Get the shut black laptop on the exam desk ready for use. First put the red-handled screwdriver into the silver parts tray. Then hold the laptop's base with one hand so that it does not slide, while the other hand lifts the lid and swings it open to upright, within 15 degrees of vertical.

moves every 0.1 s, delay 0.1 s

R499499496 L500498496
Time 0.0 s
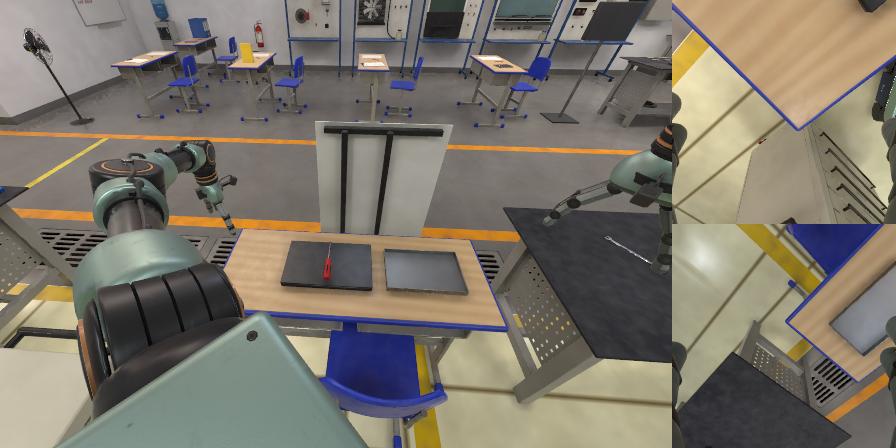C542 R609579326500600500435500576127t500425646i512574647m488574647e576543257 L407645416500600500565500424126t500575645i512426647m488426647e416565339

R499501496 L500499496
R499505496e500505500 L500503496e500505500
R499510496e499511500 L500508496e500509500
R499515496e499515500 L500514496e500515500
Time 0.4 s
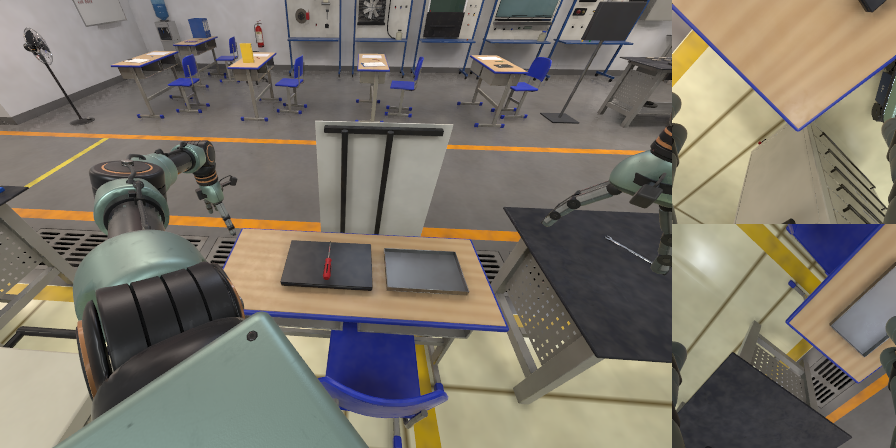C542 R609579326500600500435500576127t500425646i512574647m488574647e577542257 L407645416500600500565500424126t500575645i512426647m488426647e416564339

R499519497e499519500 L501518497e500522500
R499524497e500526501 L500523497e500528499
R498528497e500533502 L500527497e501534499
R498527496e500531501 L500526496e501532499
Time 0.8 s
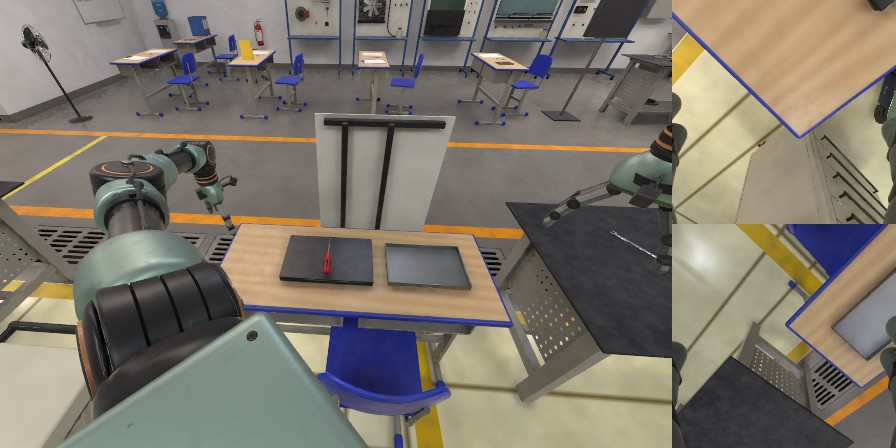C542 R609579326500600500435500576127t500425646i512574647m488574647e576542257 L407646416500600500565500424126t500575645i512426647m488426647e416564339

R499526496e500527501 L501524497e501529500
R500523496e500522500 L500521497e500524500
R500524496e500523500 L500523496e500526500
R499523497e499522500 L500522496e500526500
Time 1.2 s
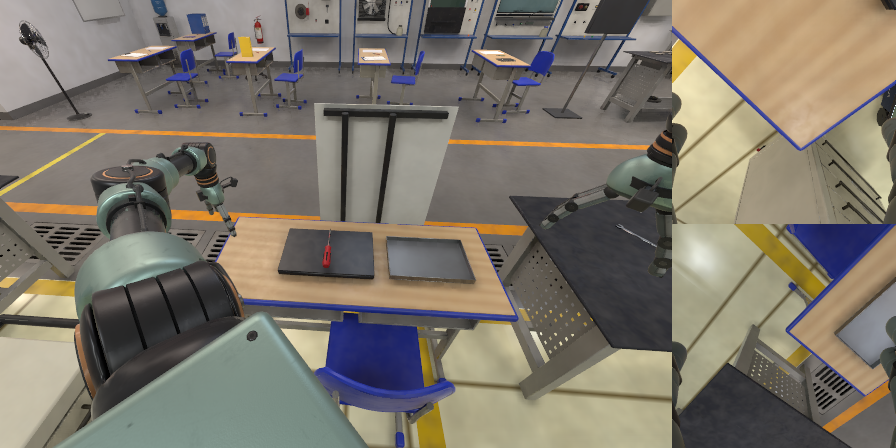C542 R609580326500600500435500576127t500425646i512574647m488574647e577545257 L407646416500600500565500424126t500575645i512426647m488426647e416566339

R499522497e499520500 L500520497e500524500
R499521497e499519500 L500519497e500522500
R499522497e500521500 L500521497e500524500
R499522497e500521500 L500521497e500524500
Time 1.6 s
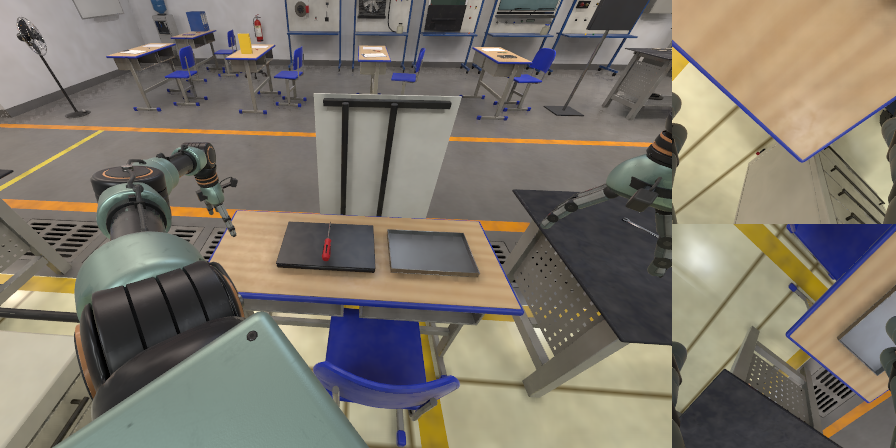C542 R609580326500600500435500576127t500425646i512574647m488574647e577545257 L407647415500600500565500424126t500575645i512426647m488426647e416566339

R499522497e500521500 L500521497e500524500
R499523497e500523500 L500522497e500525500
R499524497e500524500 L500522497e500526500
R499524497e500523500 L500522496e500525500
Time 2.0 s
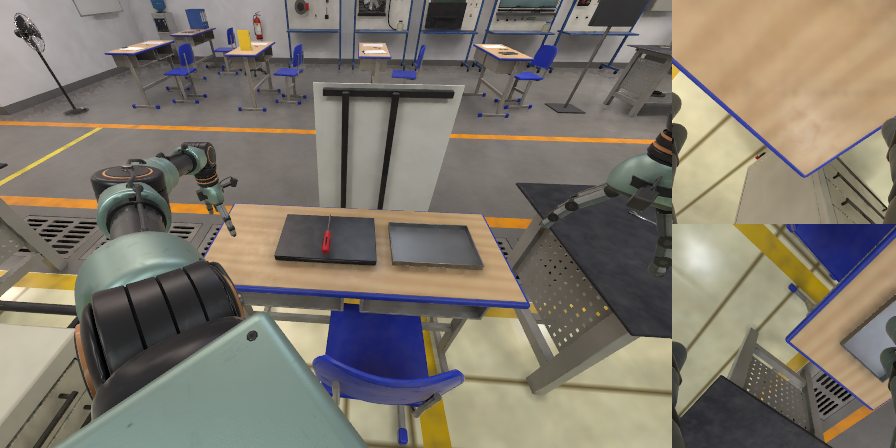C542 R609580326500600500435500576127t500425646i512574647m488574647e576544257 L407646416500600500565500424126t500575645i512426647m488426647e416566339

R499520497e500519500 L500519497e500521500
R499520497e500518500 L500519497e500521500
R500522496e500521500 L500521497e500524500
R500523496e500521500 L501521497e500523500
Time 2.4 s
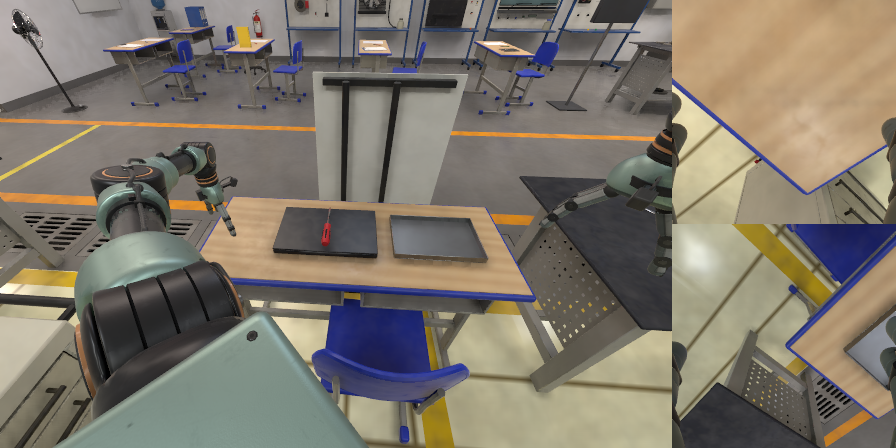C542 R609580326500600500435500576127t500425646i512574647m488574647e576544258 L407646416500600500565500424126t500575645i512426647m488426647e416566339

R500519497e499514499 L501518497e499517501
R499513497e499507499 L500512497e500511501
R499506497e499503499 L500506497
Re499500499
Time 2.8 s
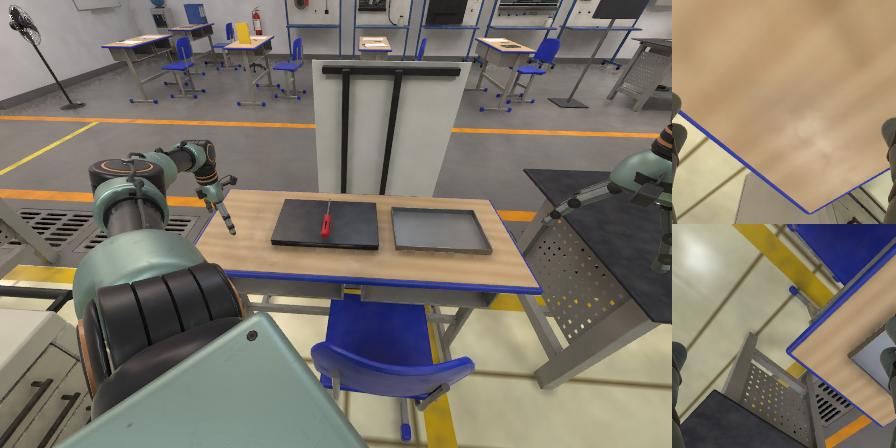C542 R609578326500600500435500576127t500425646i512574647m488574647e576542257 L407645416500600500565500424126t500575645i512426647m488426647e416564339

L500499496
hold
R499500497
hold
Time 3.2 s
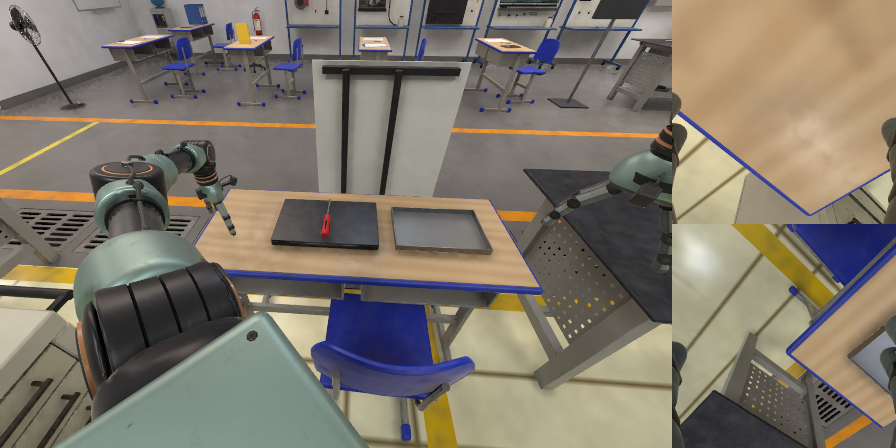C542 R609579326500600500435500576127t500425646i512574647m488574647e576542257 L407645416500600500565500424126t500575645i512426647m488426647e416566339

L505497498501504500500t500494500i500506500m500506500
L519495501501514499500t500488500i500512500m500512500
L531492504502524498500t500488500i500512500m500512500
L538490505502529497500t500490500i500511500m500511500
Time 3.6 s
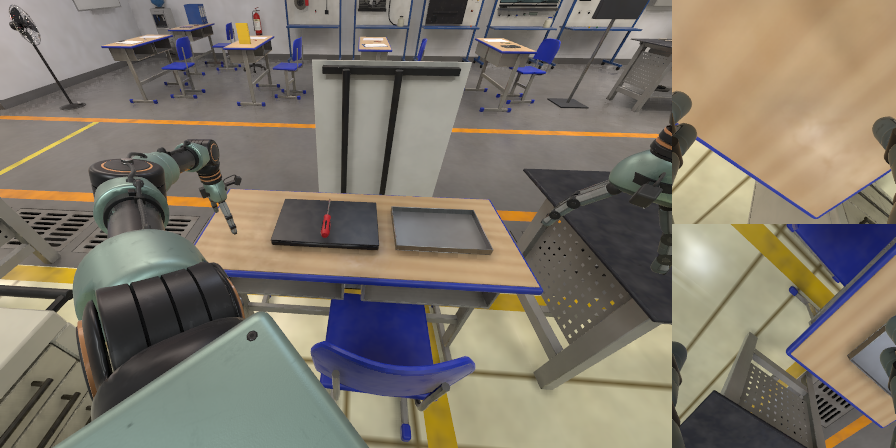C542 R609579326500600500435500576127t500425646i512574647m488574647e576542257 L412644417501600500555500417114t500566646i512435647m488435647e416564339

L537488505503530498500t500493500i500511500m500511500
L538487505503531499500t500495500i500511500m500511500
L535486505504530500500t500495500i500511500m500511500
L536486505504529499500t500494500i500511500m500511500
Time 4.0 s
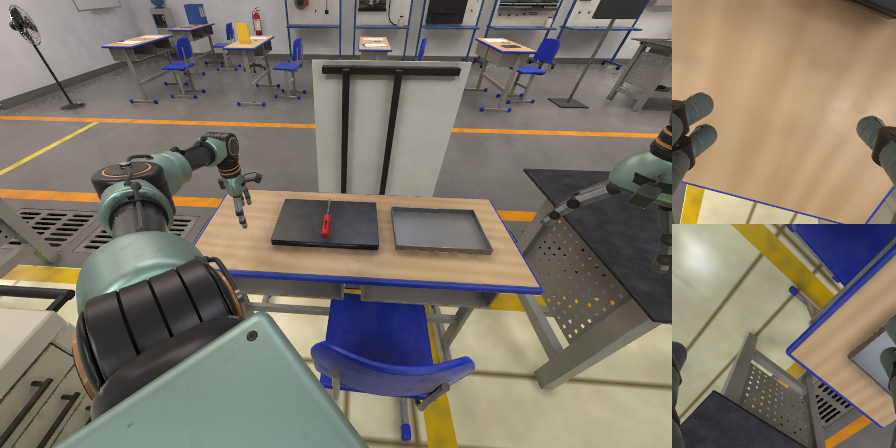C542 R609579326500600500435500576127t500425646i512574647m488574647e576542257 L427640420504600503515502401092t500558646i512448647m488448647e417566340

L535486504505530500500t500492500i500511500m500511500
L535488502505530501500t500492500i500511500m500511500
L535489501505530502500t500491500i500510500m500510500
L535492500504529503500t500491500i500505500m500505500
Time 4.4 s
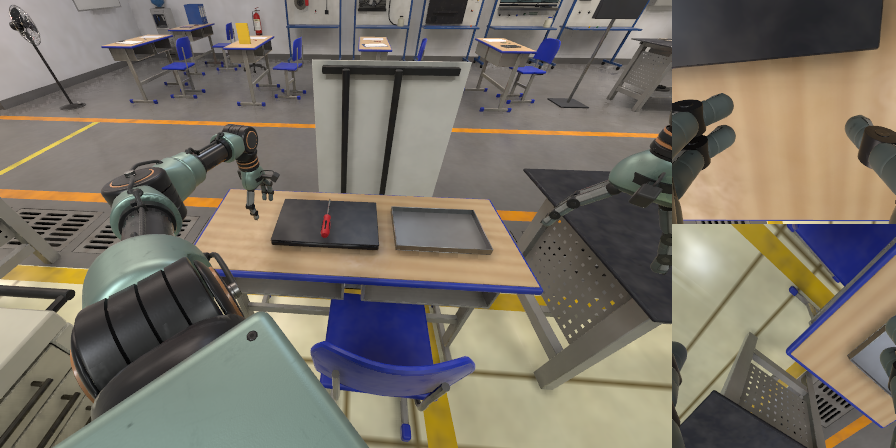C542 R609579326500600499435500576127t500425646i512574647m488574647e576542257 L440636422505600507478508403074t500550646i512459647m488459647e419570340

L534493499504529503500t500491500i500504500m500504500
L535495497504529504500t500491500
L535497495504529504500t500497499i500505499m500505499
L537499493504529505500i500501500m500501500
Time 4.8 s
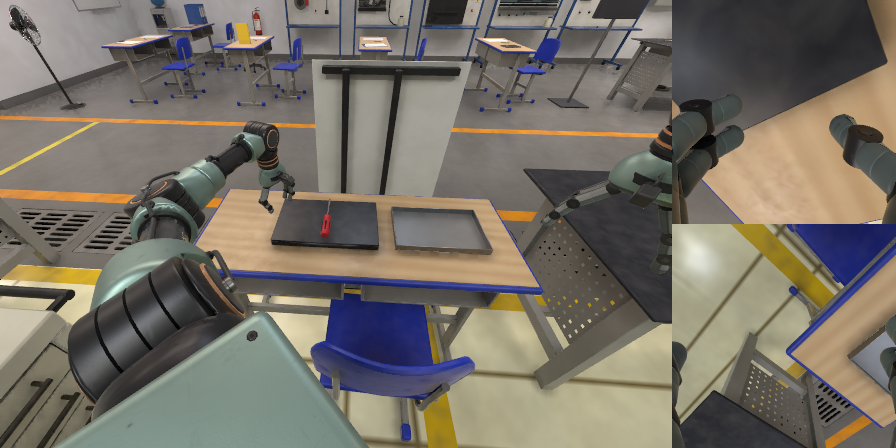C542 R609579326500600499435500576127t500425646i512574647m488574647e576542257 L456633423504599511436511424056t500538646i512466647m488466647e424577342

L538500492504529505500t500497500
L539501490504529505500t500497500
L539502488504529505500i500499500m500499500
L540503486504529506500
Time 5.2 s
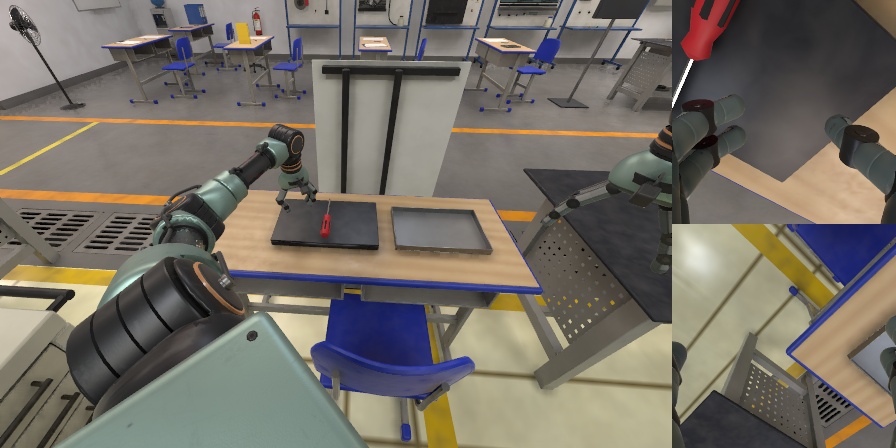C542 R609579326500600499435500576127t500425646i512574647m488574647e576542257 L472634420502599516410509458052t500536646i512467647m488467647e431586342

L540502485504529506500
L541501484504529506500
L537500485503526505500
L522499490502515503500
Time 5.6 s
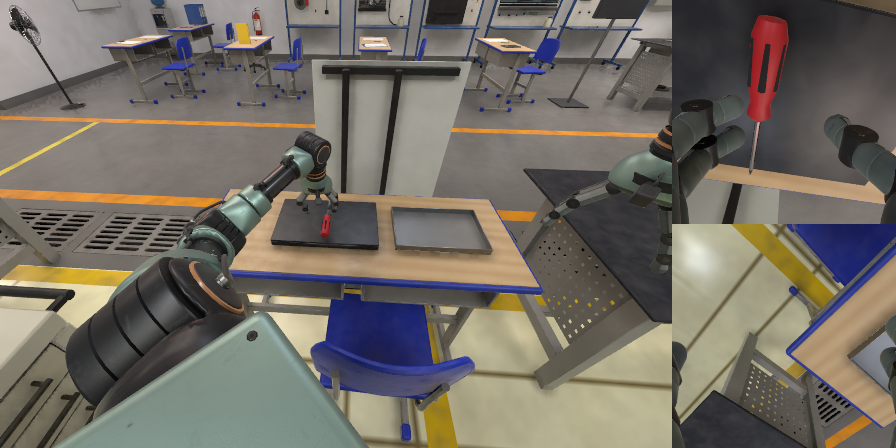C542 R609579326500600499435500576127t500425646i512574647m488574647e576542257 L487635415501598520400503493052t500536645i512466647m488466647e439595341

L507499495
hold
hold
hold
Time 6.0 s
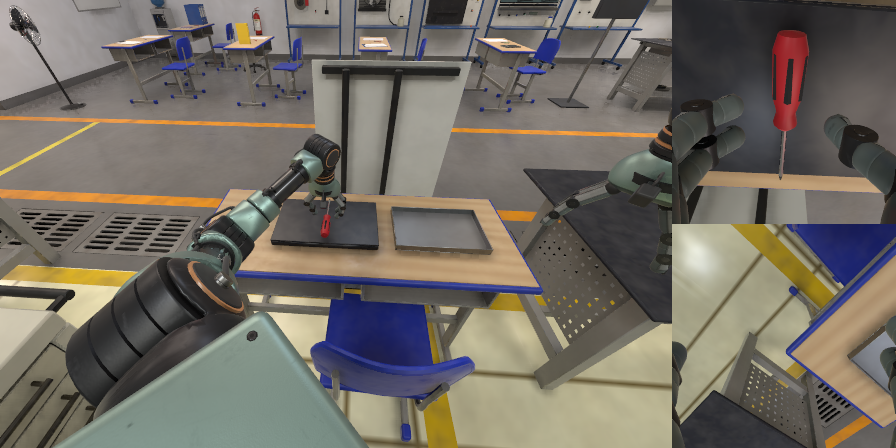C542 R609579327500600500435500576127t500425646i512574647m488574647e576542257 L492635413501598521400500507052t500536645i512466647m488466647e443598340

hold
L500497498
hold
hold
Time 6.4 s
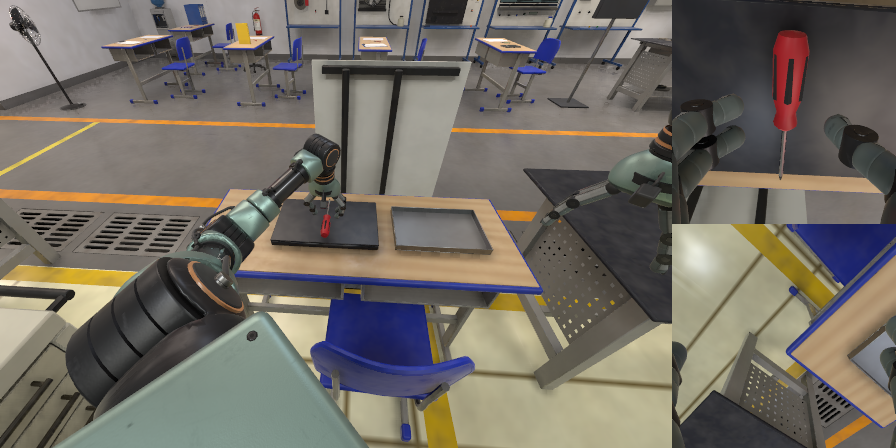C542 R609579327500600500435500576127t500425646i512574647m488574647e576542257 L492635413501598521400500506052t500536645i512466647m488466647e443598340

hold
L498511499500501500500
L497524501
L496530501500501500500
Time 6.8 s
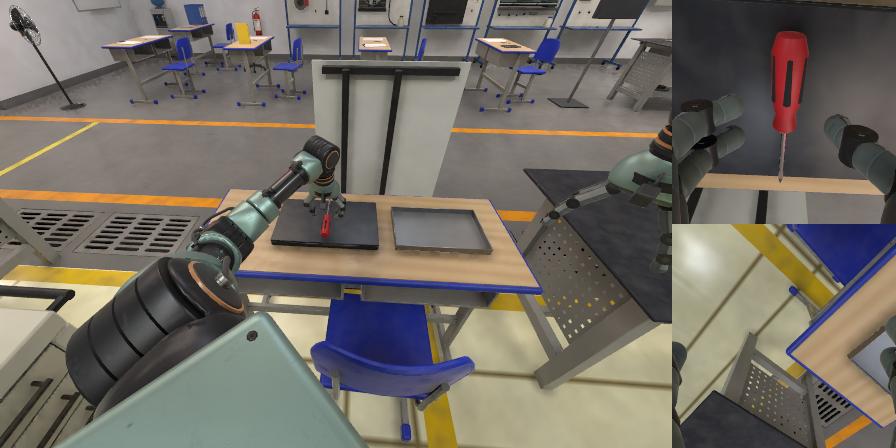C542 R609579327500600500435500576127t500425646i512574647m488574647e576542257 L492638413502598521400500507052t500536645i512466647m488466647e443598340

L497528501500501500500
L498521500
L499516499
L499509498
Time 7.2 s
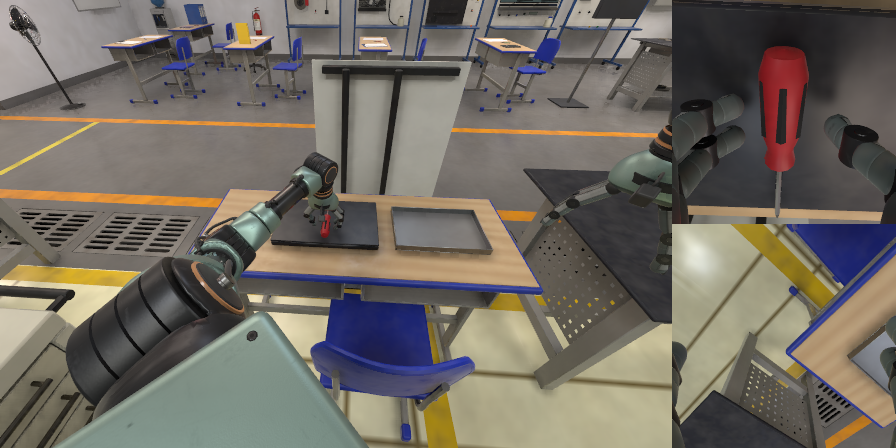C542 R609579327500600500435500576127t500425646i512574647m488574647e576542257 L491649414502598521400500508052t500536645i512466647m488466647e443602338

hold
hold
hold
Lt500496500i500504500m500504500
Lt500488500i500512500m500512500
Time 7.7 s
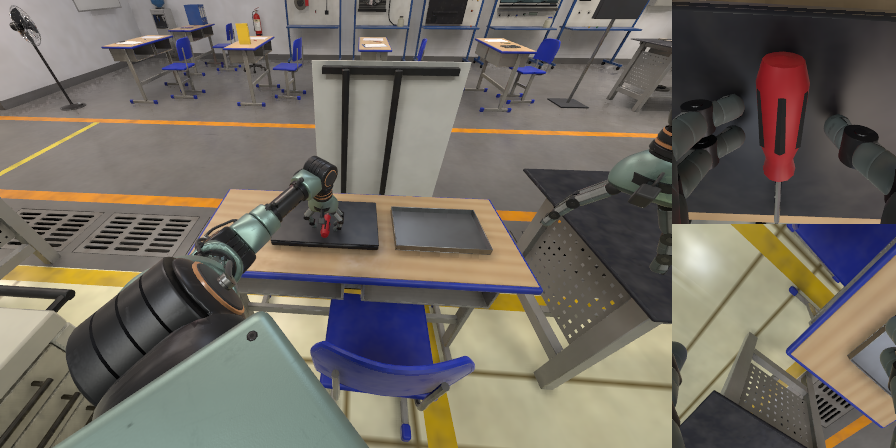C542 R609579327500600500435500576127t500425646i512574647m488574647e576542257 L491650414502598521400500508052t500535645i512466646m488466647e443603338

Lt500488500m500512500
Lt500488500i500512500m500513500
L499500499t500490500i500512500m500507500
Lt500495500i500504500m500506500
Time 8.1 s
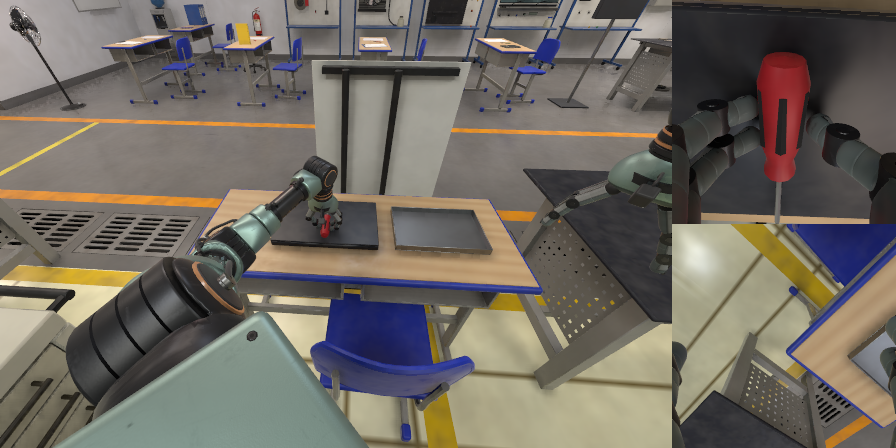C542 R609579327500600500435500576127t500425646i512574647m488574647e576542257 L491650414502598521400500508027t500522646i512477646m488479647e443603338

Lt500496500i500504501m500505500
Lt500495498i500503499m500505498
Lt500485494i500510497m500511496
Lt500477489i500517493m500517492
Lt500479490i500515494m500516493
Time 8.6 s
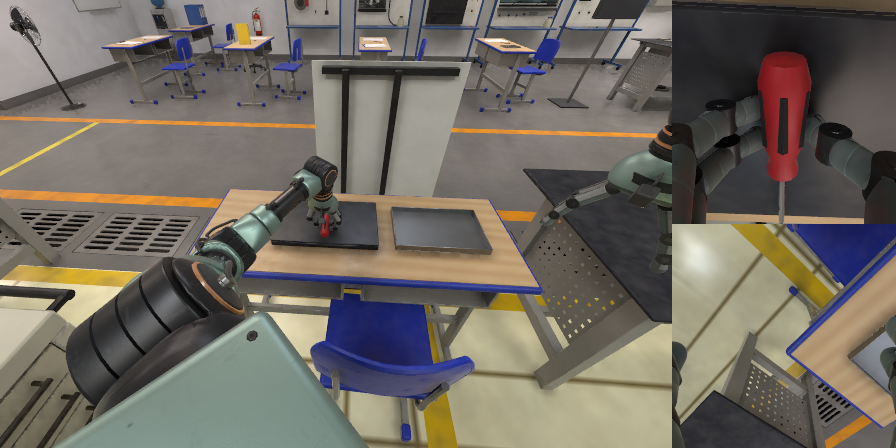C542 R609579327500600500435500576127t500425646i512574647m488574647e576542257 L491650414502598521400500508020t500518645i512481646m488482647e444603338

Lt500480491i500516495m500517494
Lt500479491i500516495m500517494
Lt500478490i500517494m500518493
hold
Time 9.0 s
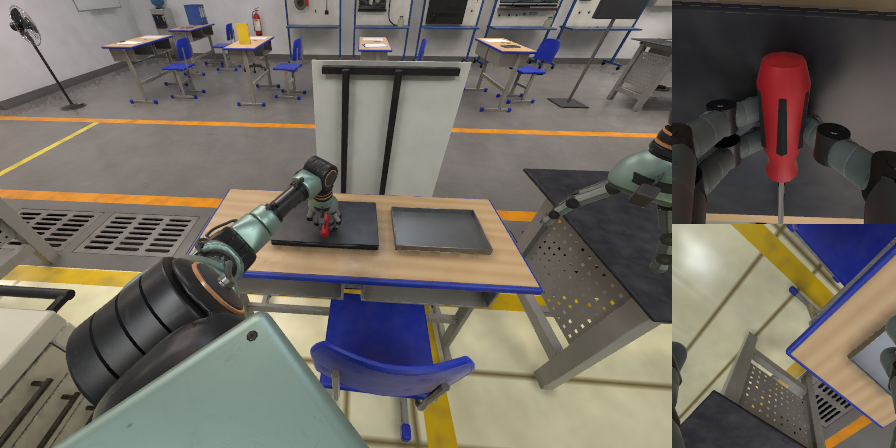C542 R609579327500600500435500576127t500425646i512574647m488574647e576542257 L491650414502598521400500508018t500517645i512481646m488482647e444603338

L501497498
L507484498500501501500t500480491i500516494
L517471497501502500500t500482492i500514495m500516494
L533472496501507500500t500485494i500512496m500513495
L546482494501513500500
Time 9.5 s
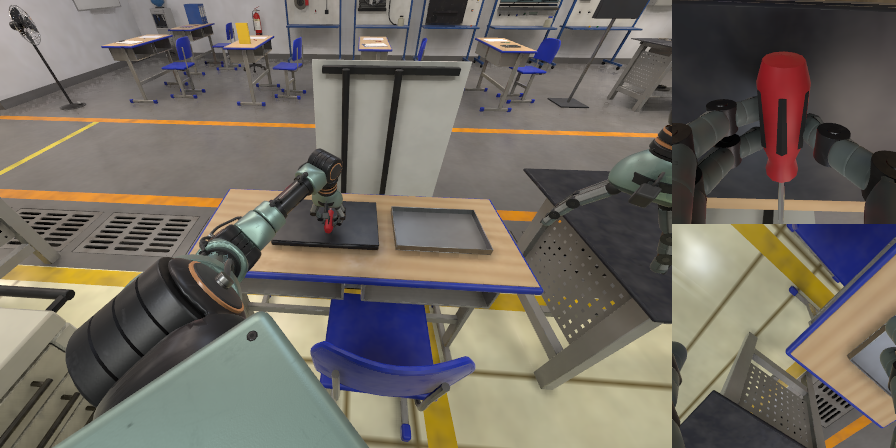C542 R609579326500600499435500576127t500425646i512574647m488574647e576542257 L496644413502598521401500510018t500517645i512481646m488482647e446602338

L555492494501517499500t500483492i500514495m500515494
L557497495502518499500t500480492i500515495m500517494
L558499494502518499500t500479490i500516494m500517493
L557499494502518500500
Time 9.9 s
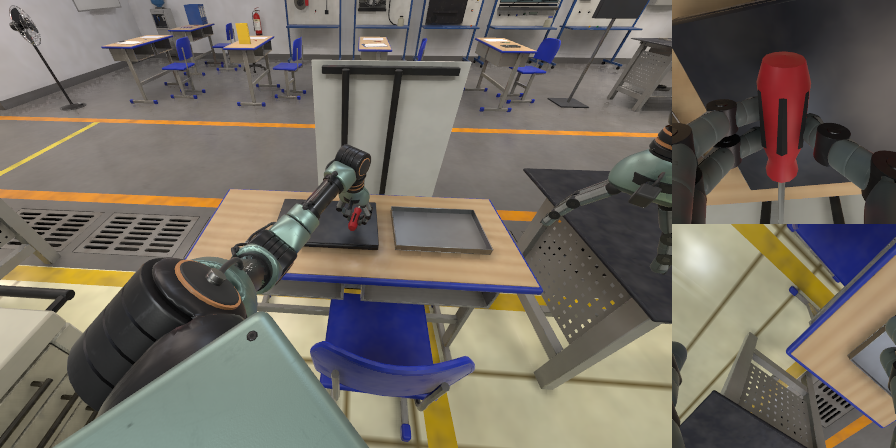C542 R609579326500600499435500576127t500425646i512574647m488574647e576542257 L518641412508597521406501533018t500517645i512481646m488482647e464606338

L558499494502518499500t500480491
L557499494502518499500
L558499494502519499500
L558499494503519499500
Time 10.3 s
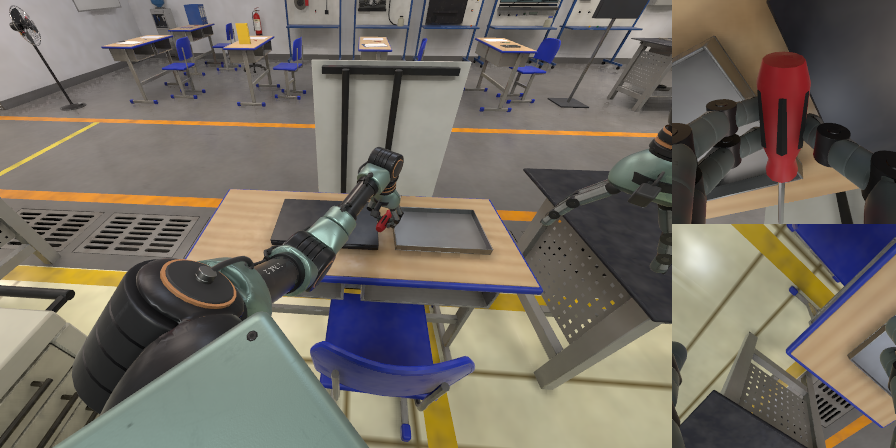C542 R609579327500600500435500576127t500425646i512574647m488574647e576542257 L542642410514597520418501557018t500517645i512482646m488482646e484604336

L555500494503517499500
L552505494502516499500
L535517496501511499500
L518528497501506499500
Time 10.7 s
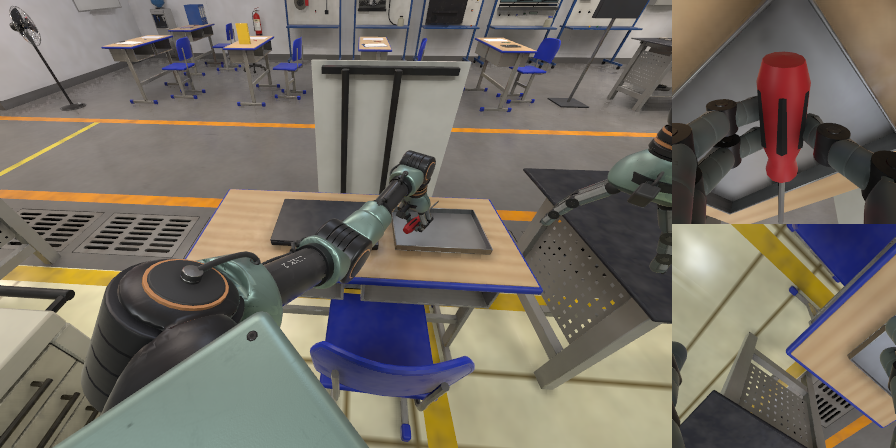C542 R609579327500600500435500576127t500425646i512574647m488574647e575542257 L564644408520596518434500575018t500517645i512481646m488482646e501595335

L504526498
L500517498
L499510499
L499508498
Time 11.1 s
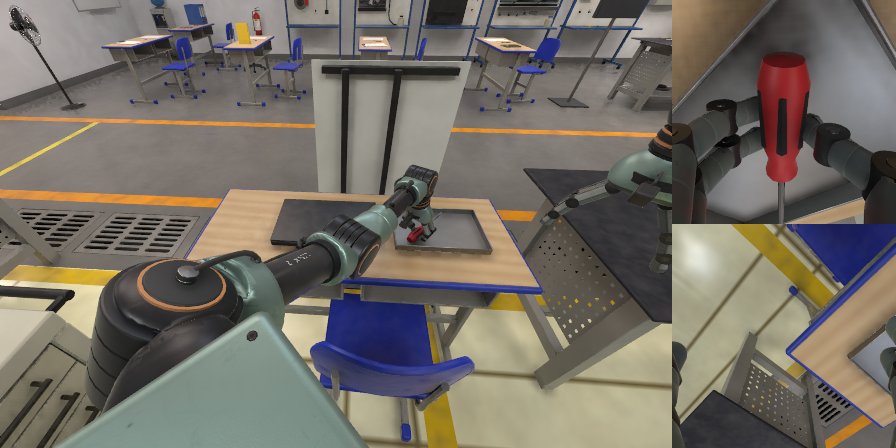C542 R608579327500600500435500576127t500425646i512574647m488574647e575542257 L567654408521596518436500577018t500517645i512481646m488482646e505592334

L499504498
hold
hold
hold
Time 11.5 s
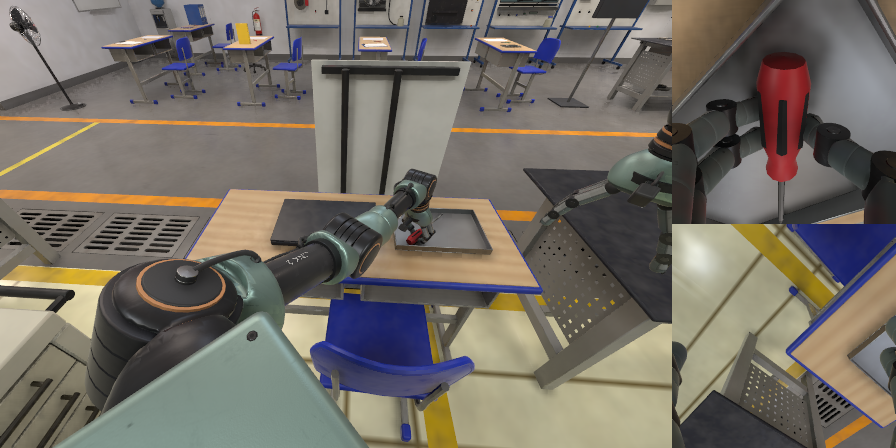C542 R608579327500600500435500576127t500425646i512574647m488574647e575542257 L567656408521596518436500577018t500517645i512482646m488482646e506591334

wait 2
L498498497
hold
L498498498
hold
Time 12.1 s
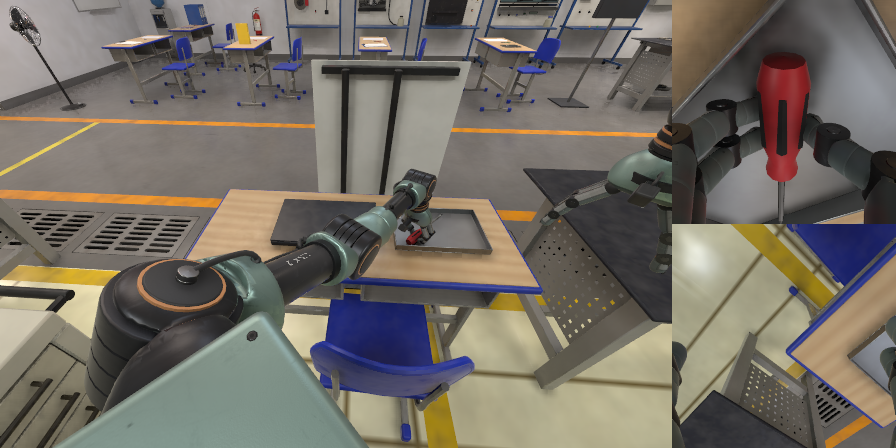C542 R608579327500600500435500576127t500425646i512574647m488574647e575542257 L567656408521596518436500577018t500517645i512482646m488482646e505592334

hold
Lt500485494i500512496m500513495
Lt500495498i500504499m500505499
Lt500501500i500499500m500499500
Lt500502500i500498500m500498500
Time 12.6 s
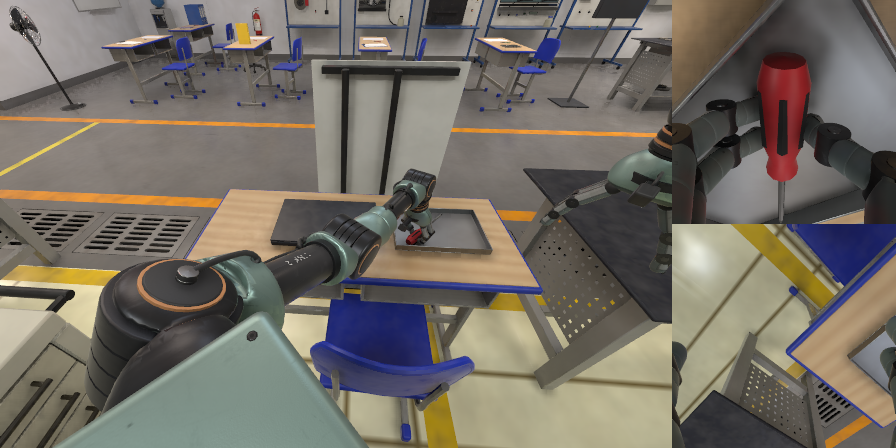C542 R608579327500600500435500576127t500425646i512574647m488574647e575542257 L567656408521596518436500577020t500518645i512481646m488482647e505592334

Lt500503500i500497500m500497500
Lt500503500i500496500m500496500
Lt500511500i500490500m500490500
Li500492500
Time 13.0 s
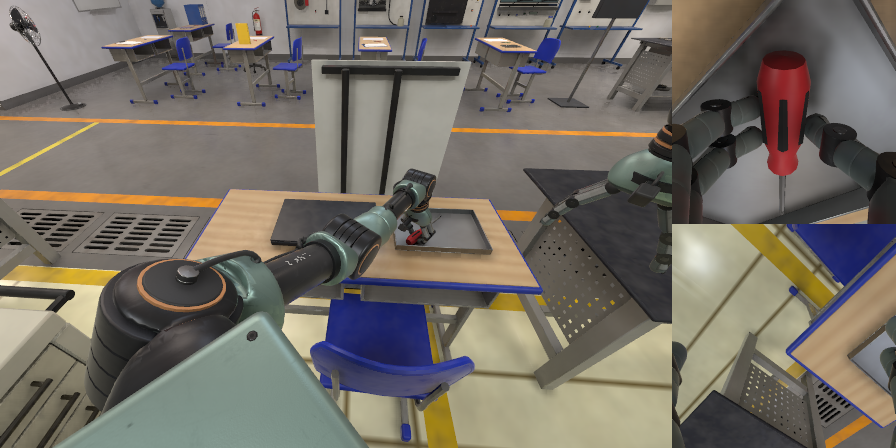C542 R608579327500600500435500576127t500425646i512574647m488574647e575542257 L567656408521596518436500577026t500521645i512478646m488479647e505592334

hold
hold
hold
hold
L499483497
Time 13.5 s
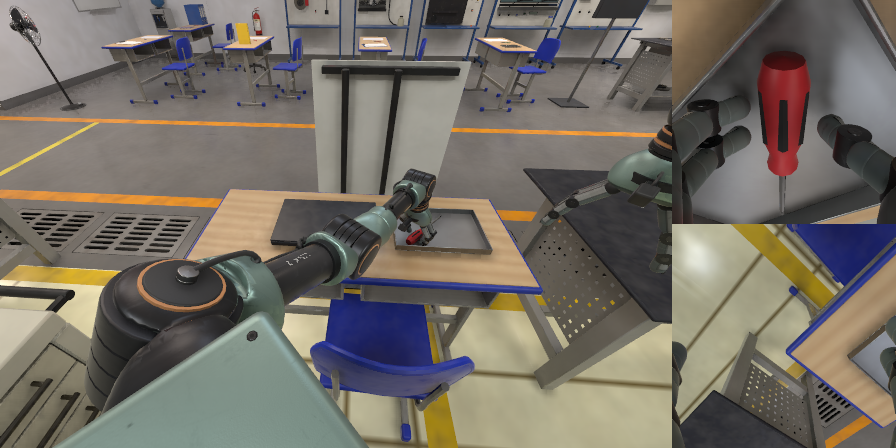C542 R608579327500600500435500576127t500425646i512574647m488574647e575542257 L567656408521596518436500577044t500531645i512470646m488470647e505592334

L497469497
L491470494502502497500
L484484489503504495500
L481492487504504494500
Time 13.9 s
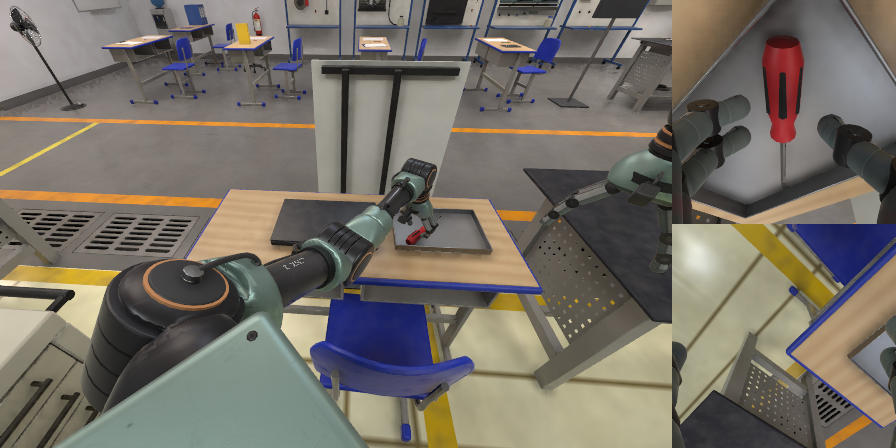C542 R608579327500600500435500576127t500425646i512574647m488574647e575542257 L565647407524595520437500578044t500531645i512470646m488470647e502596334

L478494486505505492500
L471497483507506490500
L466500479508508488500
L465500478508508488500
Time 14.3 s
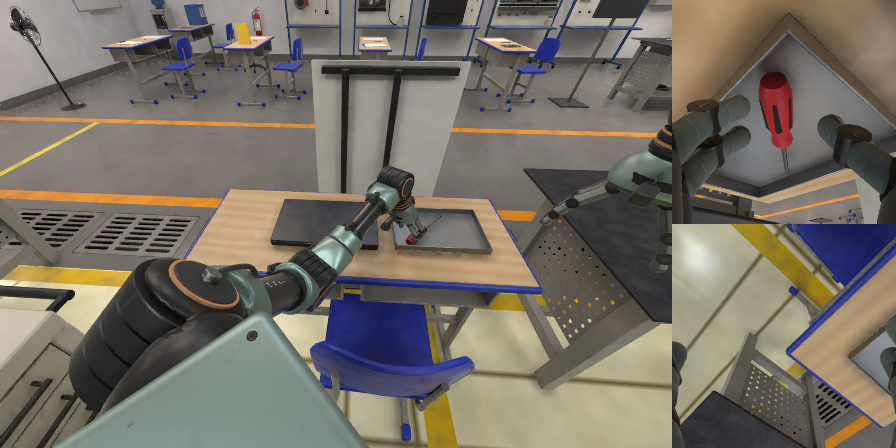C542 R608579327500600499435500576127t500425646i512574647m488574647e575542257 L556645402535591524442500582044t500531645i512470646m488470647e485611329

L470505480507508489500
L479514486505506492500
L490523492
L497526497
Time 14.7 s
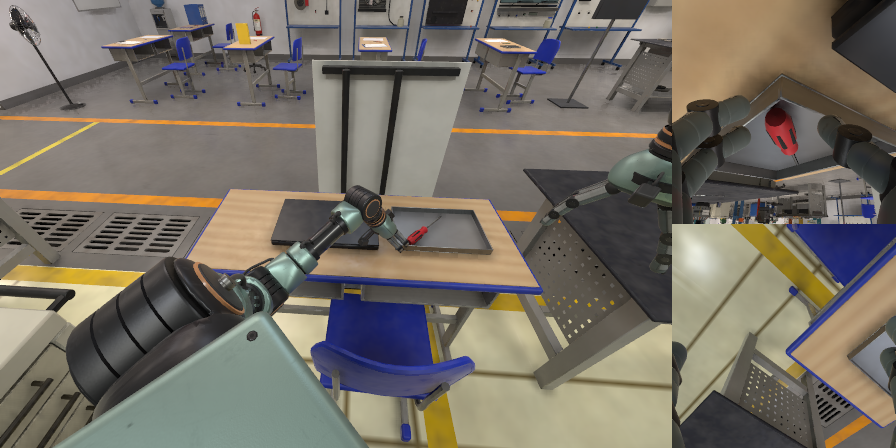C542 R609579327500600500435500576127t500425646i512574647m488574647e576542257 L545649395551581529451499587044t500531645i512470646m488470647e460619325

L501522499
L502511500
L505501502
L509498504i500500501
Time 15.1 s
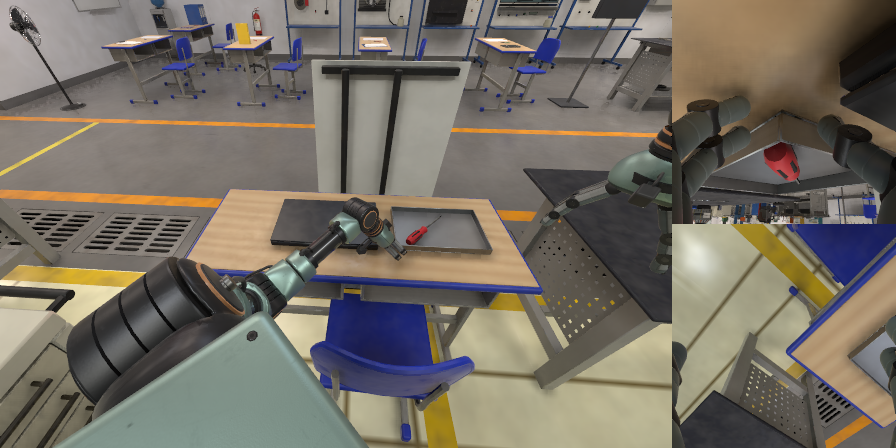C542 R609579327500600500435500576127t500425646i512574647m488574647e576542257 L545656395551581529451500587044t500531645i512470646m488470647e459621322

L514498505501500499500
L517498507
L521499509501500498500
L527499512502500497500
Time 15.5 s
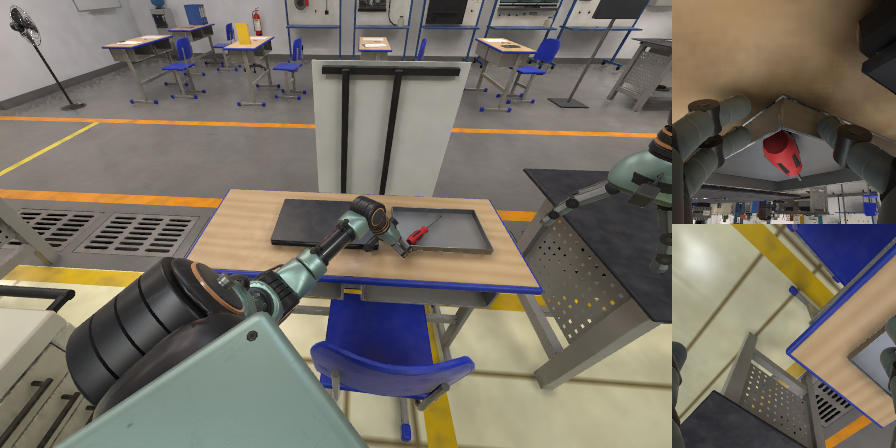C542 R609579327500600500435500576127t500425646i512574647m488574647e576542257 L551656398552581529451500587044t500531645i512470647m488470647e466621323

L532499514503500495500
L533499515503500495500
L532499515503500495500i500499500
L532499515503500495500
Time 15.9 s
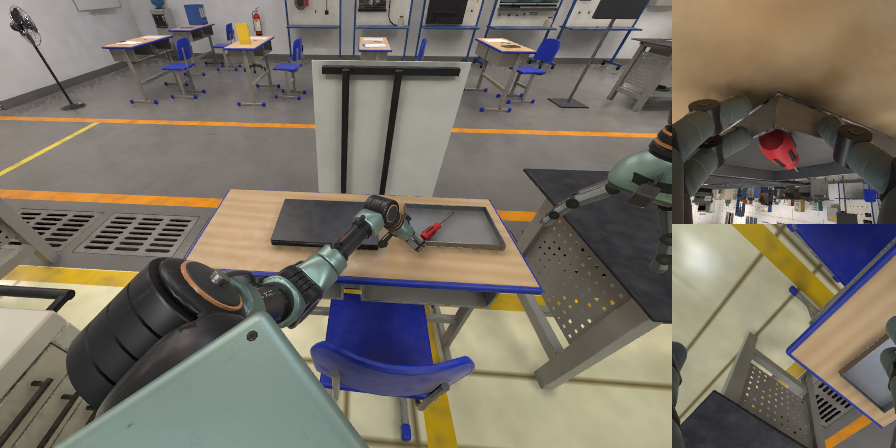C542 R609579327500600500435500576127t500425646i512574647m488574647e576542257 L562656403556577531452500587044t500531645i512471647m488470647e478618325

L532498515504500495500
L532498515504500496500i500499500
L531498515503500496500
L532499514503500495500
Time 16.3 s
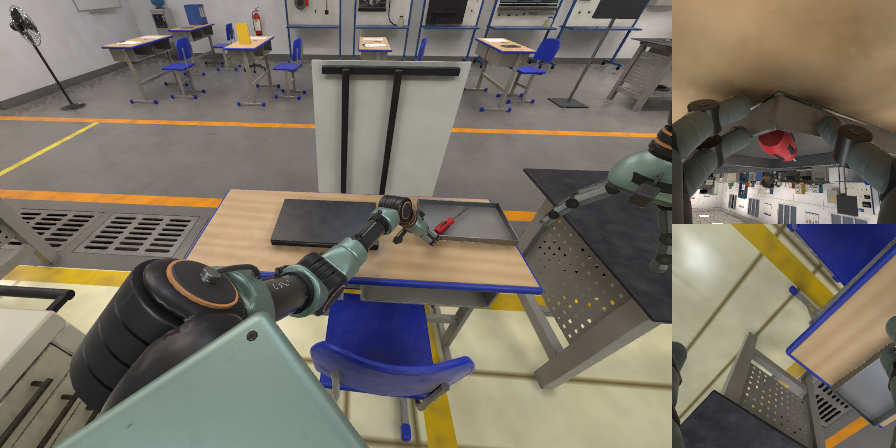C542 R609579327500600500435500576127t500425646i512574647m488574647e576542257 L577656411562571534452500588045t500532645i512470647m488469647e490611328

L527498513503499496500i500499500
L521498508t500499500m500501499
L514498506
Le517469510
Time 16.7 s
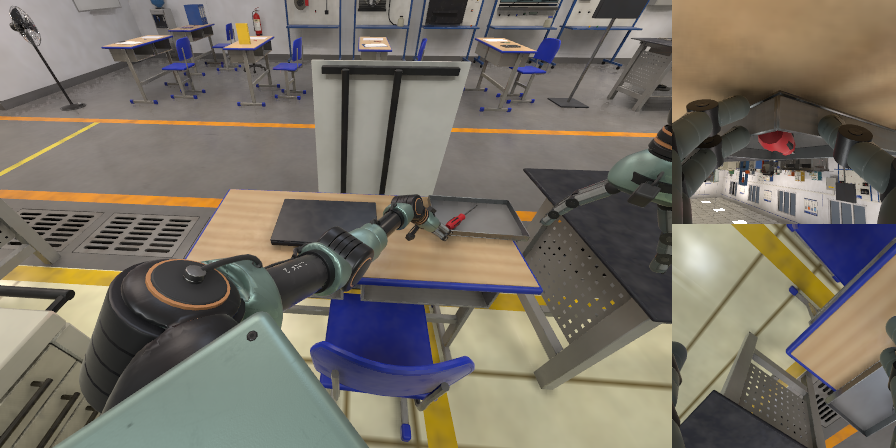C542 R609579327500600500435500576127t500425646i512574647m488574647e575542257 L588656416565567536451500587045t500532645i512470646m488470647e502598332

L501498498500500500500
Li500501500
hold
hold
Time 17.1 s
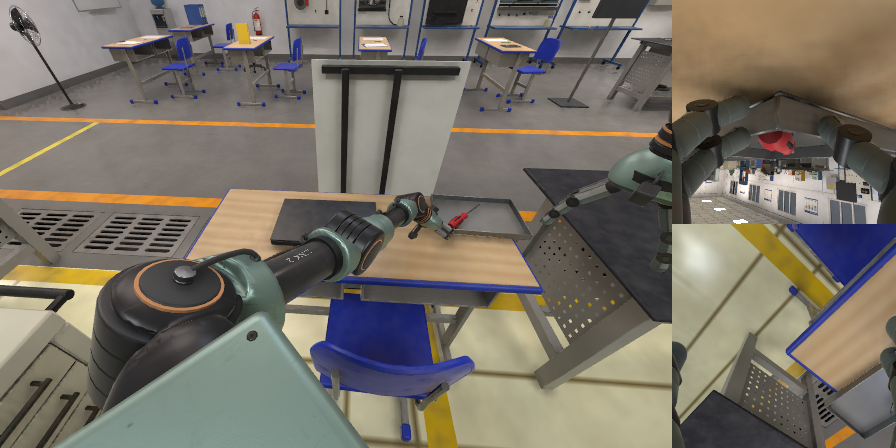C542 R608578327500600500435500576127t500425646i512574647m488574647e575541257 L589656417565567536452500587044t500531645i512470646m488470646e507589335

Lt500499501m500500501
L498494497t500508501i500491500m500492501
L497487496t500519500i500480500m500481500
L495481495t500528499i500475500m500475500
L494478495t500526499i500474500m500474500
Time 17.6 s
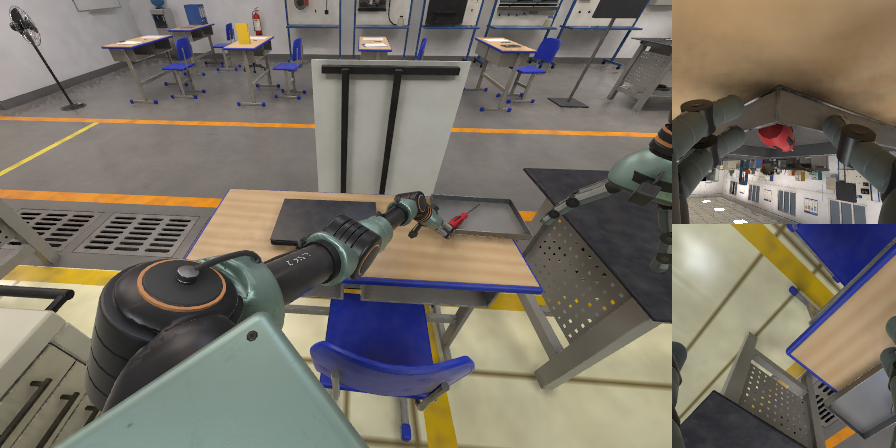C542 R608579327500600499435500576127t500425646i512574647m488574647e575541257 L589655417565567536451500587051t500535646i512466647m488466647e505593334

L494477495t500526499i500477500m500476500
L486475498500497500500t500516501i500482500m500481500
L473475502499492500500i500488499m500488499
L460480508498487500500t500505499
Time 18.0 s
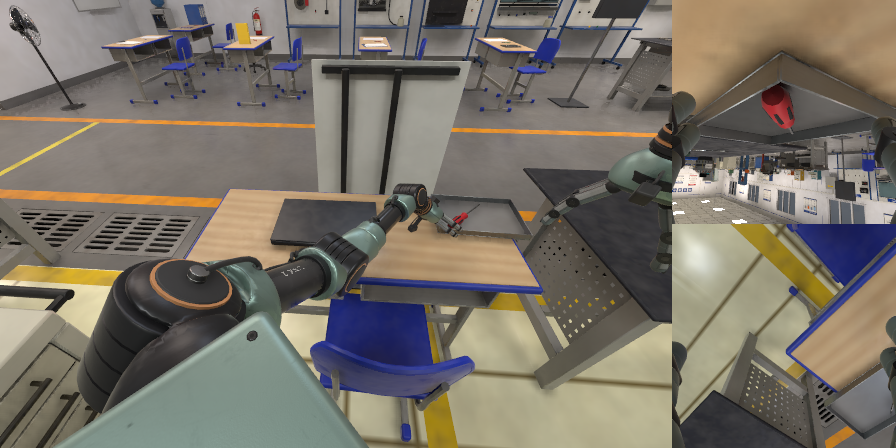C542 R608578327500600500435500576127t500425646i512574647m488574647e575541257 L586645416564567537450500587122t500571646i512432647m488431647e499602331

L454490511498484500500t500503499
L450496513498482501500t500502499i500499500
L450499513497481501500
L450498513497481501500
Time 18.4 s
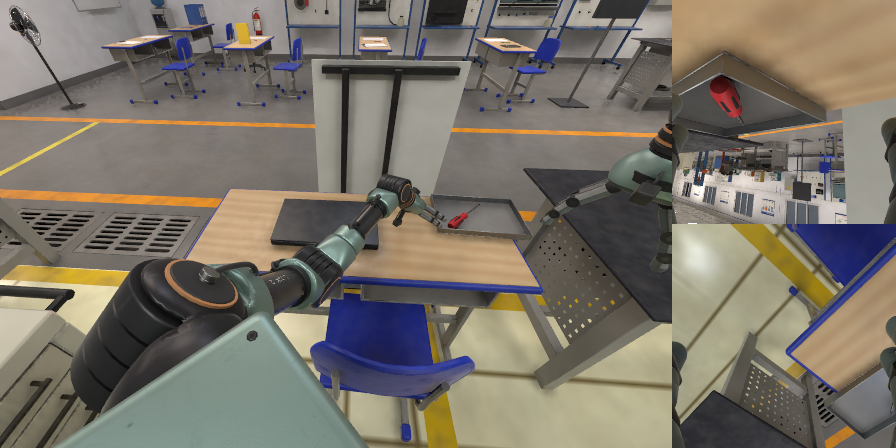C542 R609578327500600499435500576127t500425646i512574647m488574647e576541257 L568641420554569548433502574126t500575645i512426646m488427647e486610330

L449498514498481501500
L450498514498482501500
L451499513498482500500
L450499513497481501500
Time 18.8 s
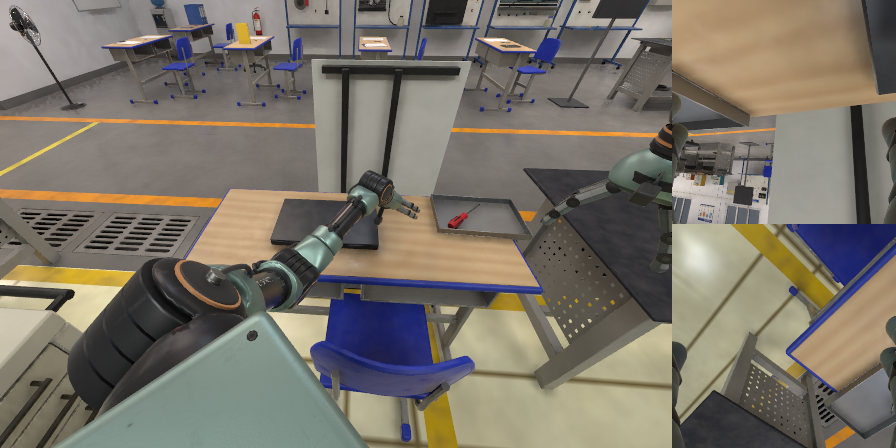C542 R609578327500600500435500576127t500425646i512574647m488574647e576541257 L547640427539572558416503554126t500575645i512426646m488427647e475612332

L450498513497482501500
L451497514498482501500
L450498514498481501500
L450498514498481501500
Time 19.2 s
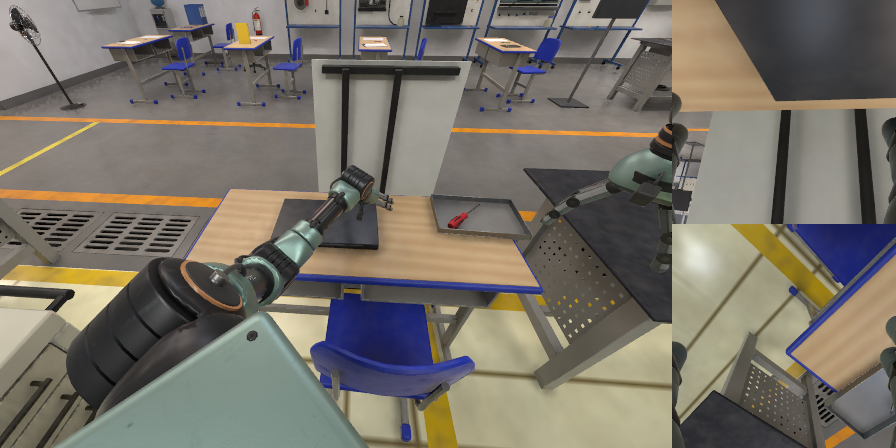C542 R609578327500600500435500576127t500425646i512574647m488574647e576541257 L526640433523574563405504530126t500575645i512426647m488426647e464611334

L449499514497481501500
L450499514497482501500
L449498515497481501500
L450498514498481501500
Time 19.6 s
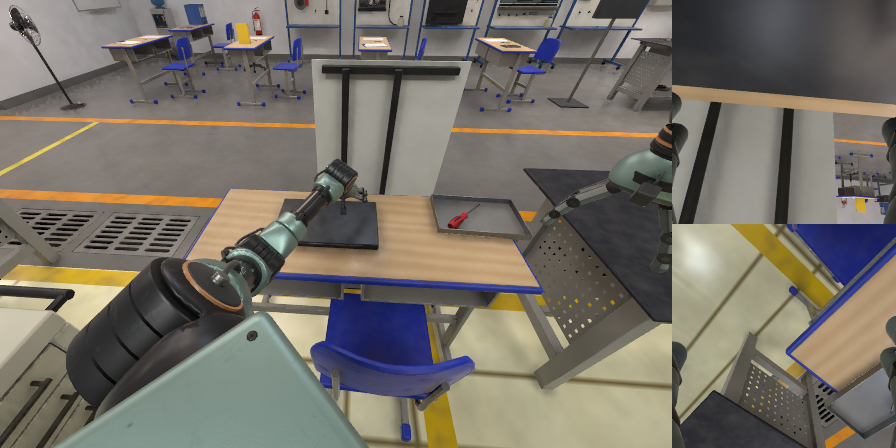C542 R609578327500600500435500576127t500425646i512574647m488574647e576541257 L505641440505577564400504503126t500575645i512426647m488426647e457607337

L450497514498481501500
L449498514497481501500
L450498514497482501500
L451499514498482501500
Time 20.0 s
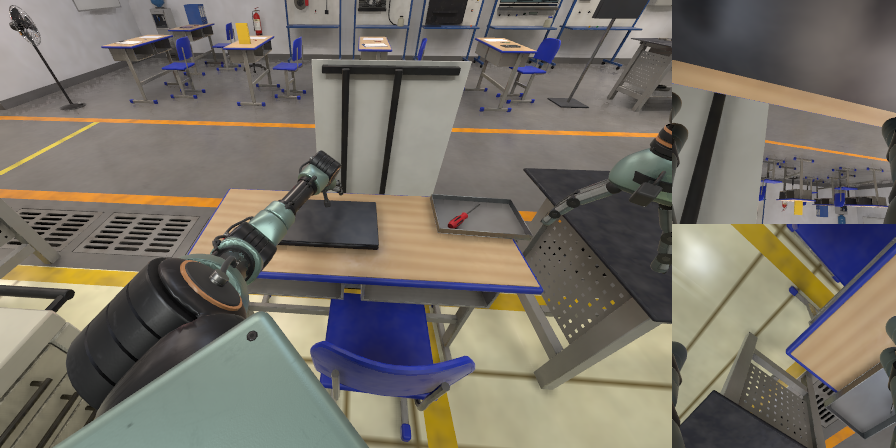C542 R609578327500600500435500576127t500425646i512574647m488574647e576541257 L484640446488579560403503476126t500575645i512426647m488426647e454601341

L453501515498482501500
L463510514499487501500
L477521512499493501500
L490520507
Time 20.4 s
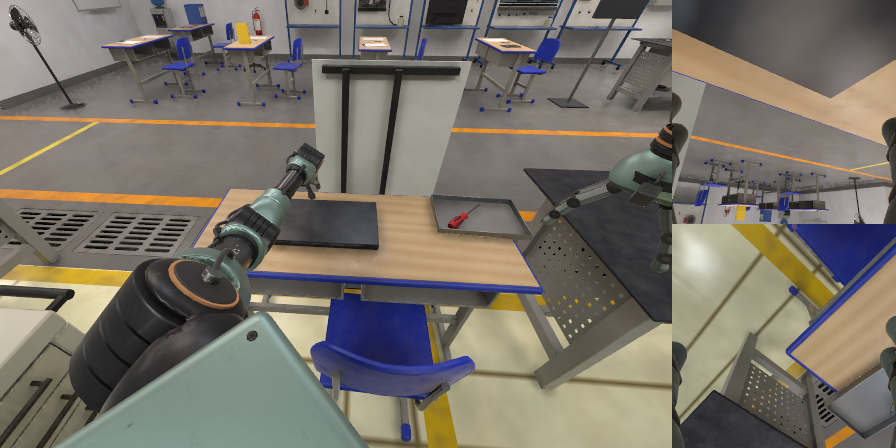C542 R609578327500600500435500576127t500425646i512574647m488574647e576541257 L466641452474581553410501456126t500575645i512426647m488426647e457595345

hold
hold
hold
hold
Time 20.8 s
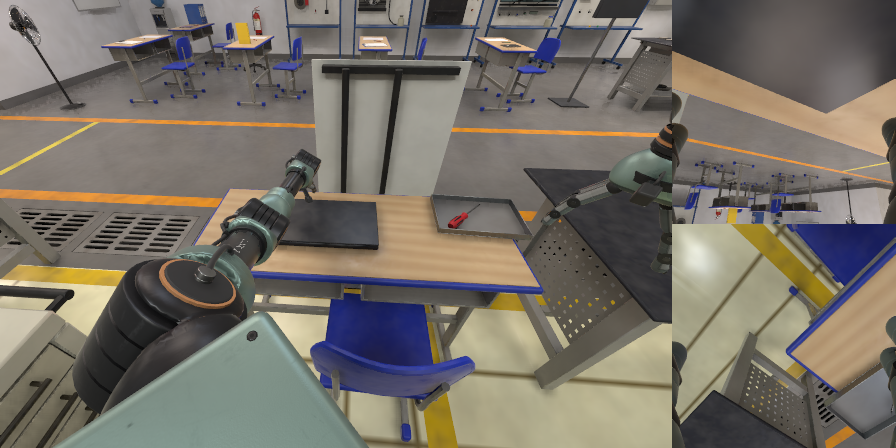C542 R609579326500600500435500576127t500425646i512574647m488574647e576541257 L462648455472581552412500453126t500575645i512426647m488426647e461592347

L500499498
L500501498
L500508497
L500514497
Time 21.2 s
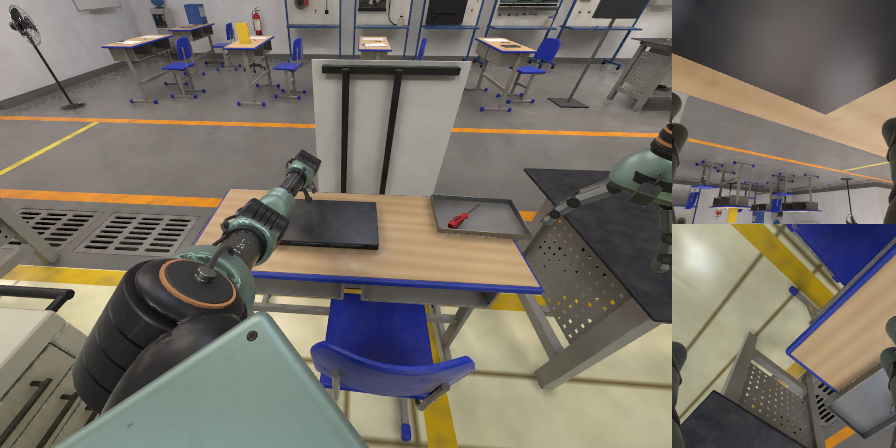C542 R609578327500600500435500576127t500425646i512574647m488574647e576541257 L462649455472581552412500453126t500575645i512426647m488426647e461592347

L500516496
L502512494
L506506490
L511501487
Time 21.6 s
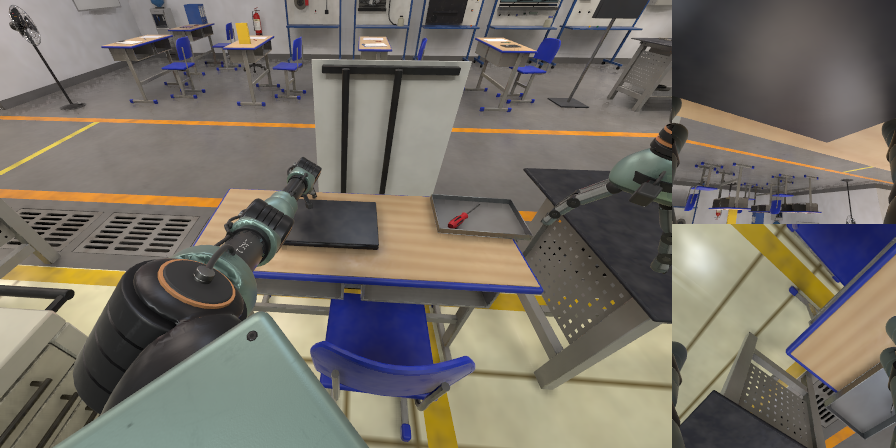C542 R609578327500600500435500576127t500425646i512574647m488574647e576541257 L462654455472581552412500453126t500575645i512426647m488426647e463593347

L515498484
L521499479
L526500475
L530500472t500498501
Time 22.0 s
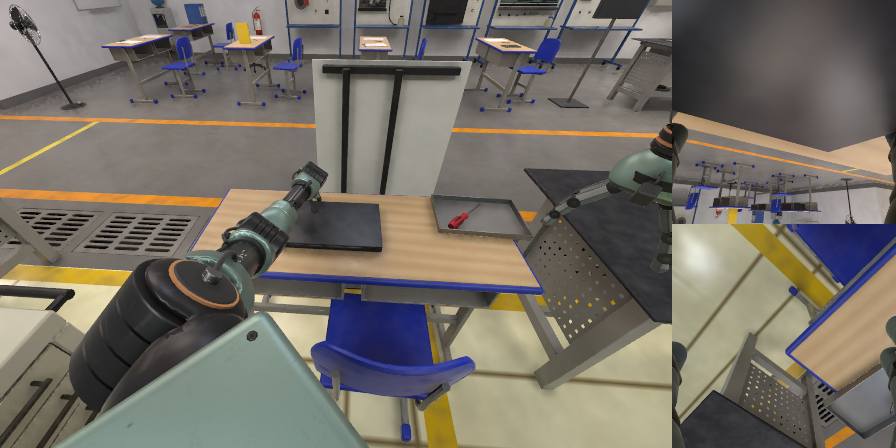C542 R609578326500600499435500576127t500425646i512574647m488574647e576541257 L468655449472581552412500453126t500577645i512426646m488426647e460599343

L534500469
L535500468t500497501
L534500469
L534500469t500497501
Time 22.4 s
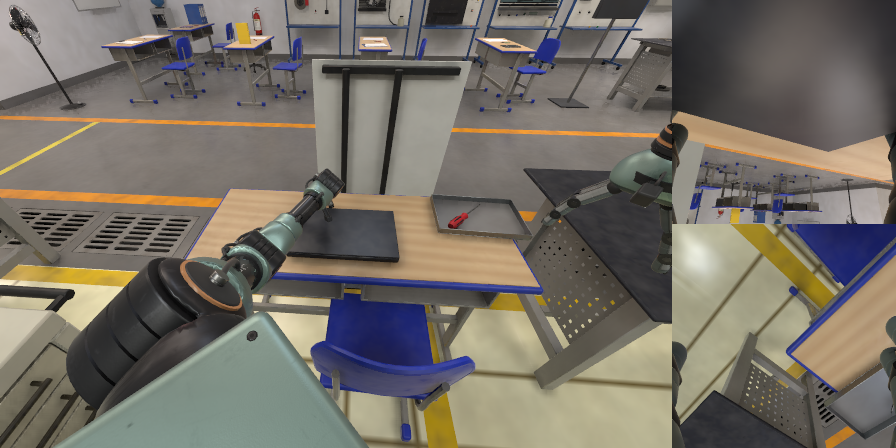C542 R609578326500600499435500576127t500425646i512574647m488574647e576542257 L480655438472581552412500453126t500576645i512426646m488426647e459607337

L534500469
L534500469t500497501
L536500468
L535500468t500497502i500501501
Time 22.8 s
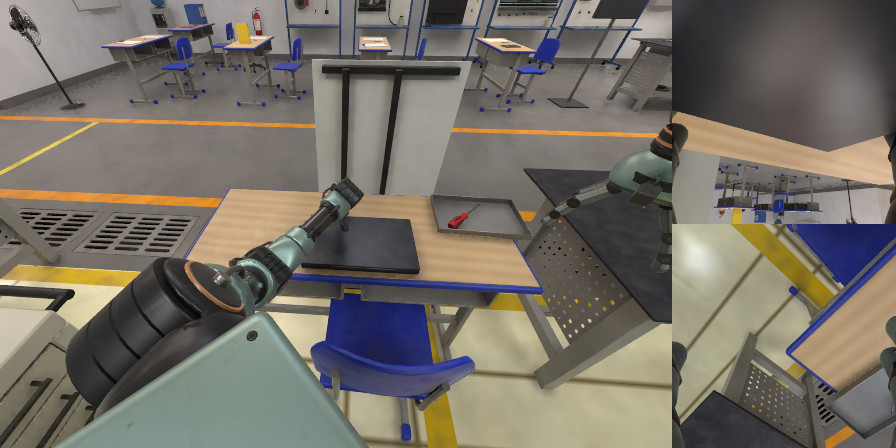C542 R609578326500600499435500576127t500425646i512574647m488574647e576541257 L493655427472581552412500453126t500576645i512425646m488426647e463613332

L534500469
L533500470i500502501
L530501473
L526501476t500496501i500503501
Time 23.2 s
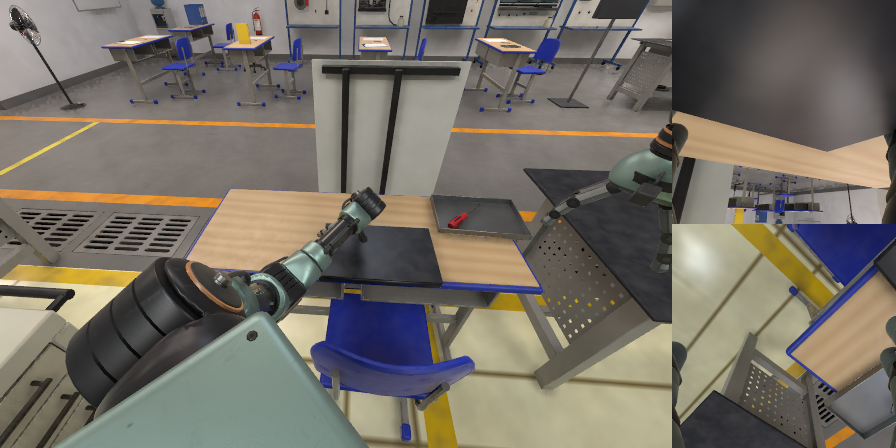C542 R609578327500600500435500576127t500425646i512574647m488574647e576541257 L506655415472581552412500453126t500576645i512425646m488426647e470618326

L521501481
L516501485t500496501
L509500491i500503501
hold
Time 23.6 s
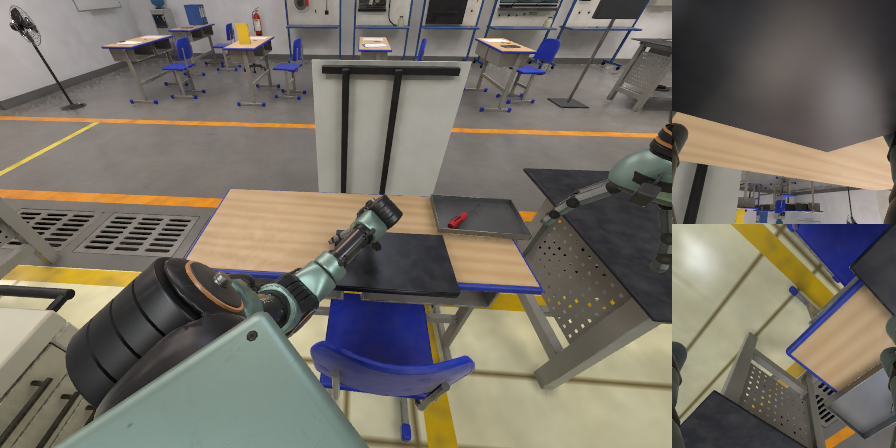C542 R609579327500600500435500576127t500425646i512574647m488574647e576541257 L514655408472581552412500453126t500575645i512425646m488426647e476621321

hold
hold
R499502497 Lt500496502i500504501
R499506497e501510500 Le503504501
R499511497e501513500 Le503509502
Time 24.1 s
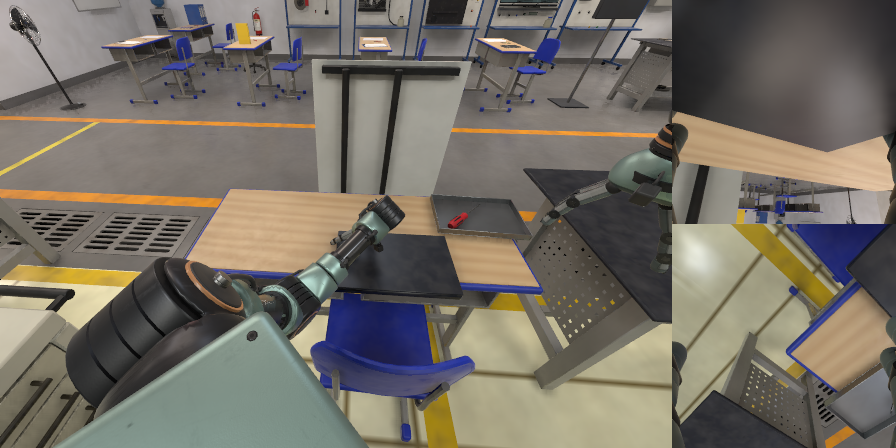C542 R609579327500600500435500576127t500425646i512574647m488574647e576542257 L515655407472581552412500453126t500575645i512425646m488426647e477621321

R500514497e500515499 Le503514504
R500516497e500516499 Le503514504
R500516497e500516499 Le503514504
R499513497e500513500 Le503512503
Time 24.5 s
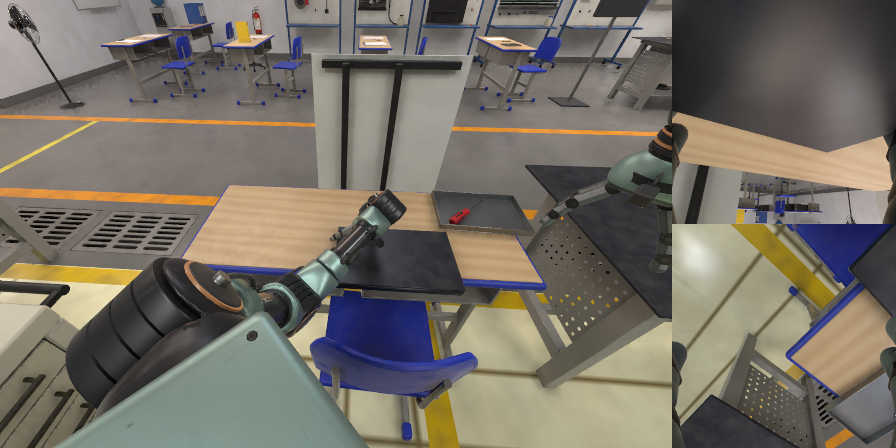C542 R609579327500600500435500576127t500425646i512574647m488574647e576543257 L515650408472581552412500453126t500575645i512426646m488426647e477620322

R499508497e499508499 Li500504502
R499504497e499504499
hold
hold
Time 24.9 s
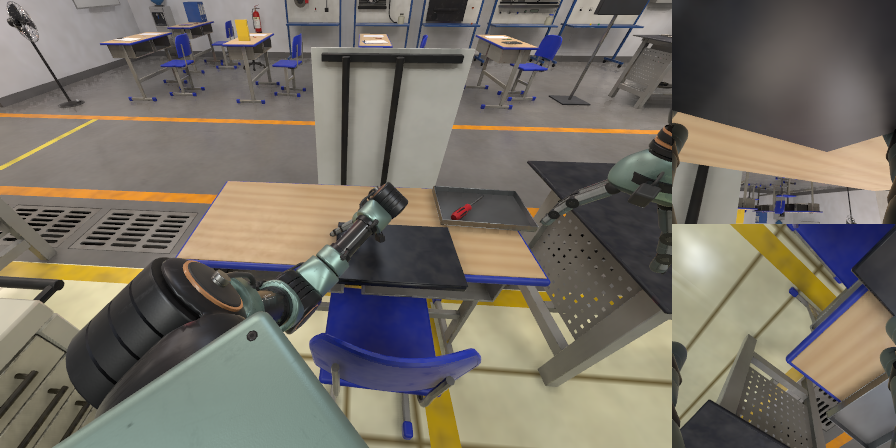C542 R609579327500600500435500576127t500425646i512574647m488574647e576543257 L515645407472581552412500453126t500575646i512426646m488426647e477619323

hold
Lt500500499i500501500
Lt500500499
Lt500499500
Lt500499501
hold
Lt500499501
hold
Li500501501
hold
Rt500508500i500492500m500492500 L500493499i500510501m500508500
Rt500512500i500488500m500488500 L498480502500500500500i500513500m500512500
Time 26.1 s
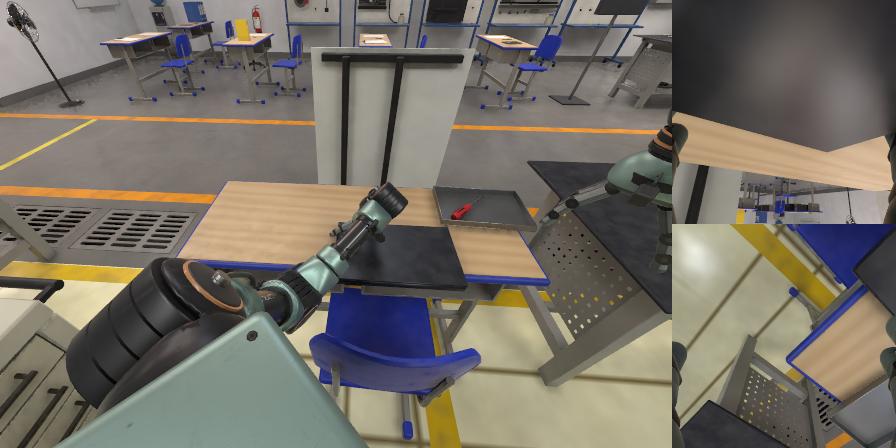C542 R609579327500600500435500576127t500425646i512574647m488574647e576543257 L515645407472581552412500453126t500576645i512425646m488426647e477619323

Rt500511500i500489500m500489500 L497471502501499498500i500512500m500511500
Rt500509499i500490499m500490499 L497472496502497496500i500511499m500511499
Rt500507500i500489500m500489500 L499480488502496493500i500512500m500511500
R499499496t500506500i500489500m500489500 L501490481502495491500i500512500m500511500
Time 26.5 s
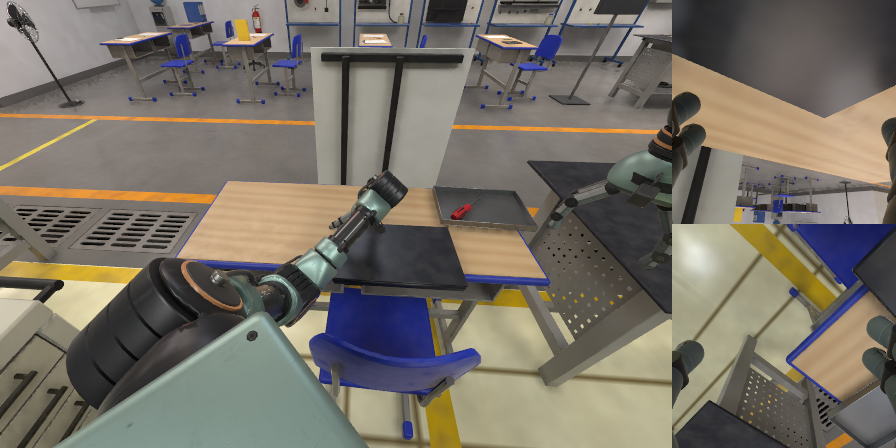C542 R609579327500600499435500576108t500437646i512561647m488561647e576542257 L514638408473581552412502452120t500575646i512438647m488439647e476618325

R504504498504501503500t500506500i500488500m500488500 L502495479503495490500i500513500m500512500
R512513501509502508500t500507500i500489500m500489500 L502496478503494490500i500512495m500512496
R519521503513503512500t500507500i500489500m500489500 L503496478503494490500i500512490m500512491
R521524504515504513500t500508500i500488500m500488500 L503497478503494490500i500513485m500513485
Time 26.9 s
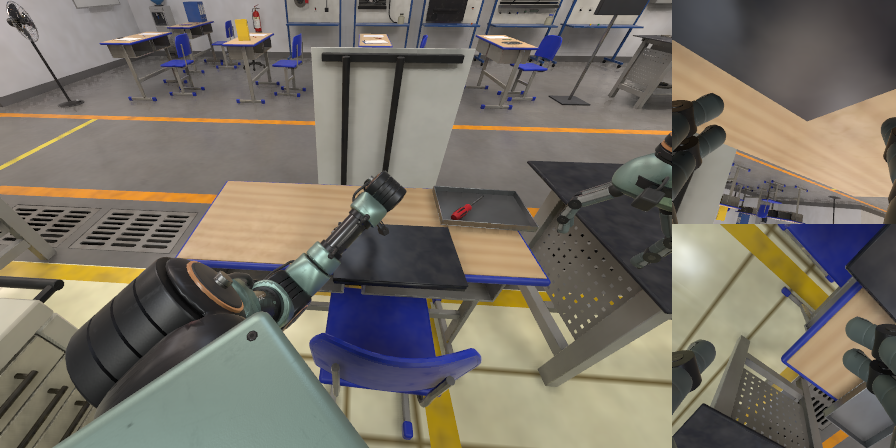C542 R611581327495600505436493577083t500446646i512546647m488546647e579547257 L515634400481582554418516445102t500575646i512456646m488455646e471620323

R519525503516504514500t500509500i500488500m500488500 L503497477503494489500t500499500i500507493m500508492
R516523502515505514500t500509500i500488500m500488500 L502496478503495489500t500486503i500503502m500503502
R510524502513505514500t500509500i500488500m500488500 L501496478503495490500t500497500i500501497m500501497
R500526502510505514500t500510500i500489500m500489500 L502496478503494490500t500492499i500503495m500502495
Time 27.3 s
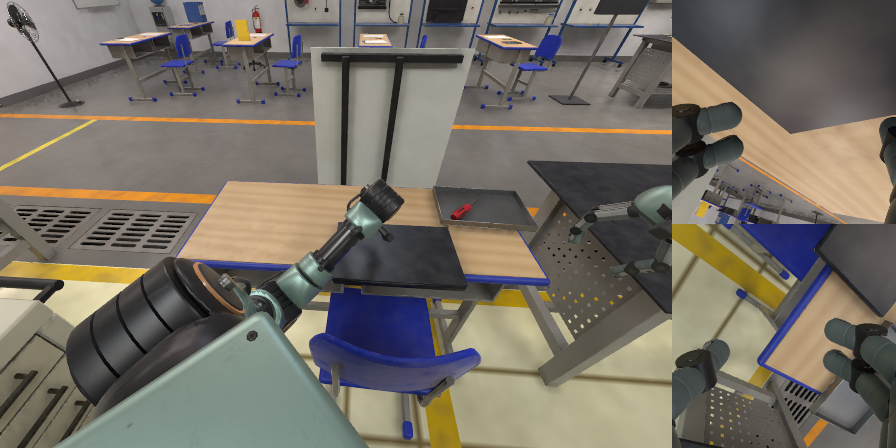C542 R618591330477594526445465576060t500456646i512533647m488533647e587558252 L516633391489582556426531440088t500572647i512467635m488467636e466624318

R491529503509505515500t500512500i500494500m500494500 L503497478503494490500t500488498i500501495m500501494
R486530503508505515500t500512500i500496500m500496500 L503497478503494489500t500482499i500501498m500501498
R483530504507504515500t500512500 L502497478503495489500t500483499
R480530504506504515500t500506498i500494498m500494498 L502497478503495490500t500486496
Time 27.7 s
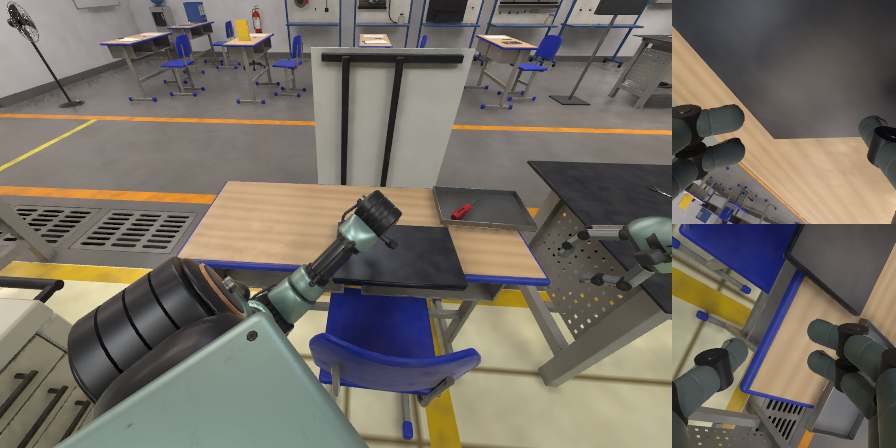C542 R616603333461583540459446573037t500469646i512523647m488523647e589572248 L518632383496581559437544436070t500556646i512469631m488469631e462627313

R481530504507505514500t500503500i500499500m500499500 L502497478503494490500t500492497
R482531502508507514500t500502500 L503497478503494490500t500497499
R485531501509508515500 L503496478503494490500t500499499
R485533500510508515500 L503496477502494489500t500494494
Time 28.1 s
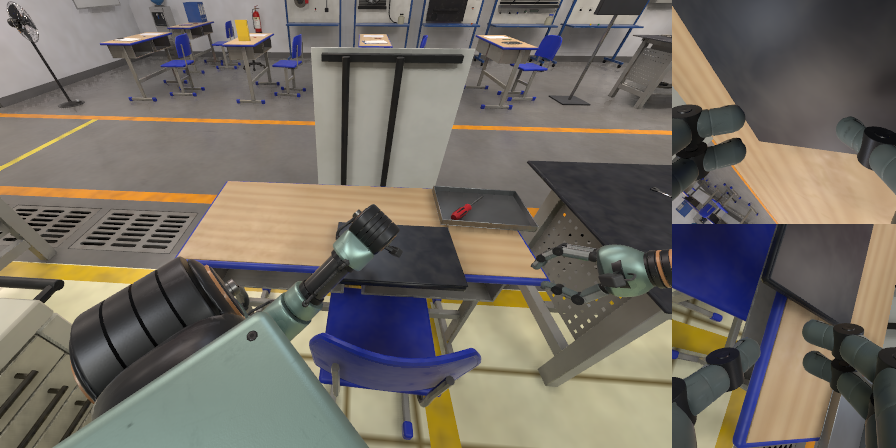C542 R608615335449570551477432570028t500476645i512520646m488520646e587586245 L519631374503578562449555434057t500543643i512470631m488469631e461631305

R484532501510508515500 L503497477502495489500t500491488
R480530501509507515500 L502497478503495490500t500492488
R477530501508507515500 L502497478503494490500t500495492
R477529500508507514500 L503497478503494490500t500496497m500501499
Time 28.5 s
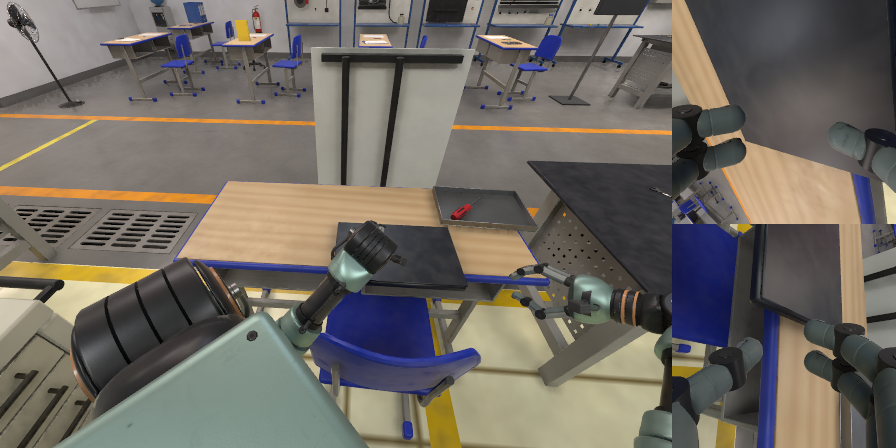C542 R601628336443550565500421561027t500477646i512521647m488521647e582601239 L520630365510575565463564432048t500535633i512470631m488470631e462634292

R477531499508509514500 L503499478503494490500t500495501i500506499m500506498
R477531498508510514500 L503503479503494490500t500500501i500501500m500501500
R480527500506508511500 L502508483503495492500t500496498i500502499m500502499
R486521504502505505500 L501514490502497494500t500501499i500497501m500497501
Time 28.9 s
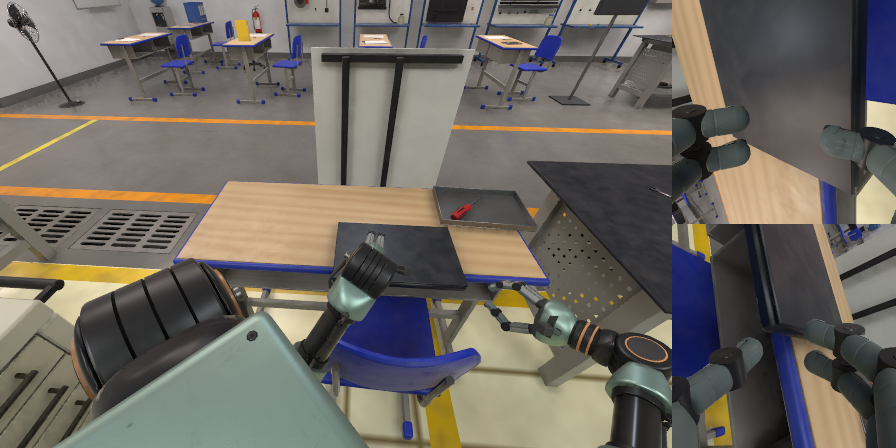C542 R592640337443531576523417551027t500477646i512521647m488521647e573613233 L522630357514571569479570432040t500530631i512473630m488473630e467636273

R491515507 L500519496i500498500
R492515508498501498500 L500522501
R492513508498501498500 L500520502501500499500i500499500m500499500
R492513507498502498500 L500520502
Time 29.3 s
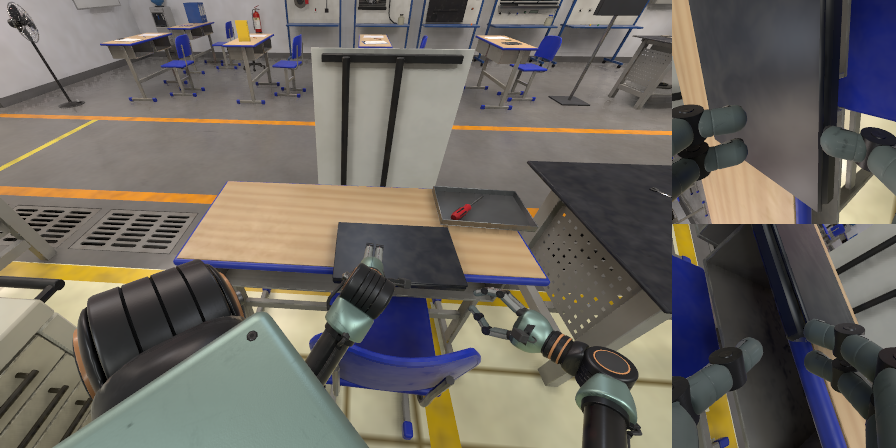C542 R588648340445528579529418549027t500477646i512521647m488521647e570614233 L522637355516569571484573433043t500531630i512471630m488470631e464635263

R493510505 L499516501
R496505502
hold
L500499499
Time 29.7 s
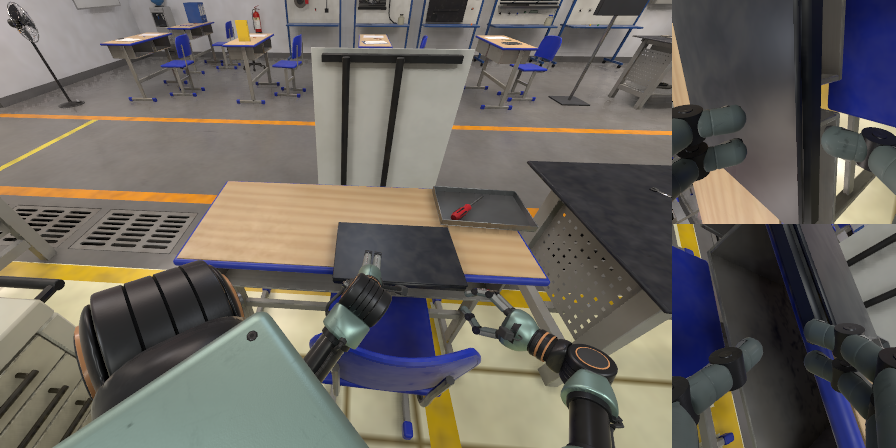C542 R585653342447530579528418550027t500477646i512521647m488521647e569613235 L522643356516568571485573434044t500531630i512470630m488470631e460635263

hold
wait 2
R500498498 L501499500
hold
hold
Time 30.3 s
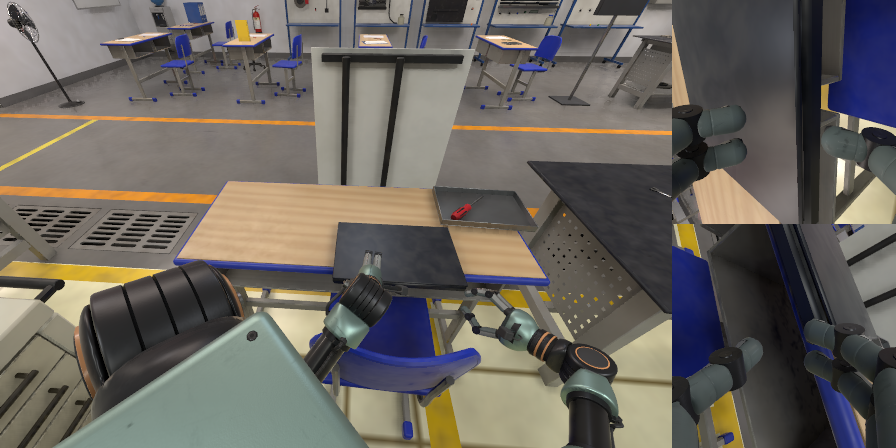C542 R585653342447530579528418550027t500477646i512521647m488521647e569613235 L523644356517568571485573434044t500531630i512470630m488470631e460635263

R499498499
hold
R499499500500500499500 L499499500
R498500503502498496500 L498499502
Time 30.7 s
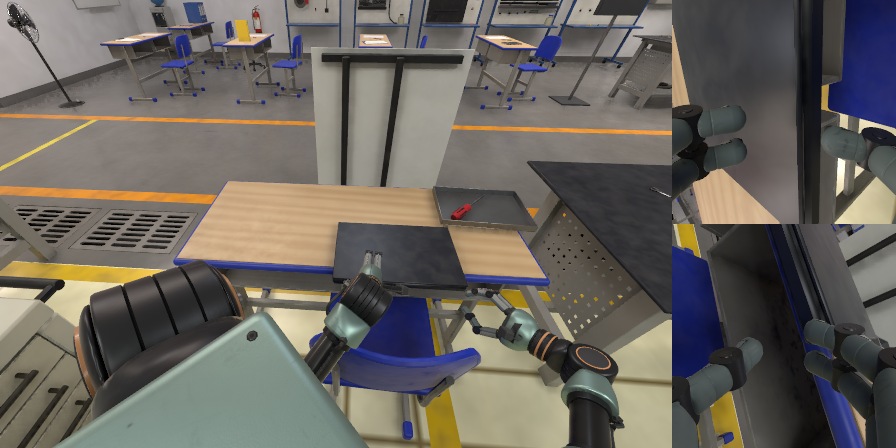C542 R585652342447530579528418550027t500477646i512521647m488521647e569613235 L523644356517568571485573434044t500531630i512470630m488470631e460635263

R497501507504497492500 L497498505
R497500507505497492500 L498498506
R497500505504497494500 L499499506
R497499502503498496500 L500498504
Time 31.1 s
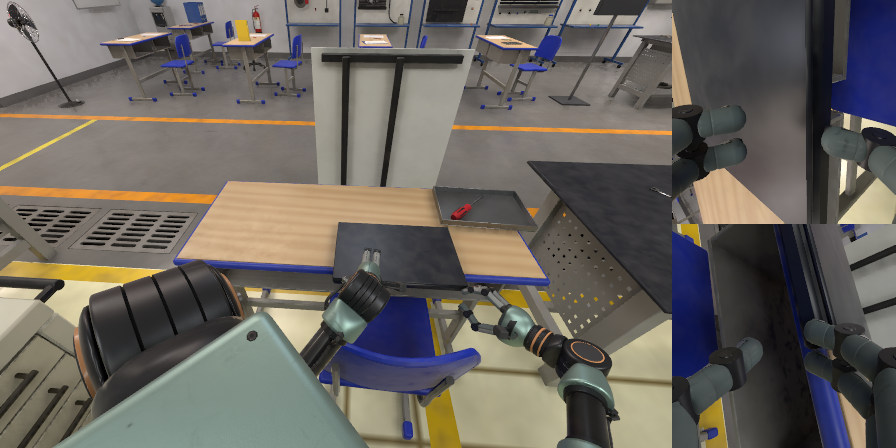C542 R585653344447531579519413546027t500477646i512521647m488521647e570611237 L522643358516568571485573433044t500531630i512470630m488470631e458635267

R497499501m500501500 L500498503
R496499501501499498500 L500497503
L500497503
Rm500502501 L500495502
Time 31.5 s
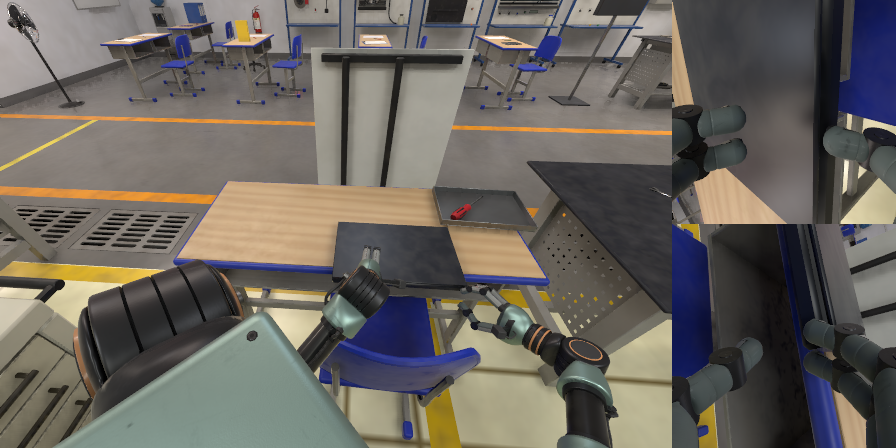C542 R584653345447531579515412545027t500477646i512521647m488520646e571610238 L522643360516568571485573433045t500532630i512470630m488470631e457635271

R498499500501500499500i500501500 L500494501t500498499
L500493501
R498499500501499499500 L500492500t500498499
L499489500
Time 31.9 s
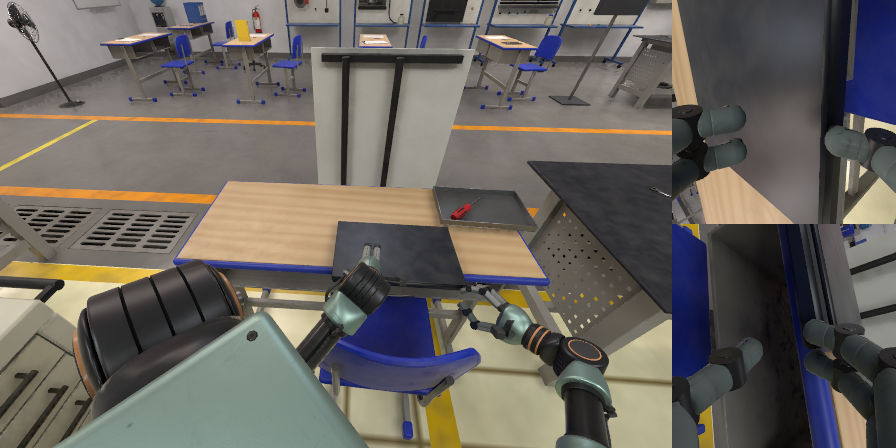C542 R584653345448531579514411544027t500477646i512521646m488521647e570610238 L522641360516568571485573433046t500533630i512470630m488470631e458636272

Ri500502500 L499487500
Rm500502500 L500485500t500495498
L500485500t500494498
L500490500
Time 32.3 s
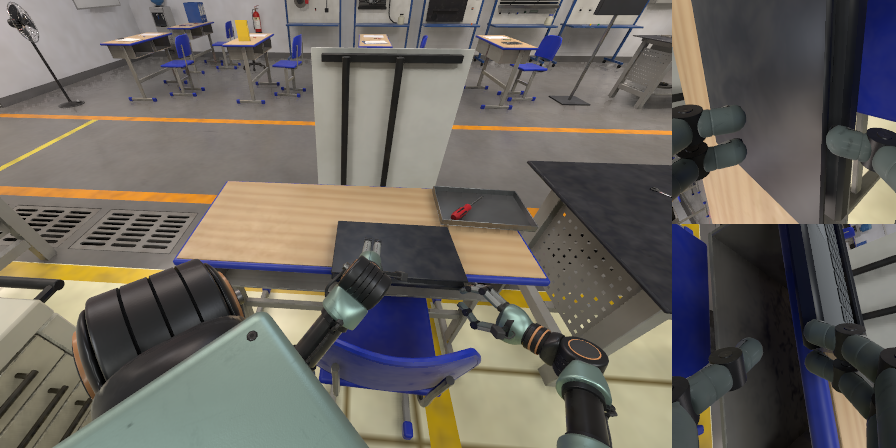C542 R584653345447531579513411544028t500477646i512521646m488522646e571609238 L522637361516568571485573434047t500534631i512470630m488470631e459636274

Lt500493497
Ri500502501
Rm500501501 Lt500493497
hold
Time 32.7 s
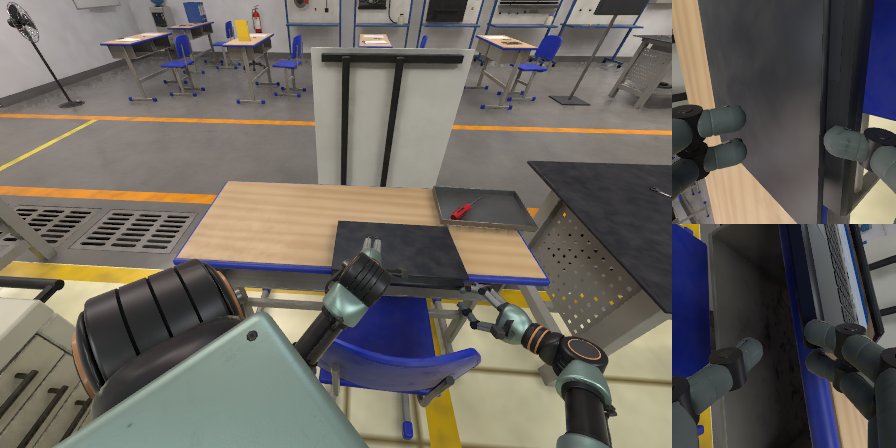C542 R584653345447531579513411544028t500477646i512521646m488522646e571610238 L522635361517568571485573434045t500532630i512470630m488470631e459636275

L499503497t500494497
L499508495
L499511496
L499511501t500501501
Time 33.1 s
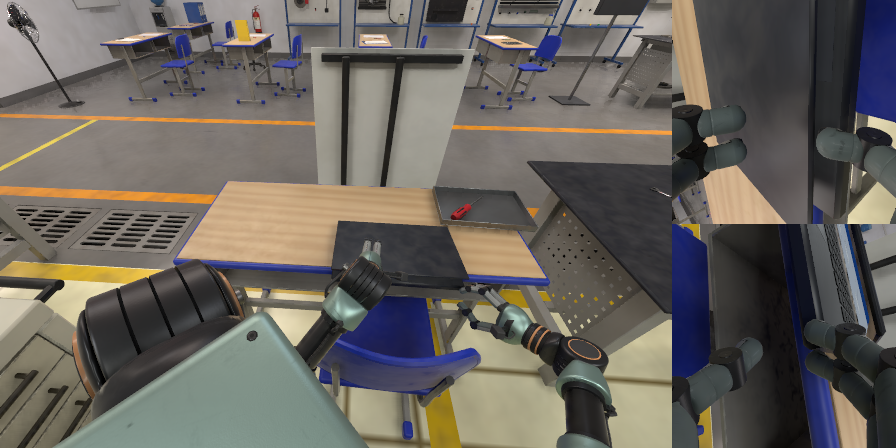C542 R584653345447531579513411544028t500477646i512521646m488522647e571610238 L522637360517568571485573434040t500527627i512470630m488470631e459636273

L500507507t500504502
R499497500 L500502511
R500493500501500502500i500502501m500501500 L501497512
R501488500502500503500 L500493511
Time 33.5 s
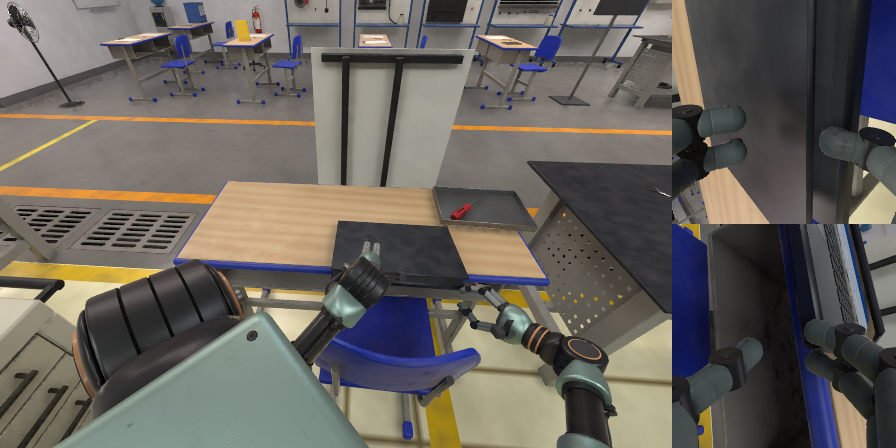C542 R584653345447531579513411544028t500477646i512521646m488522647e571609238 L522640363516568571485573434043t500530629i512470630m488470631e457636277

R501486502505499499500m500501500 L500487508
R500487504508497493500i500504501m500499500 L500482505
R497493506510495488500i500501500 L500486502
R496497508511495486500i500499499 L500491501
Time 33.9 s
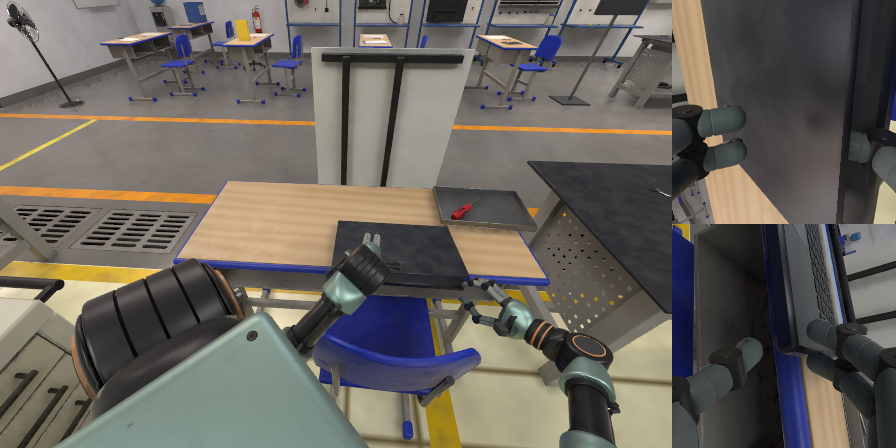C542 R584648347446527580508407537029t500477646i512523647m488522647e571609238 L522635366516568571485573433047t500534630i512470630m488470631e456635284

R495500510511495485500 Lt500496499
R495500510510495485500 Lt500495499
R497500506506497490500
Lt500495499
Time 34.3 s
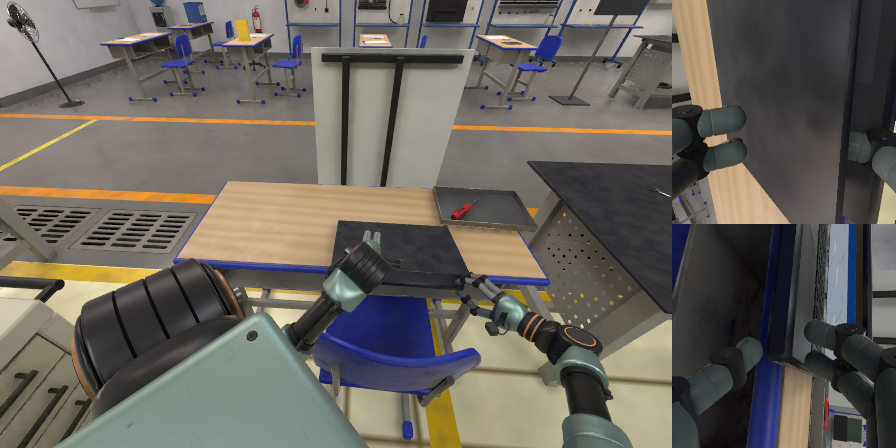C542 R583649351445526580487403523027t500477646i512521646m488521647e575602243 L522635367516568571485573434046t500533630i512470630m488470631e456635286

Lt500495498
hold
Rm500502500 Lt500495498
Lt500495498
R498498497
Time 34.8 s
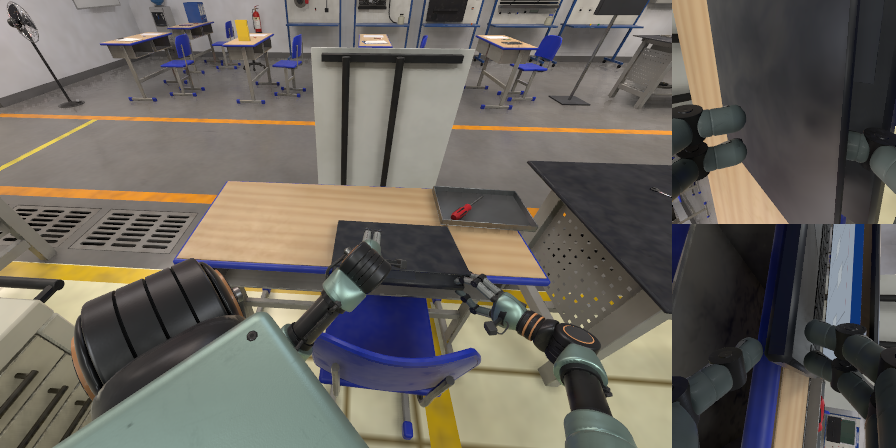C542 R583649352446526580485404522027t500477646i512521646m488521647e576599244 L522635367516568571485573434045t500532630i512470630m488470631e456635286

Lt500495499
Lt500495499
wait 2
Rt500504500i500496500m500496500
Rt500505500m500495500
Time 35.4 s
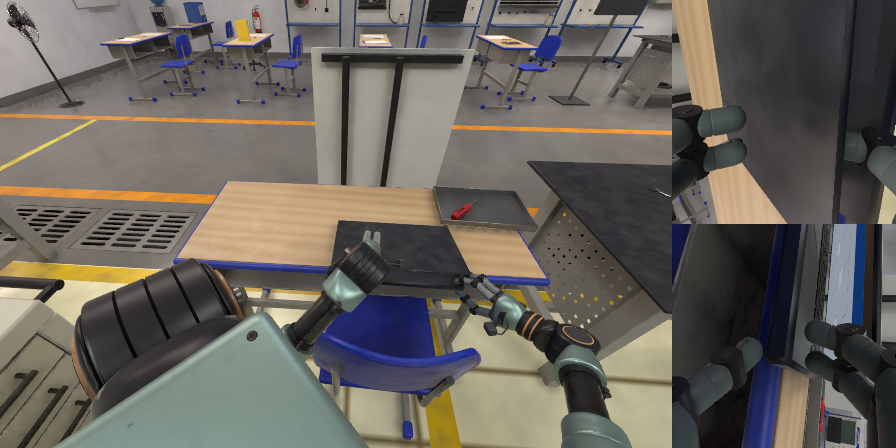C542 R582649351446527580485404522028t500477646i512522646m488522647e575601243 L522635367517568571485573434043t500531629i512470630m488470631e456635286

Rt500505500i500496500m500495500
Rt500505500i500496500m500495500
Rt500503499i500499500m500498499
Rt500511496i500493498m500492497
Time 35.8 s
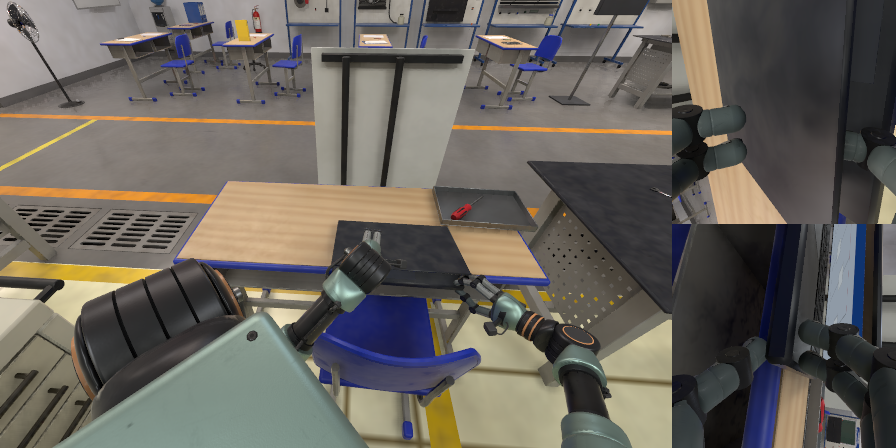C542 R582649351446527580485404522018t500482646i512517646m488517646e575601243 L522635367517568571485573434043t500531629i512470630m488470631e456635286

Rt500519491i500487495m500486494
Rt500520490i500486494m500485494 Lt500497499
Rt500519491 L500497499
L500489500501500500500
Rt500519491i500486495m500485494 L500479502503500500500
L500469505504500499500
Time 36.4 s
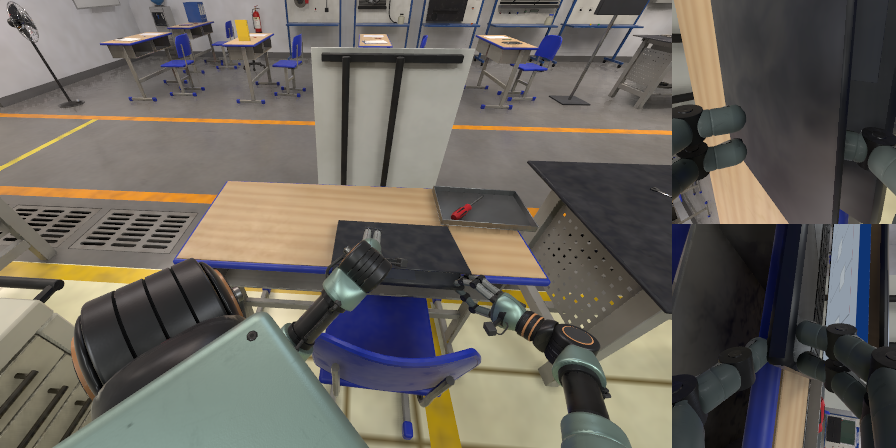C542 R582649351446526580485404522016t500483645i512516646m488516646e575601243 L522632367517567572485574434044t500531630i512470630m488470631e457635286

L500464508505500499500
L501461512505500499500
L501461515505500499500
L501459519506500499500
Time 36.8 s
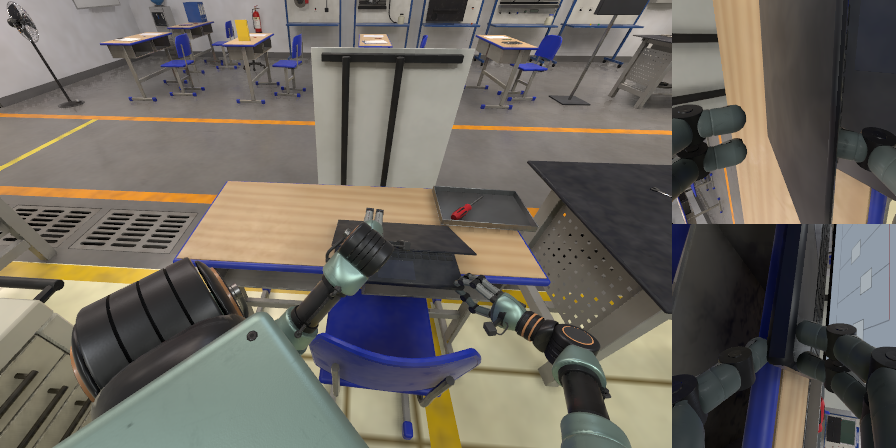C542 R582649351446526580485404522016t500483645i512516646m488516646e574601243 L523619371518562576486578439044t500531630i512470630m488470631e460634294

L501460522505500499500
L502462526
L502465529
L502468532
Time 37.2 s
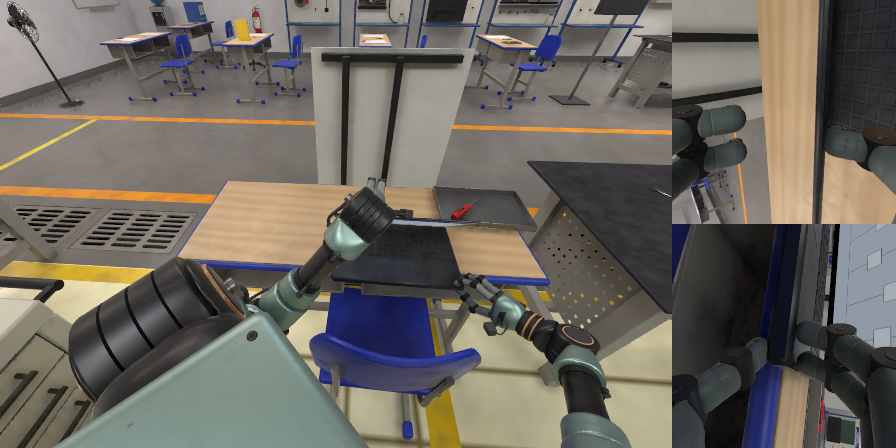C542 R582649351446526580485404522016t500483645i512516646m488516646e574601243 L524604381518558580487582444044t500531630i512470630m488470631e461627312

L502471535
L502474538
L503478539501500500500
L503483538
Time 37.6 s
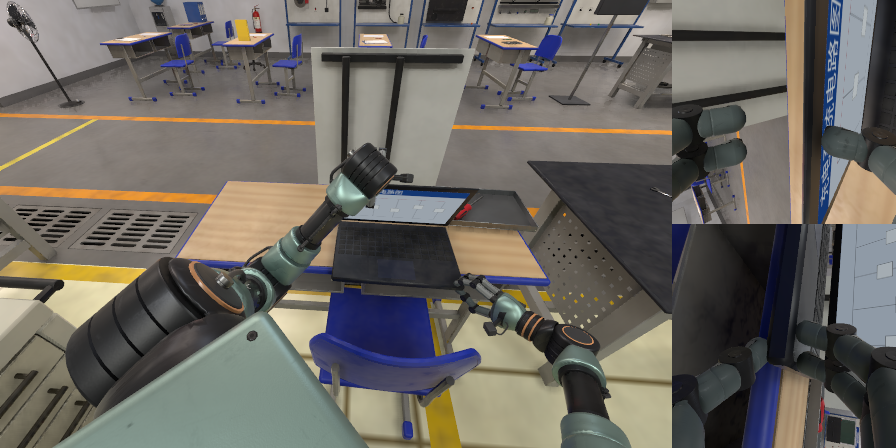C542 R582649351446526580485404522016t500483645i512516646m488516646e574601243 L525593397518558579487581443044t500531629i512470630m488470631e461616329

L503487537
L502490531
L501493525
L501496518
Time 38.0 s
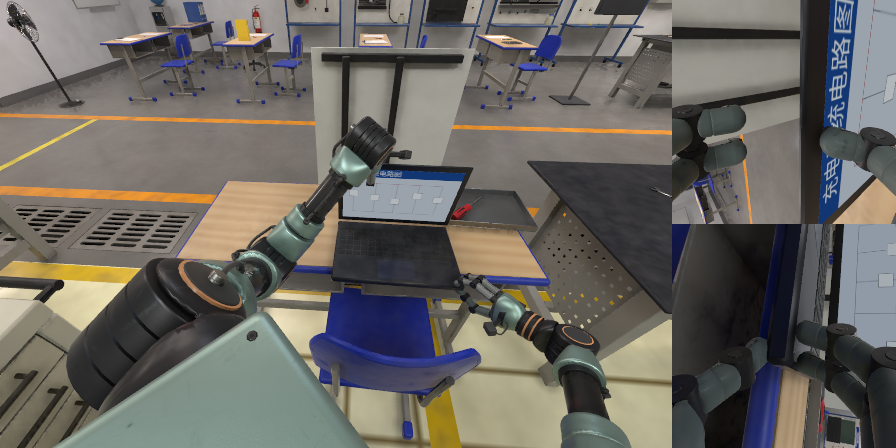C542 R582649351446526580485404522016t500483645i512516646m488516646e574601243 L526588411518558580487582444043t500530629i512470630m488470631e464609336

L501497514t500498500
Lt500499500
L500498502
hold
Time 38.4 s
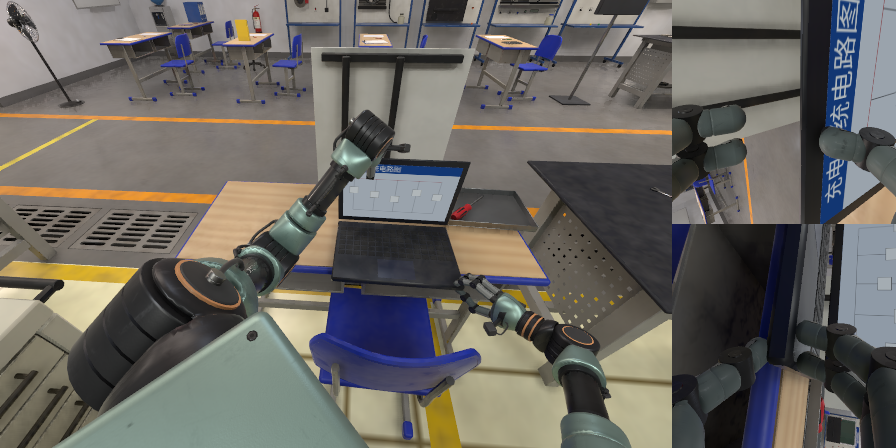C542 R582649351446526580485404522016t500483645i512516646m488516646e574601243 L526588416518557580487582444042t500530629i512470630m488470631e465607338

Lt500500501
Rt500515494i500490496m500489496 L499499497t500503502i500496502m500496502
Rt500505498i500496499m500496499 L499499488t500507511i500488514m500488514
R501498497500500501500t500499500i500501500m500501500 L499501479t500522518i500485515m500485515
R504498495497502504500t500498500i500502500m500502500 L502503474498502502500t500527514i500476512m500476512
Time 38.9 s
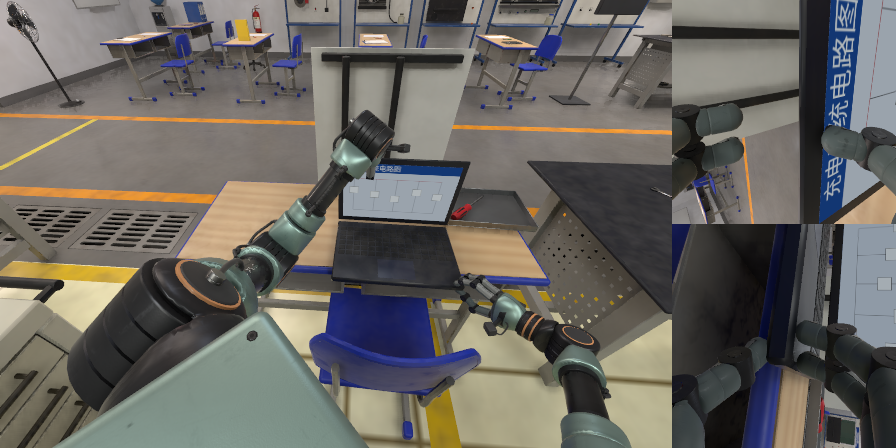C542 R582649351445526580485404522016t500483645i512516646m488516646e574601243 L526588415518557580487582444050t500533632i512465635m488465635e465607337

R509497493494503508500t500497500i500503500m500503500 L506507474496504505500t500526506i500478505m500478505
R517495489491504512500t500497499i500505500m500504500 L511510477495506507500t500523500i500473501m500474501
R526489486490505515500t500488499i500512500m500513500 L515513478494508508500t500517498
R535482483489505516500t500481500i500519501m500519501 L516515479493508509500
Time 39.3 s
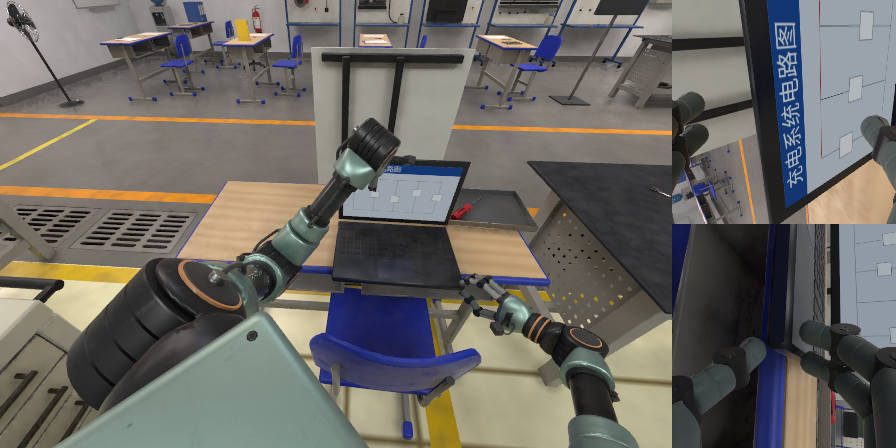C542 R586648349446526580496404529023t500479645i512519646m488519646e577601242 L529591405519562577480579442111t500565647i512436647m488436647e468611334

R543475480490505515500t500484500m500516500 L515515479493508510500
R546471478491504513500 L515515479493508510500t500502500
R541475476493503510500t500497500 L516515479494508509500t500501500
R525483483496502506500 L519518477495510507500
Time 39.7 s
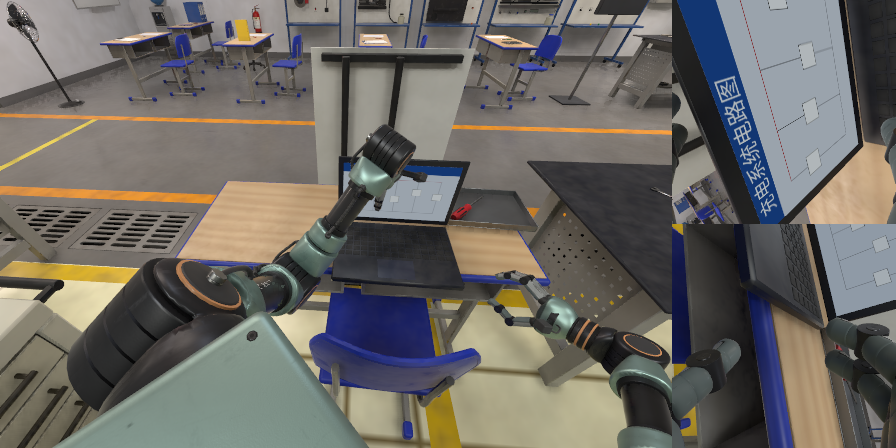C542 R600641343446526580516410541056t500462645i512535647m488535647e585597239 L534597398518570569465570438126t500575645i512425646m488426646e478614329

R509493492 L522521475497511506500
L524522473498510508500
L525523473498510511500
L527523472497509514500
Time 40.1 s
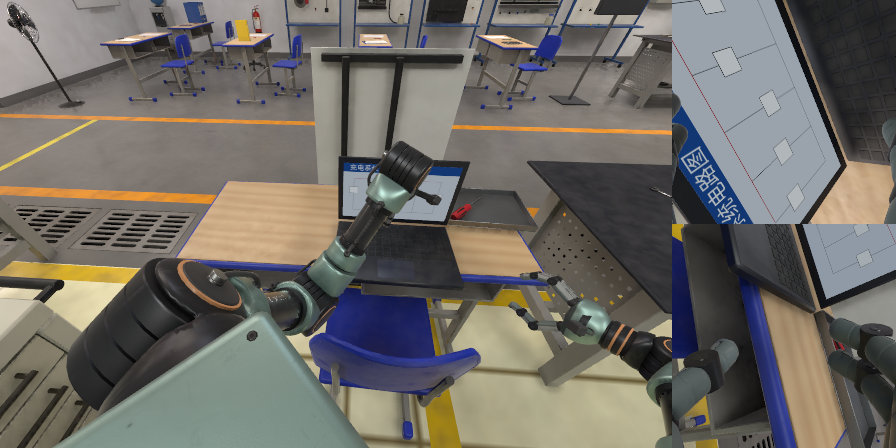C542 R610636339446527580524414545060t500461645i512537647m488538646e589595237 L543606387519576562447561441126t500576645i512425646m488426646e487619319

L526522473497508515500
L526521473496509513500
L525522473494510511500
R498497498 L525523474492510508500
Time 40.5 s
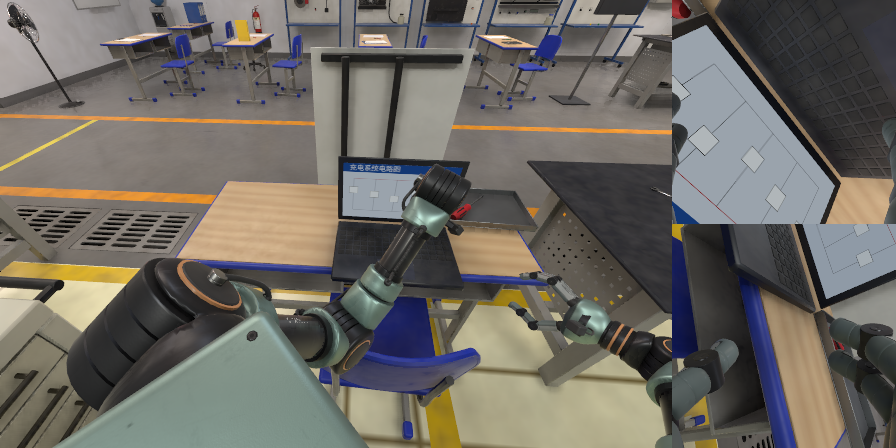C542 R609636339446526580524414545060t500461645i512537647m488538646e589595237 L554616376511582556429546446126t500576645i512425646m488426646e502620304

L525523474491510506500
L525522474490511505500
L524522474489511505500
L522522477489509508500
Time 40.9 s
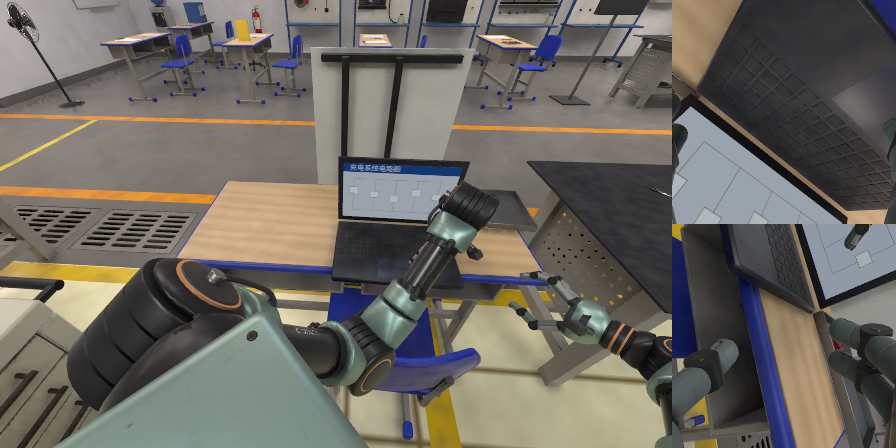C542 R610636339446527580524414545060t500461645i512537647m488538646e589595237 L565626365510590543418532453126t500576645i512425646m488426646e509619296

L520523480490507511500
L515525486491504514500
L509525491493501515500
L504516496496500510500
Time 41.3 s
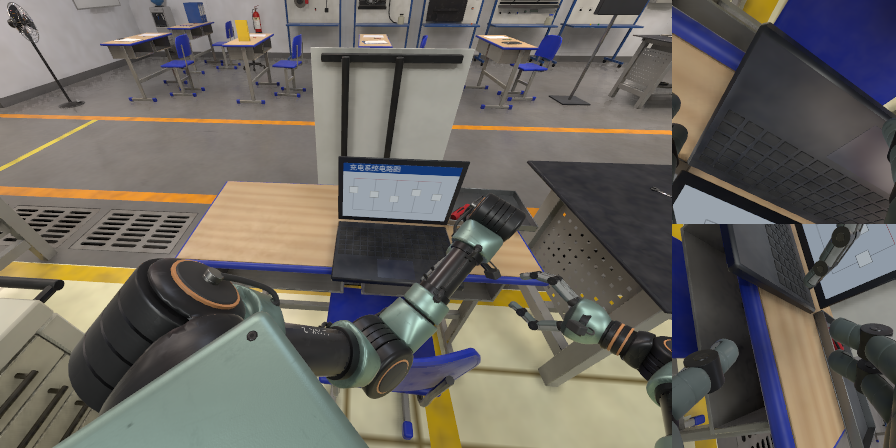C542 R610636339446526580524414545060t500461645i512537647m488538646e589595237 L573637357500596530410512459126t500576645i512425646m488426646e516614295

L501505498
L499499499500500500500
hold
hold
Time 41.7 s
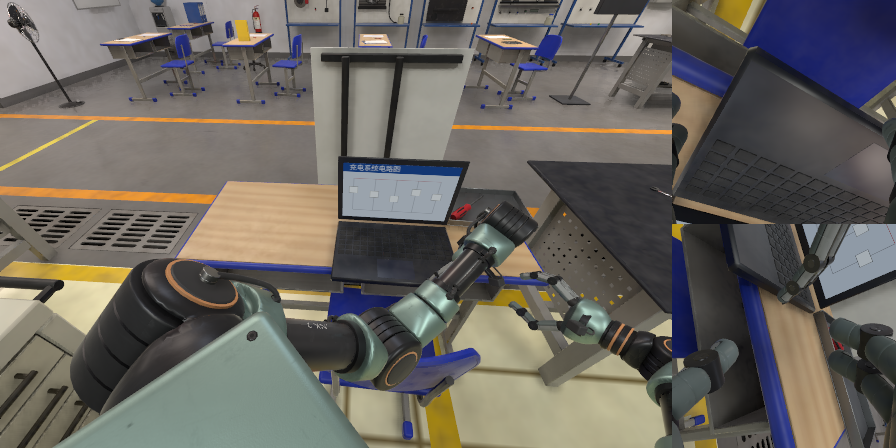C542 R609636339446526580524414545060t500461645i512537647m488538646e589595237 L574641356491596526409502458126t500576645i512425646m488426646e518611297

R498499498 L498508500
L496515501
L493516503
L492510505500501499500
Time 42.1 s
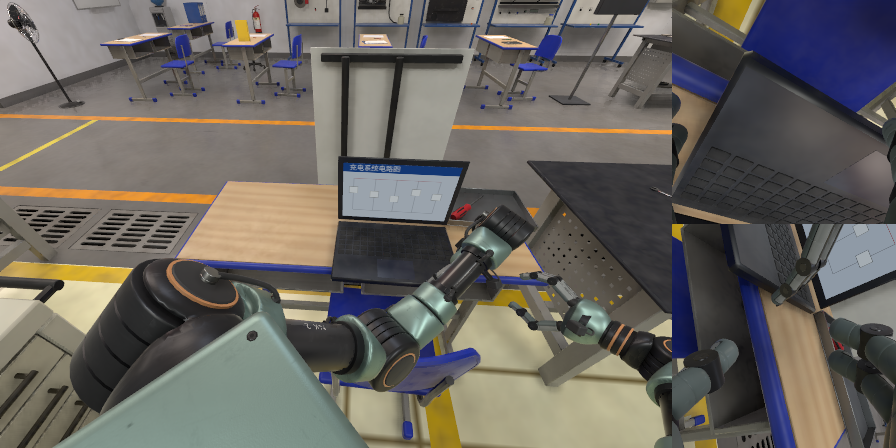C542 R609636339446526580524414545060t500461645i512537647m488538646e589596237 L573643356491596526409502458126t500576645i512425646m488426646e517612296

L489505508
L486501512
L481499516
L475499522
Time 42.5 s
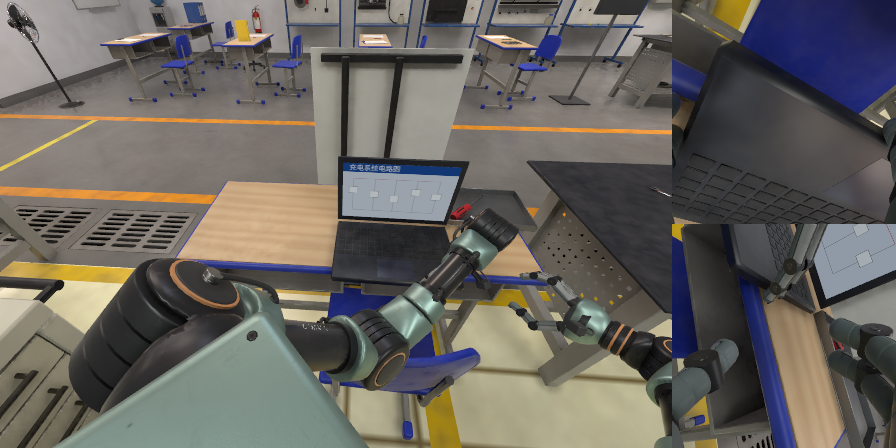C542 R609636339446526580524414545060t500461645i512537647m488538646e589596237 L570647358492596526409503459126t500576645i512425646m488424645e513615298

L470499526500499500500m500504502
L467499529t500499500m500505502
L464499531t500499501m500506503
L464499531
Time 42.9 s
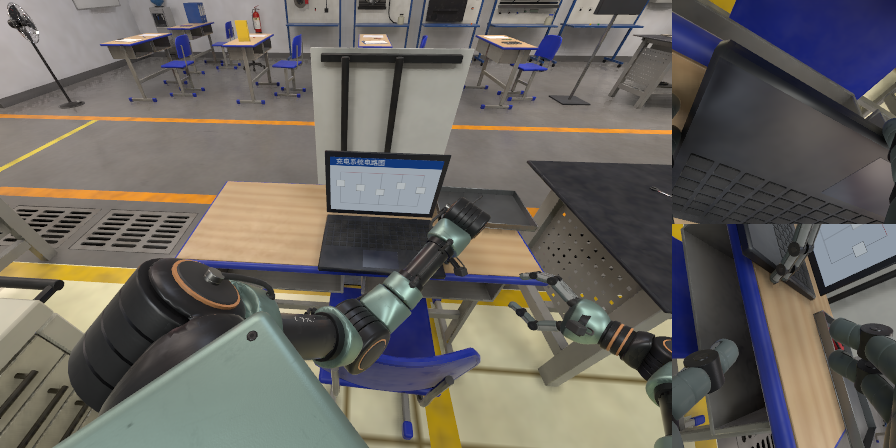C542 R609636339446526580524414545060t500461645i512537647m488538646e588595237 L559647369492596526409503459126t500576645i512425646m488423645e506617306

L464499532m500507503
L463499532500498501500t500498501m500508503
L463500532
L463500532m500508503
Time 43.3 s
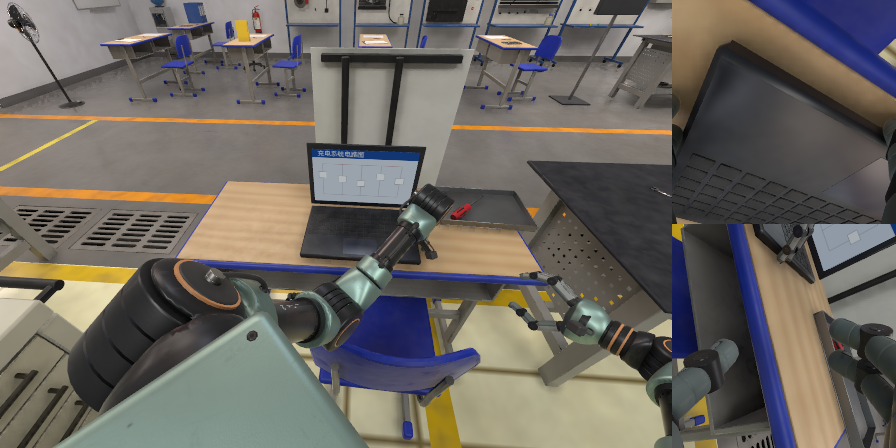C542 R609636339446526580524414545060t500461645i512537647m488538646e589596237 L546647381491596526409503458126t500576646i512425646m488423646e495618316

L462500532t500498500m500508503
L463500531
L467500527m500509503
L470500525t500497501
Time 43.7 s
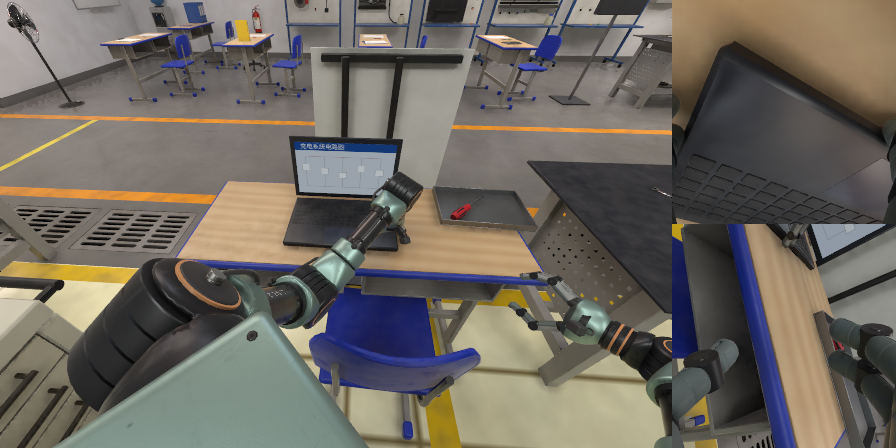C542 R609636339446526580524414545060t500461645i512537647m488538646e589596237 L532647394491596526409503458126t500576645i512425646m488424646e484616325

L476500520500499500500m500509503
L481499515m500509503
L488499509
Lm500509503
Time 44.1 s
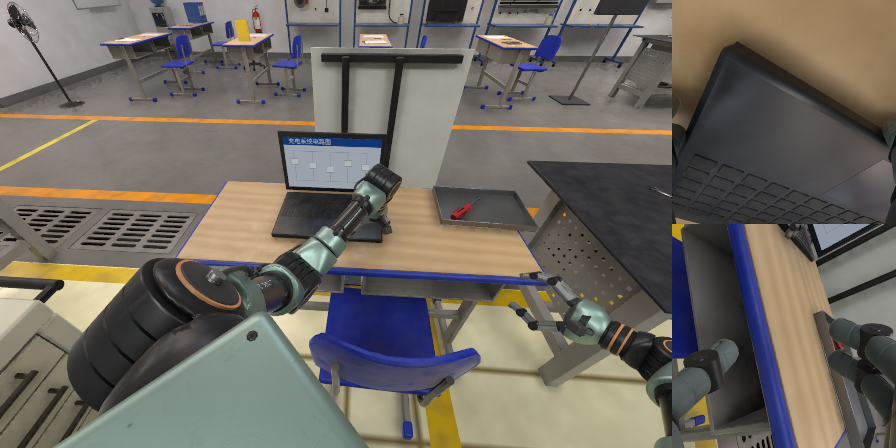C542 R609636339446526580524414545060t500461645i512537647m488538646e589596237 L523647402491596525410503457126t500576645i512425646m488425646e476613331

hold
hold
L501484498502501499500
L506471496504503497500t500496502
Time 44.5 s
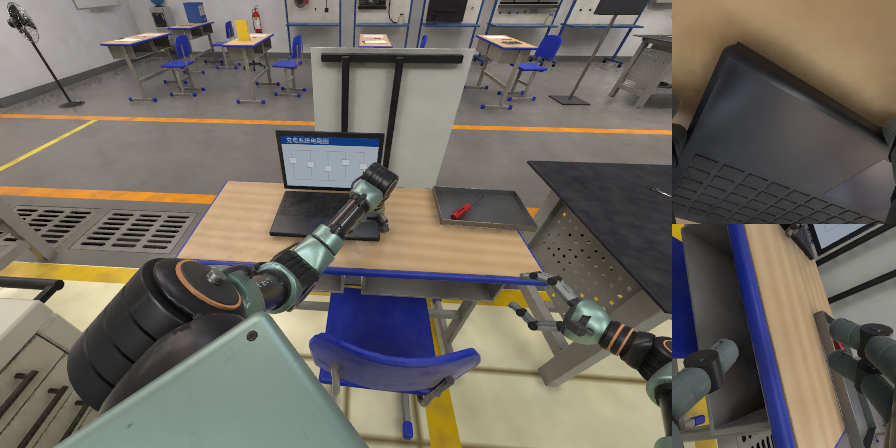C542 R609636339446526580524414545060t500461645i512537647m488538646e589596237 L522647403491596526410503457126t500576645i512425646m488426646e475613331

L516470497507508495500m500507503
L525481498508512495500t500499500m500497499
L531491499508515496500t500502499m500493498
L533494500508516496500t500503499
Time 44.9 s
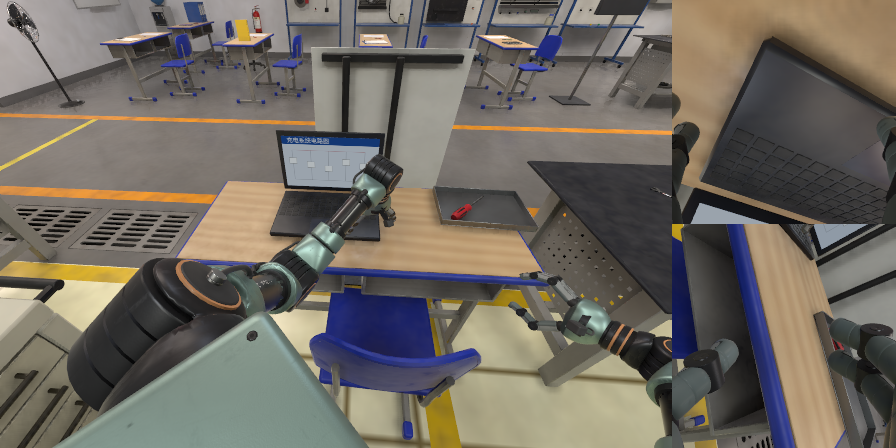C542 R610636339446527580524414545060t500461645i512537647m488538646e589596237 L528638403500594534406511467126t500572647i512425646m488433649e476613331

L533496501508516496500
L533497501508516496500m500498499
L533497500507515497500
L533497500507515498500
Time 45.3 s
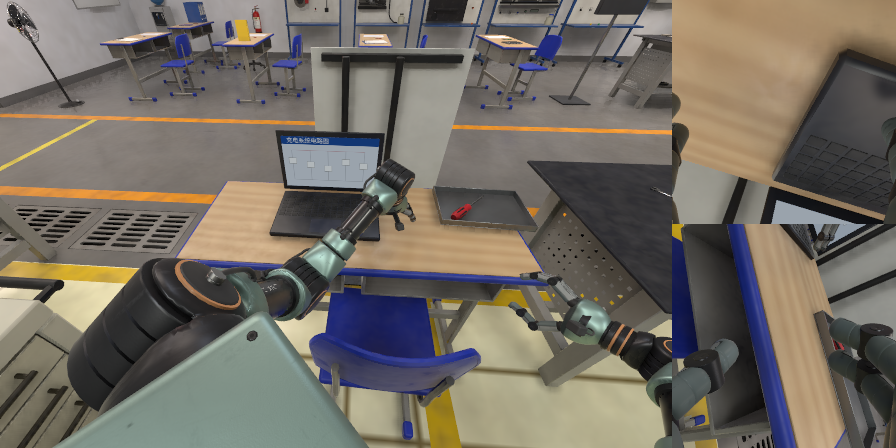C542 R610636339446527580524414545060t500461645i512537647m488538646e589596237 L542637403513590542402519491126t500575646i512425646m488427647e481615327

L533497501506515498500
L533498501506515498500
L532497501506515498500
L532498501506515498500
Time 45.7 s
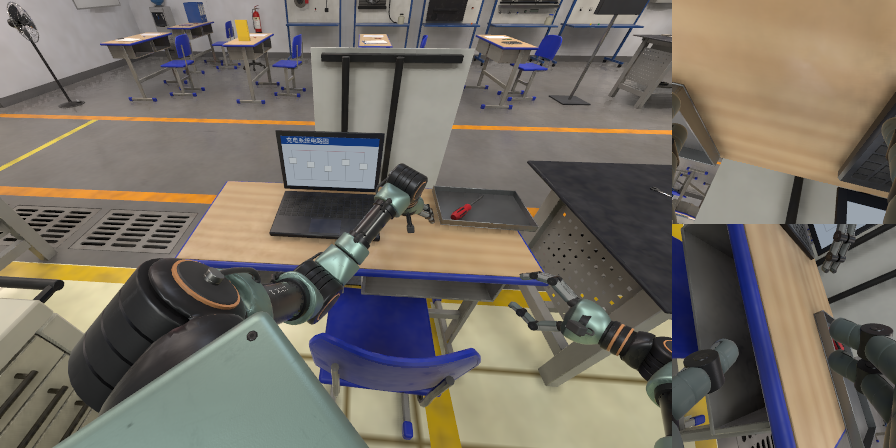C542 R609636339446527580524414545060t500461645i512537647m488538646e589596237 L556636404525586545403521513126t500575646i512425646m488426647e488614325

L532497501505515498500
L533498501505516498500
L533497501506516498500
L533498502506516498500
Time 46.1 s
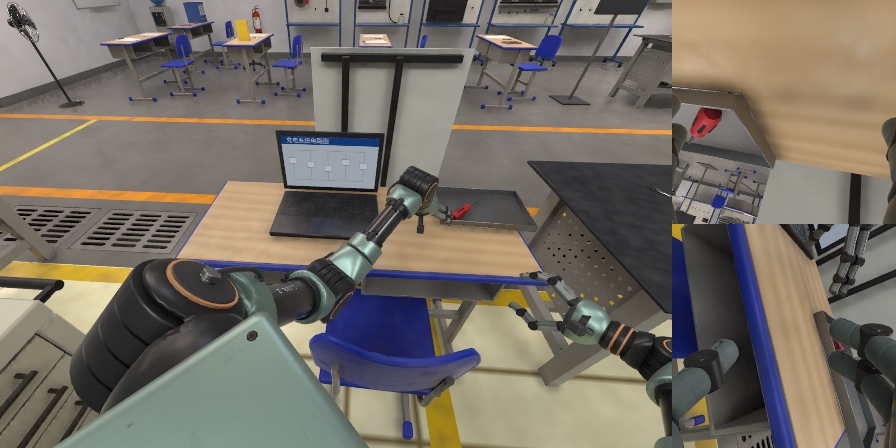C542 R609636339446527580524414545060t500461645i512537647m488538646e589596237 L569636405537582545409522535126t500575646i512425646m488426647e494612325

L532497502506515497500
L532497501506515497500
L532497501506515497500
L532497502506515497500
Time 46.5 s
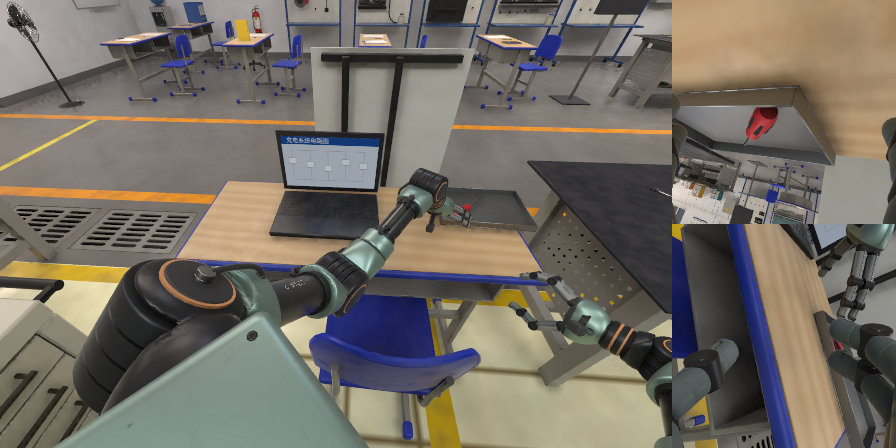C542 R609636339446527580524414545060t500461645i512537647m488538646e589596237 L584635406549577542420520556126t500575646i512425646m488426647e501607325

L532497502506515497500
L531499502505515497500
L526502502504511498500
L521505503503508499500
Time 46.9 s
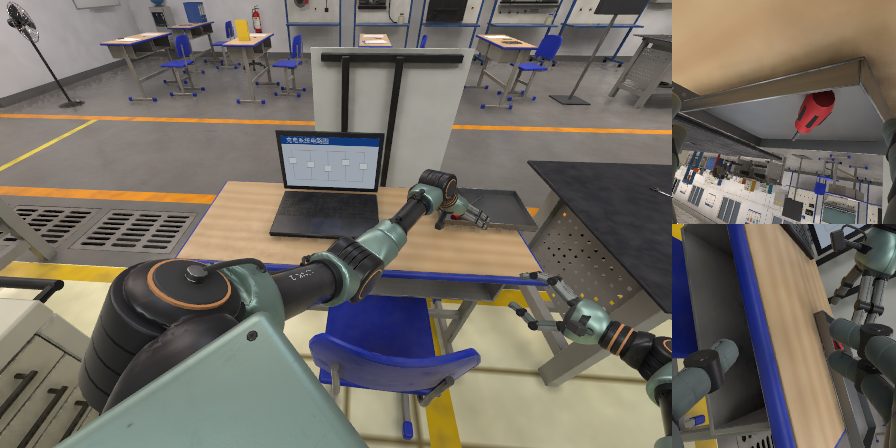C542 R609636339446527580524414545060t500461645i512537647m488538646e589596237 L597635407560571536435518573126t500575646i512425646m488426647e507598328

L517506502502505499500
L509502500
L502500498500501500500
hold
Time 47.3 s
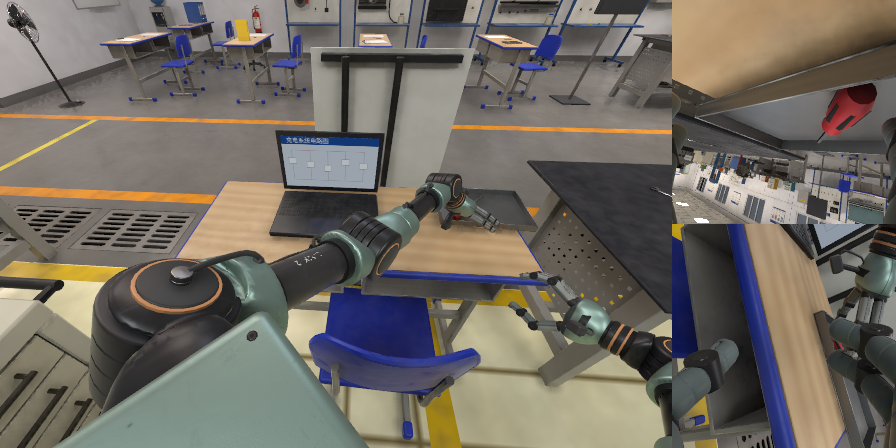C542 R609636339446527580524414545060t500461645i512537647m488538646e588596237 L605637408564570533441517579126t500575646i512425646m488426647e513587331

hold
hold
hold
L497506497
L497514496
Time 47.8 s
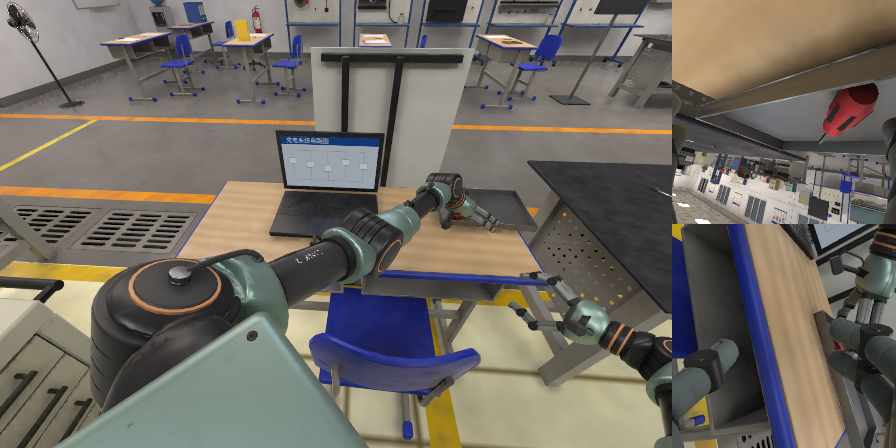C542 R609636339446527580524414545060t500461645i512537647m488538646e588596237 L605637409564570532441517579126t500575646i512425646m488426647e513586331

L497517494
L497512492
L495507489
L492500487
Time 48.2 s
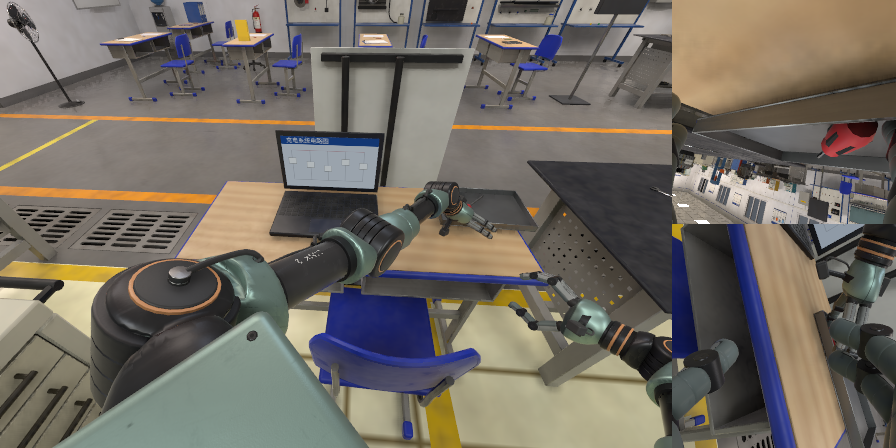C542 R609636339446527580524414545060t500461645i512537647m488538646e588596237 L604644407564570532441517579126t500575646i512425646m488426647e513587331

L484498485
L475499484
L467501483
L463501483
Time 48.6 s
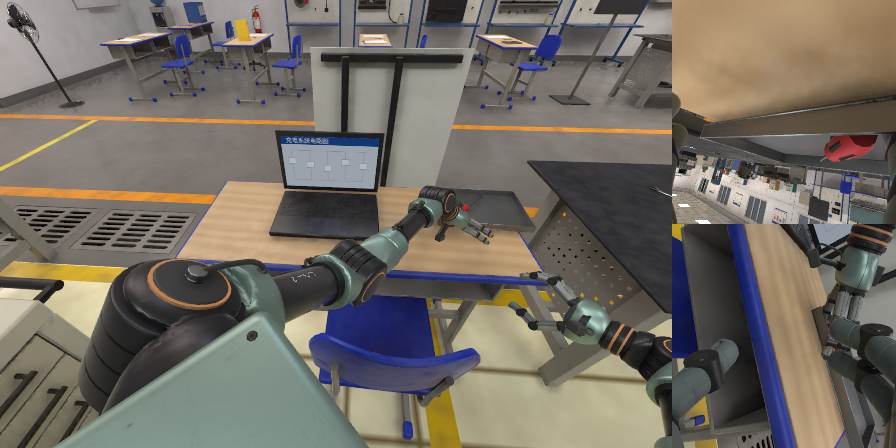C542 R609636339446526580524414545060t500461645i512537647m488538646e588596237 L599644402564570533441516579126t500575646i512425646m488426647e506603325

L462500483
L461500482
L462501482
L463501482t500501499
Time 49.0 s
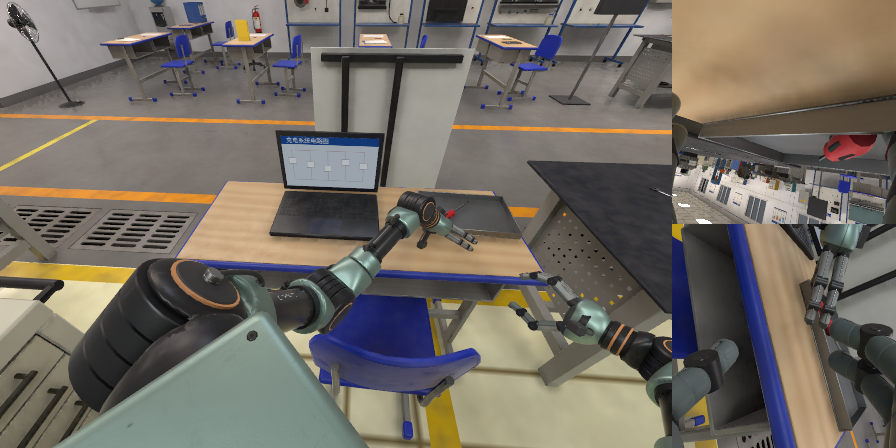C542 R609636339446526580524414545060t500461645i512537647m488538646e589596237 L584644395564570533441516579126t500575646i512425646m488426647e491617320

L463501483
L462501483
L468501486
L478500490
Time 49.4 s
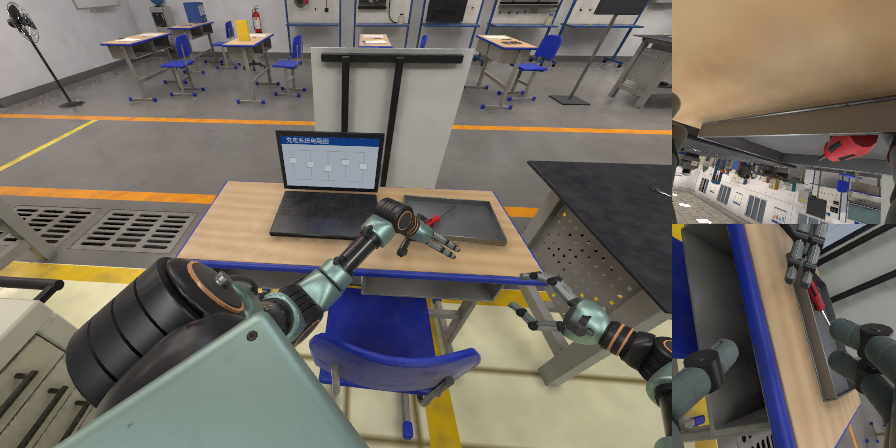C542 R609636339446526580524414545060t500461645i512537647m488538646e589596237 L569644389564570533441516579126t500575645i512426646m488426647e475624317

L490493495
L498483499
L502473501
L501470500
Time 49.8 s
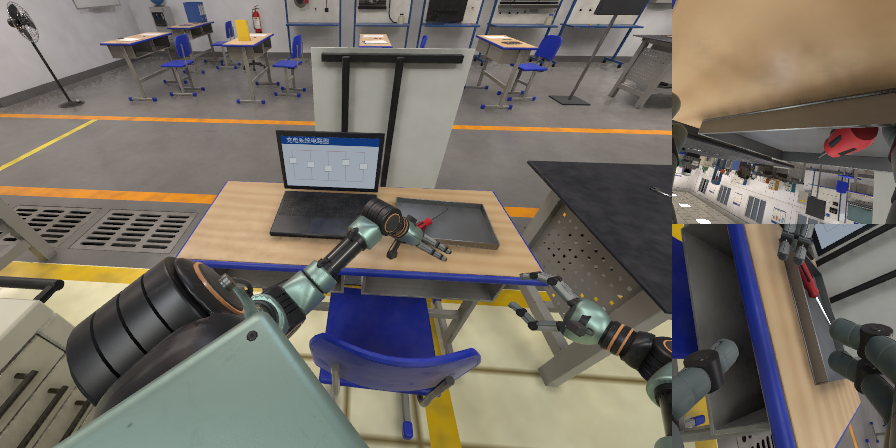C542 R610636339446527580524414545060t500461645i512537647m488538646e589595237 L564641386564570532441517579126t500575645i512426646m488426647e469624317

L493469497
L484471492
L477472489
L475473488
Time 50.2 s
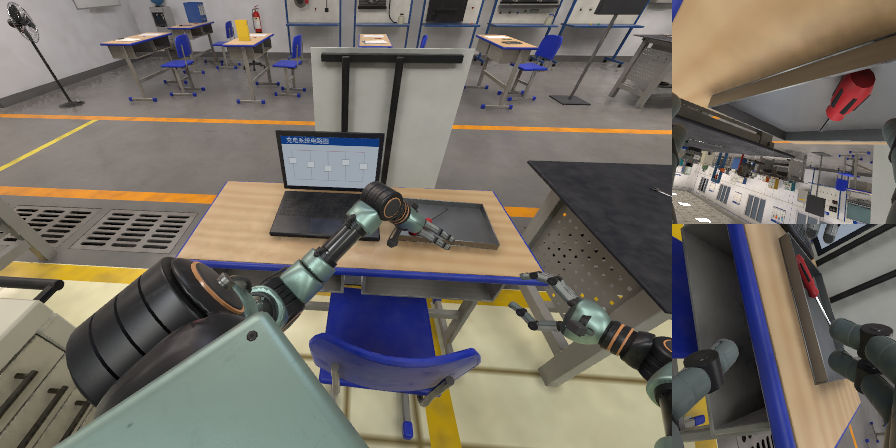C542 R609636339446527580524414545060t500461645i512537647m488538646e589596237 L562631386564570532441517579126t500575645i512426646m488426647e467622321

L482480492
L491491496
hold
L500499499
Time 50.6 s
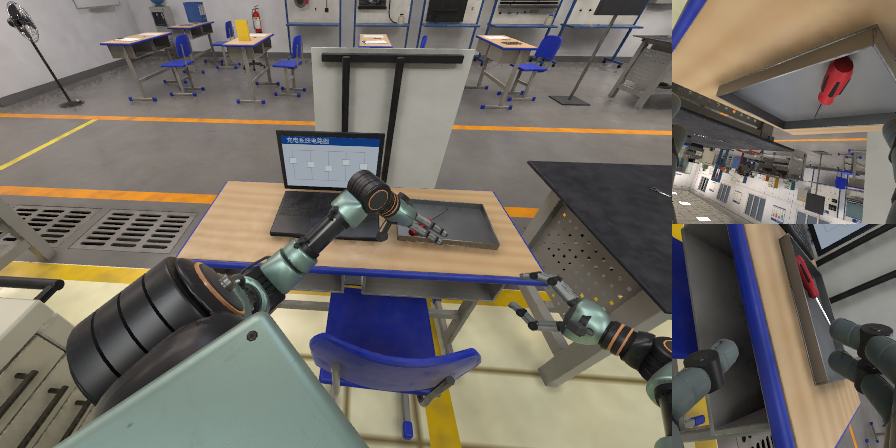C542 R610636339446527580524414545060t500461645i512537647m488538646e589596237 L554622382564570533441517579126t500576645i512426646m488426647e458619325

hold
hold
hold
hold
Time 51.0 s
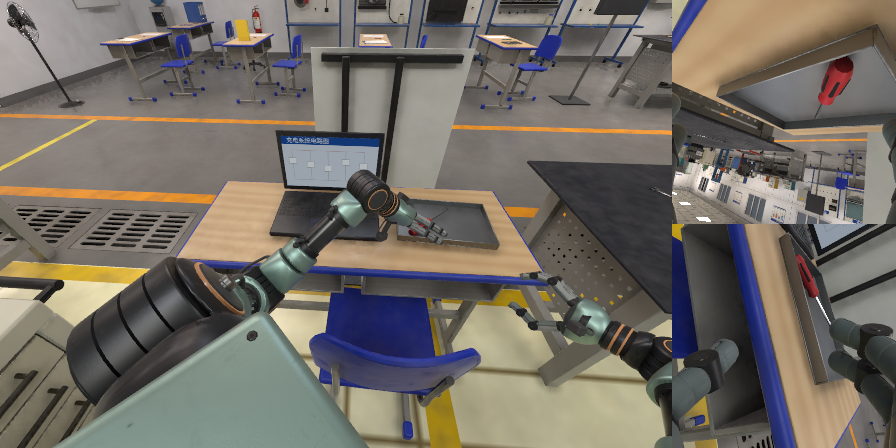C542 R610636339446527580524414545060t500461645i512537647m488538646e589595237 L554622382564570532441517579126t500576645i512426646m488426647e458619325

hold
hold
hold
hold
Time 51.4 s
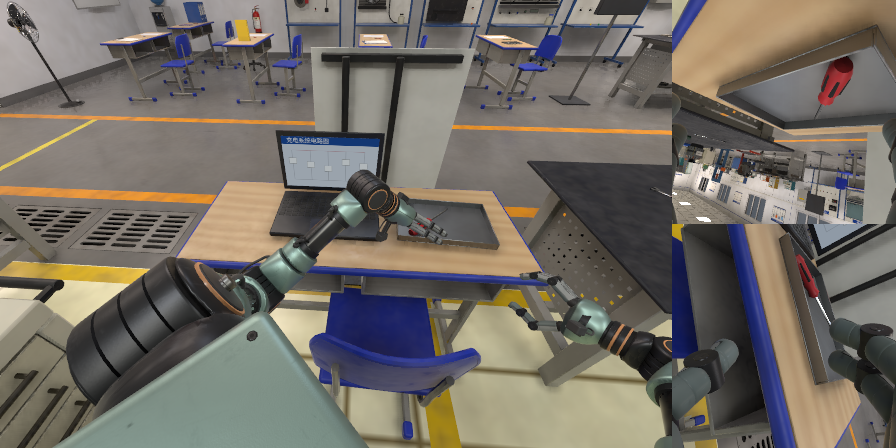C542 R610636339446527580524414545060t500461645i512537647m488538646e589595237 L554622382564570532441517579126t500576645i512426646m488426647e458619325

done
